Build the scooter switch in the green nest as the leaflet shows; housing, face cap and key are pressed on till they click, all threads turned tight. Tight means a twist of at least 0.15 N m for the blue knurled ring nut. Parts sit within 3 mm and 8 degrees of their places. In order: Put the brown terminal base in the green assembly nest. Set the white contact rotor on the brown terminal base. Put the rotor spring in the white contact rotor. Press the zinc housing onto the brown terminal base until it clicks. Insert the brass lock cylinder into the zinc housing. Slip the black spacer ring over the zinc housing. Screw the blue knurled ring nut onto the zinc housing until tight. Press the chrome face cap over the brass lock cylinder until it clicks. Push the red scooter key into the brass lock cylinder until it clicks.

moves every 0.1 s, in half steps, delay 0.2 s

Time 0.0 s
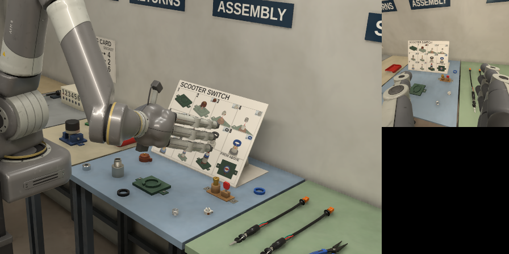C521 R497611537550529582584509446153t500408676i530590678m500590678r470590678e417513522

hold
R500496500
R500486500e500486500
R500472500e502472498
R500462500e500460500
R500452500e494458504
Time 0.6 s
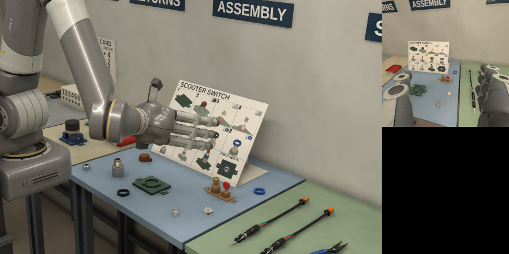C521 R497607537550529582584509446153t500408676i530590678m500590678r470590678e417510522

R500450500e492458504
R500456500e496460502
R500462500e502462500
R500464500e502462498
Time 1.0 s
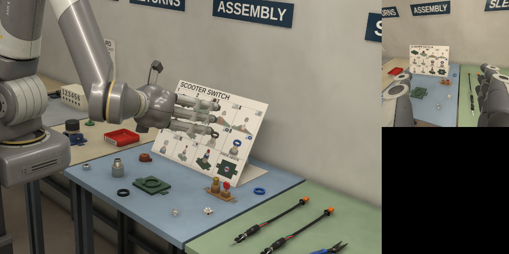C521 R497597537550529582584509446153t500408676i530590678m500590678r470590678e416501523

R500462500e502462498
R500460500e502460500
R500460500e500458500
R500460500e500460500
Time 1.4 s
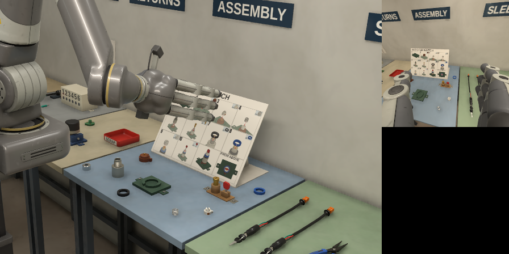C521 R497589537550529582584509446153t500408676i530590678m500590678r470590678e416492523

R498462500e502460500
R498460500e500460500
R500464500e502462498
R502474500e510464494
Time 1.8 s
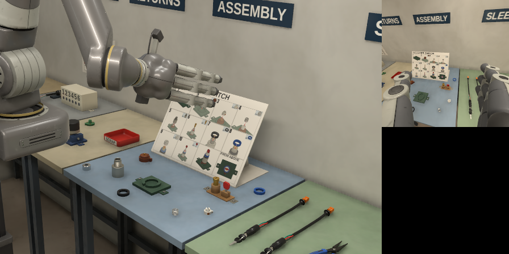C521 R497579537550529582584509446153t500408676i530590678m500590678r470590678e416483523

R500486500e510478494
hold
hold
hold
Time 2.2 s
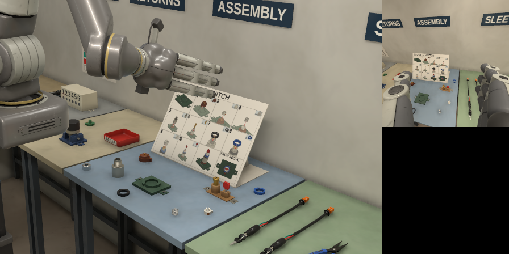C521 R497576537550529582584509446153t500408676i530590678m500590678r470590678e418478522

hold
hold
Ri500504499r500504499
Ri500514494r500514494
Ri500522488r500522488
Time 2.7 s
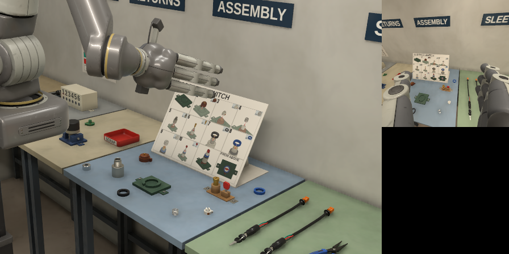C521 R497576537550529582584509446153t500408676i530591678m500590678r470591678e417478522

Ri500521488r500521488
Ri500516489r500516489
Ri500513490r500513490
Ri500506495r500506495
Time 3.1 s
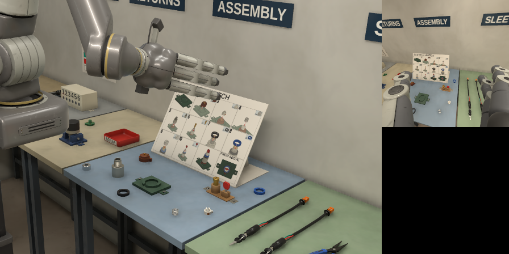C521 R497576537550529582584509446153t500407676i530616665m500590678r470616665e417478522

Rr500506495
Rt500502500i500507493m500499500r500507493
R496508512498496500500t500510500m500490500
R493518530496490502500t500512500m500488500
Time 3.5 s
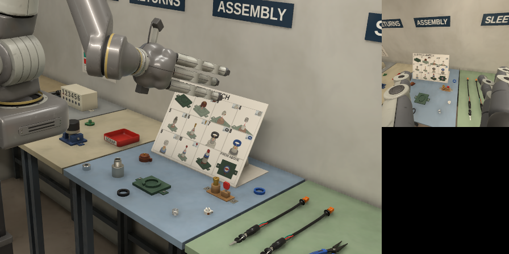C521 R497576538549529582584509446153t500408676i530620661m500589678r470619662e417478522

R488530555492482504500t500511499m500489499
R483542575488472506500t500509499m500490499
R478550591482462507500t500508500m500489500
R476556599478454507500t500507500m500488500
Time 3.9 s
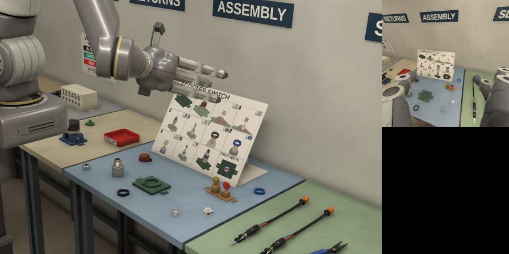C521 R494583549537535586590509458132t500421676i530619662m500576678r470619662e421479523

R476560603474448505500t500507500m500488500
R476560605472444503500t500507500m500488500
R478560605470440499500t500507500m500488500
R476560605468436497500t500508500m500488500
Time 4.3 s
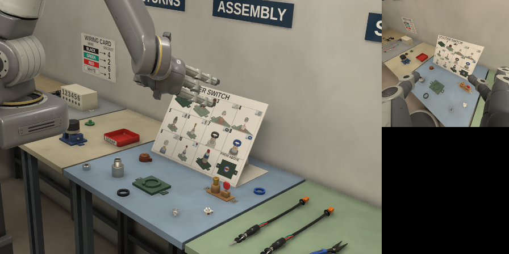C521 R488596571501552585600508494110t500429676i530619662m500561678r470619662e430481528

R476558603468436491500t500509500m500488499
R478556601469436487500t500509500m500488494
R478556597471436483500t500509499m500488488
R476558597473438481500t500509500m500487484
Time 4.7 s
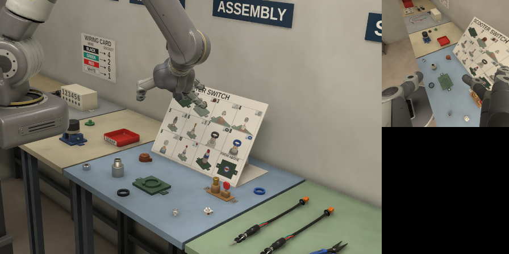C521 R482610594467571562591507541086t500437676i530619662m500547676r470619662e441486539

R476560597477438477500t500510500m500496493
R474560595481436475500t500510499m500496493
R472562595483436473500t500511493
R472564595487436469500t500512488
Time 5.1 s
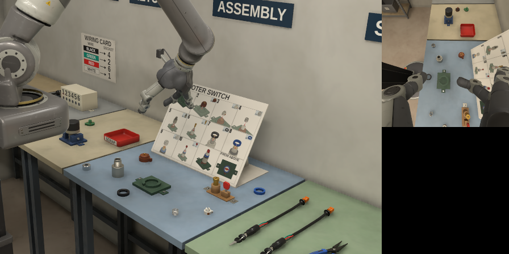C521 R476624614456585528561505579066t500448676i530619662m500536664r470619662e449494557

R472568595491436466500t500512484
R470574595495436468500t500511491i500505496m500495498r500505496
R470578593499440468500t500498501i500506495m500501500r500506495
R472582589503442468500t500499499m500501500
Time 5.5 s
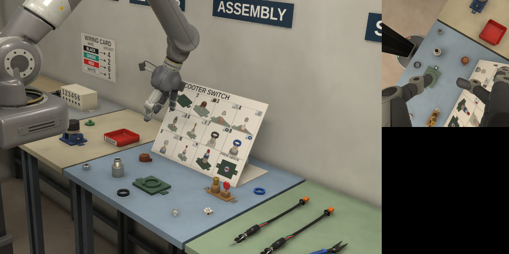C521 R470640635470595502516503599047t500463662i530619662m500533660r470619662e449503579

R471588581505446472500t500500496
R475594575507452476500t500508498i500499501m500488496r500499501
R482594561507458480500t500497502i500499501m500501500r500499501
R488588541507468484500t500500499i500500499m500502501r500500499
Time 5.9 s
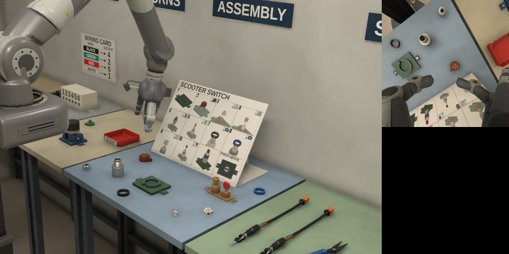C521 R464659654490599496475501597045t500464659i530625657m500532659r470625657e444515599

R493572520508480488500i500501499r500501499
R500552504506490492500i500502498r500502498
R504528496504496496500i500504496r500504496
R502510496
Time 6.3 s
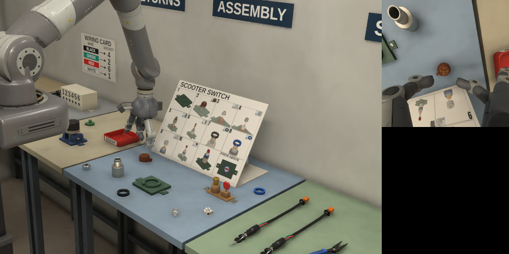C521 R462677661500600499458501591047t500464659i530622659m500534660r470622659e442526608

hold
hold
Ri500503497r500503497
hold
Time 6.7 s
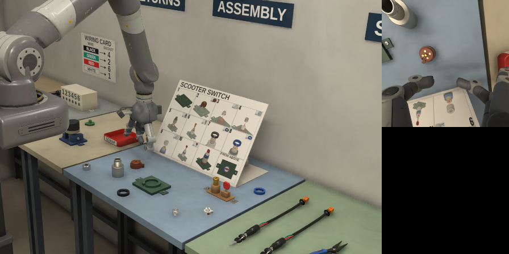C521 R462677661500600500458500591047t500464658i530622660m500534660r470622660e442526609

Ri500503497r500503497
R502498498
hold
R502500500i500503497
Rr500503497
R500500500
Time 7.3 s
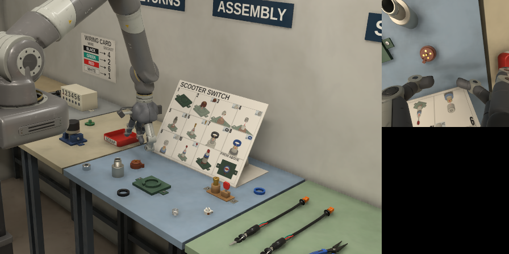C521 R462677660500600500458500591047t500464658i530621660m500534660r470621660e442526608

R498496496i500503497
R496486490500502500500r500503497
R491480478500506500500
R484484457500510500500i500503497
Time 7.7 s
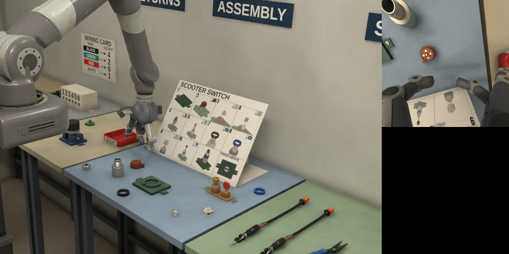C521 R462676660500600500458500591047t500464658i530620662m500534660r470620661e441525608

R478494441500512502500r500503497
R478512443500512502500i500503497
R482524453498512500500i500507494r500503497
R489530470498508500500r500503497
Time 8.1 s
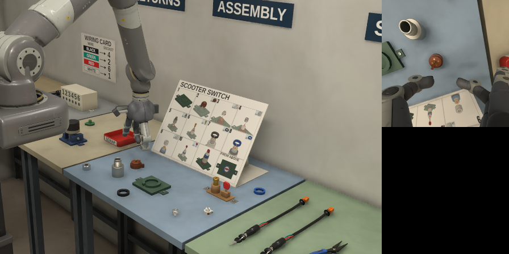C521 R458675649500600501466499594047t500464658i530617663m500534660r470618663e440519604

R496524488r500503497
R500512496
R500502500r500505496
Rr500506495
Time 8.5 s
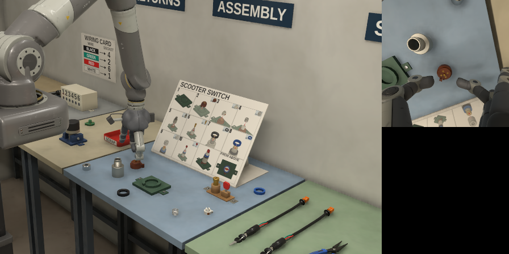C521 R456680645500600500469500595047t500464658i530624657m500534660r470615665e440521606

hold
Rr500505496
Rm500499500r500506494
R500512500t500501500i500499500m500496499r500505495
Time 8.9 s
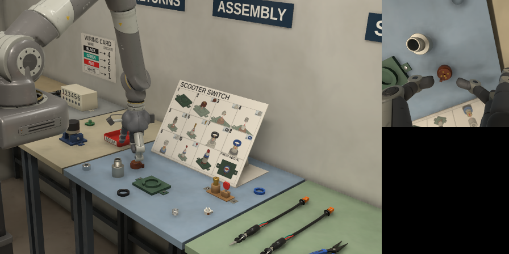C521 R456680645500600500469500595047t500464658i530625657m500534660r470618663e440521606

R500526500t500499500i500500499m500499500r500504496
R500534498500502500500t500503499i500499500m500494498r500501499
R502532500t500499499i500503497m500501500r500501499
R500522500t500501500
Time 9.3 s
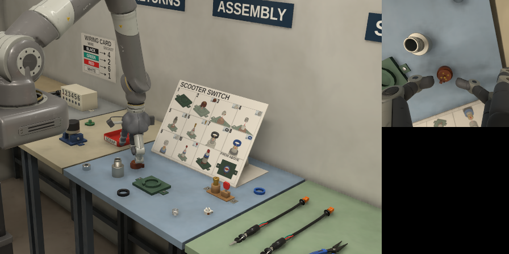C521 R456684644500600500470500595044t500464658i530620661m500531660r470624657e441525608

Ri500505496m500503501
Ri500505496
Ri500505496
Rt500504500i500502498m500499500
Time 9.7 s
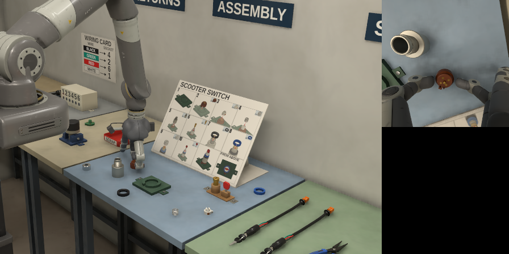C521 R456687645500600500470500595044t500465658i530623659m500532660r470624657e442527609

Rt500507500m500495500
hold
Rt500505500m500495500
Rt500503500m500495500
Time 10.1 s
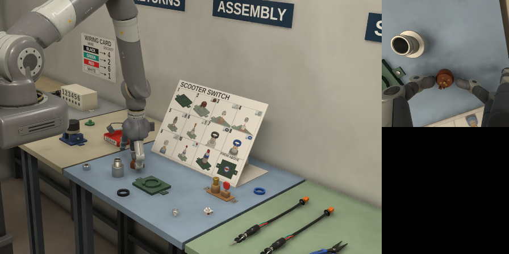C521 R456687644500600500470500595038t500469658i530624657m500530660r470624657e442527609

Rt500498500m500499500
Rt500501498i500497502m500495498r500497503
Rt500504497i500493506m500491496r500495505
Rt500506497i500493506m500489495r500493506
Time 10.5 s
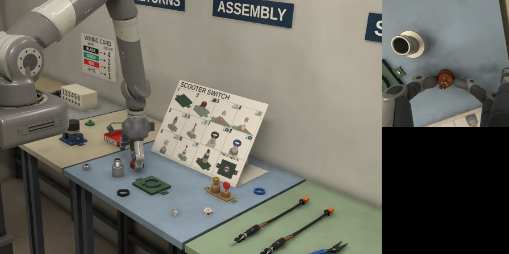C521 R456687644500600500470500595034t500470658i530624658m500527660r470624657e442527609

R500490498500504500500i500492506r500492506
R502478496500510500500t500508497i500492506m500488495r500492506
R507470486500528500500i500492506r500492506
R515466469500552500500i500492505r500492505
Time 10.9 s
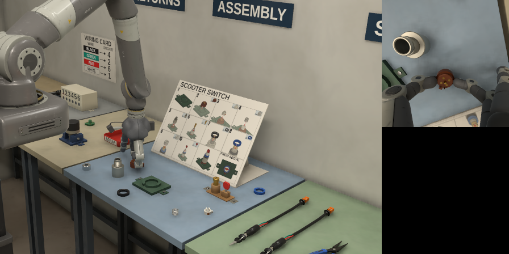C521 R456684644500600500476500597034t500470658i530614666m500527660r470614665e441525608

R518472459500564500500i500492505r500492505
R520480459500568500500i500492505r500492505
R520486461500570500500i500492505r500492505
R516492461498570500500i500492504r500492505
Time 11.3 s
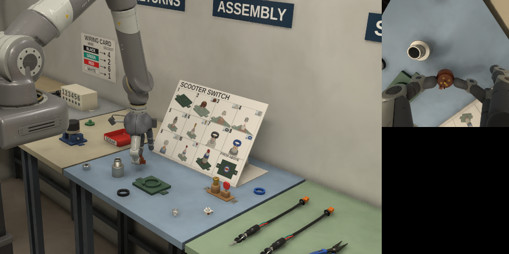C521 R461679635500600500526500597034t500470658i530604672m500527660r470605671e440518604

R517494463498570500500
R517494465500568500500
R517496465500568500500i500497501
R517498463500568500500
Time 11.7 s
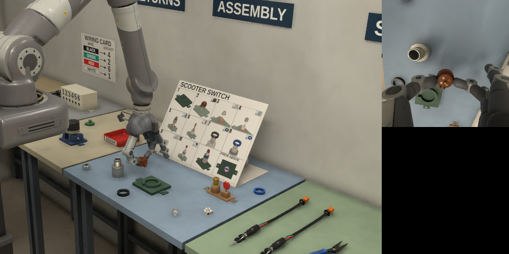C521 R464677628500600500567500574034t500470658i530597675m500527660r470599675e439516603

R517498465500568500500
R517498463500570500500
R516500461500568500500
R520502459500568500500
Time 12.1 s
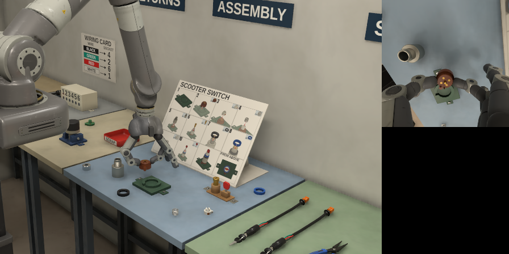C521 R467677620500600500596500529034t500470658i530595676m500527660r470598675e440515601

R520506457500568500500
R522508453500568500500
R518514459500556500500
R513522469500538500500
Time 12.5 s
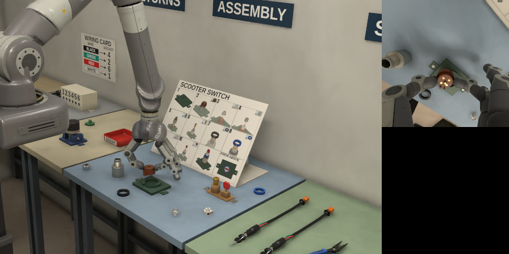C521 R473678609500600500596500471034t500470658i530595676m500527660r470598675e444515599

R507518484498520500500
hold
hold
hold
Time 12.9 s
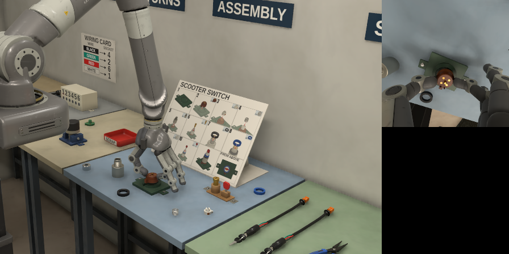C521 R474681607500600500591500458034t500470658i530595676m500527660r470598675e447518599

hold
R500504500
R496506500500498500500
R496508500
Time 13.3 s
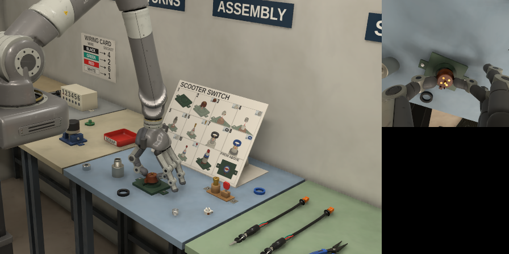C521 R474682607500600500591500459034t500470658i530595676m500527660r470598675e447518599

R498510500
R500512500
R500512500
hold
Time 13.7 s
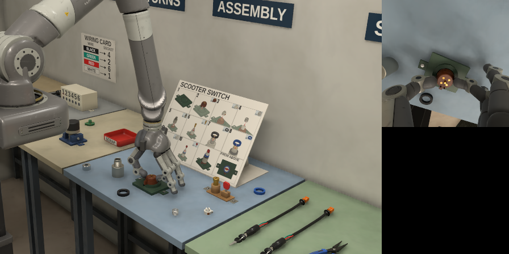C521 R474684607500600500591500459034t500470658i530595676m500527660r470598675e448520599

R500500500
hold
hold
hold
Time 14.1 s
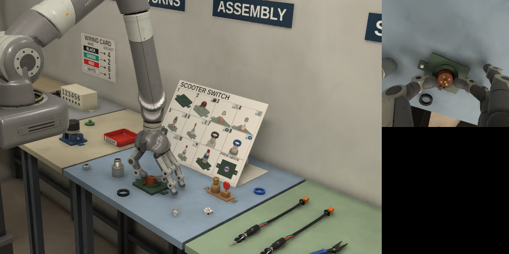C521 R474684607500600500591500459034t500470658i530595676m500527660r470598675e448520599

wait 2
R500490498
R500482498
R500486500
hold
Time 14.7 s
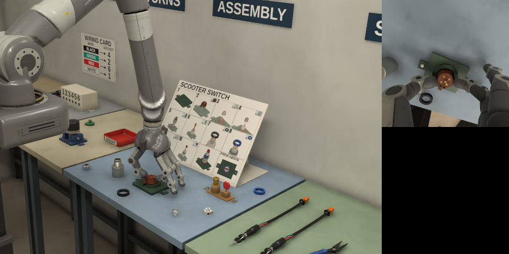C521 R474682606500600500591500459034t500470658i530595676m500527660r470598675e447518599

hold
hold
R500500498502500500500
R500502498508496496500
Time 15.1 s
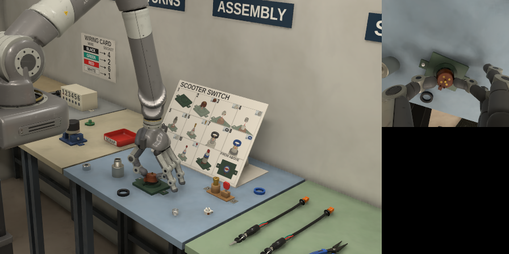C521 R474682607500600500591500459034t500470658i530595676m500527660r470598675e447518599

R500504498514494493500
R500504494518494491500
R500502494518494491500
R500502498516496493500
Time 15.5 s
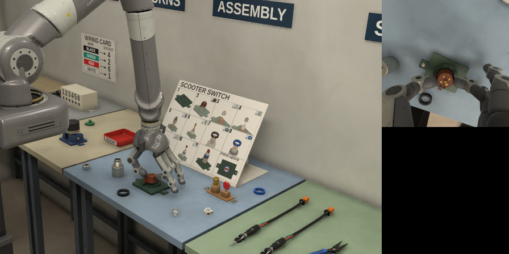C521 R474683606504600508593499462034t500470658i530595676m500527660r470598675e458517586

R500506502510498498500
R500510502
R500512502
R500510500
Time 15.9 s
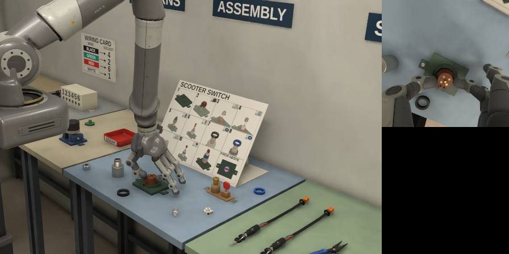C521 R474684606507599515593499464033t500470658i530595676m500527660r470598675e467519574

R500506500
R500502500
hold
R500500500
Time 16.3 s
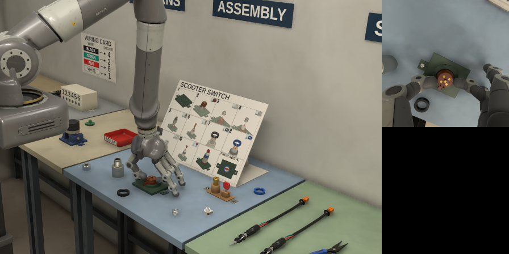C521 R474685606507599516593499464034t500470658i530595676m500527660r470598675e469520574

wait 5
Rt500504498m500494498
Rt500499500m500499500
R500498500500498500500t500498500m500502500
R500494500t500497500m500503500
R502480498500502500500t500495500i500502499m500505500r500502499
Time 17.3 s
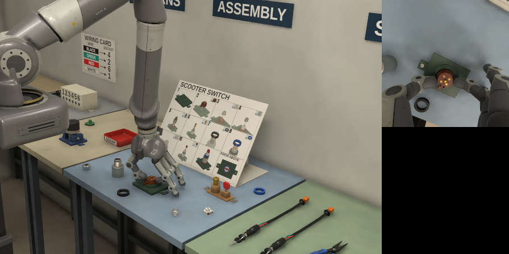C521 R474685606506599516594499465035t500469658i530595676m500527660r470598675e468520574

R506466494500506500500t500494500i500515492m500506500r500514492
R527466477498524500500i500520488r500515491
R548472456496542502500t500497500i500520488r500513491
R560482448496554504500t500499500i500516489r500507495
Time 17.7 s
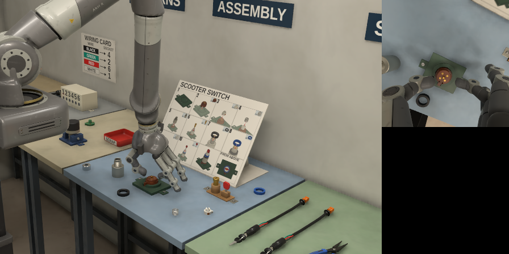C521 R478678603508599514588499453046t500464658i530610668m500533660r470611668e464514573

R562490447494562504500i500511492r500513489
R558494452494566504500i500506495
R554496456494566504500
R552498456496566506500r500509492
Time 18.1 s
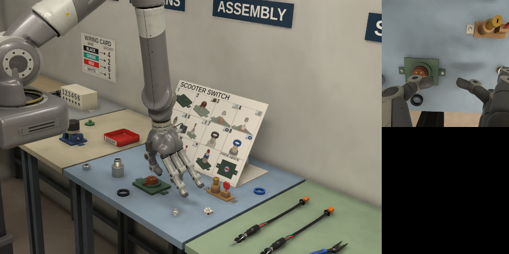C521 R490676592509599507562500421047t500464658i530623659m500534660r470618663e460512577

R552498456496564506500i500501499r500505496
R554500456496564506500r500505496
R554502456498564504500
R556504450500564504500i500502498
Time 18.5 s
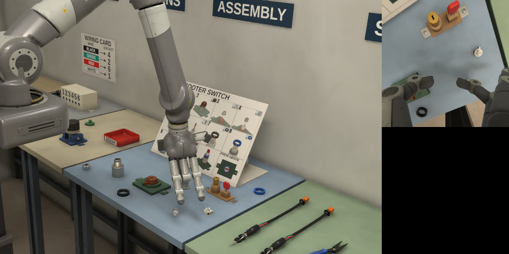C521 R501675582506600501515500401047t500464658i530623658m500534660r470623658e455517590

R560506446500564506500i500502498
R562510446500558506500r500502498
R556516452500546504500
R537522467500528502500i500503497
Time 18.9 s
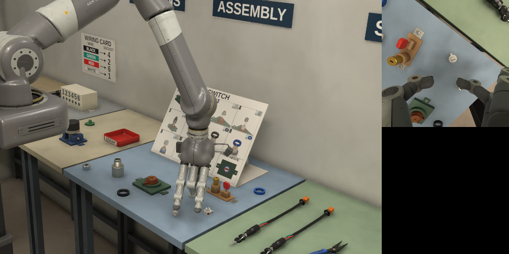C521 R516677570501600500463500407047t500464658i530623659m500534660r470623659e460527593

R517524483500514500500
R504516496
hold
hold
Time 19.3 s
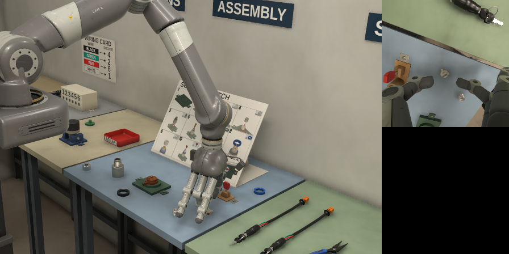C521 R520681567500600500454500411047t500464658i530623659m500534660r470623659e465534593

R500500500
hold
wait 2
R498500502
hold
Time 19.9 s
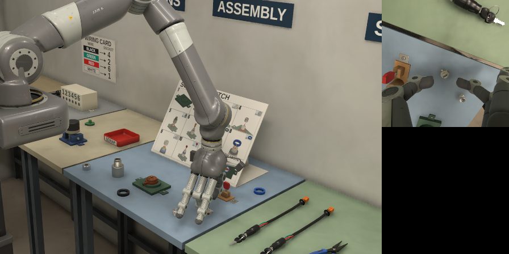C521 R520681567501600500454500411047t500464658i530623659m500534660r470623659e465534593

hold
hold
R500516498t500503500i500502498m500496500r500502498
R500530498502500502500t500504500m500495500
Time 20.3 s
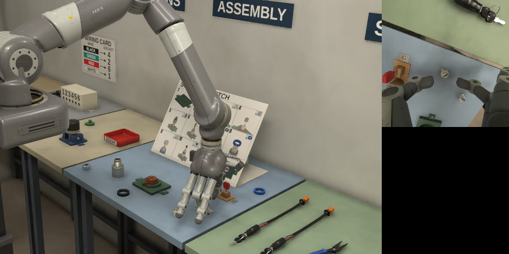C521 R520681567501600500454500411047t500464658i530623659m500534660r470623659e465534593

R500534498
R500530500t500505500m500495500
R498518500t500502500m500499500
Rt500504499i500501499m500496499r500501499
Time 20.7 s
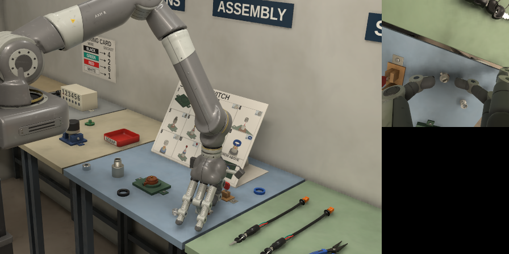C521 R520688567499600501454500411039t500467658i530622660m500529660r470622659e468539592

Rt500500499i500503497m500499500r500503497
Rt500502499i500502498m500495499r500501499
Rt500503501i500504496m500497501r500504497
Rt500504501m500496501
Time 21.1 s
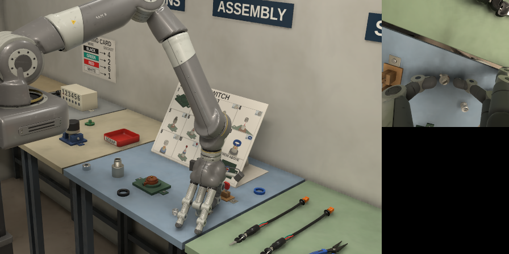C521 R519689567500600501454500411033t500470657i530621661m500526659r470621660e468539592

Rt500504501m500496501
Rt500504500m500495500
Rt500504500m500495500
Rt500504500m500495500
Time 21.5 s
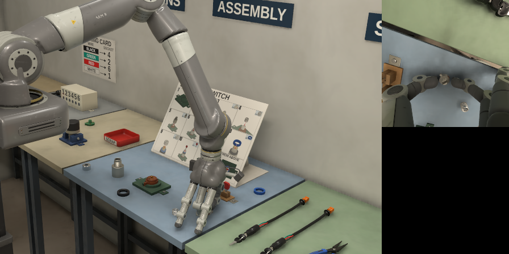C521 R519689567500600501454500411023t500474658i530620661m500520660r470625657e468539592

Rt500504500m500495500
Rt500504499m500495500
Rt500500499m500499500
Rt500501498i500503497m500497498r500498502
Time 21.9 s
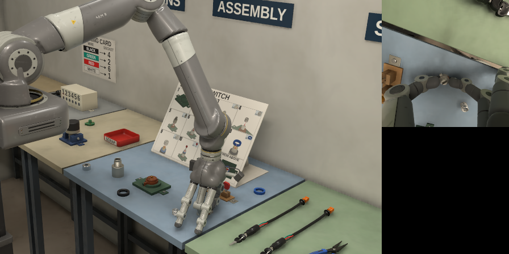C521 R519689567500600501454500411017t500477659i530620661m500516661r470625657e468539592

R500498500t500502498i500500499m500495497r500493506
R500488502500494500500i500498501
R496474502500482500500t500504499i500498502m500495498r500492506
R488460510500462500500i500498501m500494497r500492506
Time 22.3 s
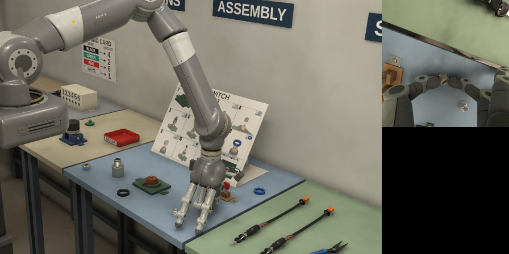C521 R519688567500600501456500410016t500477658i530616664m500515660r470620661e468538592

R479454519500442500500t500505498i500499501m500493497r500492506
R471460525500432500500t500506498i500497502m500492497r500492505
R469470527500430500500i500498501m500492496r500492505
R469478529500428500500i500497502r500492505
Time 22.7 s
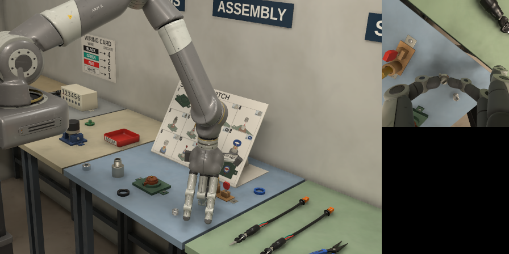C521 R515679570500600500494500400015t500477658i530612668m500515660r470611668e464527589

R471484527500428500500i500496503r500492505
R469486525500430502500i500494503m500491496r500492505
R471488525500430502500i500497502r500494503
R473490525500430500500
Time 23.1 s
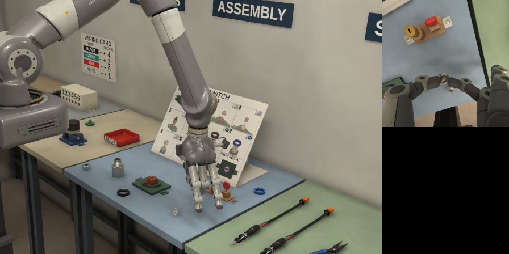C521 R508675576500600500548500412015t500478659i530607671m500515660r470601673e461519585

R473492525500430500500i500497502
R471494525500430502500i500498501r500497501
R471494523500430502500
R473494523500430500500
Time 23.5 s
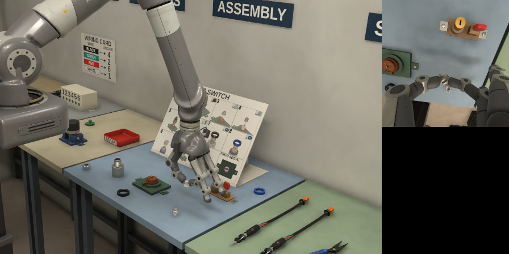C521 R501673583500600500590500457015t500477659i530603673m500515661r470597676e459515582

R473496525500430500500i500499500
R473498525500430500500
R473498525500428502500i500497501r500499500
R473498525502428502500i500496502
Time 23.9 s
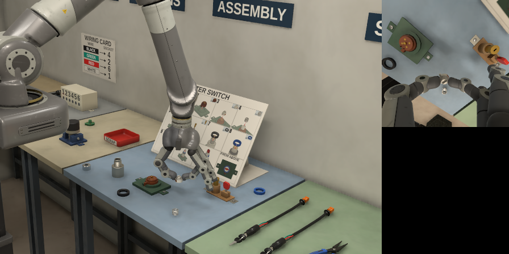C521 R496672587500600500600500504015t500477659i530602673m500515661r470595676e458512580

R471498525502430500500i500495502
R471498525500430500500
R471500525500430500500i500496502
R471502527500430500500
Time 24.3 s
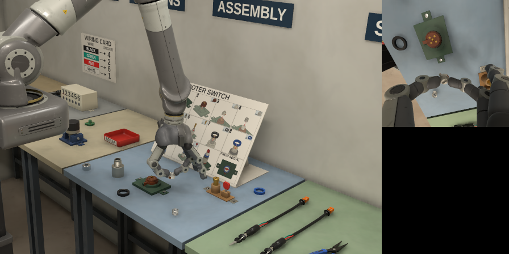C521 R489672594500600500579500562015t500477659i530597675m500515661r470594676e458510578

R469502527500430500500
R467504529500430500500
R463506531500430500500
R461510536500430500500
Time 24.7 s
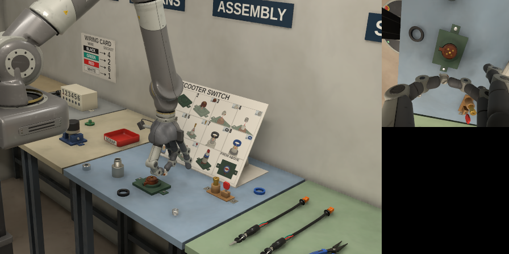C521 R483672599500600500541500591015t500477659i530596676m500515661r470594676e457510579

R461516536500432500500
R469524527500448500500
R481526515500466500500
R492516506500482500500
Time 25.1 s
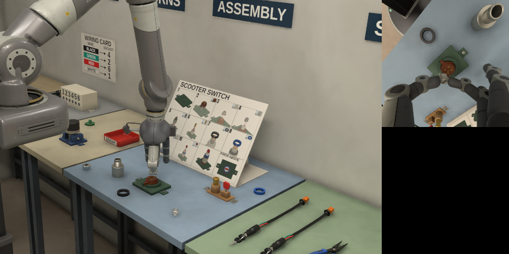C521 R474677607500600500490500599015t500477659i530595676m500515661r470594676e455512584

R498504502
hold
hold
R500500500502502500500
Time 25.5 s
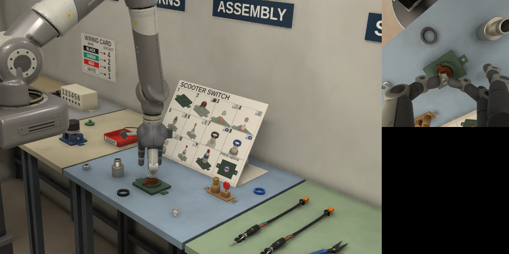C521 R474678607500600500484500599015t500477659i530595676m500515661r470594676e456514586

R502502502502510500500
R502504504500518500500
R502506504500516500500
R502510502500508500500
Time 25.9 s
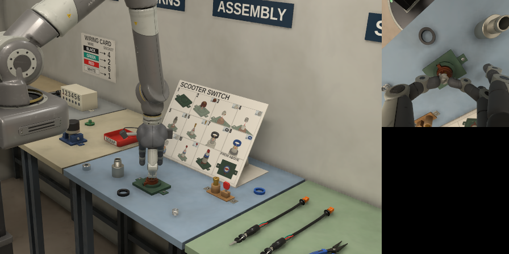C521 R474678608500600501492499600015t500477659i530595676m500515661r470594676e456514586

R502510498
R500510498
hold
hold
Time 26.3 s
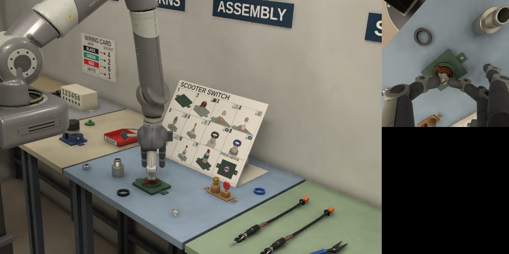C521 R474680608500600501495499600015t500478659i530595676m500515660r470594676e457516587

R500502500
hold
hold
Rt500503498m500495497
R500500500t500501500m500499500
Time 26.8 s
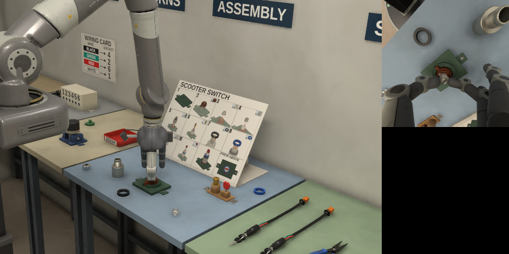C521 R474681608500600501495499600015t500477659i530595676m500515660r470594676e457516587

Rt500499500m500501500
R500498500t500497500m500503500
R500490500t500495500m500505500
R500482500t500491500i500510495m500511500r500510495
R500478500t500495500i500517491r500520489
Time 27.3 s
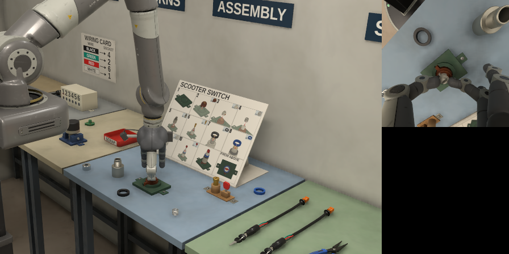C521 R474680608500600501495499600018t500476659i530595676m500517661r470594676e456515587

R500482500t500497499i500522486r500518490
R500490500i500518487r500516490
Rr500512491
R500500500i500508493r500510492
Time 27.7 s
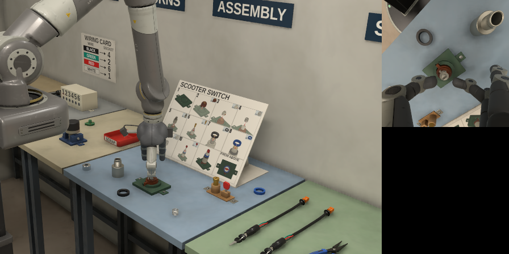C521 R474676608500600501495499600033t500471658i530614666m500526661r470612667e455512585

Ri500508493r500507494
Rt500500501i500505496
Rt500493508i500505496m500508507
Rt500476518i500504496m500527517r500501499
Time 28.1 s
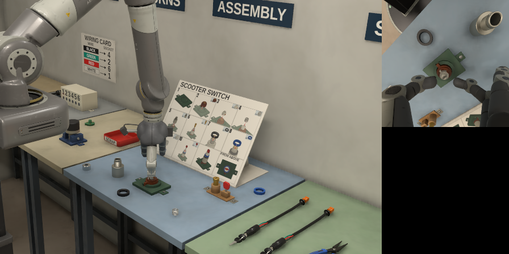C521 R474676608500600501495499600034t500470658i530619662m500527661r470623658e455512585

Rt500456520i500504497m500549518
Rt500446512i500503497m500554510
Rt500462504i500504496
Rt500476497i500502498m500519498
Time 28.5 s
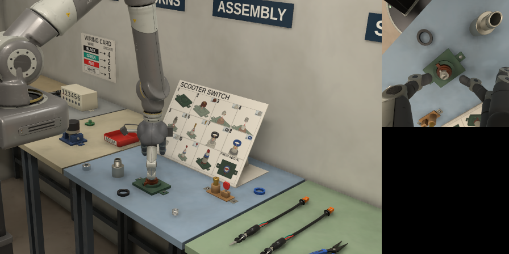C521 R474676608500600501495499600097t500442677i530622660m500562679r470624657e455512585

Rt500490497
hold
R502498498500502500500t500501499m500496500
R506490490500512502500t500510499m500488500
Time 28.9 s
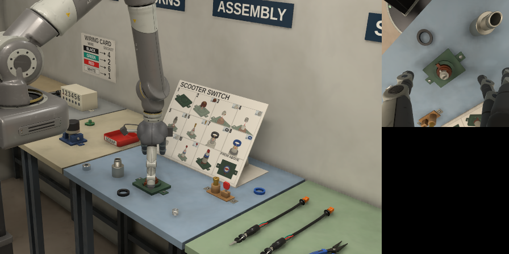C521 R474676608500600501495499600153t500410677i530625657m500591678r470624657e455512585

R511484478500526506500t500510499
R517484463500540510500t500510499m500490499
R520488455502552512500t500508499m500490499
R522492457504558512500t500508500m500489500
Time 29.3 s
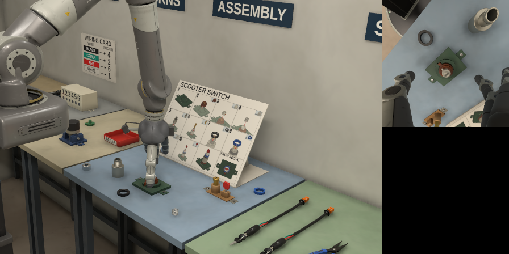C521 R476674604497600501509499600138t500418676i530625657m500579679r470624657e458511579

R518494459505558514500t500507500m500488500
R516496461506556512500t500507500m500488500
R519498463508556510500t500507500m500488500
R517498463508558510500t500507500m500488500
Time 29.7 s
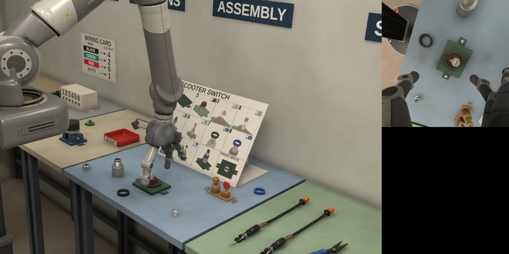C521 R480672595490599507551500586117t500427676i530625657m500566678r470624657e465510565

R515498465508558510500t500508500m500488500
R515500465510556508500t500509500m500488500
R515500465512556508500t500509500m500488500
R515500463512558506500t500509500m500488500
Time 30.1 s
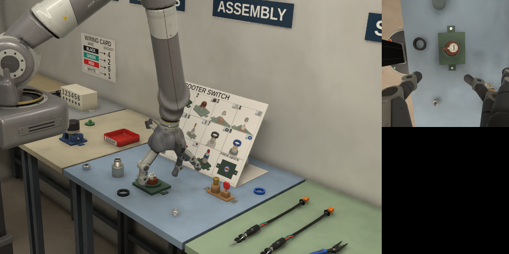C521 R484671588488598518583500556095t500434676i530625657m500552678r470624657e470511549

R513500463512558504500t500509500m500488500
R513502465514556501500t500510500m500488500
R513502465514556501500t500509500m500488500
R513502463514556499500t500511500m500495500
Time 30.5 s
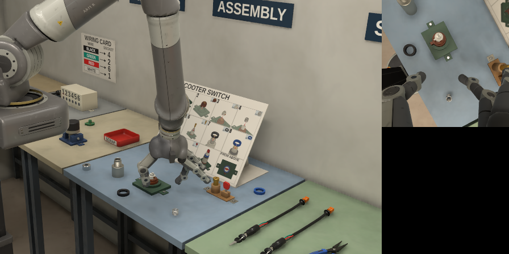C521 R487672580496595530599500514071t500444676i530625657m500538678r470624657e472513528

R513504465512556498500t500512500m500495500
R515504463512556496500t500512500m500497500
R514506461512556496500t500512500e473562365
R516512455512556494500t500513499m500498500e467574371
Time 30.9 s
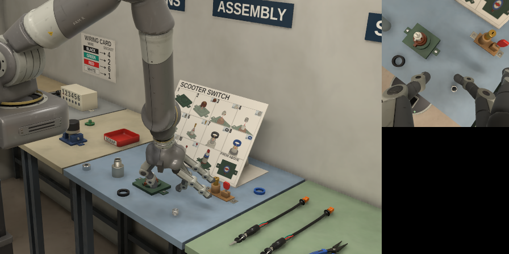C521 R490672572511592538596500471051t500456676i530625657m500530678r470624657e470522500

R516516455512552494500t500502499m500496499r500500501
R513520471508534494500t500504499i500495504m500492498r500496504
R506524488504516496500t500501500i500501500m500499500r500501500
R502518500t500504499i500499501m500498499r500499501
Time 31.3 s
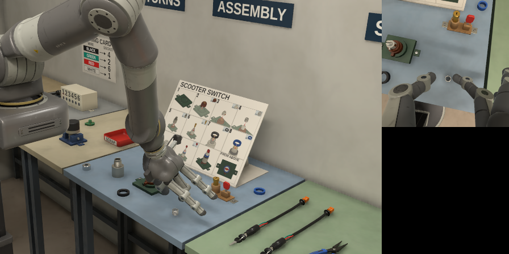C521 R494675563530588537577501436037t500466676i530624657m500526678r470625657e464537477

R500508500500502500500t500502500i500503498m500504501r500502498
R498500500t500501500i500501499m500501500r500501499
Rt500503499i500498502m500497499r500500499
R498502502t500501501i500500499m500501501r500502498
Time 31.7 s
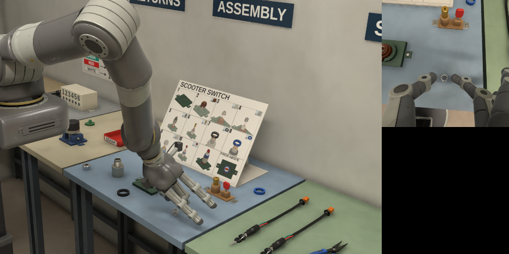C521 R495678562533587536574500432034t500468675i530624657m500524677r470622659e464541475

R500514500t500501500i500501500m500500501
R500526500t500503500i500498501m500496500r500503498
R498532500t500500501i500501499m500501500r500504496
R500530500t500503500i500499501m500496499r500503497
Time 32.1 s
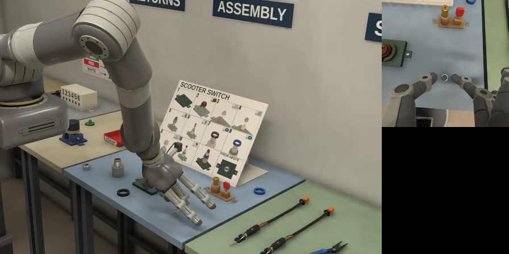C521 R495681562533587536574501433032t500469676i530624658m500524678r470621660e465544475

R500518500i500502499m500503500r500503497
hold
Ri500501499m500503501
R500500500
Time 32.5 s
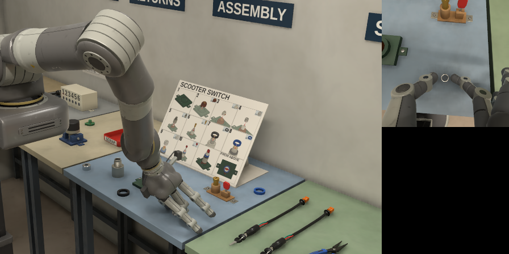C521 R495685562533587536574500433029t500471676i530625657m500524677r470624657e466549474

Rt500503500m500498500
Rt500505500m500495500
Rm500495500
Rt500505500m500495500
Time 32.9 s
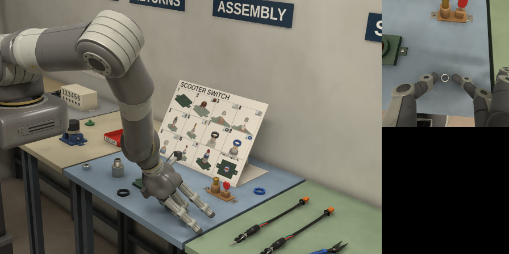C521 R495685562533587536574500433029t500473676i530621660m500524678r470625657e466549474

Rt500505500m500495500
Rm500495500
Rt500504500m500495500
Rt500501500i500504496m500497499r500499501
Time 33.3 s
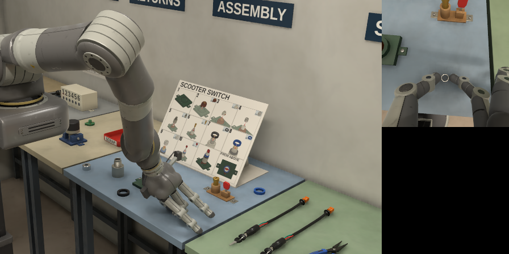C521 R495685562533587536574500432017t500478676i530620661m500519678r470625657e466549474

Rt500504498i500501499m500493497r500495505
Ri500497502r500493506
Rt500506498i500495504m500492497r500493506
R500490500i500495504r500492506
R498478502r500492506
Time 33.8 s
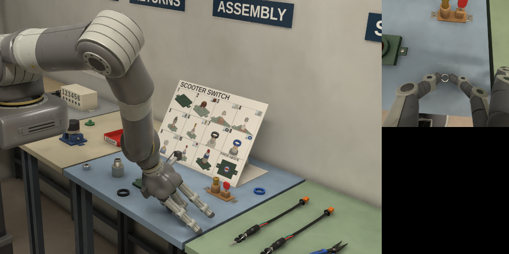C521 R495685562533587536574500432015t500479675i530614666m500517678r470619662e466549474

R494462512500504500500i500499500r500492506
R489450526500508500500r500492505e501464516
R478448551498514500500e515478527
R467452575498520500500i500502498r500496503e536496547
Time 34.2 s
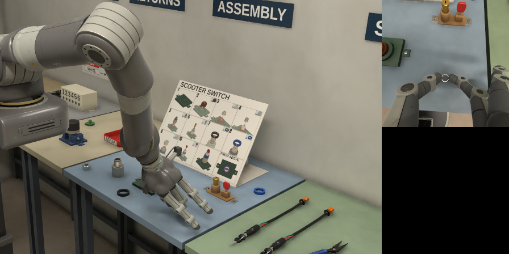C521 R494679564533587536572500431015t500480676i530611669m500517678r470611668e465542476

R460462594500524500500i500504497r500495503
R456474602500526498500
R450486602500526498500r500499500
R446494600500524500500r500499500e571554625
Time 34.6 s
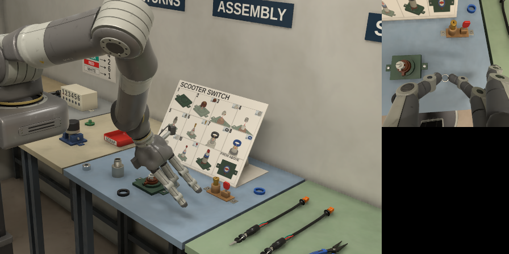C521 R487669581539587529560500420014t500480676i530605672m500517678r470605672e476545491

R451502588500520500500r500498500e557550620
R461510572500516500500e540542608
R472516545500510500500r500497501e523534579
R483520525e512528546
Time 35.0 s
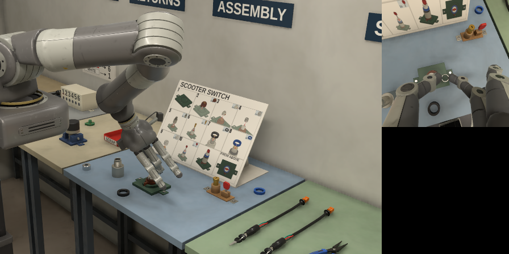C521 R476668601543588522546500411014t500480676i530605672m500517678r470602673e489555517

R492514508e505518516
hold
R502500500
hold
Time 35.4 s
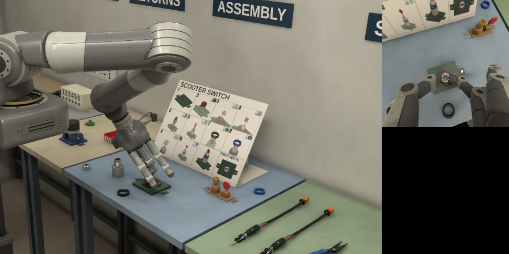C521 R472672606544588521543500410014t500480676i530605672m500517678r470600673e490559523

hold
hold
hold
R502504500
R504508500500502500500
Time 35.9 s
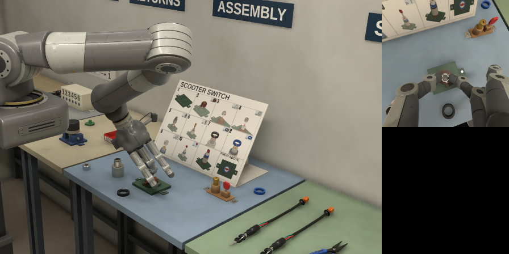C521 R473672606544588521543500410014t500480676i530605672m500517678r470600673e490559523

R502510500
R500508500
R500508500
R500508500
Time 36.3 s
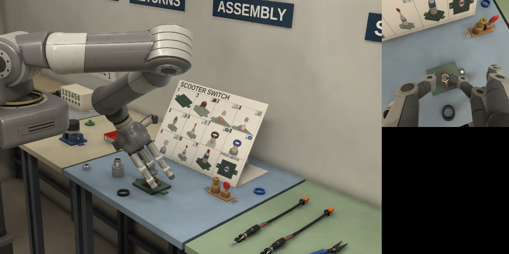C521 R473674606544588521542500409014t500480676i530605672m500517678r470600673e491561523

hold
hold
hold
Rt500503499i500503498m500496499
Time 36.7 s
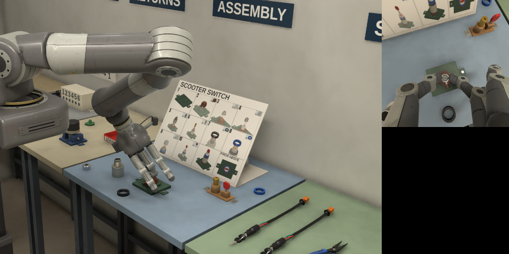C521 R473675606544588521542500409014t500480676i530605672m500517678r470600673e491561523

R500498500500498500500t500501500i500501500m500499500
Rt500499500m500501500
R498496500t500497500m500502500
R496480502t500496500i500500501m500503500
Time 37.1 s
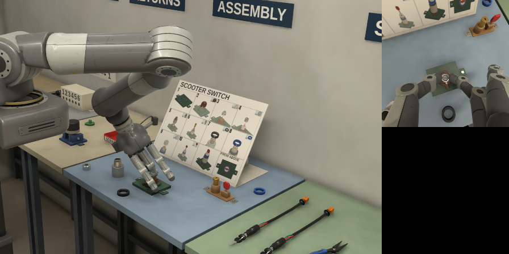C521 R473674606544587521543500410016t500479676i530605672m500518679r470600673e491561523

R490460506500500498500t500492500i500504497m500508500r500506497e498470504
R463452521500500496500t500491500i500512492m500511500r500515491e502476540
R433456539502502496500t500492500i500515489r500519488e505482584
R416472553502502494500i500514490r500517489e507510618
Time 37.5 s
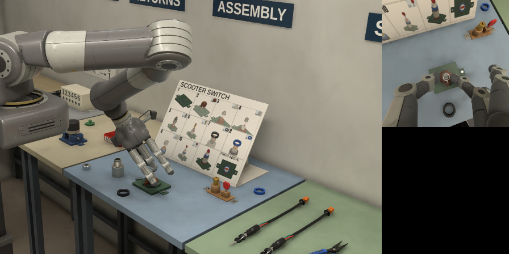C521 R469667608545587521543500410029t500473676i530609669m500525679r470605671e490556527

R408486558500502494500i500509493e500524640
R410500554500502494500i500506495r500506495e484522655
R418510549502502494500r500503497e472520647
R439520534500500496500e472524607
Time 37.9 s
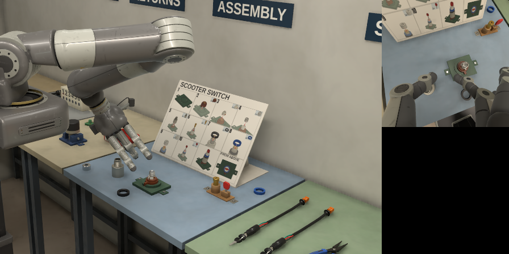C521 R450663620549585521542499409040t500468676i530623658m500530679r470622659e490559556

R469528517500500498500i500501499
R490522504r500501499
R498510500
hold
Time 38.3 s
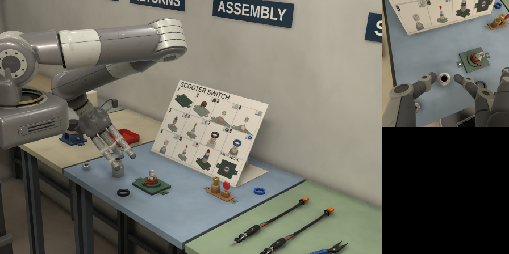C521 R442668625551584521541498409040t500468676i530624657m500530679r470624657e485564572

hold
R500514500t500502500m500498500
R502530500t500503499i500499501m500495498r500499501e502530500
R502534500t500501500i500500499m500499500r500501500
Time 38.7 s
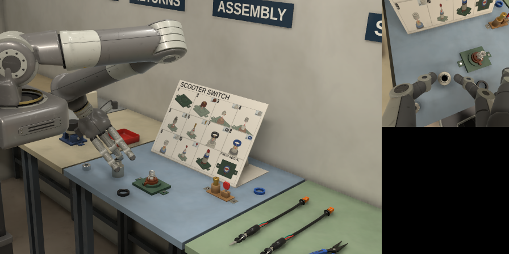C521 R442670625550584522541498409039t500468676i530625657m500530678r470624657e485565572

R500530500i500500499
R500518498i500501499
R498506500
hold
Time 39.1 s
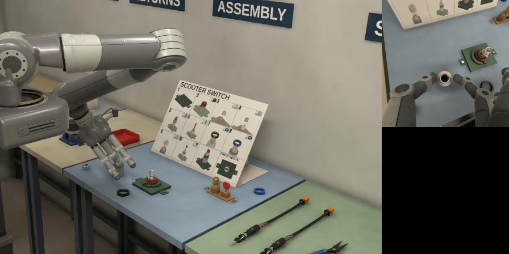C521 R442676625551584522541498409037t500469676i530624657m500529678r470624657e485570573

hold
Rt500504500m500495500
Rt500505500m500494500
Rt500505500
Rt500505500m500494500
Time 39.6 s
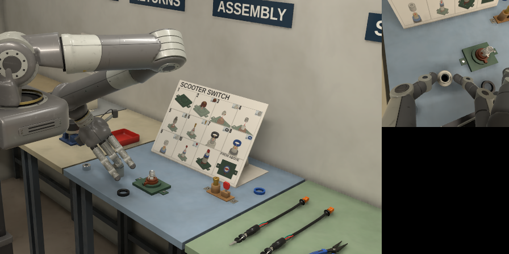C521 R442676625550584522541499409034t500470676i530625656m500527678r470623658e485570573

Rt500505500m500494500
Rt500505500m500494500
Rt500501500m500498499
Rt500505498i500497503m500490496r500499500
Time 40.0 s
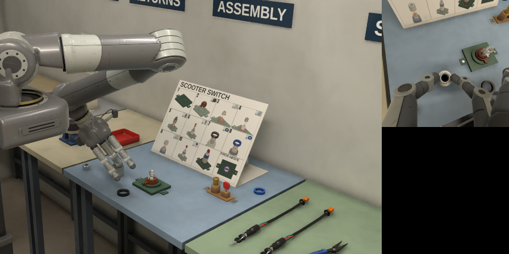C521 R442676625550584522541499409023t500475676i530625656m500521679r470623658e485570573

Rt500511496i500493506m500482492r500496504
Rt500514494i500493506m500477490r500492506
R500498500i500492506r500492506
R500488500t500514495i500492506r500492506
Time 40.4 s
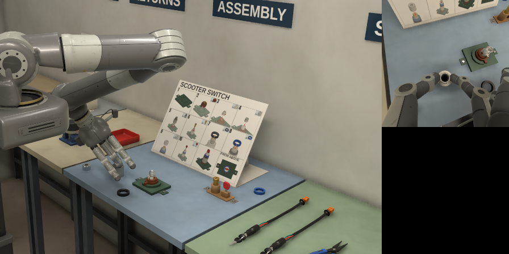C521 R442676625550584522541499409021t500476676i530621660m500520678r470619662e485570573

R502474498i500492506r500492505e502484492
R508458496500504500500i500492505r500492505e507468482
R520444489500508500500i500492505r500493505e507448474
R543440476500514500500i500492505r500492505e512438447
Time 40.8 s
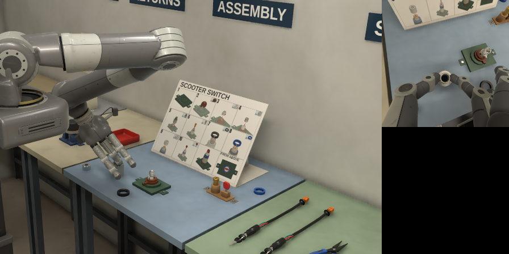C521 R442670624550584521540499409020t500477675i530611668m500520678r470608670e486566571

R565442463500518500500i500492505r500494503e517440417
R580456451500520500500i500492505r500500499e516452399
R588472446500522500500i500494503r500500499e512466393
R584492451500518500500r500497501e506484404
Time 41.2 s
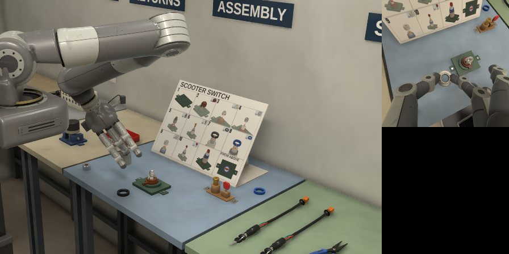C521 R453659618552584516531499405020t500477675i530603673m500520678r470601674e489554554

R572506459500514498500r500493503e505498422
R549516472500510498500i500498501r500493503e504510452
R527526483e503520476
R512528494i500497501e504520494
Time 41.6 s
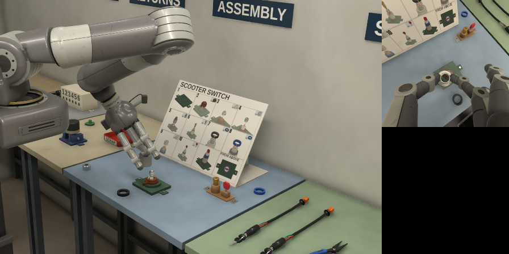C521 R470658608554584509518499402020t500477675i530598675m500520678r470598675e490553536

R502526498e502524506
R498514500
hold
hold
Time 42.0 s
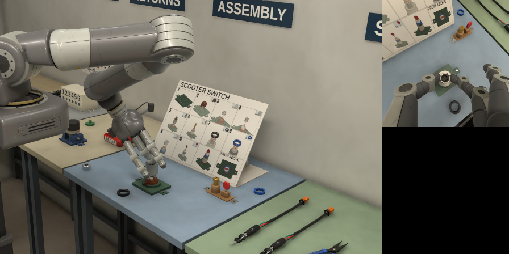C521 R473664606554584508517499401020t500477675i530594676m500520678r470595676e491558536

R500500500t500517493i500502499m500473488r500501500
R502504500498502502500t500527488i500503499m500459478r500503499
R502510500t500531485i500502499m500453472r500501500
R500510500498500502500t500531485i500499500
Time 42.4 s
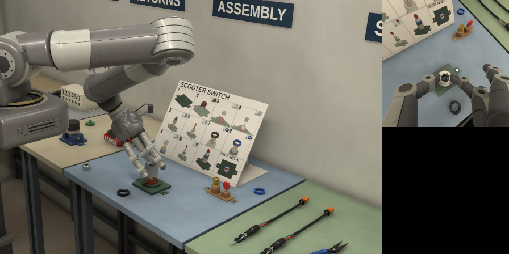C521 R473665606554584508517499401019t500477675i530595676m500519678r470595676e491558536

R498510500r500498501
R498510500
R500510500m500453472
R500510500
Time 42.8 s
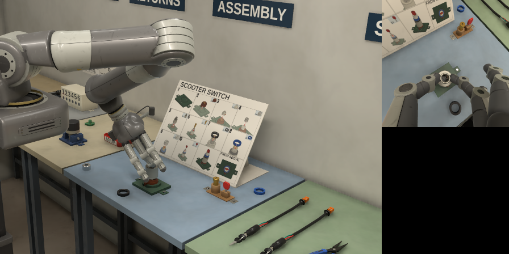C521 R473667606553585507517497401018t500478675i530595676m500519677r470596676e491559537

R500510500
R500506500
hold
hold
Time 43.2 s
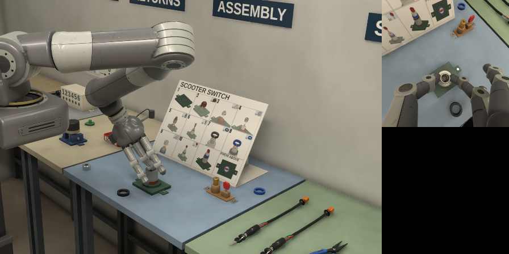C521 R473669606553585507517498401018t500478675i530595676m500519677r470595676e492561537

R498500500
R498504500e502512496
R500508500e502514496
R500512498
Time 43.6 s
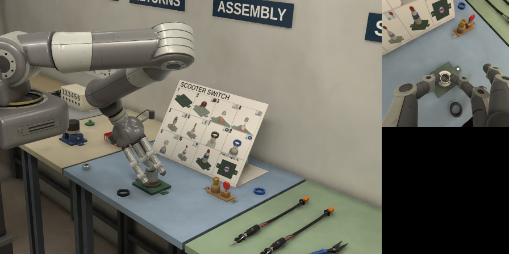C521 R473670606553585507517498401018t500478675i530595676m500519677r470595676e492562537

R500516498
R500520500
R500524500
R500528498
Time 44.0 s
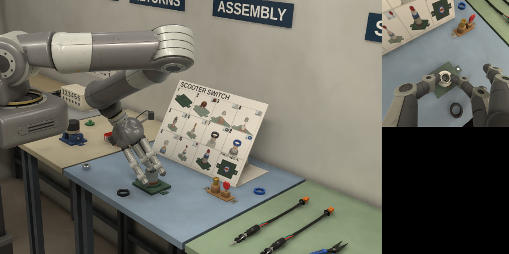C521 R473670606554584507517498401018t500478675i530595676m500519677r470595676e492562538

R500500502500500502500
R500500500
hold
hold
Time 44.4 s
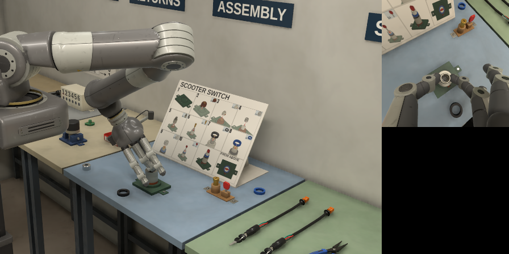C521 R473670607554584506517497402018t500478674i530595676m500519677r470595676e492561538

hold
hold
R500502498t500521492m500467484
R500500498t500505498m500491497
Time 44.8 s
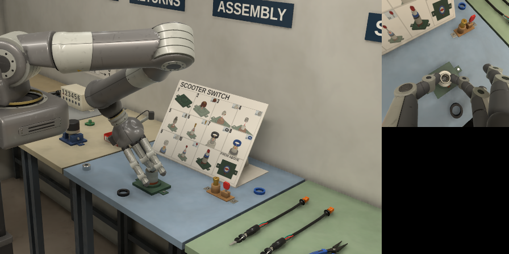C521 R473670606553584507517497402019t500477675i530595676m500519678r470595676e492561538

Rt500499500m500501500
R500500500t500498500m500502500
R500498500t500497500m500503500
R500494500500498500500t500495500i500504498m500506500r500504498
R500480500t500491500i500517491m500509500r500516491e500488488
R506466498t500491500i500520489m500507500r500517491e497478480
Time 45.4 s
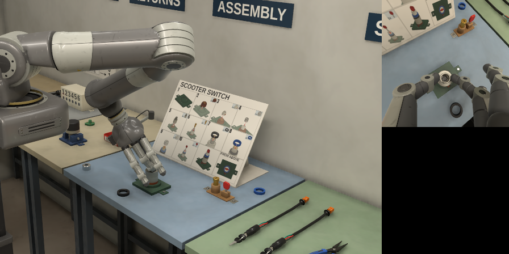C521 R473669606553584507518497402029t500473675i530596675m500525678r470597675e492560538

R530464495500502500500t500496501i500517490r500516490e495470466
R560468494500504500500i500514490r500515489e492470450
R588478489500508500500i500511492r500512490e492482438
R604488486500510498500i500508493r500509492e492492440
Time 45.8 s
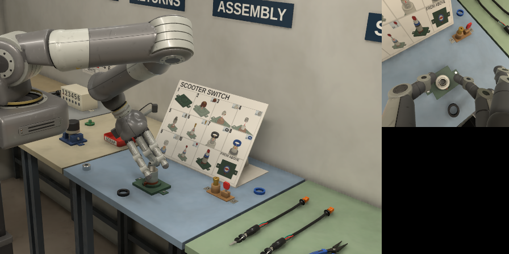C521 R479662606553584507516497401040t500467676i530616664m500530678r470615665e490555530

R610498486500510498500r500505496e492502450
R612504488500510498500i500502498e494508460
R610508488500510498500e497514470
R606514486500510498500e499520478
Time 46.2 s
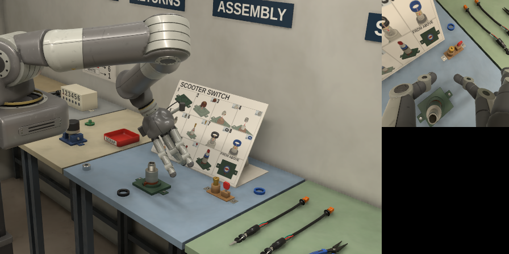C521 R503661603554584502508497400040t500467676i530623658m500530678r470625657e489554519

R590520486500508498500e499526486
R568528491500506498500e502528494
R540530496e504528502
R516528499e504524504
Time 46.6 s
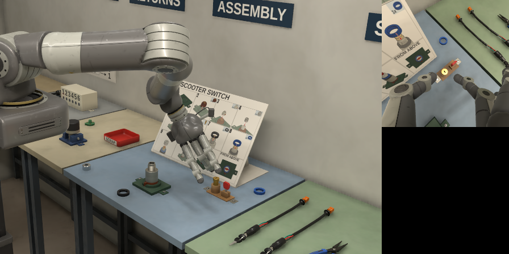C521 R523666600555584498502496400040t500468676i530624657m500530678r470624657e489559516

R500520500e502516504
R498506500e500506502
Re500502500
hold
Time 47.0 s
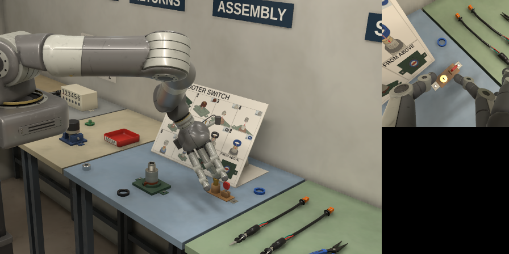C521 R525670600555583498502496400040t500468676i530624657m500530678r470624657e490562516

hold
R498516502t500503500m500497500
R498528504498500498500t500508498i500498502m500488497r500498502
R500532502t500503500i500501500m500497500r500500499
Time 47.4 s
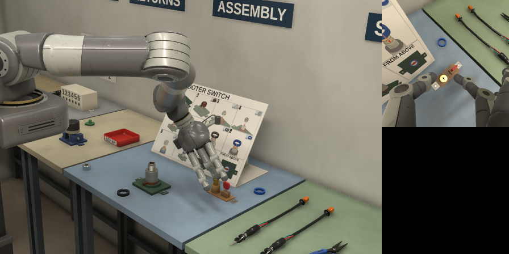C521 R525672600555583497502496400037t500469676i530624657m500529678r470624657e490563516

R500528500t500511497i500497502m500485495r500498502e502522506
R500516500t500499501i500501499m500504502r500501499e500520498
R500504500r500504496e500508500
Ri500503497m500508503r500503497
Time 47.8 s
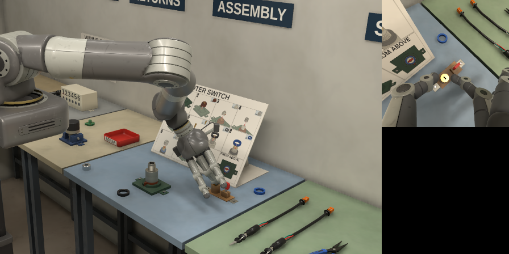C521 R525677600556583497502495400023t500475675i530621661m500521676r470622659e490568518

Ri500505496r500503497
hold
Rr500504496
hold
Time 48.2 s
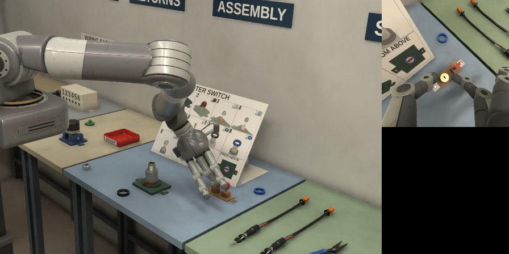C521 R525677600556583497502495400032t500472676i530623659m500526678r470622659e490568518

Ri500502498
Rt500502500i500501499m500498500r500503497
Rt500505500m500494500
Rr500503497
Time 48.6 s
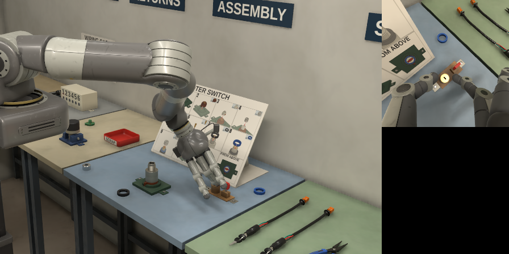C521 R525677600556583497502495400032t500472676i530623659m500526678r470622660e490568518

Rt500505500m500494500
Rt500505500m500494500
Rt500505500m500494500
Rt500501500m500498500
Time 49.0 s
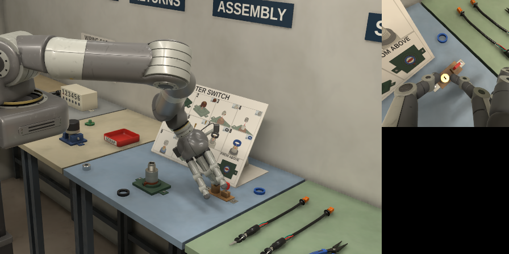C521 R525677600556583497502495400019t500477676i530623659m500519679r470621660e490568518

Rt500503499i500501499m500494498r500503497
Rt500507497i500498502m500489495r500499500
Rt500510496i500494505m500484493r500495504
Ri500491507m500485494r500493505
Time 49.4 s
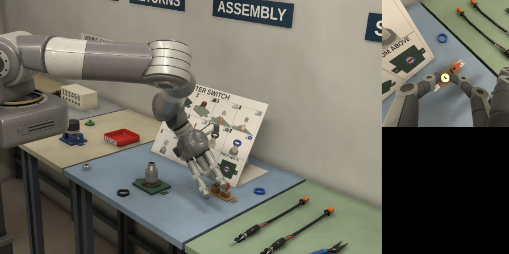C521 R525677600556583497502495400017t500478676i530622660m500518678r470620661e490568518

R500488500t500510496i500491507m500485494r500494504
R500472500i500493505r500496503
R500462500
R498458500500498500500e496472488
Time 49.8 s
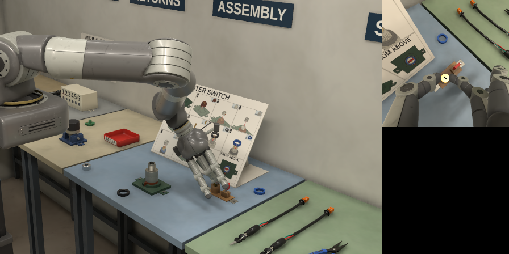C521 R525674600556583497502495400016t500479676i530610669m500518678r470607671e490565518

R486446501500484500500e489466466
R470436501500464500500i500502499r500499500e480456443
R448438502500448500500e471456425
R432450503500436500500e465466413
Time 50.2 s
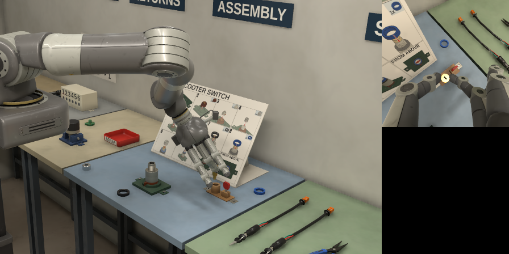C521 R522662601556583505515495401016t500479675i530606672m500518678r470608670e488557511

R426466505500430500500r500496502e460474411
R426476505502428502500r500494504e457478420
R426484505502428502500e455476430
R428488507500428500500e460466446
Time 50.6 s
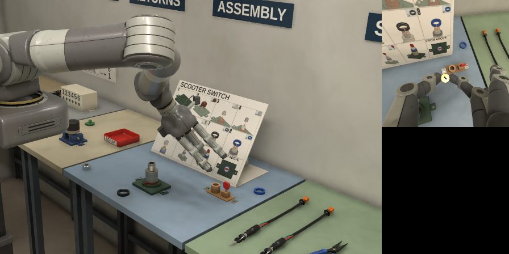C521 R506654602547583531562495421016t500479675i530608670m500518678r470604672e480550493

R426494507500428502500r500499500e465454467
R422496509500428502500r500501499
R420500509502432502500
R420508509502440502500r500498501
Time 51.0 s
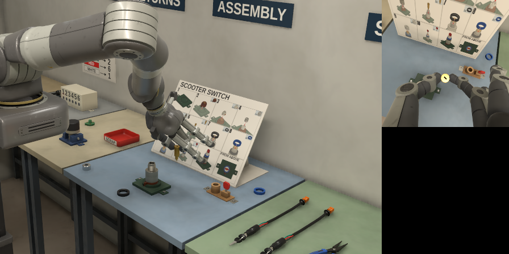C521 R489652604524583550593494465016t500479675i530608670m500518678r470601674e472540487

R436514509500456502500e504456542
R460520506500472502500
R480516503500486502500
hold
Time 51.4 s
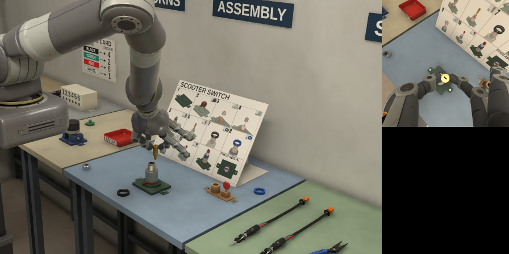C521 R475654606505583556600495499016t500479675i530608670m500518678r470600675e472531493

R498502500
hold
hold
R500502500500502500500
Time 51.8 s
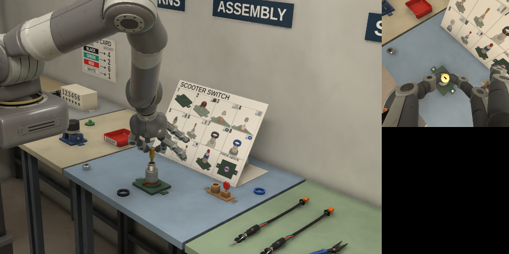C521 R474655606504583556600495501016t500479675i530608670m500518678r470599675e473531494

R498508500500504500500
R498510500500506500500
R500510500500508500500
R500510498500508500500
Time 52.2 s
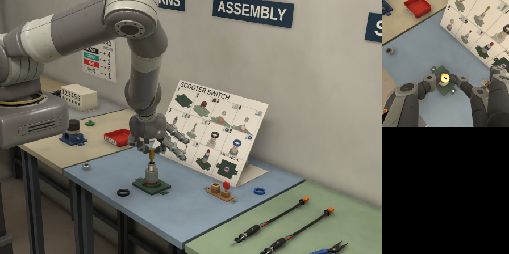C521 R474657606505583556600495498016t500479675i530608670m500518678r470599675e474536492

R498510500
R500510500500502500500
R500512500
R500512500
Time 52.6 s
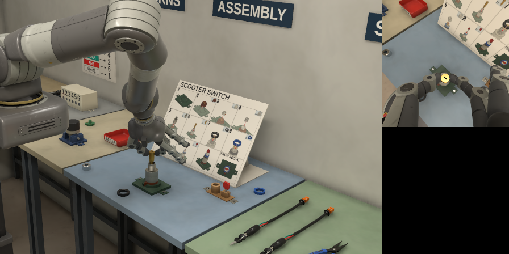C521 R474659606507583556600495494016t500479675i530608670m500518678r470599675e475542489

R500510500
R500510500
R500512500
R500510500e502520494
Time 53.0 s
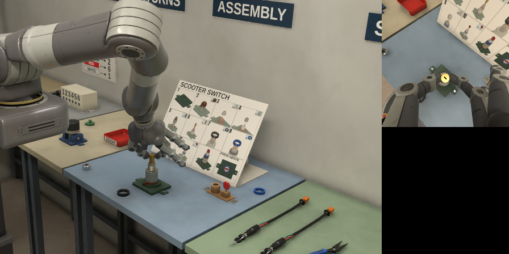C521 R474662606507583556600495494016t500479675i530608670m500518678r470599675e475545489

R498510500
R500510500
R500510500
R498510500
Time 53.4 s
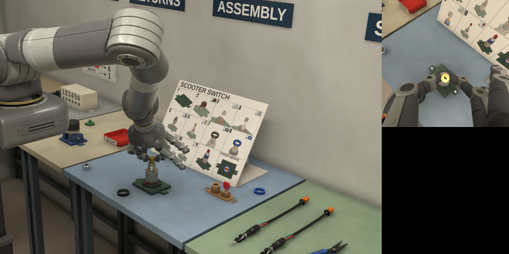C521 R474665606507583556600495494016t500479675i530608670m500518678r470599675e476549488

R500510500
R500510500
hold
hold
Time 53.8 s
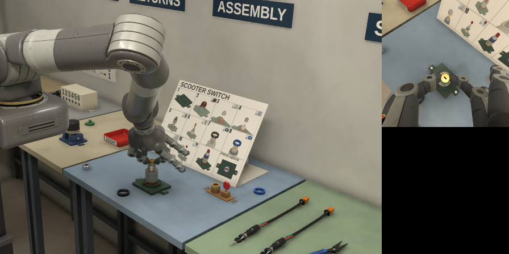C521 R474667606507583556600495494015t500479675i530608670m500518678r470599675e477552488

R500500498t500507498m500488496r500499500
Rt500503499m500495498
R500498500t500499500m500501500r500501500
R500496500500498500500t500498500m500502500r500501500
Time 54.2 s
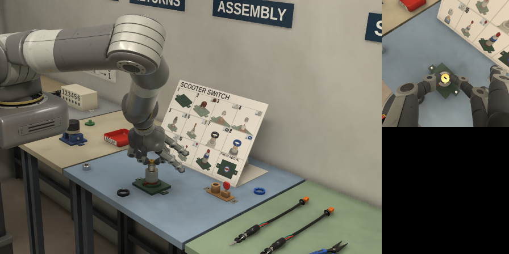C521 R474666606507583556600495494017t500479676i530608670m500518678r470598675e476551487

R500486500t500497500m500503500
R500476500t500496500m500503500
R500474500t500492500i500507495m500508500r500511493
R500478500i500512491r500518488
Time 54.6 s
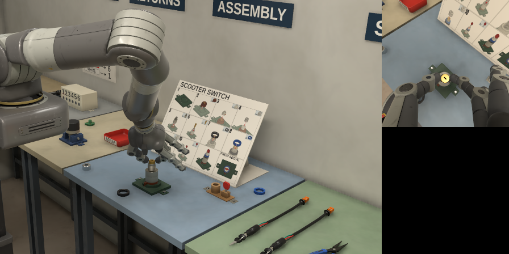C521 R474663606507583556600495495022t500476676i530608670m500521678r470600675e476547488

R500488502t500495500i500512491r500518488
R500496500i500510492r500514490
Rr500509492e500506496
R500500500i500505496r500506495
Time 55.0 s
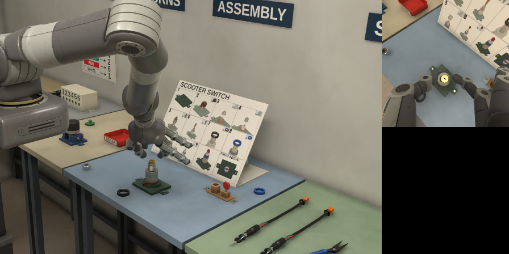C521 R474660606507583556600495495035t500470676i530620661m500528678r470618663e475543489

hold
Rt500499500m500501500r500505496
Rt500491503i500502498m500509502
Rt500471507m500529505
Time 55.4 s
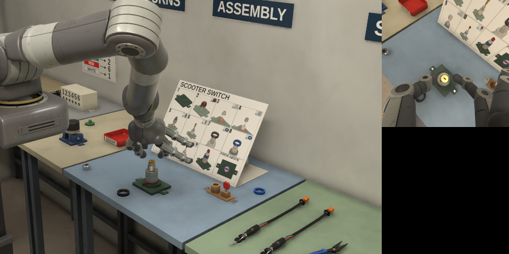C521 R474660606507583556600495495036t500470676i530623659m500528678r470623658e475543489

Rt500451504m500549503
Rt500447498m500552498
Rm500537494
Rt500478494m500518495
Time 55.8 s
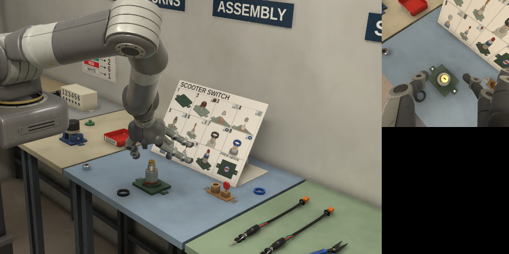C521 R474660606507583556600495495120t500430682i530623659m500572683r470623658e475543489

Rt500489496
hold
R500498500t500502499i500502498m500497500r500501499
R498494498498502500500t500511500m500489500
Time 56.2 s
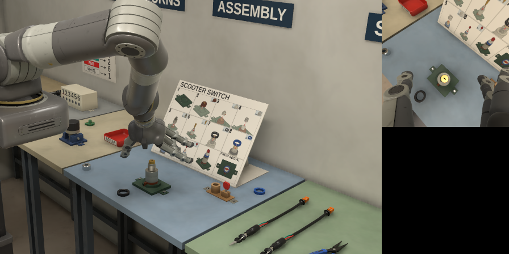C521 R474660606507583556600495495153t500408676i530623659m500590678r470623658e475543489

R494490496496504500500m500489500
R492488496496506500500t500510499m500490499r500502498
R490488494494508500500t500508499m500490499
R486492491492510502500t500507499m500489499
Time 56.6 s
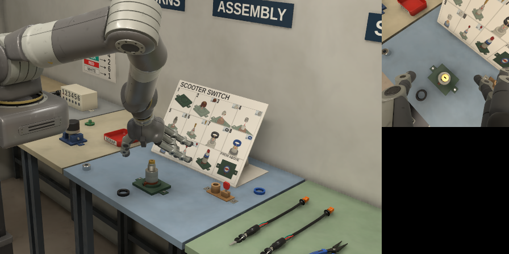C521 R472658605509584553600495491133t500420677i530622659m500577678r470622659e474541489

R484496489488514502500t500506500m500488500
R480500489484516505500t500506499m500488500
R478506489482520505500t500507499m500487500e515490535
R480512491482522505500t500508499m500488500
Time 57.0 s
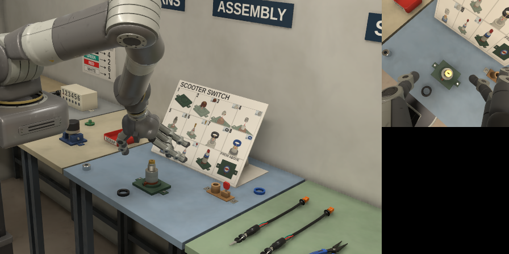C521 R469658602512589543598497480112t500428676i530622659m500562678r470622659e475537493

R480516491482522507500t500508500m500488500
R476518491480522507500t500509500m500488497
R472522489480524509500t500509500m500488492
R467526483480524509500t500510500m500488487e522502555
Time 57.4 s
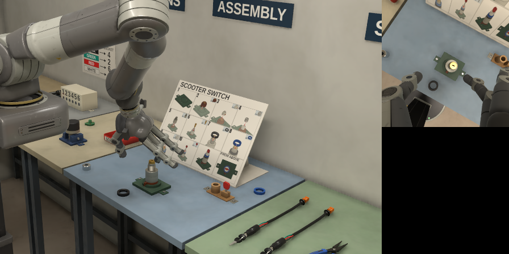C521 R464661600514594531594497466092t500435676i530622659m500550677r470622659e479536504

R467530479482522511500t500510500m500489485e518508553
R469534481482522511500t500510500m500496492e520510551
R473536485482522511500t500510497m500497494e520516549
R477536487484522513500t500512491m500499498e516520543
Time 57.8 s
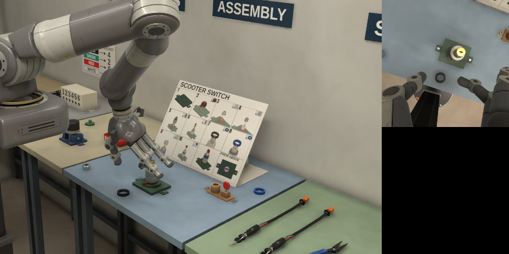C521 R457669595510599514585499448065t500447676i530622659m500535662r470622659e484538515

R484536489486520511500t500512486e515522535
R490534490488514508500t500511487
R494530494492512508500t500506498i500501499m500496499r500502498
R494526498494510506500t500498503i500503497m500499500r500503497
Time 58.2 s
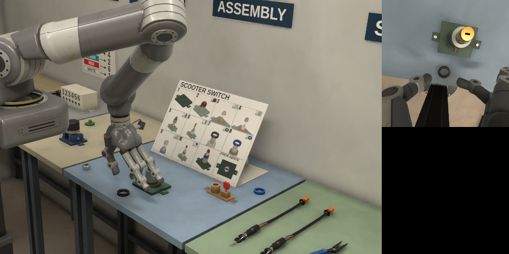C521 R453677592503600503577499437049t500462662i530622659m500534660r470622659e487543524

R498520498496506504500t500500499m500501500
R498516498496504502500t500501497i500503497m500500499r500503497
R500512500498504502500t500503498i500501499m500496499r500501499
Rt500501496i500503497m500501500r500503497
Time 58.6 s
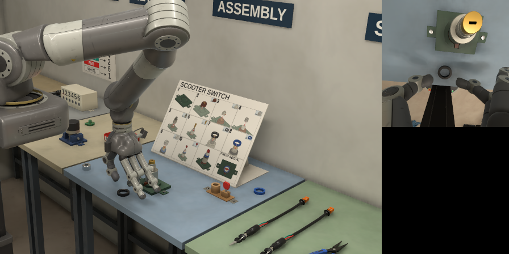C521 R453681592501600500574500433048t500463662i530621660m500533660r470621660e488546527

Ri500505496r500505496
Rm500503501
hold
R500502500t500499500i500501499r500501499
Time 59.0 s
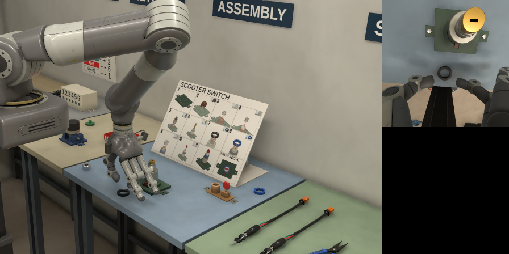C521 R453681592500600500574500432047t500464659i530623658m500534660r470624658e489547527

R500514500t500501500i500498501m500497499r500498501e504520500
R498528498i500499500m500499500r500499500e508530500
R500534498i500499501m500496499r500499501e508532502
R500530500t500504498i500496504m500493498r500496504e506530504
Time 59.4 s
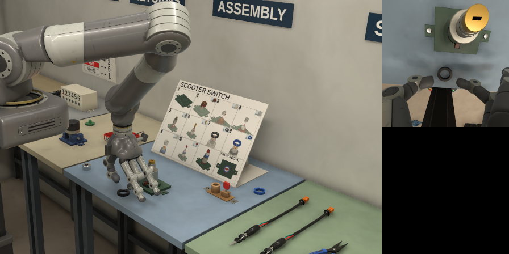C521 R452686592500600500574500432045t500464658i530623658m500532660r470623658e489551527

R500516502t500501500i500501499m500500501r500501499
R500504500t500501499i500499500m500498500r500499500
Rt500499500i500503497m500504501r500503497
hold
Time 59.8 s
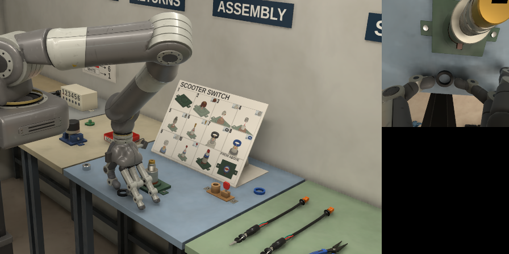C521 R453689592500600500574500432041t500466658i530622659m500530660r470622658e490555527

Rt500505500m500496500
Rt500506500m500496500
Rt500506500
Rt500505500m500496500
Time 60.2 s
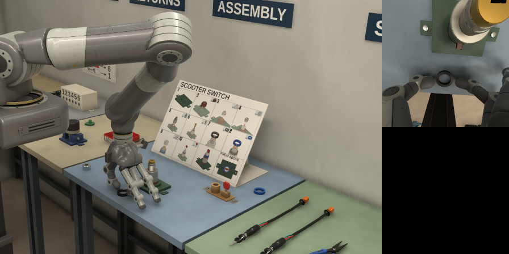C521 R453689592500600500574500432037t500468658i530625657m500528660r470625657e490555527

Rm500496500
Rm500496500
Rt500499499m500499499r500499501
Rt500501499i500496504m500496498r500496504
Rt500503498i500493506m500493497r500493506
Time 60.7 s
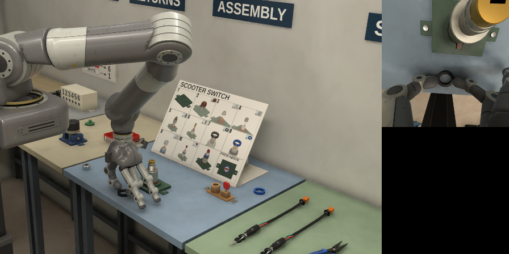C521 R453689592500600500574500432032t500472658i530625657m500526660r470625657e490554527

Ri500493506r500493506
R500498500500498500500t500505498i500492506m500492497r500492506
R500490500i500492506r500492506
R500476500500496500500i500492506r500492506
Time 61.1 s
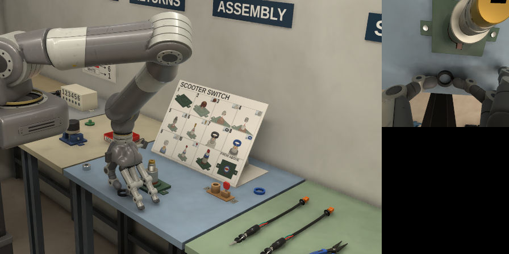C521 R453689592500600500574500433032t500471658i530618663m500525659r470617663e490554527

R502458502500492500500i500492505r500492505e490460496
R506440506500484500500i500492505r500492505e484444495
R519422513498472500500i500492505r500492505e479430487
R533414523498464500500i500492505r500492505e475428483
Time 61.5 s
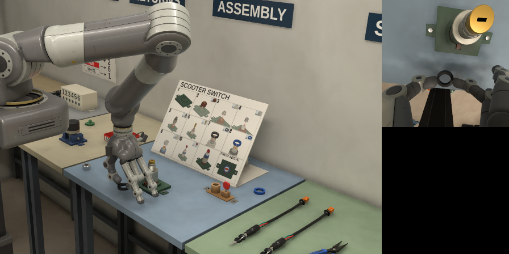C521 R453680592500600500578500438031t500471658i530608670m500525659r470607670e488545526

R551422536500458500500i500492505r500492504e477446487
R568438547500456502500e488472492
R570466549500464502500e500500504
R564492544500474500500i500499500r500496501e510522510
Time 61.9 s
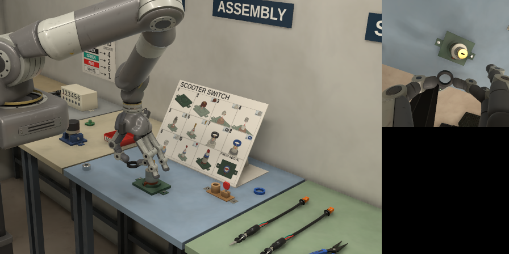C521 R466662601500600500595500468031t500471658i530599675m500525659r470598675e484534524

R543510530500484500500
R523518515500492500500
R508514506i500498500
hold
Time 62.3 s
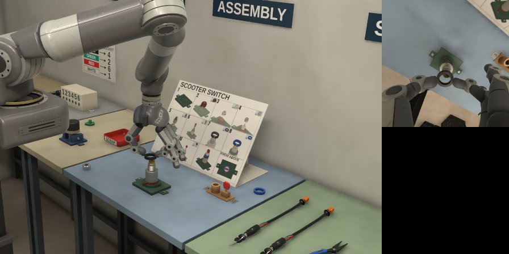C521 R474663607500600500598500478031t500471658i530598675m500525659r470594676e486539526

R500500500i500497501m500492498
hold
hold
hold
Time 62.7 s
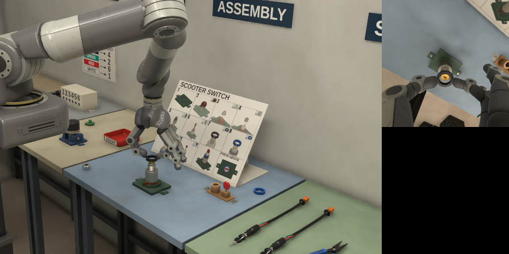C521 R474664607500600500598500478031t500471658i530595676m500525660r470594676e486539526

R500502500
R500506500
R498510500
R498512500
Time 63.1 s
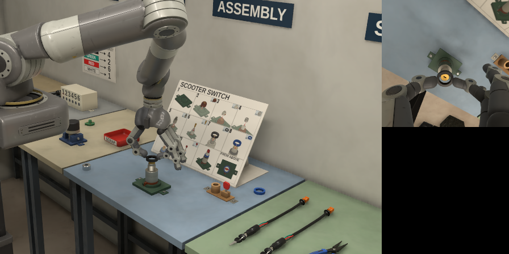C521 R474665607500600500598500478031t500471658i530594676m500525660r470594676e486540526

R500512500
R502510498
R500510498
R500512500
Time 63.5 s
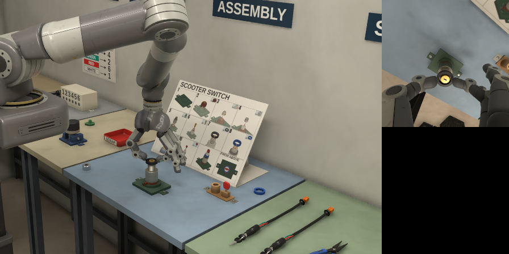C521 R474667607500600500598500478031t500471658i530594676m500525660r470594676e487541527

R500512502
R500510500
R500510500
R500510500e504514498
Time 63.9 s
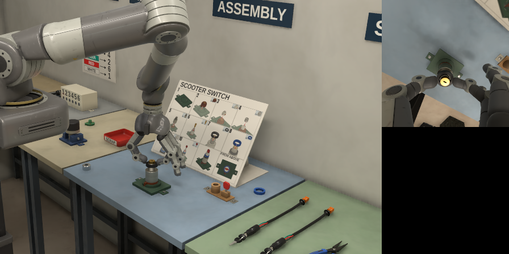C521 R474670607500600500598500478031t500471658i530594676m500525660r470594676e487543528

R500512500
R500512500
R500510500
hold
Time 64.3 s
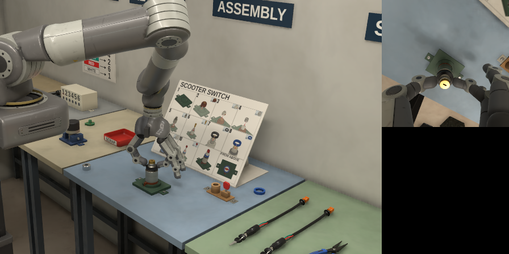C521 R474672607500600500598500478031t500471658i530594676m500525660r470594676e488545528

hold
Rm500492496
R498500500500498500500t500502499m500496498
Rt500499500m500501500
Rt500498500m500502500
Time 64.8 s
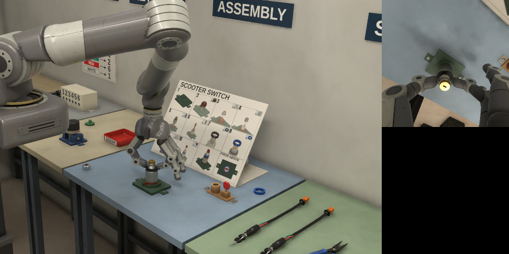C521 R474673607500600500598500479031t500471658i530594676m500525660r470594676e488546528

R500496500t500497500m500503500
R500478500t500493500i500509496m500508500r500509496
R500456498500498500500i500517491m500508500r500519490
R502430490500494500500i500517491m500506500r500518490e481452473
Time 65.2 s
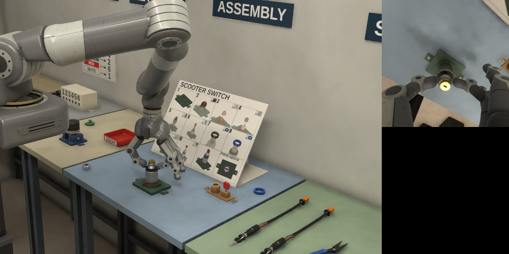C521 R474672607500600500598500479035t500469658i530594676m500527660r470594676e488544528

R505408480500488500500i500516490r500516490e472442455
R514400457500482500500i500515489r500513490e461438431
R530406441500478500500i500512491r500511492e455446414
R555422434498476502500r500508494e458470410
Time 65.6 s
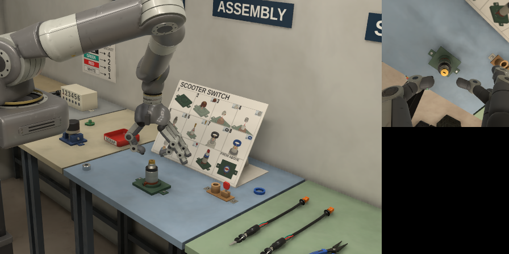C521 R475655604501600500599499486047t500464658i530614666m500534661r470614665e482532518

R581440435498472502500e467494419
R604464452498470502500i500502498r500501499e488522440
R619486471498468502500i500503497e509542470
R626506491498466500500e526558495
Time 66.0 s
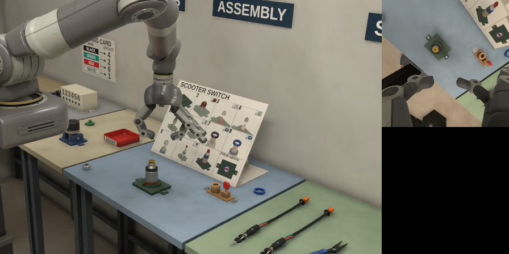C521 R492639589500600500600500509048t500464658i530622659m500534661r470624657e475530500

R626516503500466498500r500502498e535566515
R621526513500466498500e539570532
R619534521500466498500e540572544
R615544529500466498500e540578556
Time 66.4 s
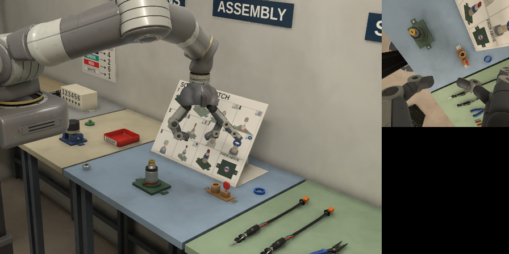C521 R519641589499600500594501534048t500464658i530622659m500534661r470622659e482544502

R611550534500468498500i500504496r500503497e537580565
R606558538500470496500e531582573
R600566540500472496500e525584583
R590576538500474496500
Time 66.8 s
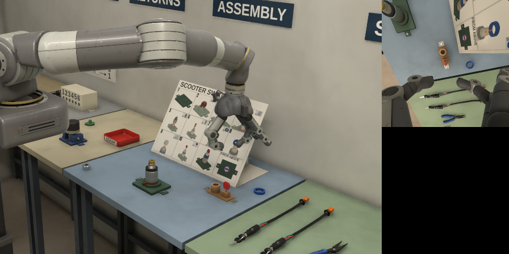C521 R544652596498600500582501557048t500464658i530622659m500534661r470622659e490562517

R579584535500476496500
R559588526500480494500
R537586519500486494500
R518570511500490496500
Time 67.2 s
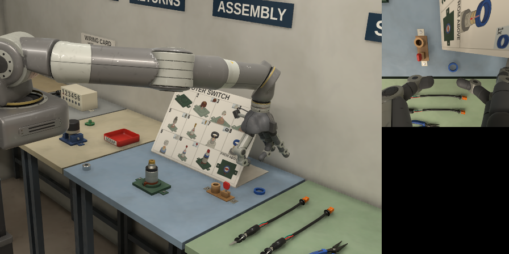C521 R560667603498600500572502570048t500464658i530622659m500534661r470622659e492579537

R508550506
R502526504
R500508500502500496500
hold
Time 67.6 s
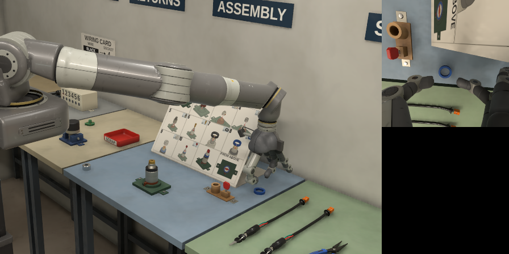C521 R563681605499600499567501574048t500464658i530622659m500534661r470622659e491587543

hold
R500516500t500502500i500502498m500497500r500503497
R500532500t500501500m500498499r500502498
R500536500t500502500m500498500r500503497
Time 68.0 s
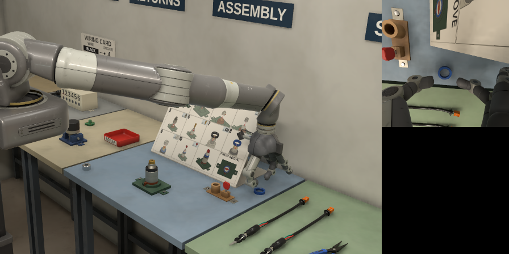C521 R563682604500600500567500574047t500464658i530622659m500534661r470622659e491587542

R500530498t500501500m500497499r500503498
R500518500t500501500m500499500
Rt500501500i500505496r500503497
hold
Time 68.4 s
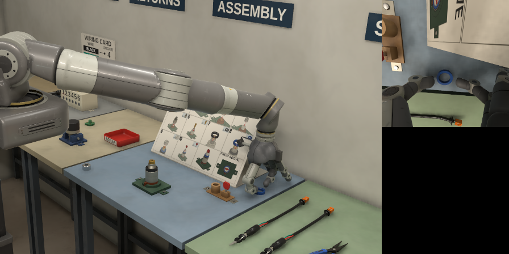C521 R563689604500600500567500574043t500465658i530621660m500531660r470623659e490591544

hold
Rt500505500i500501499m500496500
Rt500506500m500495500
hold
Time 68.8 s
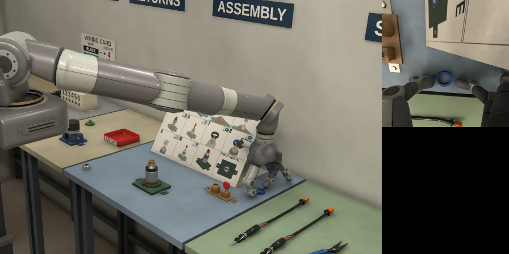C521 R563689604500600500567500574042t500466658i530625656m500531660r470624657e490591544

Rt500504500m500495500
Rt500503500m500495500
Rt500503500m500495500
Rt500499500m500499500
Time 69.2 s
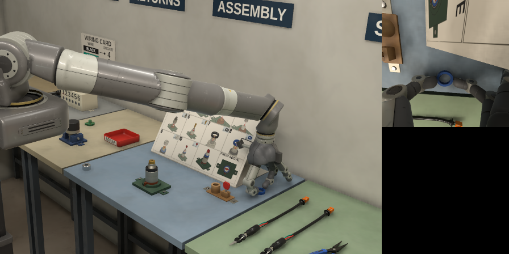C521 R563689604500600500567500574031t500471658i530625657m500525660r470625657e490591544

Rt500501498i500497503m500497498r500497502
Rt500503498i500493506m500494497r500493506
Rt500504498i500493506m500493497r500493506
R500498500t500505498i500492506m500492497r500492506
R498488500i500492506r500492506
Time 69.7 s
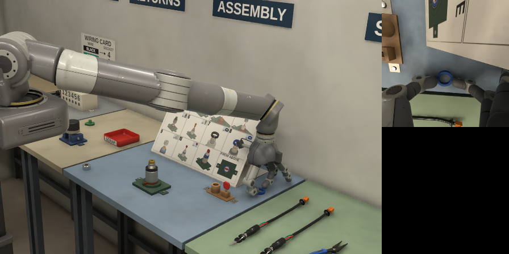C521 R563689604500600500567500574030t500471658i530621660m500524660r470621660e490591544

R498472500t500506498i500492506r500492506
R494452496500496500500i500492505r500492505
R488432492500492500500i500492505r500492505
R473416485500490500500i500492505r500492505
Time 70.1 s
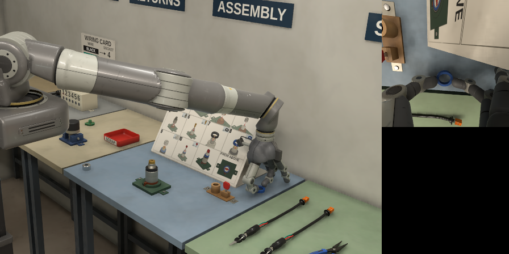C521 R563685604500600500567500574030t500471658i530612667m500524660r470612667e491587541

R455406480500488502500i500492505r500492505e503442428
R439406472500484502500i500492504r500492504
R427414469500482502500
R415422467498480502500r500496502
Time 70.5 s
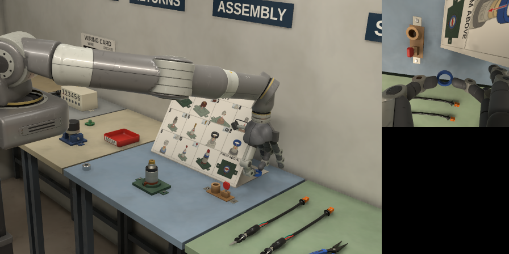C521 R554663600501600501559499581030t500471658i530601674m500524660r470601674e491574525

R407430470498478504500i500496501r500496502e479446425
R401438470498476504500e475456427
R399444470500476504500
R395452474500476504500
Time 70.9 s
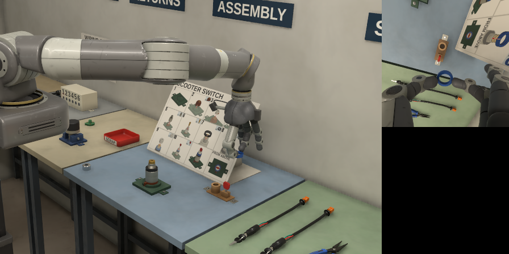C521 R534648593502600500545499589030t500471658i530595676m500524660r470596676e487561507

R391460480498476502500
R385468489498478502500e477468463
R384474497498478504500
R384486507500476504500
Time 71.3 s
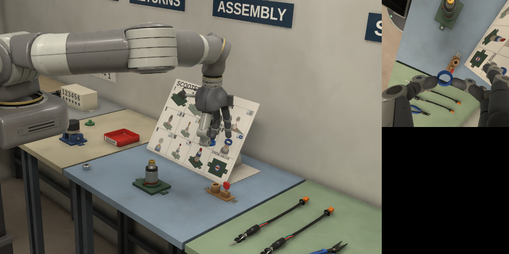C521 R510639588502600500528499596030t500471658i530594676m500524660r470595676e481552495

R385498521500476504500e498488502
R394518540498480502500e517504531
R408540556498480502500e532520557
R435564565500482502500e539544571
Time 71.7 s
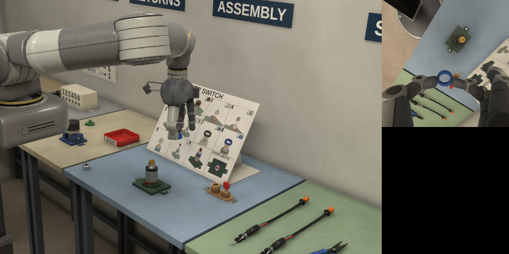C521 R485638592501600500511500599030t500471658i530594676m500524660r470595676e480549496

R457580566500484502500e539560573
R476582551502486502500e528568557
R491576534502490502500e517566535
R499560516502494500500
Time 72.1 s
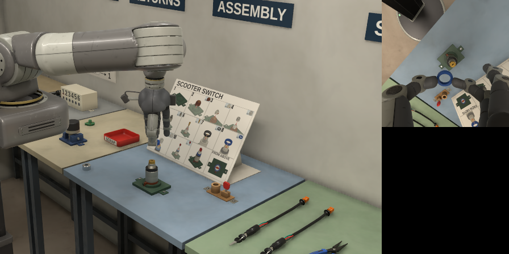C521 R474652604500600499500501600030t500471658i530594676m500524660r470595676e488561511

R500542506
R500520502502498500500
R500506500
hold
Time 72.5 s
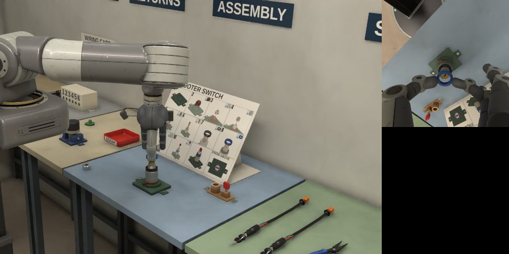C521 R474664607500600500496500600030t500471658i530594676m500524660r470595676e489568514

hold
hold
R500504500
R500508498
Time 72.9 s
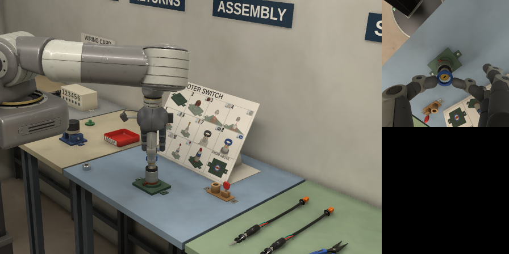C521 R474664607500600500495500600030t500471658i530594676m500524660r470595676e489569513

R500510498
R500512500
R500512500
R500512500
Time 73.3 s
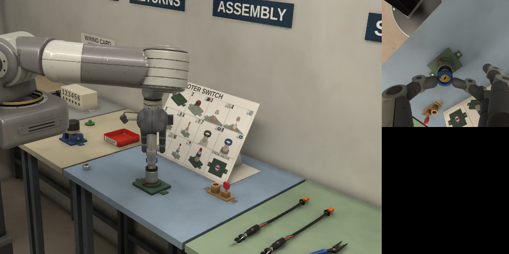C521 R474667607500600500495500600030t500471658i530594676m500524660r470595676e489570514

R500510500
R500510500e500512502
Re500508502
hold
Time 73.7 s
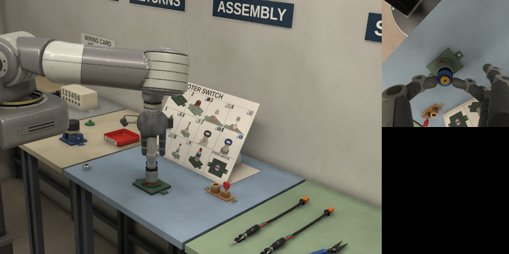C521 R474669607500600500495500600030t500472658i530594676m500524660r470595676e490572514

hold
hold
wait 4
R500500500500544500500
R500502500500586500500e502466512
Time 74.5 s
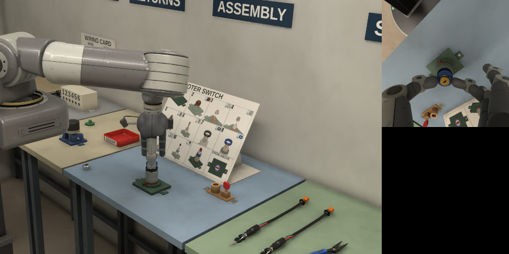C521 R474669607500600500500500600030t500472658i530594676m500524660r470595676e490572514

R500502500500600500500e501472514
R500502500500602500500
R500502500500602500500e500468512
R500502500500600500500
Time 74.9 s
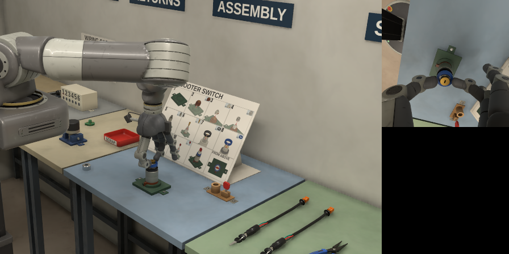C521 R474669607500600500562500578030t500472658i530594676m500524660r470595676e490564517

R500502500502600500500e498470512
R500502500502600500500e498472506
R500502500502600500500e497470514
R500502500500602500500e497466518
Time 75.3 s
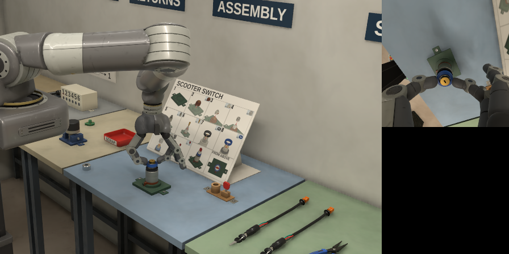C521 R474669607500600500599500512030t500472658i530594676m500524660r470595676e489557519

R500500500500602500500e497468516
R500502500500600500500
R500502498500600500500e495468518
R500502498500600500500
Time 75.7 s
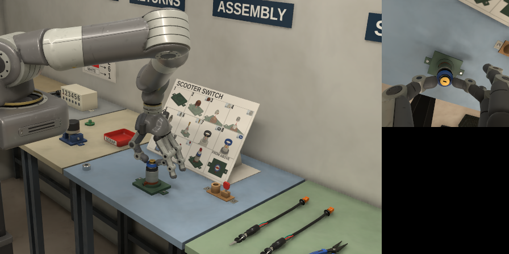C521 R474669607500600500579500439030t500472658i530594676m500524660r470595677e489549524

R498502498500602500500e493466522
R500502500500602500500e493468522
R500500500500600500500e493470522
R500500500500600500500e491470524
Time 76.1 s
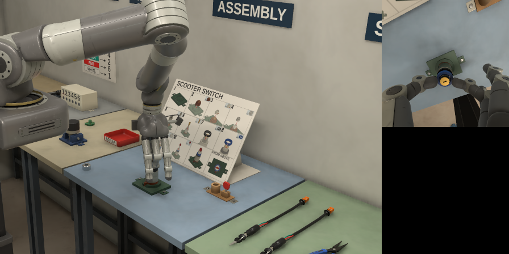C521 R474669606500600500513500401030t500472658i530594676m500524660r470595677e487541528

R498502500500600500500e489468528
R500502500500600500500e489468528
R500502500500602500500e489470528
R500500500500602500500
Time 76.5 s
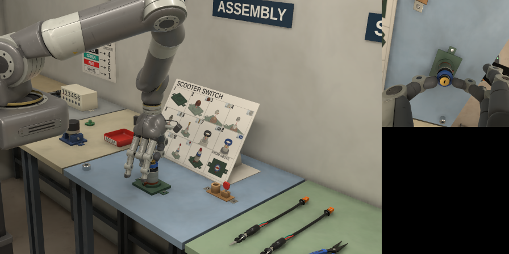C521 R474670607500600500440500420030t500472658i530594676m500524660r470595677e485534534

R500500500500600500500e483470535
R498502502500600500500e485474531
R500502500500600500500
R500500500500600500500e481472535
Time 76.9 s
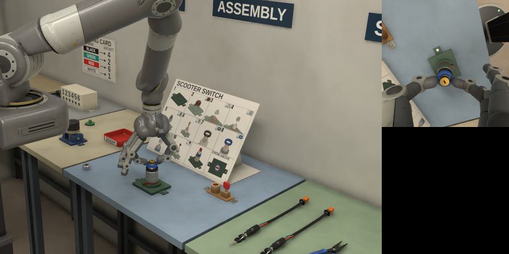C521 R473670607500600500400500495030t500471658i530594676m500524660r470595677e481527541

R500500500500600500500
R500502500500602500500e479474537
R500502500500602500500
R500500500500594500500
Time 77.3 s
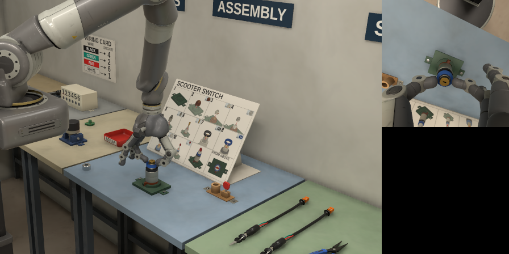C521 R474670607501600500426500567030t500471658i530594676m500524660r470595677e476521549

R500500500500556500500
R500500500500518500500
hold
hold
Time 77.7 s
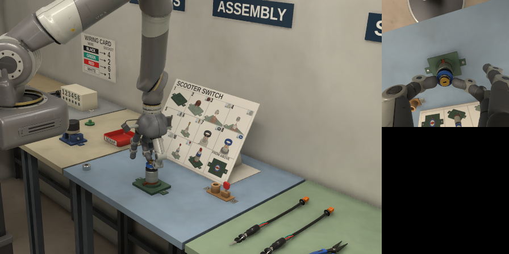C521 R474670607501600500454500589030t500471658i530594676m500524660r470595677e473517555

Rt500503499m500496499
Rt500500499m500499500
Rt500498500m500502500e494496510
R498500500500492500500t500497500m500503500e494494512
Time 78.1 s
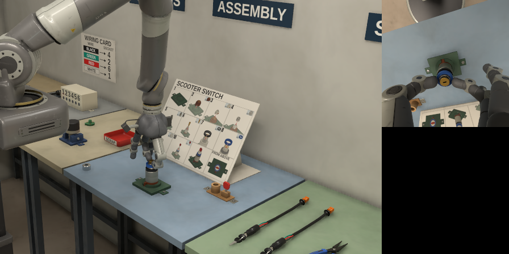C521 R474670607501600500454500589030t500471658i530594676m500524660r470595676e473517555

R498502500500456500500t500496500m500504500e508506494
R498502498500418500500t500498500i500512494m500504500r500512494
R502502498500402500500i500519490r500517491e524528461
R500502498498398500500i500518490r500517490
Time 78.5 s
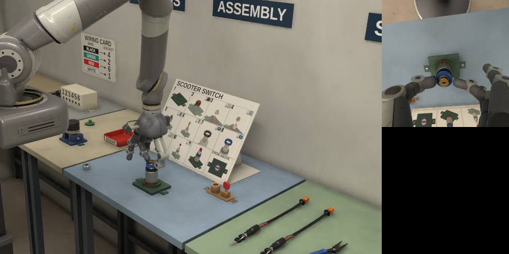C521 R473670607500600500427500569036t500468658i530596675m500528660r470596676e474518553

R500500500498398500500i500515490r500515490e524530461
R500500500500398500500i500513491r500513490
R500500498500400500500i500510492r500511491e520532461
R500500498500400500500i500507495r500507494
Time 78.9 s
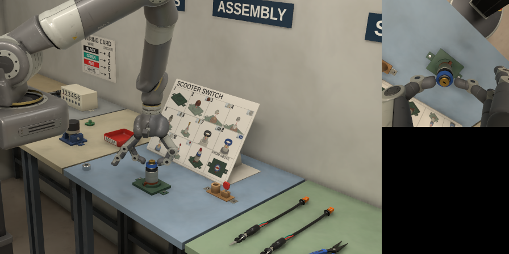C521 R474670607501600500401500487038t500468658i530620661m500529660r470619662e479525545

R500500498500400500500e517530467
R500500500500398500500r500502498
R502502500500398500500e517534467
R502502498500398500500r500501499
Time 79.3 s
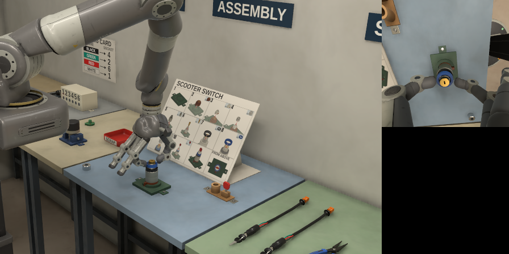C521 R473670607500600500431500427038t500468658i530624657m500529660r470624658e483531537

R500500498500400500500e513534469
R500500500500400500500
R502500500500398500500e511538470
R502500502500400500500
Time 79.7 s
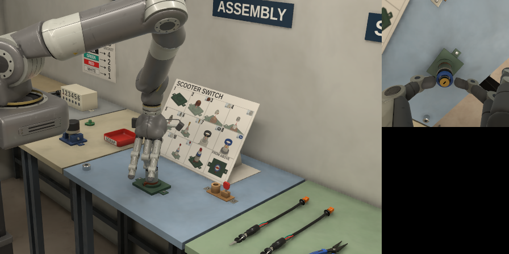C521 R474670606501600500503500400038t500468658i530624657m500529660r470625657e486539531

R502500500500402500500e507534476
R500500500500402500500
R500500500500404500500e507536478
R500500502500404500500
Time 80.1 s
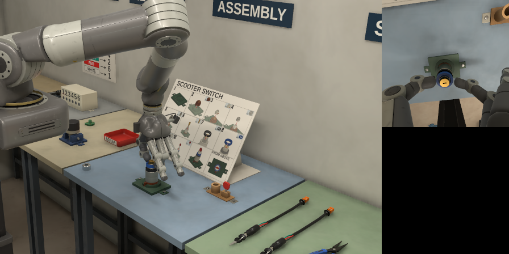C521 R474670607500600500578500437038t500468658i530624657m500529660r470625657e488546525

R502500502500404500500e505534482
R500500500500404500500
R498500502500404500500e503532484
R500500502500404500500e503536484
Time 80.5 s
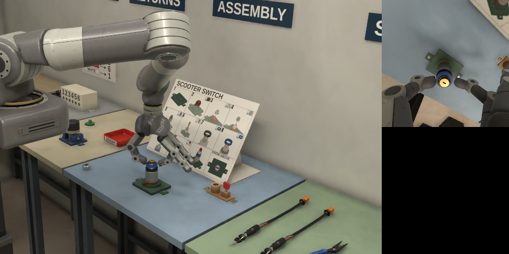C521 R474670607500600500600500497038t500468658i530624657m500529660r470625657e489553521

R500500502500402500500e502534488
R500500500498400500500e502532490
R500500500500426500500
R500500500500468500500
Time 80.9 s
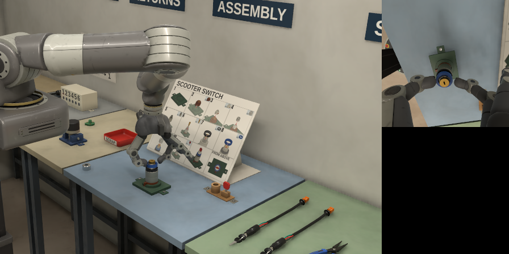C521 R474670607500600500574500567038t500468658i530624657m500529660r470625657e490561518

hold
hold
Rt500501500m500499500
Rt500506500m500495500
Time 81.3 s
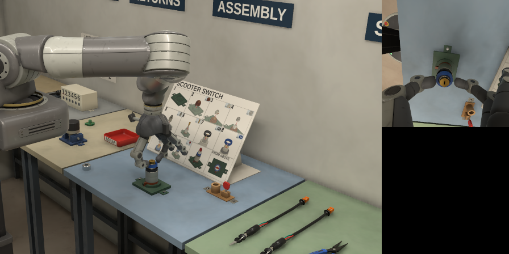C521 R474670607500600500564500577038t500468658i530624657m500529660r470625657e490562518

hold
Rm500495500
Rt500499500m500499500
Rt500500498i500498501m500496498r500498502
Rt500501498i500495504m500495497r500494505
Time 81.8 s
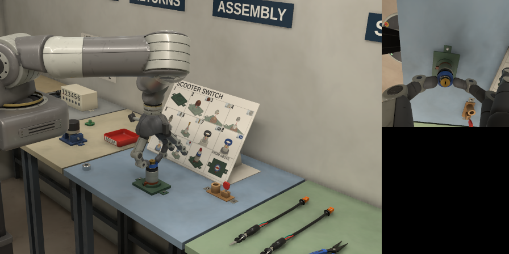C521 R474670607500600500564500577031t500472659i530624657m500526661r470625657e490562518

R500500500500526500500t500502498i500493506r500493506
R500500498500566500500t500503499i500493506m500496499r500492506e500482506
R500502498500590500500i500492506r500492506
R500502498500596500500t500504499i500493505m500495499r500492506e498472512
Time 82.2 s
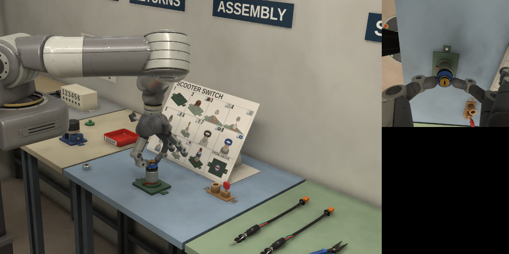C521 R474670607500600500581500559030t500471657i530618663m500524659r470618662e490560518

R500502498500596500500i500493505m500494499r500492505
R500502498500596500500t500505498i500492505m500493498r500492505e497470514
R498502498500598500500i500492505r500492505e497472514
R498502498500598500500t500506498i500492505r500492505
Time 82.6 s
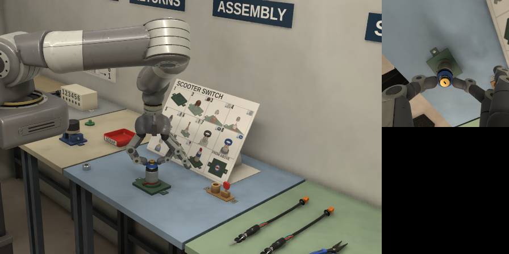C521 R474670607500600500600500499030t500471658i530611668m500524659r470610668e489553522

R498502500500596500500i500492504r500492505e495468520
R498502500500596500500i500494503r500492504e495472518
R498502498500598500500e495472520
R498502498500600500500i500495502r500496502
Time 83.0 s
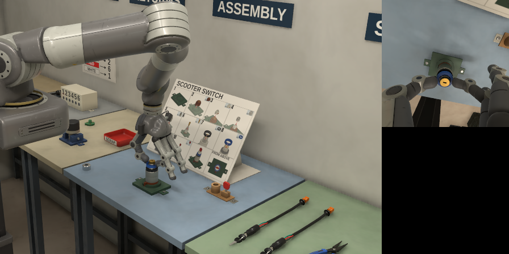C521 R474670607500600500565500424030t500472658i530600674m500524660r470600674e488546526

R498502500500600500500e491466526
R498502500500600500500e491472524
R498502498500602500500e491472524
R498502500500602500500
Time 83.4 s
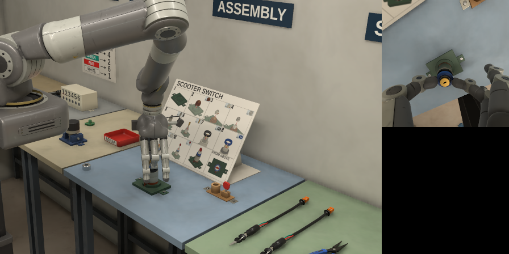C521 R474670607500600500494500400030t500472658i530595676m500524660r470596676e486538531

R498502500500600500500e487470533
R498502500500602500500e487474529
R498502500500602500500
R498502500500602500500e485472535
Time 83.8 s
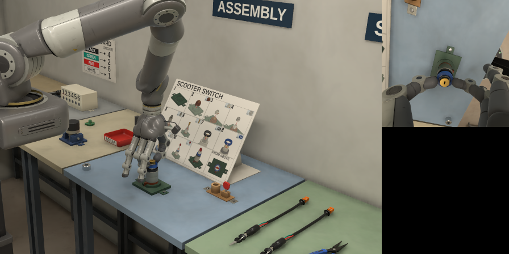C521 R474670607500600500432500427030t500472658i530595676m500524660r470596676e483531537

R498502500500602500500
R498502500500600500500e483474535
R498502500500600500500
R500502500500602500500e479474537
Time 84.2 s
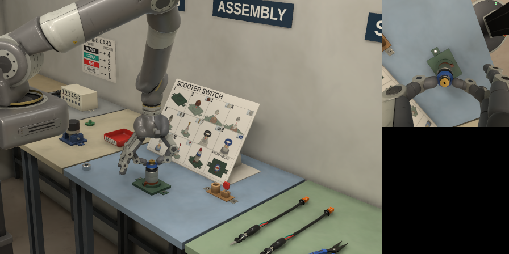C521 R473670607501600500400501497030t500472658i530595676m500524660r470596676e479524545

R500502502500602500500
R500502500500602502500
R500502500500590500500e479480535
R500502500500554500500
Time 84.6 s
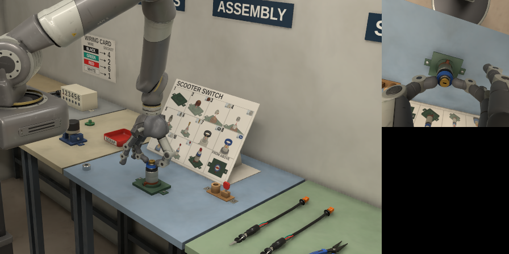C521 R474670607500600500427500568030t500472658i530595676m500524660r470596676e474518554

hold
hold
Rt500505498r500499500
Rt500502499m500496499e496498508
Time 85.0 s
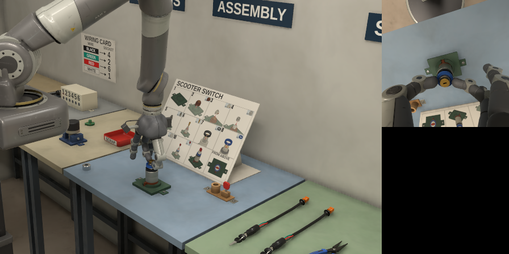C521 R474670607500600500454500589030t500472658i530595676m500524660r470596676e472517556

Rt500499500m500500501r500501500
Rt500498500m500502500r500501500e493496514
R500502500500490500500t500497500m500503500
R498502500498454500500t500497500m500504500
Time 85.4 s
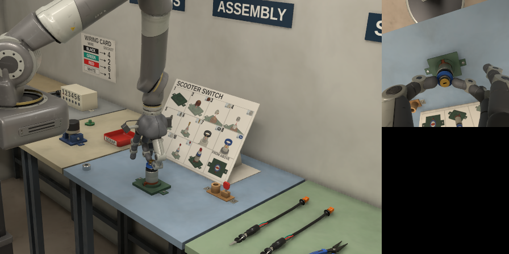C521 R474670607500600500454500589030t500471658i530595676m500524660r470596676e471516557

R498500500498418500500i500502499m500503500r500502499
R500500498500402500500i500510495r500509495
R500500498500398500500i500514493m500501500r500514492e526526457
R500500500500398500500i500519489r500516490
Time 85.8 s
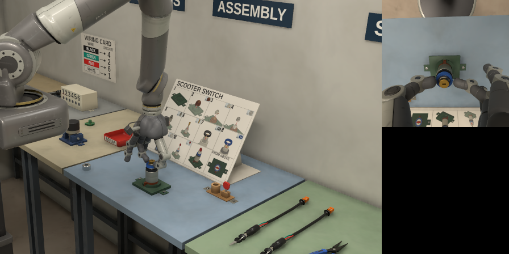C521 R473670607500600499421501561036t500469658i530596676m500528660r470597676e474519553

R500500500500400500500i500518488r500516489e524530459
R500500500500400500500i500514489r500514489
R500500498500398500500t500501500i500509492r500511492
R500500498500398500500i500506495r500507494e519532463
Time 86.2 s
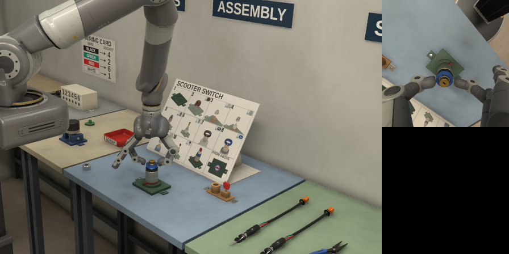C521 R473670607500600499401500488037t500468658i530617664m500528660r470615665e480525544

R502500498500400500500r500504497
R502500498500400502500e517534465
R500500500500398500500r500504497
R500500500500398500500r500503497e513534471
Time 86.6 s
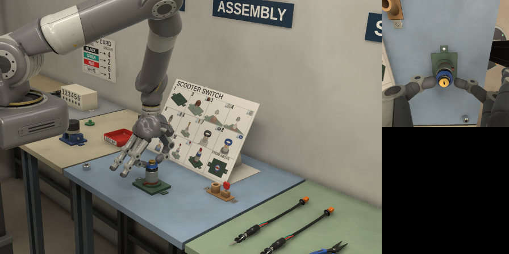C521 R473670606500600500447500415037t500469658i530625657m500528660r470622659e484532537

R500500500500400500500r500501499
R502502500500400500500e511534474
R502500500500400500500e511536472
R502500502500400500500
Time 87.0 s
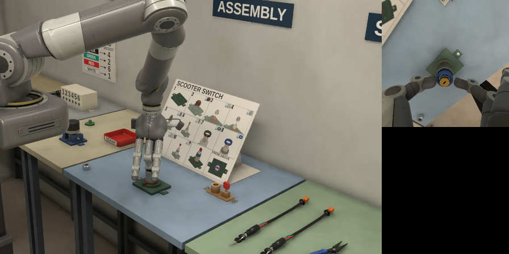C521 R474670606501600500522500402037t500469658i530625657m500528660r470625657e486539531

R500500500500398500500e507532478
R500500500500400500500e507538476
R500500500500404500500
R500500500500404500500e505534482
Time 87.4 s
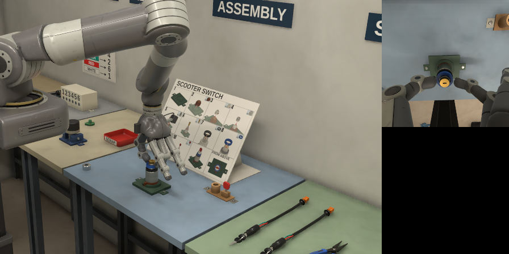C521 R474670606501600500579499439037t500469658i530625657m500528660r470625657e488547525

R500500502500404500500
R502500502500404500500e503534486
R500500502500404500500e503536484
R498500500498402500500e503536486
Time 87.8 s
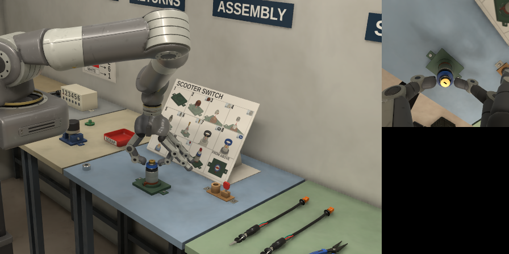C521 R474670607500600500598499517037t500469658i530625657m500528660r470625657e489554521

R500500500498402500500
R500502502500430500500
R500500502500472500500
hold
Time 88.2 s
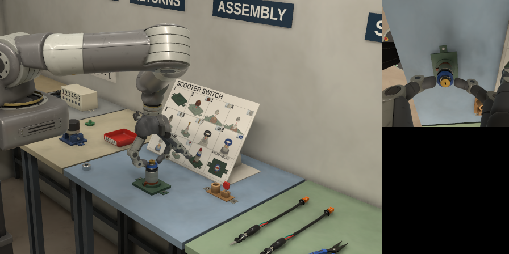C521 R474670607500600500566500575037t500469658i530625657m500528660r470624657e490560519

hold
Rt500502500m500499500
Rt500505500m500495500
hold
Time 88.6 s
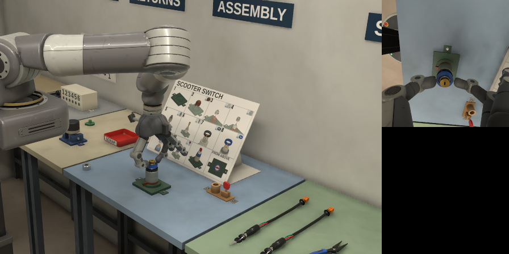C521 R474670607500600500565500576036t500469658i530625657m500528660r470624657e490560519

Rt500504500
Rt500499500m500499500
Rt500500499i500498502m500497499r500498501
Rt500502499i500495505m500495498r500495504
R500502500500530500500t500502499i500493506r500493506e500498500
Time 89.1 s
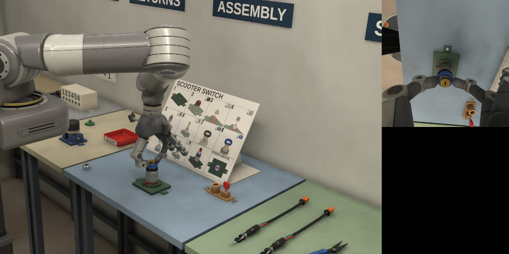C521 R474670607500600500565500576031t500471658i530625657m500525660r470624658e490560519

R500502498500572500500t500503499r500493506e500484502
R500502498500596500500i500495504r500492506
R500502498500602500500i500495504r500493505e497466516
R500502498500602500500m500495499r500495504e496472512
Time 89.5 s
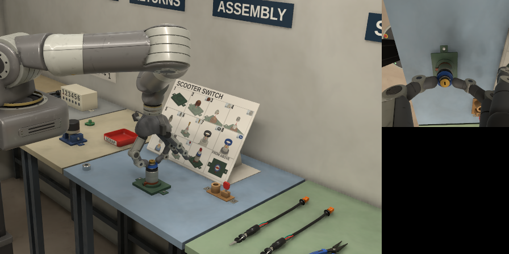C521 R474670607500600500587500549030t500471658i530618663m500524659r470617663e490556521

R500502498500602500500t500503499i500497502r500495503e497470514
R500502498500602500500
R500502498500602500500r500499501e495468518
R500502498500602500500i500498501r500499501
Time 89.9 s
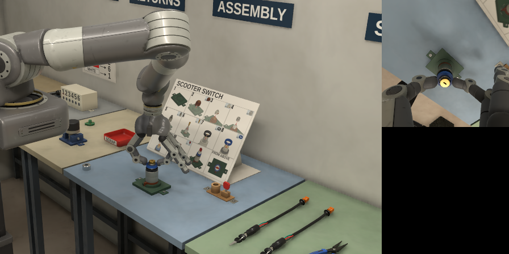C521 R474670607500600500593500463030t500471658i530613666m500524660r470609669e489548525

R498502498500602500500i500497502e493468522
R498502498500602500500i500496502r500500499e493472520
R498502498500602500500i500496502r500501499e493472520
R498502498500600500500r500499500
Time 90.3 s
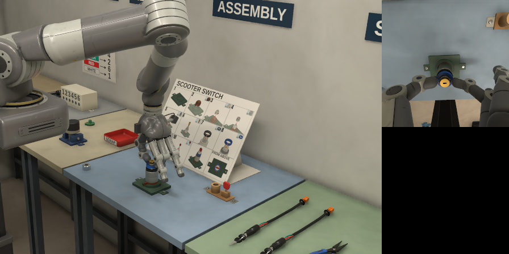C521 R474670607500600500548500412030t500471658i530611667m500524660r470609670e487541529

R498502500500600500500e489468528
R498502500500602500500e489472526
R498502500500602500500
R498502500500600500500e487470533
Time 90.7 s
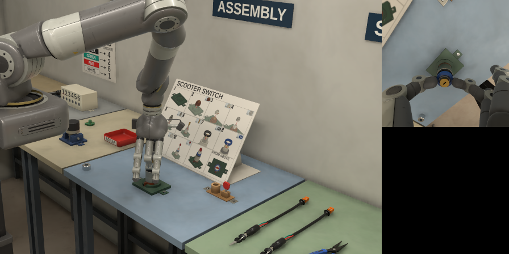C521 R474670606500600500472500404030t500471658i530608669m500524660r470608669e485534535

R498502500500602500500
R498502500500602500500e485472533
R498502500500600500500
R500502500500602500500e481474535
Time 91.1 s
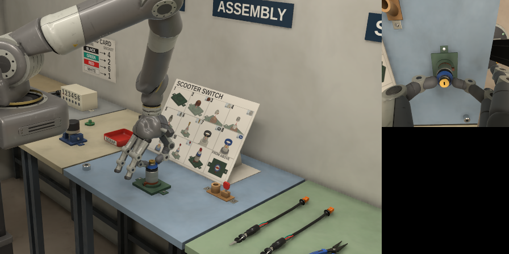C521 R473671607500600500412501452030t500471658i530608669m500524660r470607670e481527542

R500502500500602500500
R500502500500600500500
R500502502500600500500e480478539
R500502500500602502500
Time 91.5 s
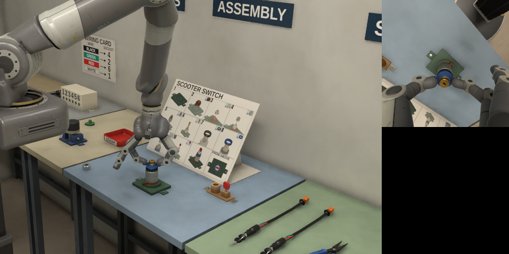C521 R473671607501600500407500537030t500471658i530608669m500524659r470607670e476520551

R500502500500600502500
R500502500500570500500
R500502500500528500500
hold
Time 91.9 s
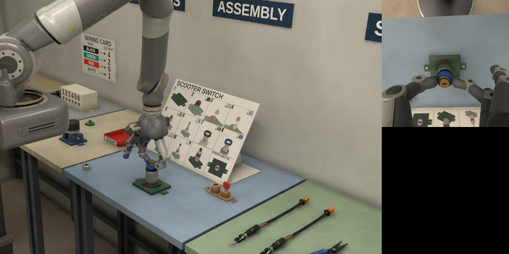C521 R474671607500600500448500586030t500471658i530608669m500524660r470607670e471516558

hold
hold
Rt500503499m500497499
Rt500501500m500499500
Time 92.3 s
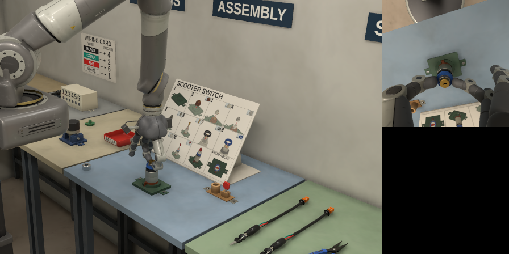C521 R474671607500600500454500589030t500471658i530608669m500524660r470607670e471515558

Rt500499500m500501500e493496514
R500502500498490500500t500497500m500502500
R498502500498454500500t500496500m500503500
R498500498500418500500t500497500m500503500
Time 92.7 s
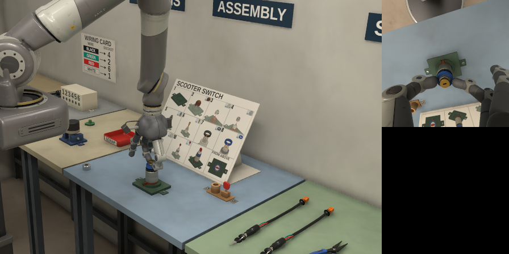C521 R474671607500600500451500587031t500471658i530608669m500525659r470607670e470515560

R500500498500402500500
R500500500500398500500i500506497m500502500r500506496e526526459
R500500500500398500500i500511493r500511492
R500500498502400500500t500501500i500512491r500512491e524528457
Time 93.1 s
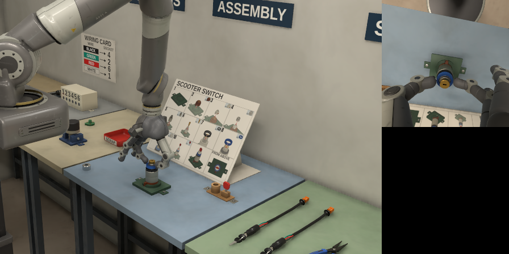C521 R473671607500600499411500545036t500468658i530608669m500527660r470607670e475520552

R500500498502400500500t500501500i500510492r500510493
R500500500500398500500i500507494r500507495e521530463
R500500500500398500500r500505496
R500500500500400500500i500502498e519532465
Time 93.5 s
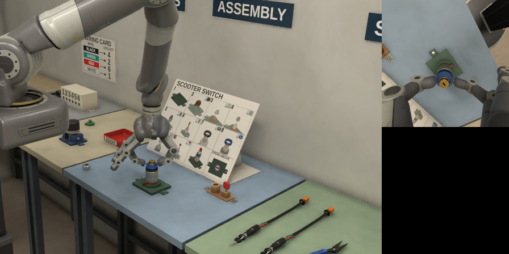C521 R473671606500600500405500468037t500469658i530621660m500529660r470621660e480526544

R502500498500400500500r500502498
R502500498500400500500i500501499e515532467
R502500500500398500500
R500500500500398500500e513534471
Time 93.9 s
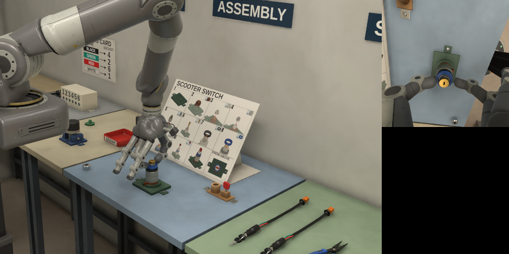C521 R474671606500600500455500411037t500469658i530624657m500529660r470624657e484533536

R500500500500400500500
R500502500500400500500e511532474
R502502502500400500500e511536474
R502500502500400500500e509534476
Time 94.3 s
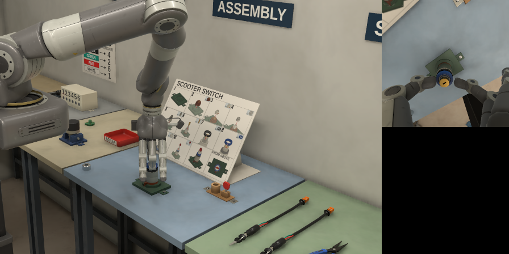C521 R474671606500600500531500405037t500469658i530624657m500529660r470624657e487540530

R502500500500398500500e507532478
R500500500500398500500e507534476
R500500502500400500500
R500500502500400500500e505532482
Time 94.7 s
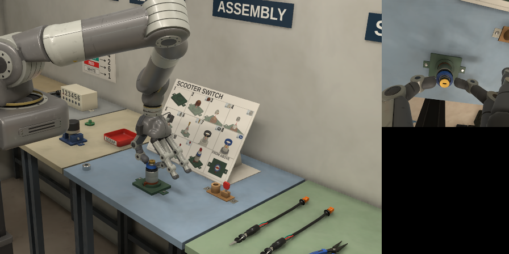C521 R474671607500600500593500464037t500469658i530624657m500529660r470624657e488548525

R500500502500398500500e505536480
R500500500500398500500e505536478
R500500500500400500500e503536482
R498500500500406500500
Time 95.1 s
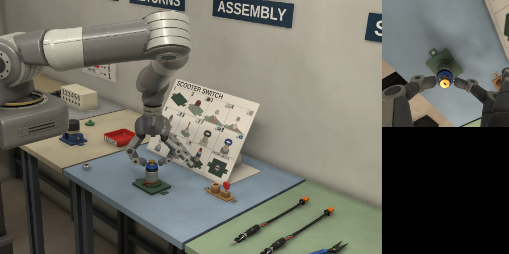C521 R474671607500600500591500541037t500469658i530624657m500529660r470624657e489555521

R498500502500442500500
Re500508500
R500500500498498500500
hold
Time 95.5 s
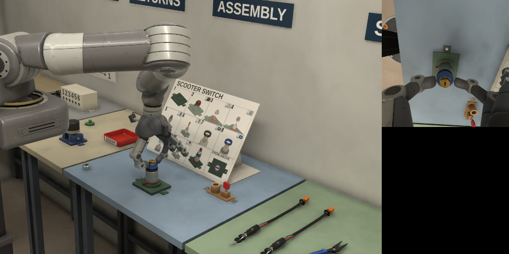C521 R474671607500600500565500576037t500469658i530624657m500529660r470624657e490559519

hold
Rt500504500m500496500
Rt500505500
Rm500496500
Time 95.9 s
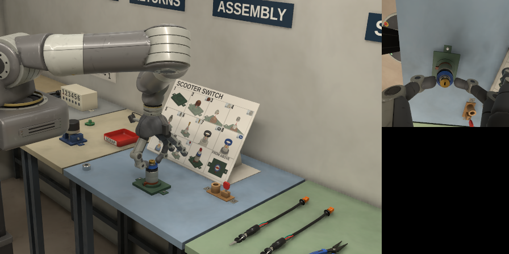C521 R474671607500600500564500577037t500469658i530624657m500529660r470624657e490559519

Rt500504500m500496500
Rt500499500m500499500
Rt500501499i500497502m500496499r500497503
Rt500503498i500493506m500493497r500493506
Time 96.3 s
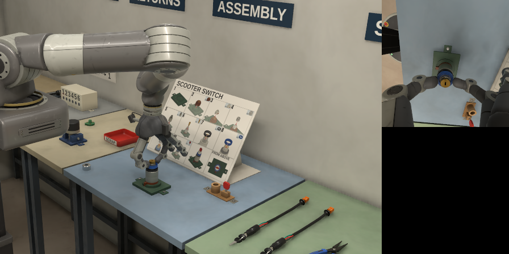C521 R474671607500600500564500576030t500472658i530624657m500525660r470624657e490559519

Rt500502498i500492506m500496498r500493506
R500502500500508500500t500503499i500493505m500495499r500492506
R500502500502544500500t500504498i500492506m500495498r500492506e500490502
R500502498500582500500i500494504m500494498r500492506
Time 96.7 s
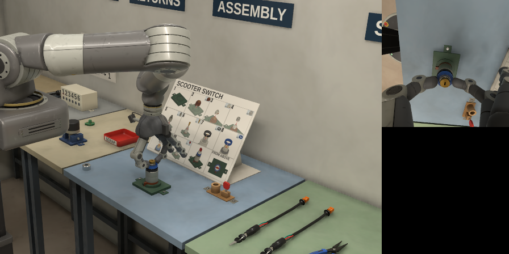C521 R474671607500600500566500575030t500471658i530616663m500524659r470618663e490559520

R500502498500600500500t500505498i500494504m500493498r500492505e497468518
R500502500500602500500i500492505r500492505e496474512
R500502498500600500500i500492505m500492497r500492505
R500502498500602500500i500492504r500492505e495466520
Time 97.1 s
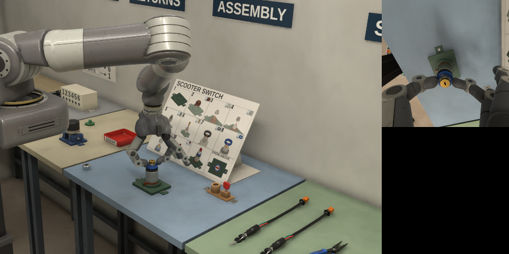C521 R474671607500600500599500515030t500472658i530609668m500524660r470608669e489553522

R500502500500602500500t500506498i500492504r500492504e496472512
R500502498502600500500t500505498i500493504
R500502498500602500500e493468520
R500502498500602500500i500495503r500496502
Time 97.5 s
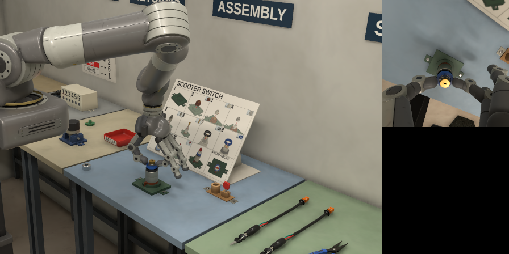C521 R474671607500600500586500449030t500472658i530600673m500524659r470599674e488545526

R500502498500602500500e491468524
R498502500500600500500e493472524
R498502500500600500500
R498502500500602500500e489468528
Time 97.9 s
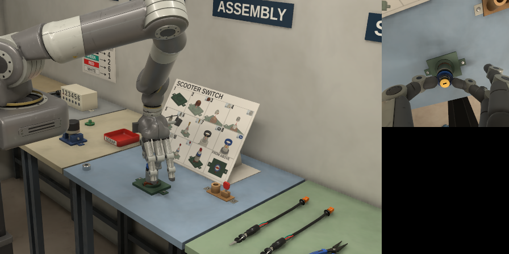C521 R474671606500600500524500403030t500472658i530595676m500524659r470595676e486538532

R498502500500602500500
R498502500500600500500e487472531
R498502500500602500500
R498502500500602500500e485472533
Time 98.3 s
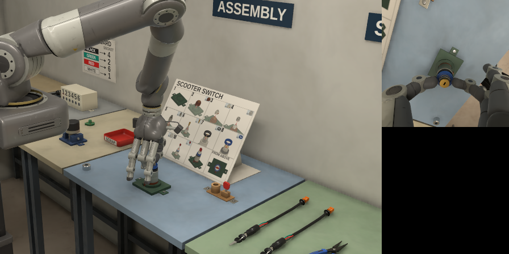C521 R474671607501600500441501419030t500471658i530595676m500524659r470595677e483531538

R498502500500600500500
R500502500500600502500
R500502500500602502500e481474535
R500502500500602500500
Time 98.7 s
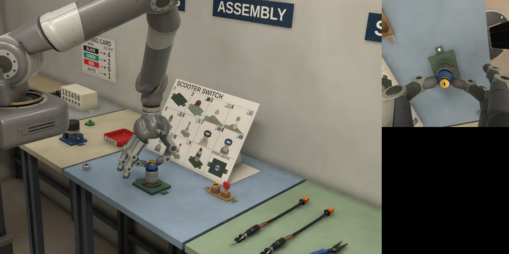C521 R473671607501600500403501475030t500471658i530595676m500524659r470595677e479524546

R500502500500602500500e478476539
R500502500500602500500
R500502500500600500500
R500502500500594500500e477482537
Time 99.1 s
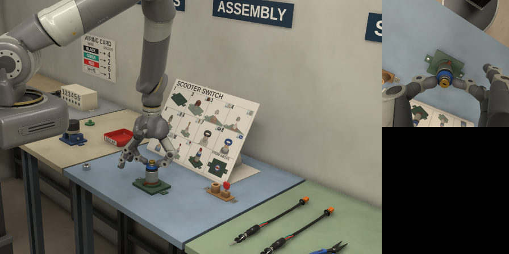C521 R474671607501600500419500559030t500471658i530595676m500524659r470595677e474518555

R500502500500558500500
R500502500500520502500
hold
hold
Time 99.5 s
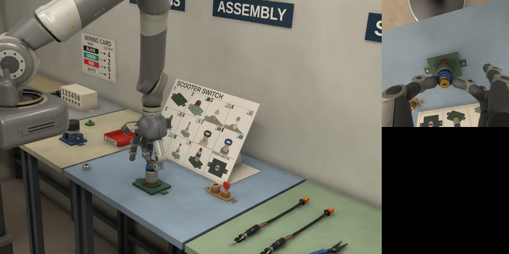C521 R474671607500600500454500589030t500471658i530595676m500524659r470595677e470515559

Rt500504498m500494498e496498508
Rt500502500m500498500
R498502500500496500500t500499500m500501500e492496512
R500502498500490500500t500498500m500502500e492496512
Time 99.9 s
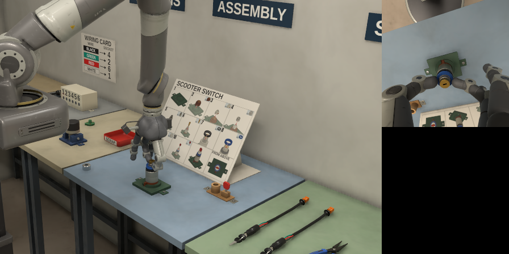C521 R474671607500600500454500589030t500471658i530595676m500524659r470595677e470515560

R498502498500454500500t500496500m500504500e508506492
R498500500500418500500t500497500m500503500
R500500498500402500500e528524459
R500500500500398500500i500510495m500501500r500510495
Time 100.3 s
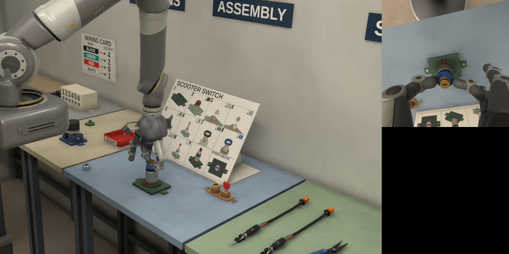C521 R473671607500600500434500575034t500469658i530595676m500527659r470595677e471516559

R500500500500398500500i500519490r500517491e526526459
R500500500500400500500i500523486r500517490
R500500498500400500500m500501500r500516489e522528459
R502500498500400498500t500501500i500511491m500501501r500514490
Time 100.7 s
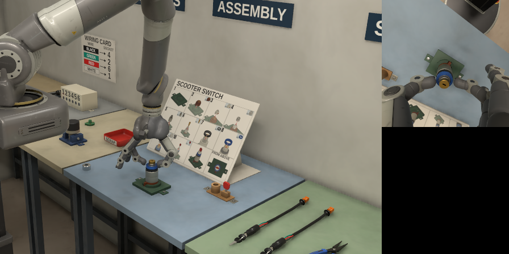C521 R473671607500600500400500498037t500468658i530612667m500528659r470608669e477522550

R500500498500400500500i500509492r500512491e520530461
R500500500500400500500
R502500500502400500500i500505496r500503497e517532465
R500500500500400500500i500505496
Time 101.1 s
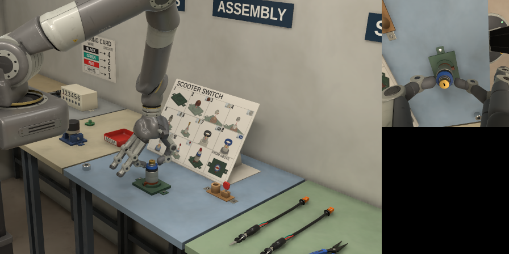C521 R474671606501600500431500428037t500469658i530620661m500529660r470623658e482528541

R500500500500398500500r500501499e515534467
R502500500500400500500r500504496
R502502498500400500500e513534469
R500500500500400500500r500504496
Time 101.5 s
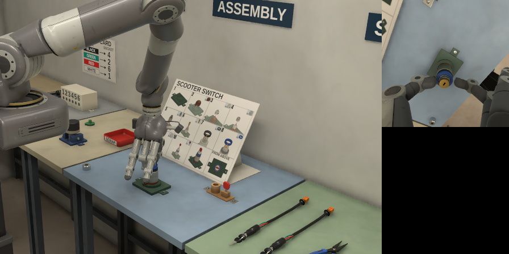C521 R474671606500600500492500400037t500469658i530624658m500529660r470621660e485535534

R500500502500400500500e511534474
R500500502500400500500r500503498
R502500500500398500500r500504496e509536476
R502500500500398500500r500503497
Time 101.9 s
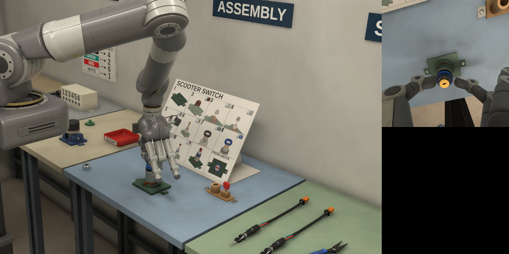C521 R474671607500600500564500423037t500469658i530623658m500529660r470622659e487542529

R500500502500400500500r500501499e507536478
R500500502500400500500
R500500500500400500500e505536480
R500500500500400500500
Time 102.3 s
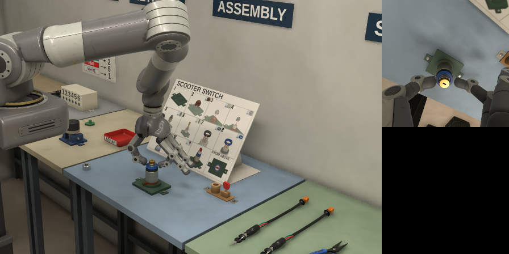C521 R474671607500600500600500490037t500469658i530623658m500529660r470625656e489550524

R498502500500400500500e503534486
R500500502500406500500e503532486
R500500502500442500500
R500500500500482500500
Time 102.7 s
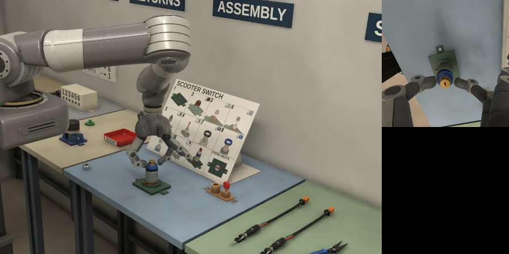C521 R474671607500600501578500563037t500469658i530623658m500529660r470625657e490557520

hold
hold
Rt500504500m500496500
Rt500505500m500495500
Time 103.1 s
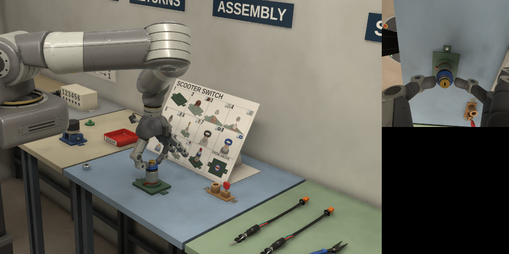C521 R474671607500600500566500575037t500469658i530623658m500529660r470625657e490558520

Rm500495500
Rt500499500m500495500
Rt500501499i500501499m500495498r500499501
Rt500504498i500498502m500491496r500494505
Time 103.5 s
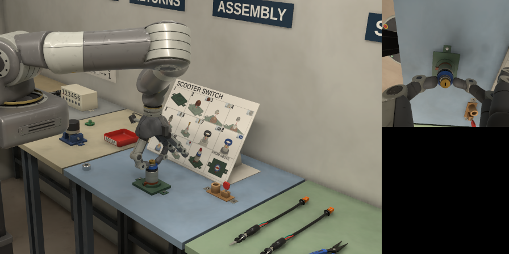C521 R474671607500600500567500575031t500471658i530623658m500525661r470625657e490558520

R498500500500506500500t500502499i500497503m500496498r500493506
R500500500500540500500t500504499m500495498e498490508
R500502500500578500500r500496503e497478516
R500502500500596500500r500497502e497470518
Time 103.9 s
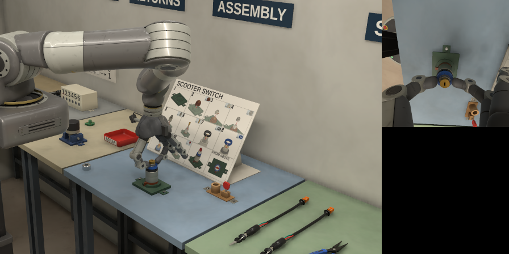C521 R474671607500600500576500565030t500471658i530620661m500524660r470619662e490556520

R500502498500598500500m500496499e497470516
R500502498500598500500e497472516
R500502500500598500500
R500502500500598500500e495470520
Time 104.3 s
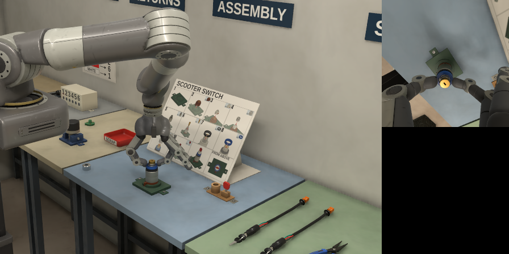C521 R474671607500600500600500497030t500471658i530620661m500524660r470616664e489550524

R500502498500596500500
R500502498500596500500e493470520
R500502500500596500500e493474520
R498502500500598500500e493474522
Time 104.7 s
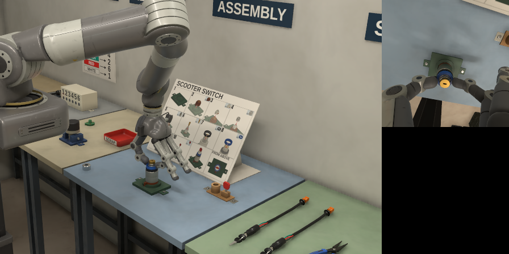C521 R474671606500600500564500423030t500471658i530620661m500524660r470616664e487542529

R500502500500600500500
R500502500500600500500e489468528
R498502500500600500500e489472526
R498502500500602500500e489472528
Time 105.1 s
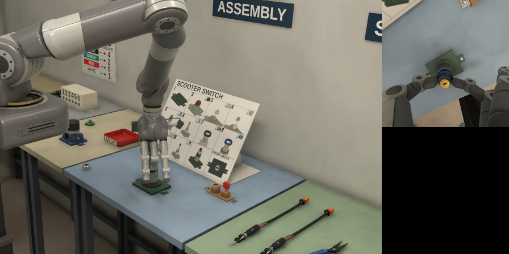C521 R474671606500600500502500400030t500471658i530620661m500524660r470616664e485535534

R500502500500602500500
R498502500500602500500e485472533
R500502500500602500500
R500502500500602500500e483472533
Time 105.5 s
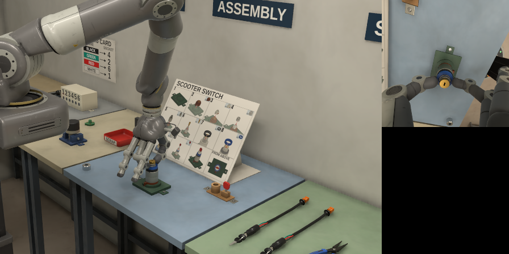C521 R473671607500600500424501436030t500471658i530620661m500524660r470616664e482529541

R498502500500602500500
R498502500500604500500
R500502500500596500500e481476535
R500502500500580502500
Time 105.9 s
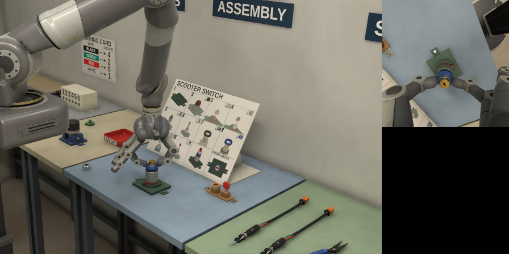C521 R473671607501600500400501509030t500471658i530620661m500524660r470616664e477522550

R500502498500566502500
R500502500500558500500
R500502500500550500500
R500502502498544500500e491494516
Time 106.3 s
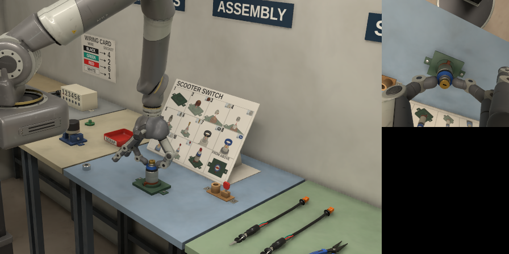C521 R473671607500600500414500552030t500471658i530620661m500525660r470616664e473518555

R500502502498542500500
R500502500500540500500
R500502500500538500500t500505498i500499501m500495499r500499501e477484535
R500502500500540500500t500505497m500494498r500498502e468480549
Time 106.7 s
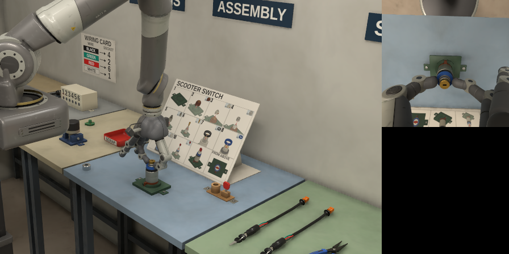C521 R473671607500600500439500579030t500471658i530620661m500525660r470616664e471516559

R502502502500530500500
Rt500506497i500498502m500492498r500497502e489496518
R500502500500502500500
Rt500507497i500498502m500491497r500498501
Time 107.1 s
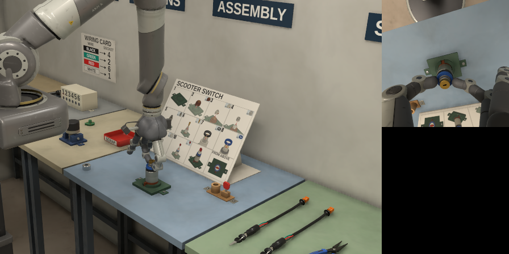C521 R474671607500600500454500589030t500472658i530619662m500524660r470614666e466513566

R500502500r500497502
Rt500503499m500495499r500499501
Rt500499500i500501499m500500501r500501500
Rt500498500m500502500e494498510
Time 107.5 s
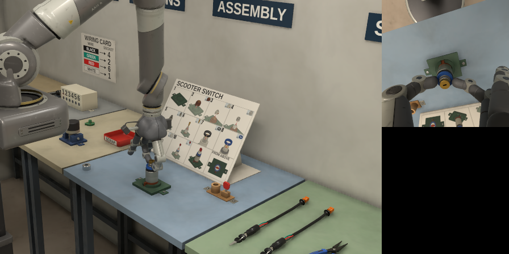C521 R474671607500600500454500589030t500472658i530615665m500524660r470611668e466512567

Rt500497500m500503500r500501499
R500502500498498500500t500497500m500504500
R500500500500496500500i500504497m500503500r500501499
Rt500499500i500505496m500502500r500507495
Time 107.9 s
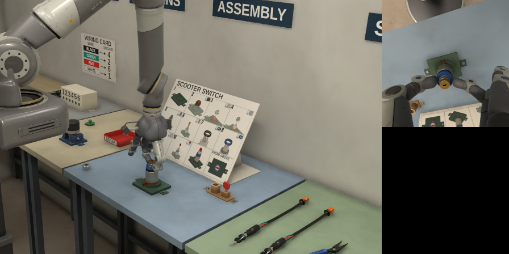C521 R474672607500600500454500589034t500469658i530615666m500527660r470612667e465512568

Ri500508493r500509493
Ri500505495m500501500r500509493
Ri500505496r500506495
Ri500505496r500504496
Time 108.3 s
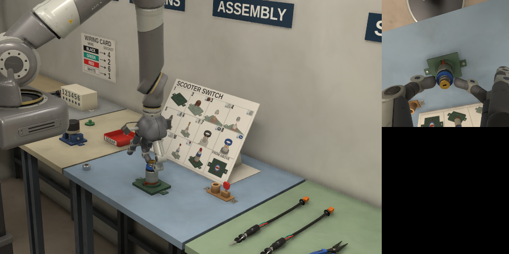C521 R474672607500600500453500588037t500468658i530618662m500529660r470620661e465512568

R500500500500474500500i500507494
R500500498498432500500i500505496r500501499
R500500498500408500500r500505496
R500500498500400500500i500501499r500505496
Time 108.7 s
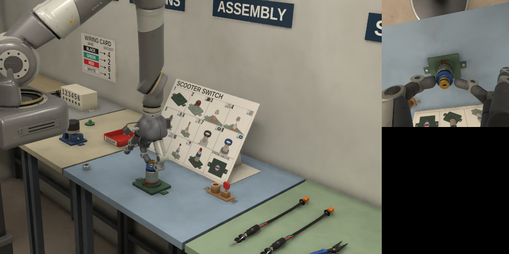C521 R474671607500600500426500567038t500468658i530624658m500529660r470621661e467513565

R498500498500400500500r500503497
R500500500500402500500
R500500500500428500500r500501499
R500500500500468500500r500503497
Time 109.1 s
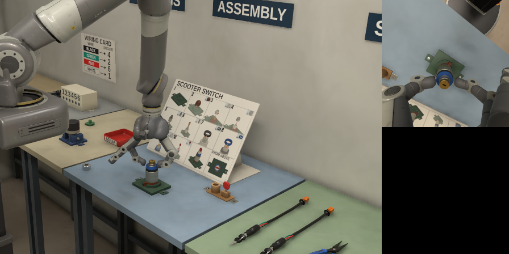C521 R473671607500600500400500506038t500468658i530625657m500529660r470623659e473517557

hold
hold
Rt500501500m500499500r500502498
Rt500505500m500495500
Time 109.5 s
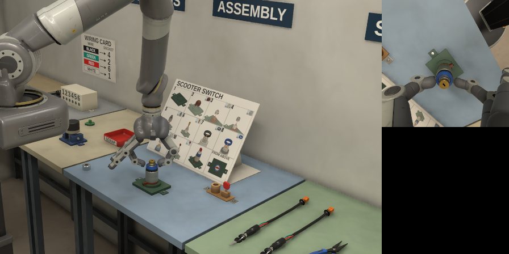C521 R473672607500600500400500492038t500468658i530625657m500529660r470622659e474518555

hold
Rt500505500m500495500
R500500500t500499500m500495500
Rt500501499i500499501m500495498r500502498
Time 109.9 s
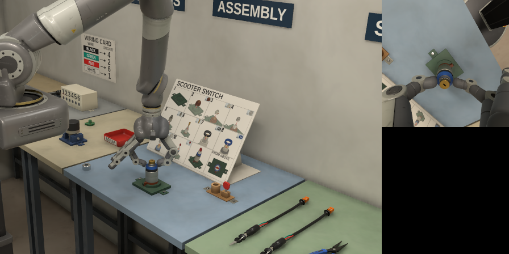C521 R473671607500600500400500492031t500472658i530625657m500525660r470622660e474518555

Rt500506496i500496504m500488494r500499501
Rt500505497i500494505m500493496r500497502
Rt500505498m500494498
R500500500500510500500i500497502r500498501
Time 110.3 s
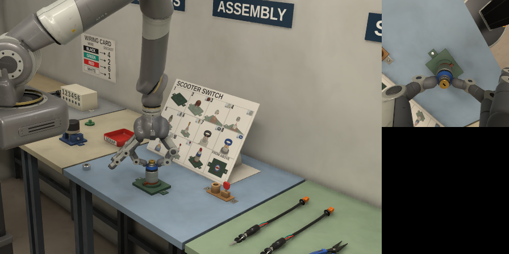C521 R473671607500600500400500492030t500471658i530621660m500524659r470620661e474518555

R500500500500526500500t500506498m500493498r500495503e498498504
R500502500500532500500i500502498m500492497r500494504
R500502500500532500500t500507497m500491496r500494504
R500502500500532500500
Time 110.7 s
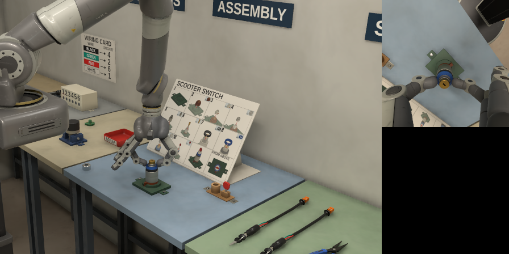C521 R473671607500600500400500507030t500471658i530613667m500524660r470615665e473517556

R500502502500534500500t500508497i500504497m500489496r500497503
R500502500500526500500
Rt500509496i500503497m500487495r500496502
R500502500
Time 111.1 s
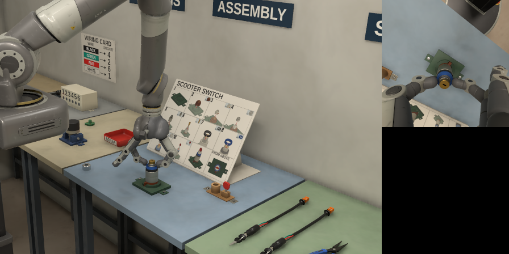C521 R473671607500600500404500530030t500471658i530613667m500524660r470611668e471516559

Rt500510496i500502499m500486494r500498501
Ri500503498m500485494r500498501
R500502500500510500500t500511495i500503498m500484493r500497502
R500502500500526500500
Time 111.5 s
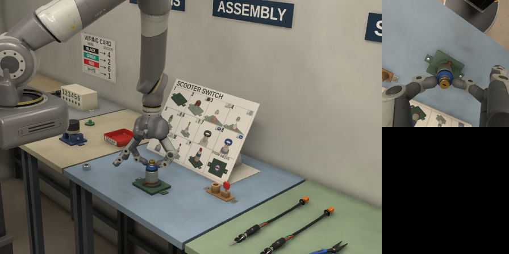C521 R473671607500600500405500530030t500471658i530613667m500524660r470607670e471516559

R500502502500534500500t500512494i500499501m500483492r500497502
R502502502500534500500m500482492r500497502
R500502500500534500500
R500502500500534500500t500513494i500498501m500481491r500497502e492496512
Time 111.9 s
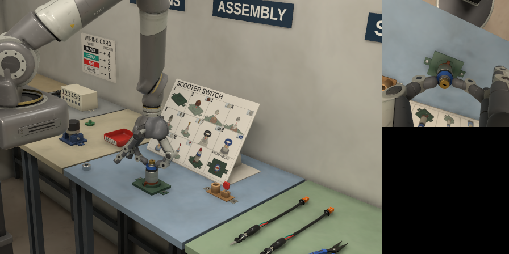C521 R473671607500600500413500549029t500471658i530613667m500524660r470604672e469514562

R500502500500526500500m500480491r500496502
Rt500514493i500498501m500480490
Rt500515493i500495503m500479490r500496502
Ri500493504m500478489
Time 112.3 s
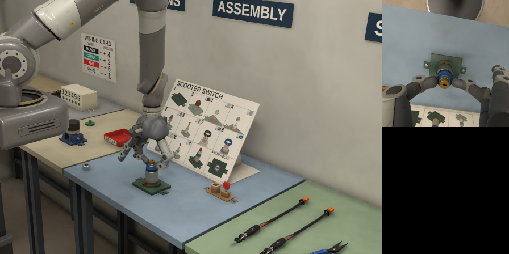C521 R473671607500600500422500563030t500471658i530610668m500524660r470600674e468514564

Rr500497501
R500502500t500507497i500499500m500489496r500499500
R500500500t500499500i500505497m500499500r500502499
R500498500t500498500m500502500
R500498500500500500500t500497500m500503500
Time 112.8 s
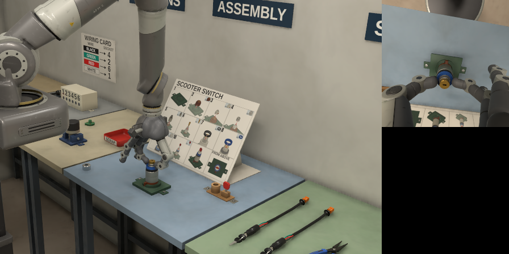C521 R473671607500600500422500563030t500471658i530604672m500524660r470597675e468513563

R500498500t500495500m500505500
R500496500t500494500i500507495m500508500r500511494
R500484500500498500500i500511492r500516490
R498468502500496500500i500512491r500518488
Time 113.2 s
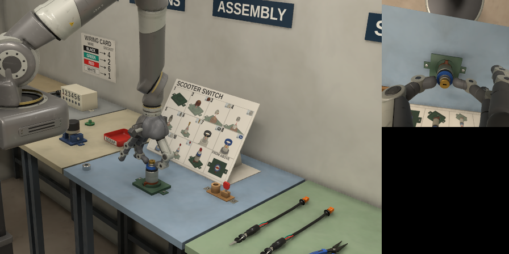C521 R473671607500600500422500563038t500467658i530610668m500528660r470601673e468513563

R482466509498480500500t500499500i500509493r500515489
R457474520496454502500i500506495r500511492
R445484528496438502500r500507495e500502504
R449492528496434502500e504510508
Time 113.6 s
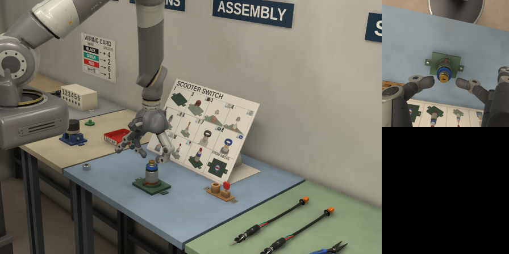C521 R471665608500600499415500553045t500465658i530622659m500533660r470619661e465510561

R453498522494432502500i500501499r500501499e507514514
R455498522494432500500e507514518
R457500522496432500500r500502498
R459500520496434500500
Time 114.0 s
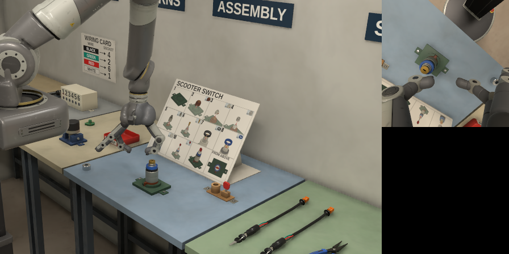C521 R458663614501600495400500497045t500465658i530624658m500533660r470623659e466512564

R461500518496434498500i500502498
R463502519496434498500r500503497e501514524
R463502519496434498500e503518522
R463502517496434498500e499514524
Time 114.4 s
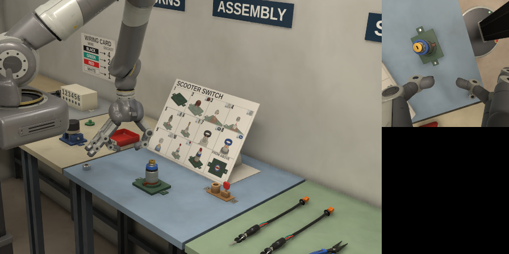C521 R449663619505600493415500447045t500465658i530623659m500533660r470623659e466515569

R463502515496432496500e497512526
R465504515498432496500e497512526
R465506517498434496500e497512526
R463506515498434496500e497514524
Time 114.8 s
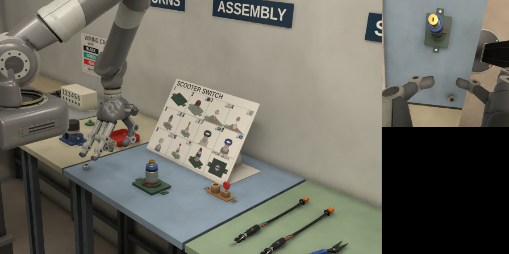C521 R442664622510599493447500415045t500465658i530623659m500533660r470622659e466518574

R463506515500434496500e497514522
R463506517502434496500e499514522
R465506515502432494500e499516522
R465508515502434494500e499518520
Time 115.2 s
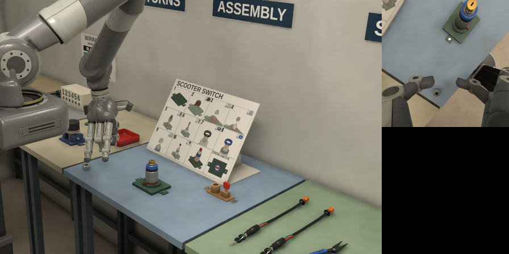C521 R433665626516599501503500400045t500465658i530623659m500533660r470622659e465521580

R461510516502434496500e501520518
R461512518502434496500e503522518
R461516518502434496500e505526520
R459520518502434498500e509530518
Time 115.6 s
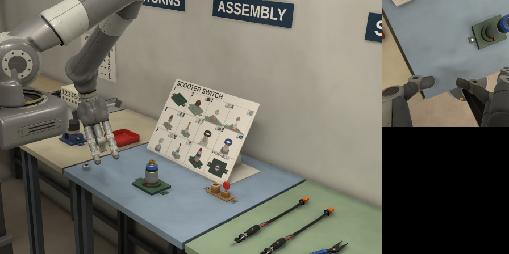C521 R426667630517598509547500412045t500465658i530623659m500533660r470622659e465525584

R459528518504434498500e511538520
R461538518506436498500e513548522
R470542513504450500500e513550518
R486540507502470500500e512544512
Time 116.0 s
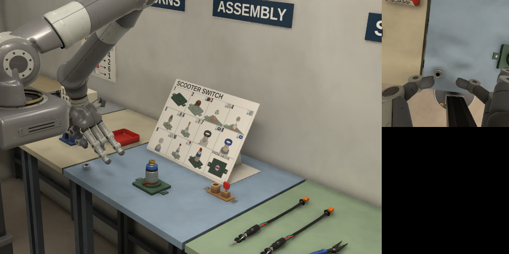C521 R417673634513597519585499447045t500465658i530623659m500533660r470622659e467534590

R498526500502486500500
R500510498
hold
R500500500
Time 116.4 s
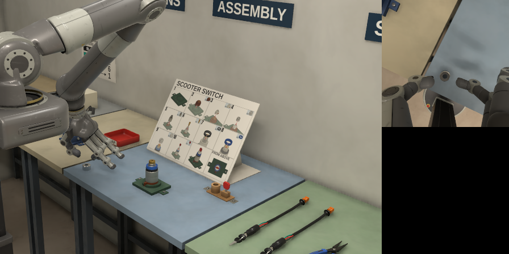C521 R414680635509597523594500466045t500465658i530623659m500533660r470622659e469540591

Rt500499500i500502498m500499500r500502498
R502510500t500503500m500496500
R502524498
R502532498
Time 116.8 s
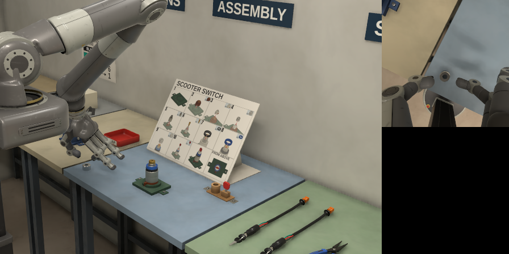C521 R414681635509597523594500466044t500465658i530622659m500532660r470622660e469541591

R502532498t500503499i500502498m500498499
R500522500t500507498i500499500m500491497r500500499e506526504
R500510500t500503499i500502498m500496499r500503497e506514500
Rt500506498i500500499m500490497r500500499
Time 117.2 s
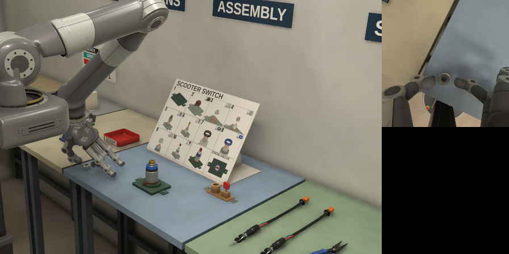C521 R414687635509597523594500466036t500469657i530621660m500527659r470621661e470548593

Rt500498501i500503497m500504502r500503497
Rt500498501i500506495m500502502r500506495
Rt500503501m500498502
Rt500505501m500496501
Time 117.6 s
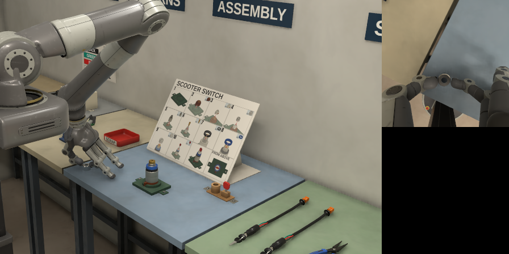C521 R414687635509597523594500466032t500470657i530619662m500525660r470619662e471548593

Rt500506500m500495500
Rt500505500m500495500
Rt500504500m500495500
Rt500499500m500499500
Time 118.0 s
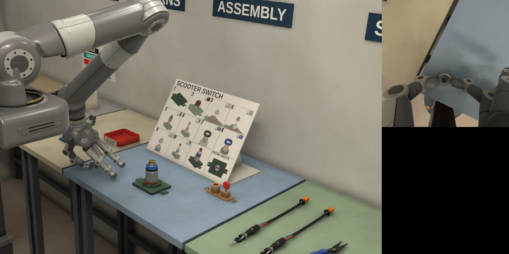C521 R414687635509597523594500466022t500475658i530624658m500520660r470624657e470548593

Rt500501499i500499501m500496498r500499501
Rt500502497i500495504m500493496r500495505
Rt500502498i500493506m500496497r500492506
Rt500504498i500493506m500494497r500492506
R500490500t500505498i500492506m500493497r500492506
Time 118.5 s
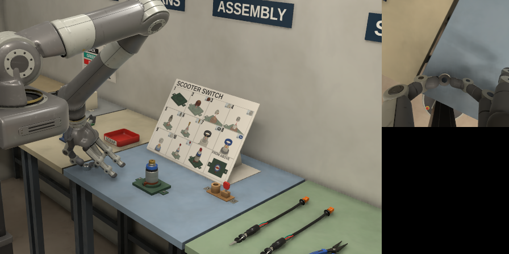C521 R414687635509597523594500466021t500475658i530621660m500519660r470622660e471548593

R500478500i500493505r500492505
R506460496500504500500t500506498i500494504m500492497r500492505
R518440491500506500500i500492505r500492505e497436466
R539428480500510500500i500492505r500492505e504420440
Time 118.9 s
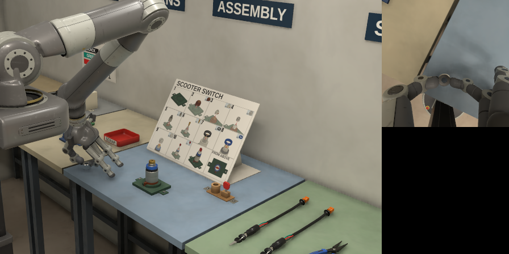C521 R414684635509597523594500465021t500475658i530612667m500519660r470611667e470543592

R563424467498514502500i500492505r500492505e505410418
R584432459498518500500i500493504r500492504e506412402
R598448454500520500500r500492504
R604462450500520500500
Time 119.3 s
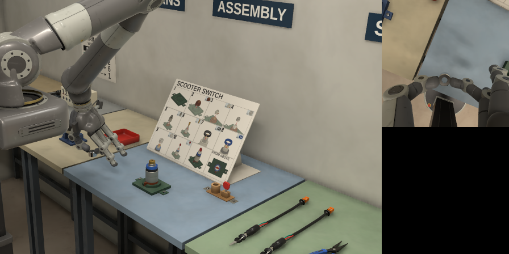C521 R425668630511597522590500457021t500475658i530604672m500519660r470602673e471524574

R608472448500520500500i500497501r500496502e496452406
R610482448500522500500e499466412
R610490448500520500500i500497501e497476422
R602498450498516500500i500496501e497486436
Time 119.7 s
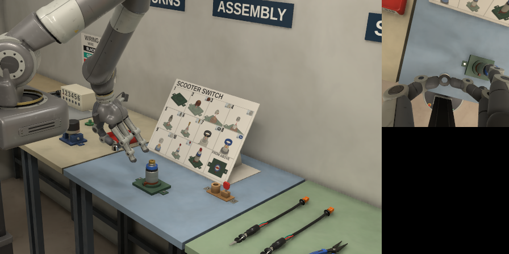C521 R451660617514597520581500441021t500475658i530598675m500519660r470595676e470513553

R590504456498514498500e502496450
R569512467500510498500e507504466
R543516480e511512482
R520514489500502500500e512512492
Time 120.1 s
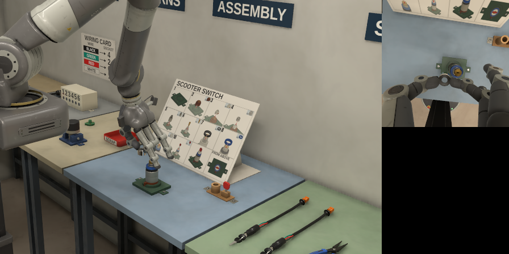C521 R471661608516597518574500433021t500475658i530594676m500519660r470595676e471512541

R506506496e506506498
Re500504502
hold
hold
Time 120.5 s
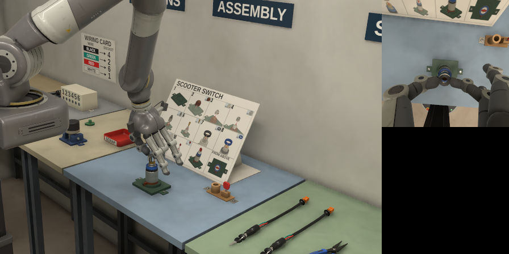C521 R474663606516597518574501432021t500475658i530594676m500519660r470595676e472513540

R500502502
R502508502
R502510500
R500510500
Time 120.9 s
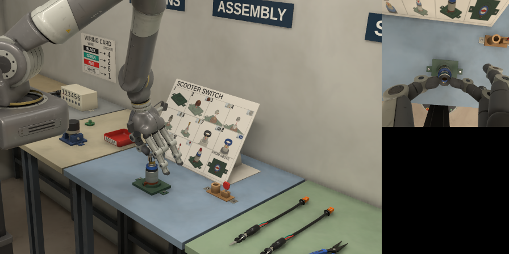C521 R474663606516597518574500432021t500475658i530594676m500519660r470595676e473514540

R500512500
R500512500
R500510500
R500506500
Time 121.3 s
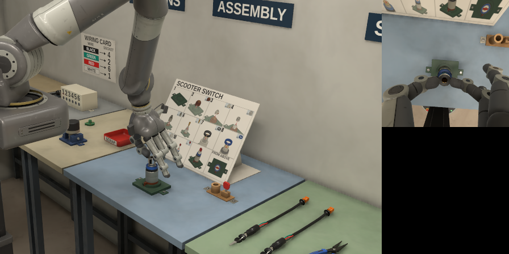C521 R474666606516597518574500432021t500475658i530594676m500519660r470595676e475517540

hold
hold
R500500500
R500502500t500510495i500505498m500484492r500504498
R500504500t500517491i500506498m500474484r500506497
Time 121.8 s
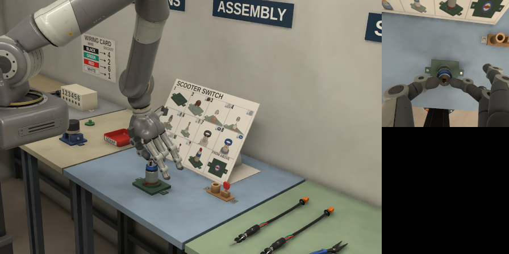C521 R474667606516597518574500432021t500475658i530594676m500519660r470595676e475517541

R500504500t500520489i500504499m500469480r500504498
R500510500t500521488i500499500m500468479r500499500
R500516500i500497501
R500520498t500522487i500497501m500467478r500497502
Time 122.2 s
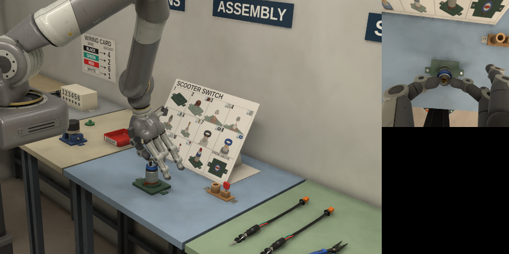C521 R474667607516597518574500433021t500475658i530598675m500520660r470598674e476518541

R500524498i500498501m500467479r500498501
R500524498
hold
hold
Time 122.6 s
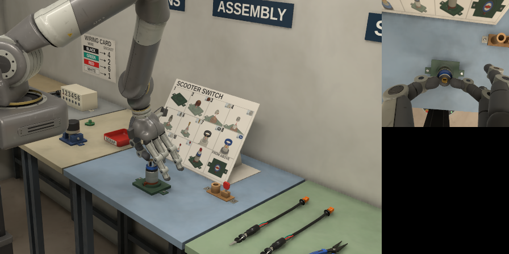C521 R474668607517597519574500433022t500476657i530596675m500520659r470595676e476519541

R500518498t500511495m500481491
R500514498t500500501m500499500e508514500
R500508500498500500500t500498500m500501500e506510498
R500504500t500497500m500503501e504504500
R500498500t500495500m500504501
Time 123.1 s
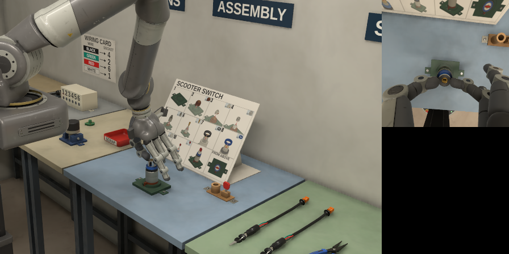C521 R474668606516597518574500432022t500475657i530596676m500520659r470595676e476519540

R500492500500498500500t500491502i500509496m500510501r500509496
Rt500494500i500516491r500519490
Rt500497500i500517490m500506500r500520488
R500500500i500516489r500516489
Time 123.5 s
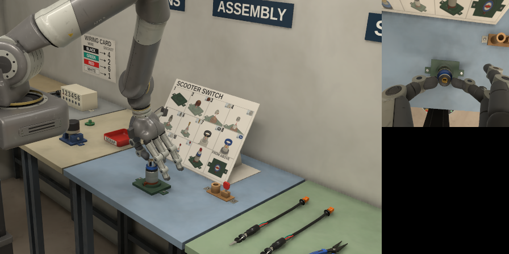C521 R474667606516597518574500433034t500469658i530600674m500526660r470599674e475518540

Ri500513490r500512491
Ri500510492r500509493
Ri500507495r500506495
Rt500500501
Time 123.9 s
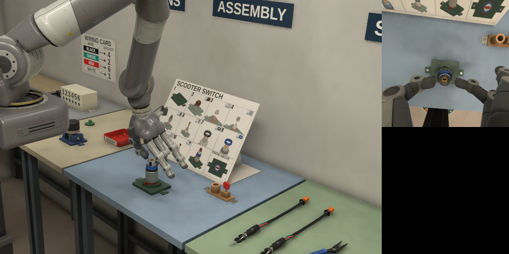C521 R474667606516597518574500433039t500468657i530618662m500530660r470620661e475517540

Rt500493508m500507507r500502498
Rt500477517m500526517
Rt500456520i500500499m500547519
Rt500449512i500501499m500551511
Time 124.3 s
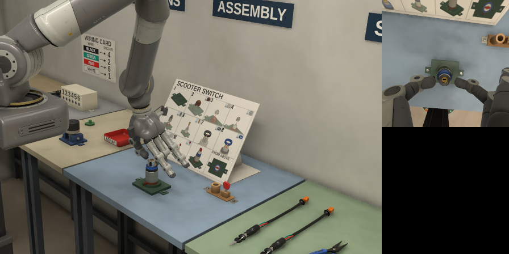C521 R474667606516597518574500433046t500465661i530624658m500534664r470622659e475518540

Rt500460503m500535502r500503497
Rt500477497m500517498
hold
Rr500504496
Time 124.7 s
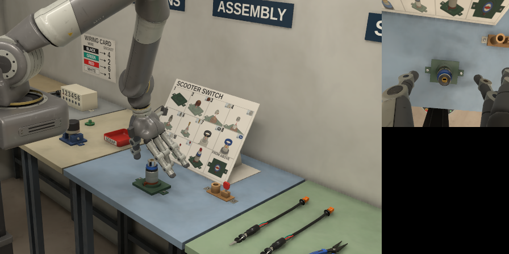C521 R474667606516597518574500433152t500413678i530625657m500587679r470622659e475518540

R502498500t500503500m500496500r500503497
R506494498t500511500m500488500
R512490496t500511500
R522490495t500510499m500490499r500503497
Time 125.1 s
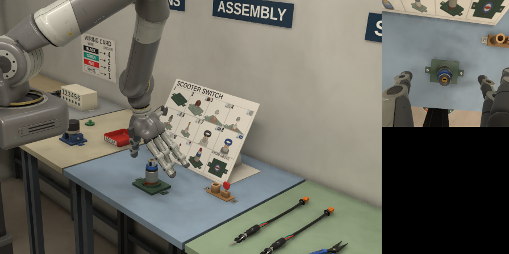C521 R474666606516597518574500433153t500410676i530625657m500588679r470622660e475517540

R532490493t500508499m500490499
R540492490500502498500t500507500m500489500
R546492488t500506500m500488500e495494486
R555494486t500507500m500488500e497498484
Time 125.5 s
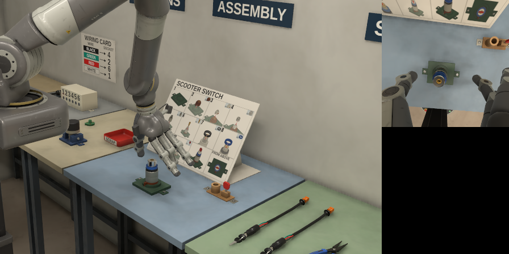C521 R480664605516597518574500433127t500423676i530625657m500573678r470621660e473514539

R561494486500502500500t500507499m500488500e499498484
R563496485500502498500t500508499m500488500e501502484
R565498483500502498500t500508499m500488500e503506484
R565498483500502498500t500508500m500488500e507510482
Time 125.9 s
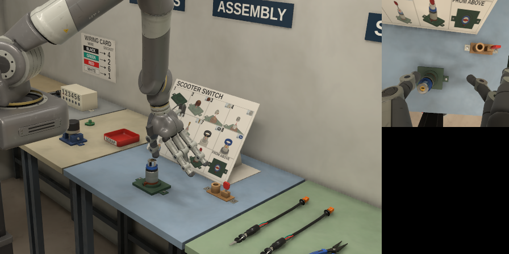C521 R494663602518597518573499432102t500432676i530625657m500557678r470621661e473514535

R565498485500502498500t500509500m500488500e509514480
R563500485500502498500t500510500m500488500e511518478
R563502483500502496500t500510500m500488500e511518478
R565502483500502496500t500510500m500488500e513524477
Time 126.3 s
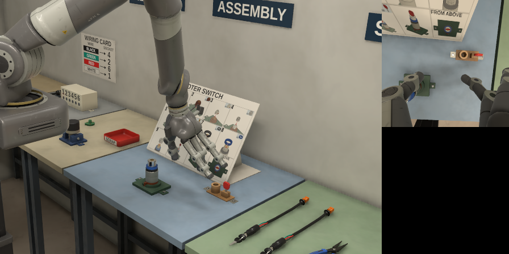C521 R509663598519597517572498431079t500441676i530625657m500543678r470621661e475517530

R565504483500504498500t500510500m500495500
R563506485t500512500m500495500
R557508486500502498500t500512500
R552508488t500512500
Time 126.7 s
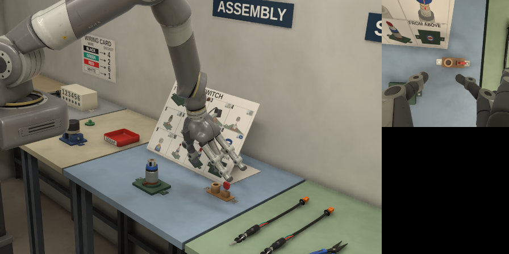C521 R523664595521596517571497429059t500452676i530625657m500533678r470621661e478523525

R544510490t500508500
R532514493t500507499i500498502m500487497r500502498
R522518495t500503500i500499500m500499500r500504496
R512518498t500506499i500499501m500492498r500504497
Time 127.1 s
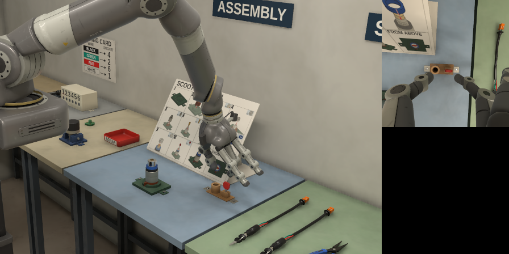C521 R532666593521596517571497429046t500462676i530625657m500531678r470621661e481529522

R504514500t500503500i500501499m500506501r500503497
Ri500504496m500505501r500505496
Ri500503497
R498500500r500502498
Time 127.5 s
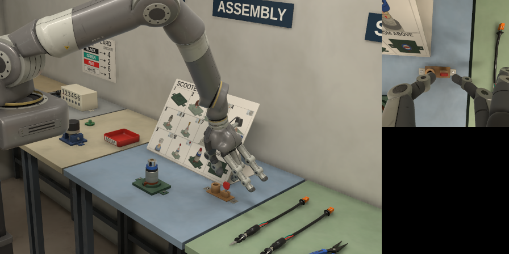C521 R534669592521596517571497429037t500466675i530623659m500526677r470622659e482532523

Ri500503497
R500502500t500499500i500502498m500499500
R500516500t500505499i500501499m500491498r500498502
R498530500t500502500i500502498m500499500r500501500
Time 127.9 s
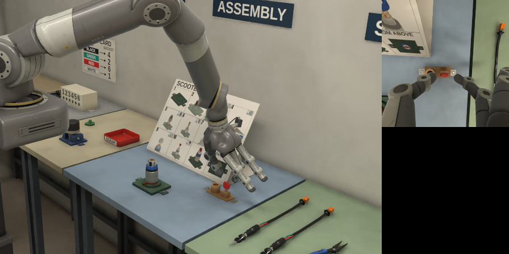C521 R534669592521596517571497429041t500467675i530622659m500531678r470624657e482532523

R500534500500500498500t500508499i500501499m500488497r500497503
R500530502t500500501i500505496m500503501r500501499
R498518500
Rt500497501i500504496m500507502
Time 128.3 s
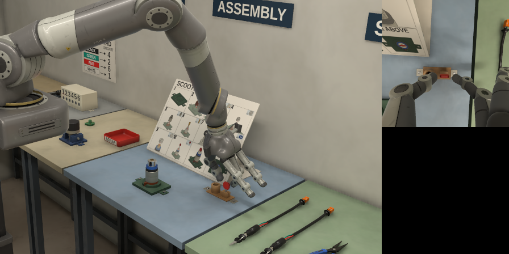C521 R534676592522596517571496429028t500471675i530621660m500523676r470622659e484535526

Ri500501499r500503497
R500500500
Rt500504500m500495500r500502498
Rt500505500
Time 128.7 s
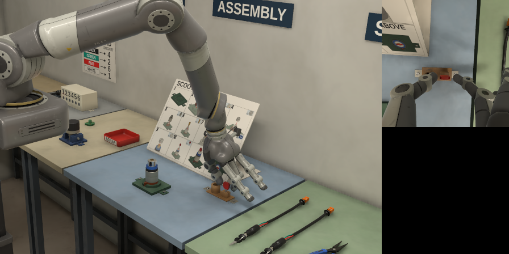C521 R534677592522596517571496429037t500469676i530625657m500529678r470622659e484536526

Rm500494500
Rt500505500m500494500
Rt500505500m500495500
Rt500505500m500494500
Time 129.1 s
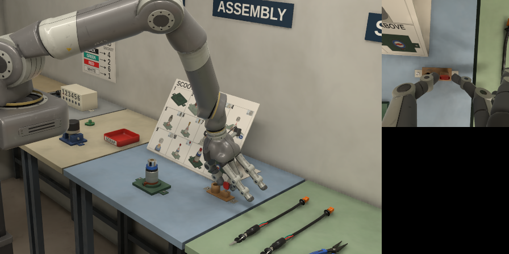C521 R534677592522596517571496429027t500474676i530625657m500523678r470622660e485536526

Rt500505500m500494500
Rt500503499i500499501m500494498
Rt500508497i500495504m500486494r500499500
Rt500513494i500493506m500479490r500495504
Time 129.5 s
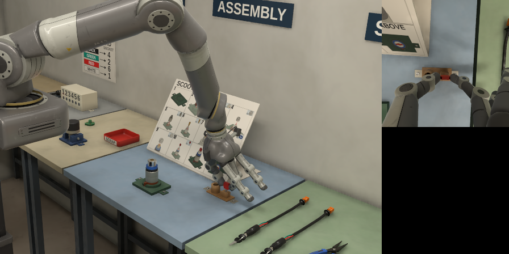C521 R534677592522596517571496429021t500477676i530625657m500520679r470622660e484536526

R500498500t500514494i500493506m500479490r500493506
R500486500t500515494i500492506m500478491r500494505
R500472500i500492506r500495503
R500462500t500514495i500492506r500495503
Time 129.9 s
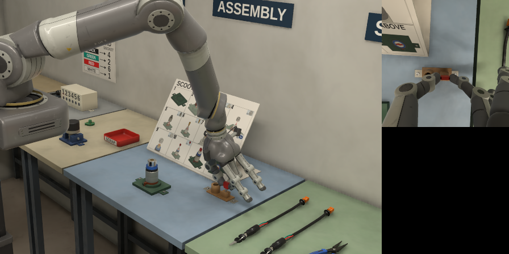C521 R534675592522596517571496429018t500478675i530615665m500519678r470613667e484535526

R496456500i500492505
R486446503i500492505
R468436509e473452487
R443434514i500493504r500505497e464438497
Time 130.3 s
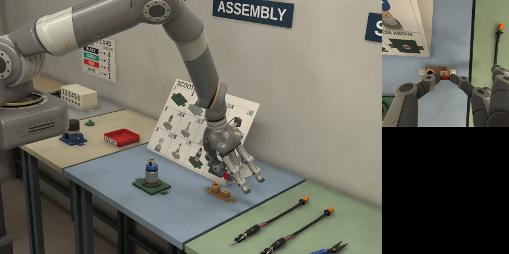C521 R533666593522596517571496429018t500478675i530607670m500519678r470603673e481528524

R419440519
R403452524
R395466526500500502500i500496502
R391478526
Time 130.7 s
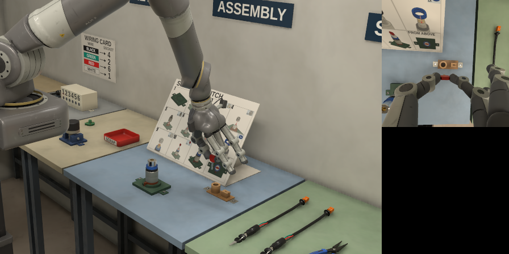C521 R516653596523596517570496429018t500478675i530601674m500519678r470607671e471512526

R391484528e458452546
R391492526e464462545
R393498524i500498501e470472545
R405504522e482484539
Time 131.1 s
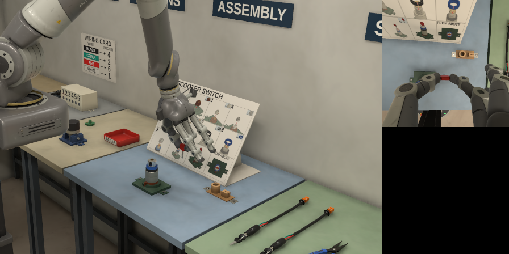C521 R489649603522596517570496429018t500478675i530598675m500519678r470608670e461501537

R423510519e495496530
R449516514
R470520507
R486512503
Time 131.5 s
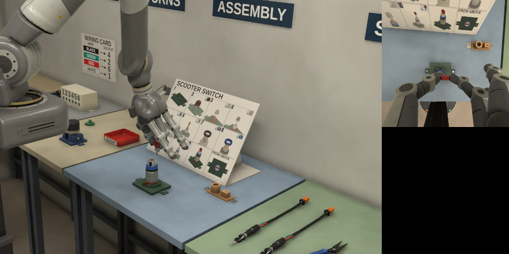C521 R475651606522596517570496429018t500478675i530597676m500519678r470608670e459499544

hold
hold
hold
R502502500t500517494m500474489
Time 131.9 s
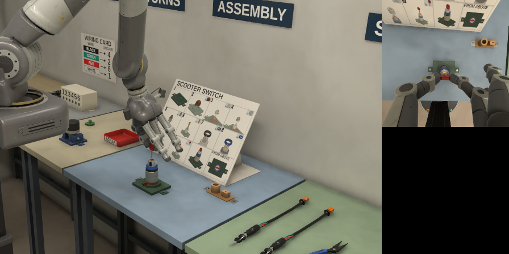C521 R473652607522596517570496429018t500478675i530597676m500519678r470608670e460500545

R502506498502494496500t500523490m500466483
R500508498502490494500t500524490m500464482
R500510498500492496500
R500510500500496496500
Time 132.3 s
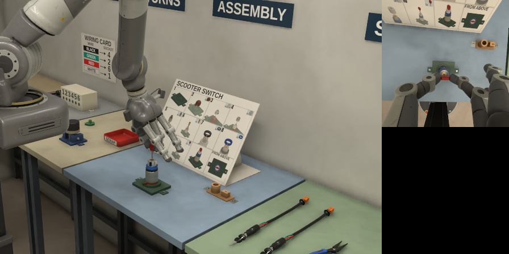C521 R473653606523595518573495432018t500478675i530597676m500519678r470608670e462502544

R500510502
R500510500
R500512500
R500510500
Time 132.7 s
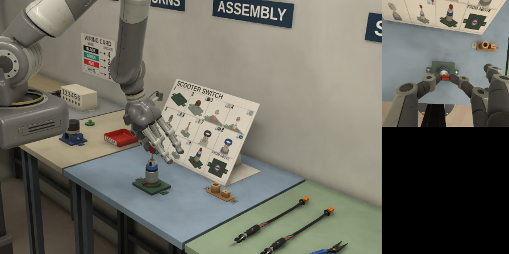C521 R474656606525595519574494433018t500478675i530597676m500519678r470608670e464504544

R500506500
hold
hold
hold
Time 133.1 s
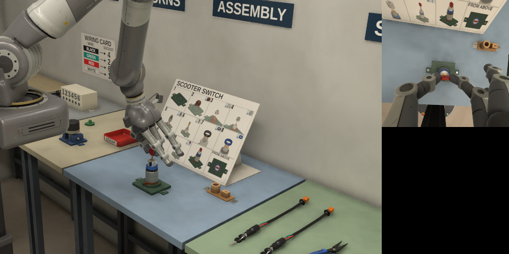C521 R473657606525595519574494433018t500478675i530597676m500519678r470608670e466506544

R500504500t500527487m500459477
R500508500t500528487m500457476
R502510500
R502510500
R500512500
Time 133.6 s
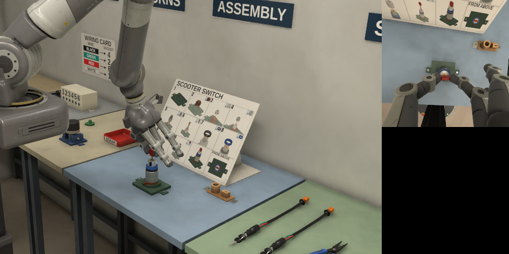C521 R474658606525595519574494433017t500478675i530597676m500519678r470608670e467507545

R500512500
R500514500
R500514500
R500512500
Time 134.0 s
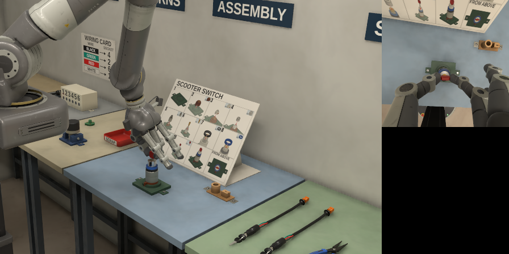C521 R474660606525595519574494433017t500479675i530597676m500519677r470608670e469509545

hold
hold
R500500500
hold
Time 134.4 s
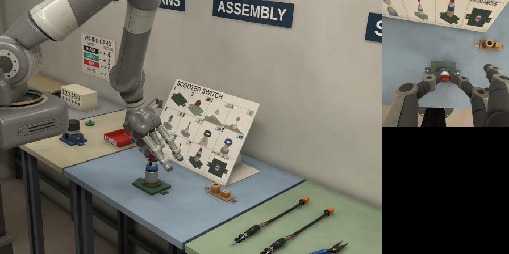C521 R474661606525595519574494433017t500479675i530597676m500519677r470608670e470510545

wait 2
R500504500t500524489m500462480
Rt500510497m500483494
Rt500499500m500500501
Rt500498500m500502500
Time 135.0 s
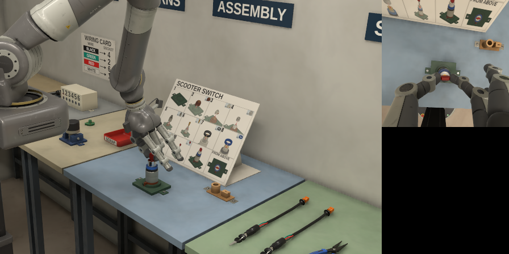C521 R473661606525595519574494433019t500478675i530597676m500520678r470608670e470510545

R502504500500498500500t500497500m500502500
R502500500t500496500m500503499
R500484500t500489500i500512494m500511499r500507495
R498466500500502500500t500482500i500517490m500517500
R500446500t500486500i500516490m500514500r500513490
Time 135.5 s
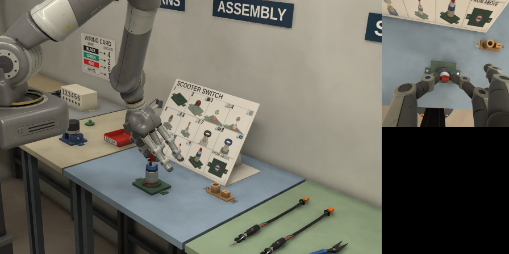C521 R474661606525595519575494434025t500474675i530597676m500522678r470608670e468509545

R502434502t500492500e430432497
R508432506i500515488m500503500r500509492e426436497
R512438510i500513489e432448499
R515456515i500512490r500504496
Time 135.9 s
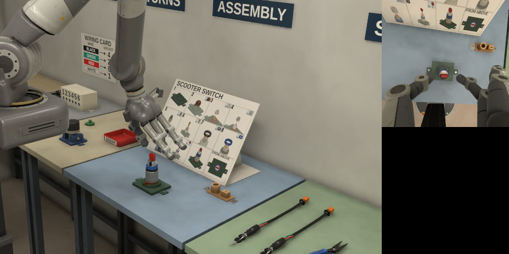C521 R474648607525595519574494433054t500460676i530610669m500537678r470620661e454495545

R517478515r500503497
R512492510r500503497
hold
Ri500501499r500503497
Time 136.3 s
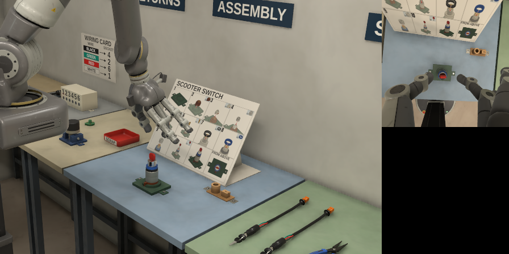C521 R477640610525595519574494433055t500460676i530624658m500538678r470619662e448491544

Rr500503497
Rr500503497
hold
Rr500505496
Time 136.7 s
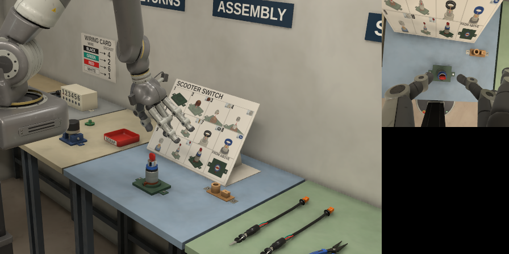C521 R477640610525595519574494433055t500460676i530625657m500538678r470616664e449491544

hold
hold
Rr500505496
Rr500505496
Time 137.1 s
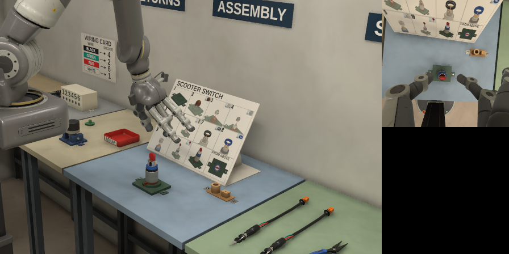C521 R477640610525595519574494433055t500460676i530625657m500538678r470620661e449491544

hold
hold
hold
hold
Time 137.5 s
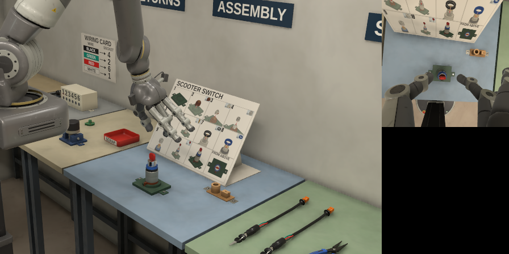C521 R477640610525595519574494433055t500460676i530625657m500538678r470624657e449491544

hold
hold
hold
hold
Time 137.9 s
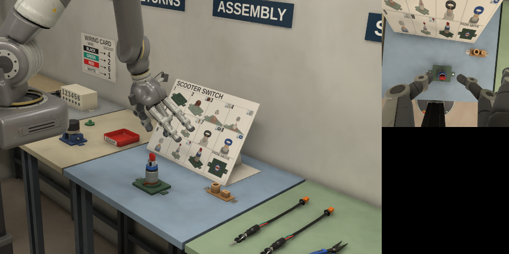C521 R477640610525595519574494433055t500460676i530625657m500538678r470625657e449491544

done
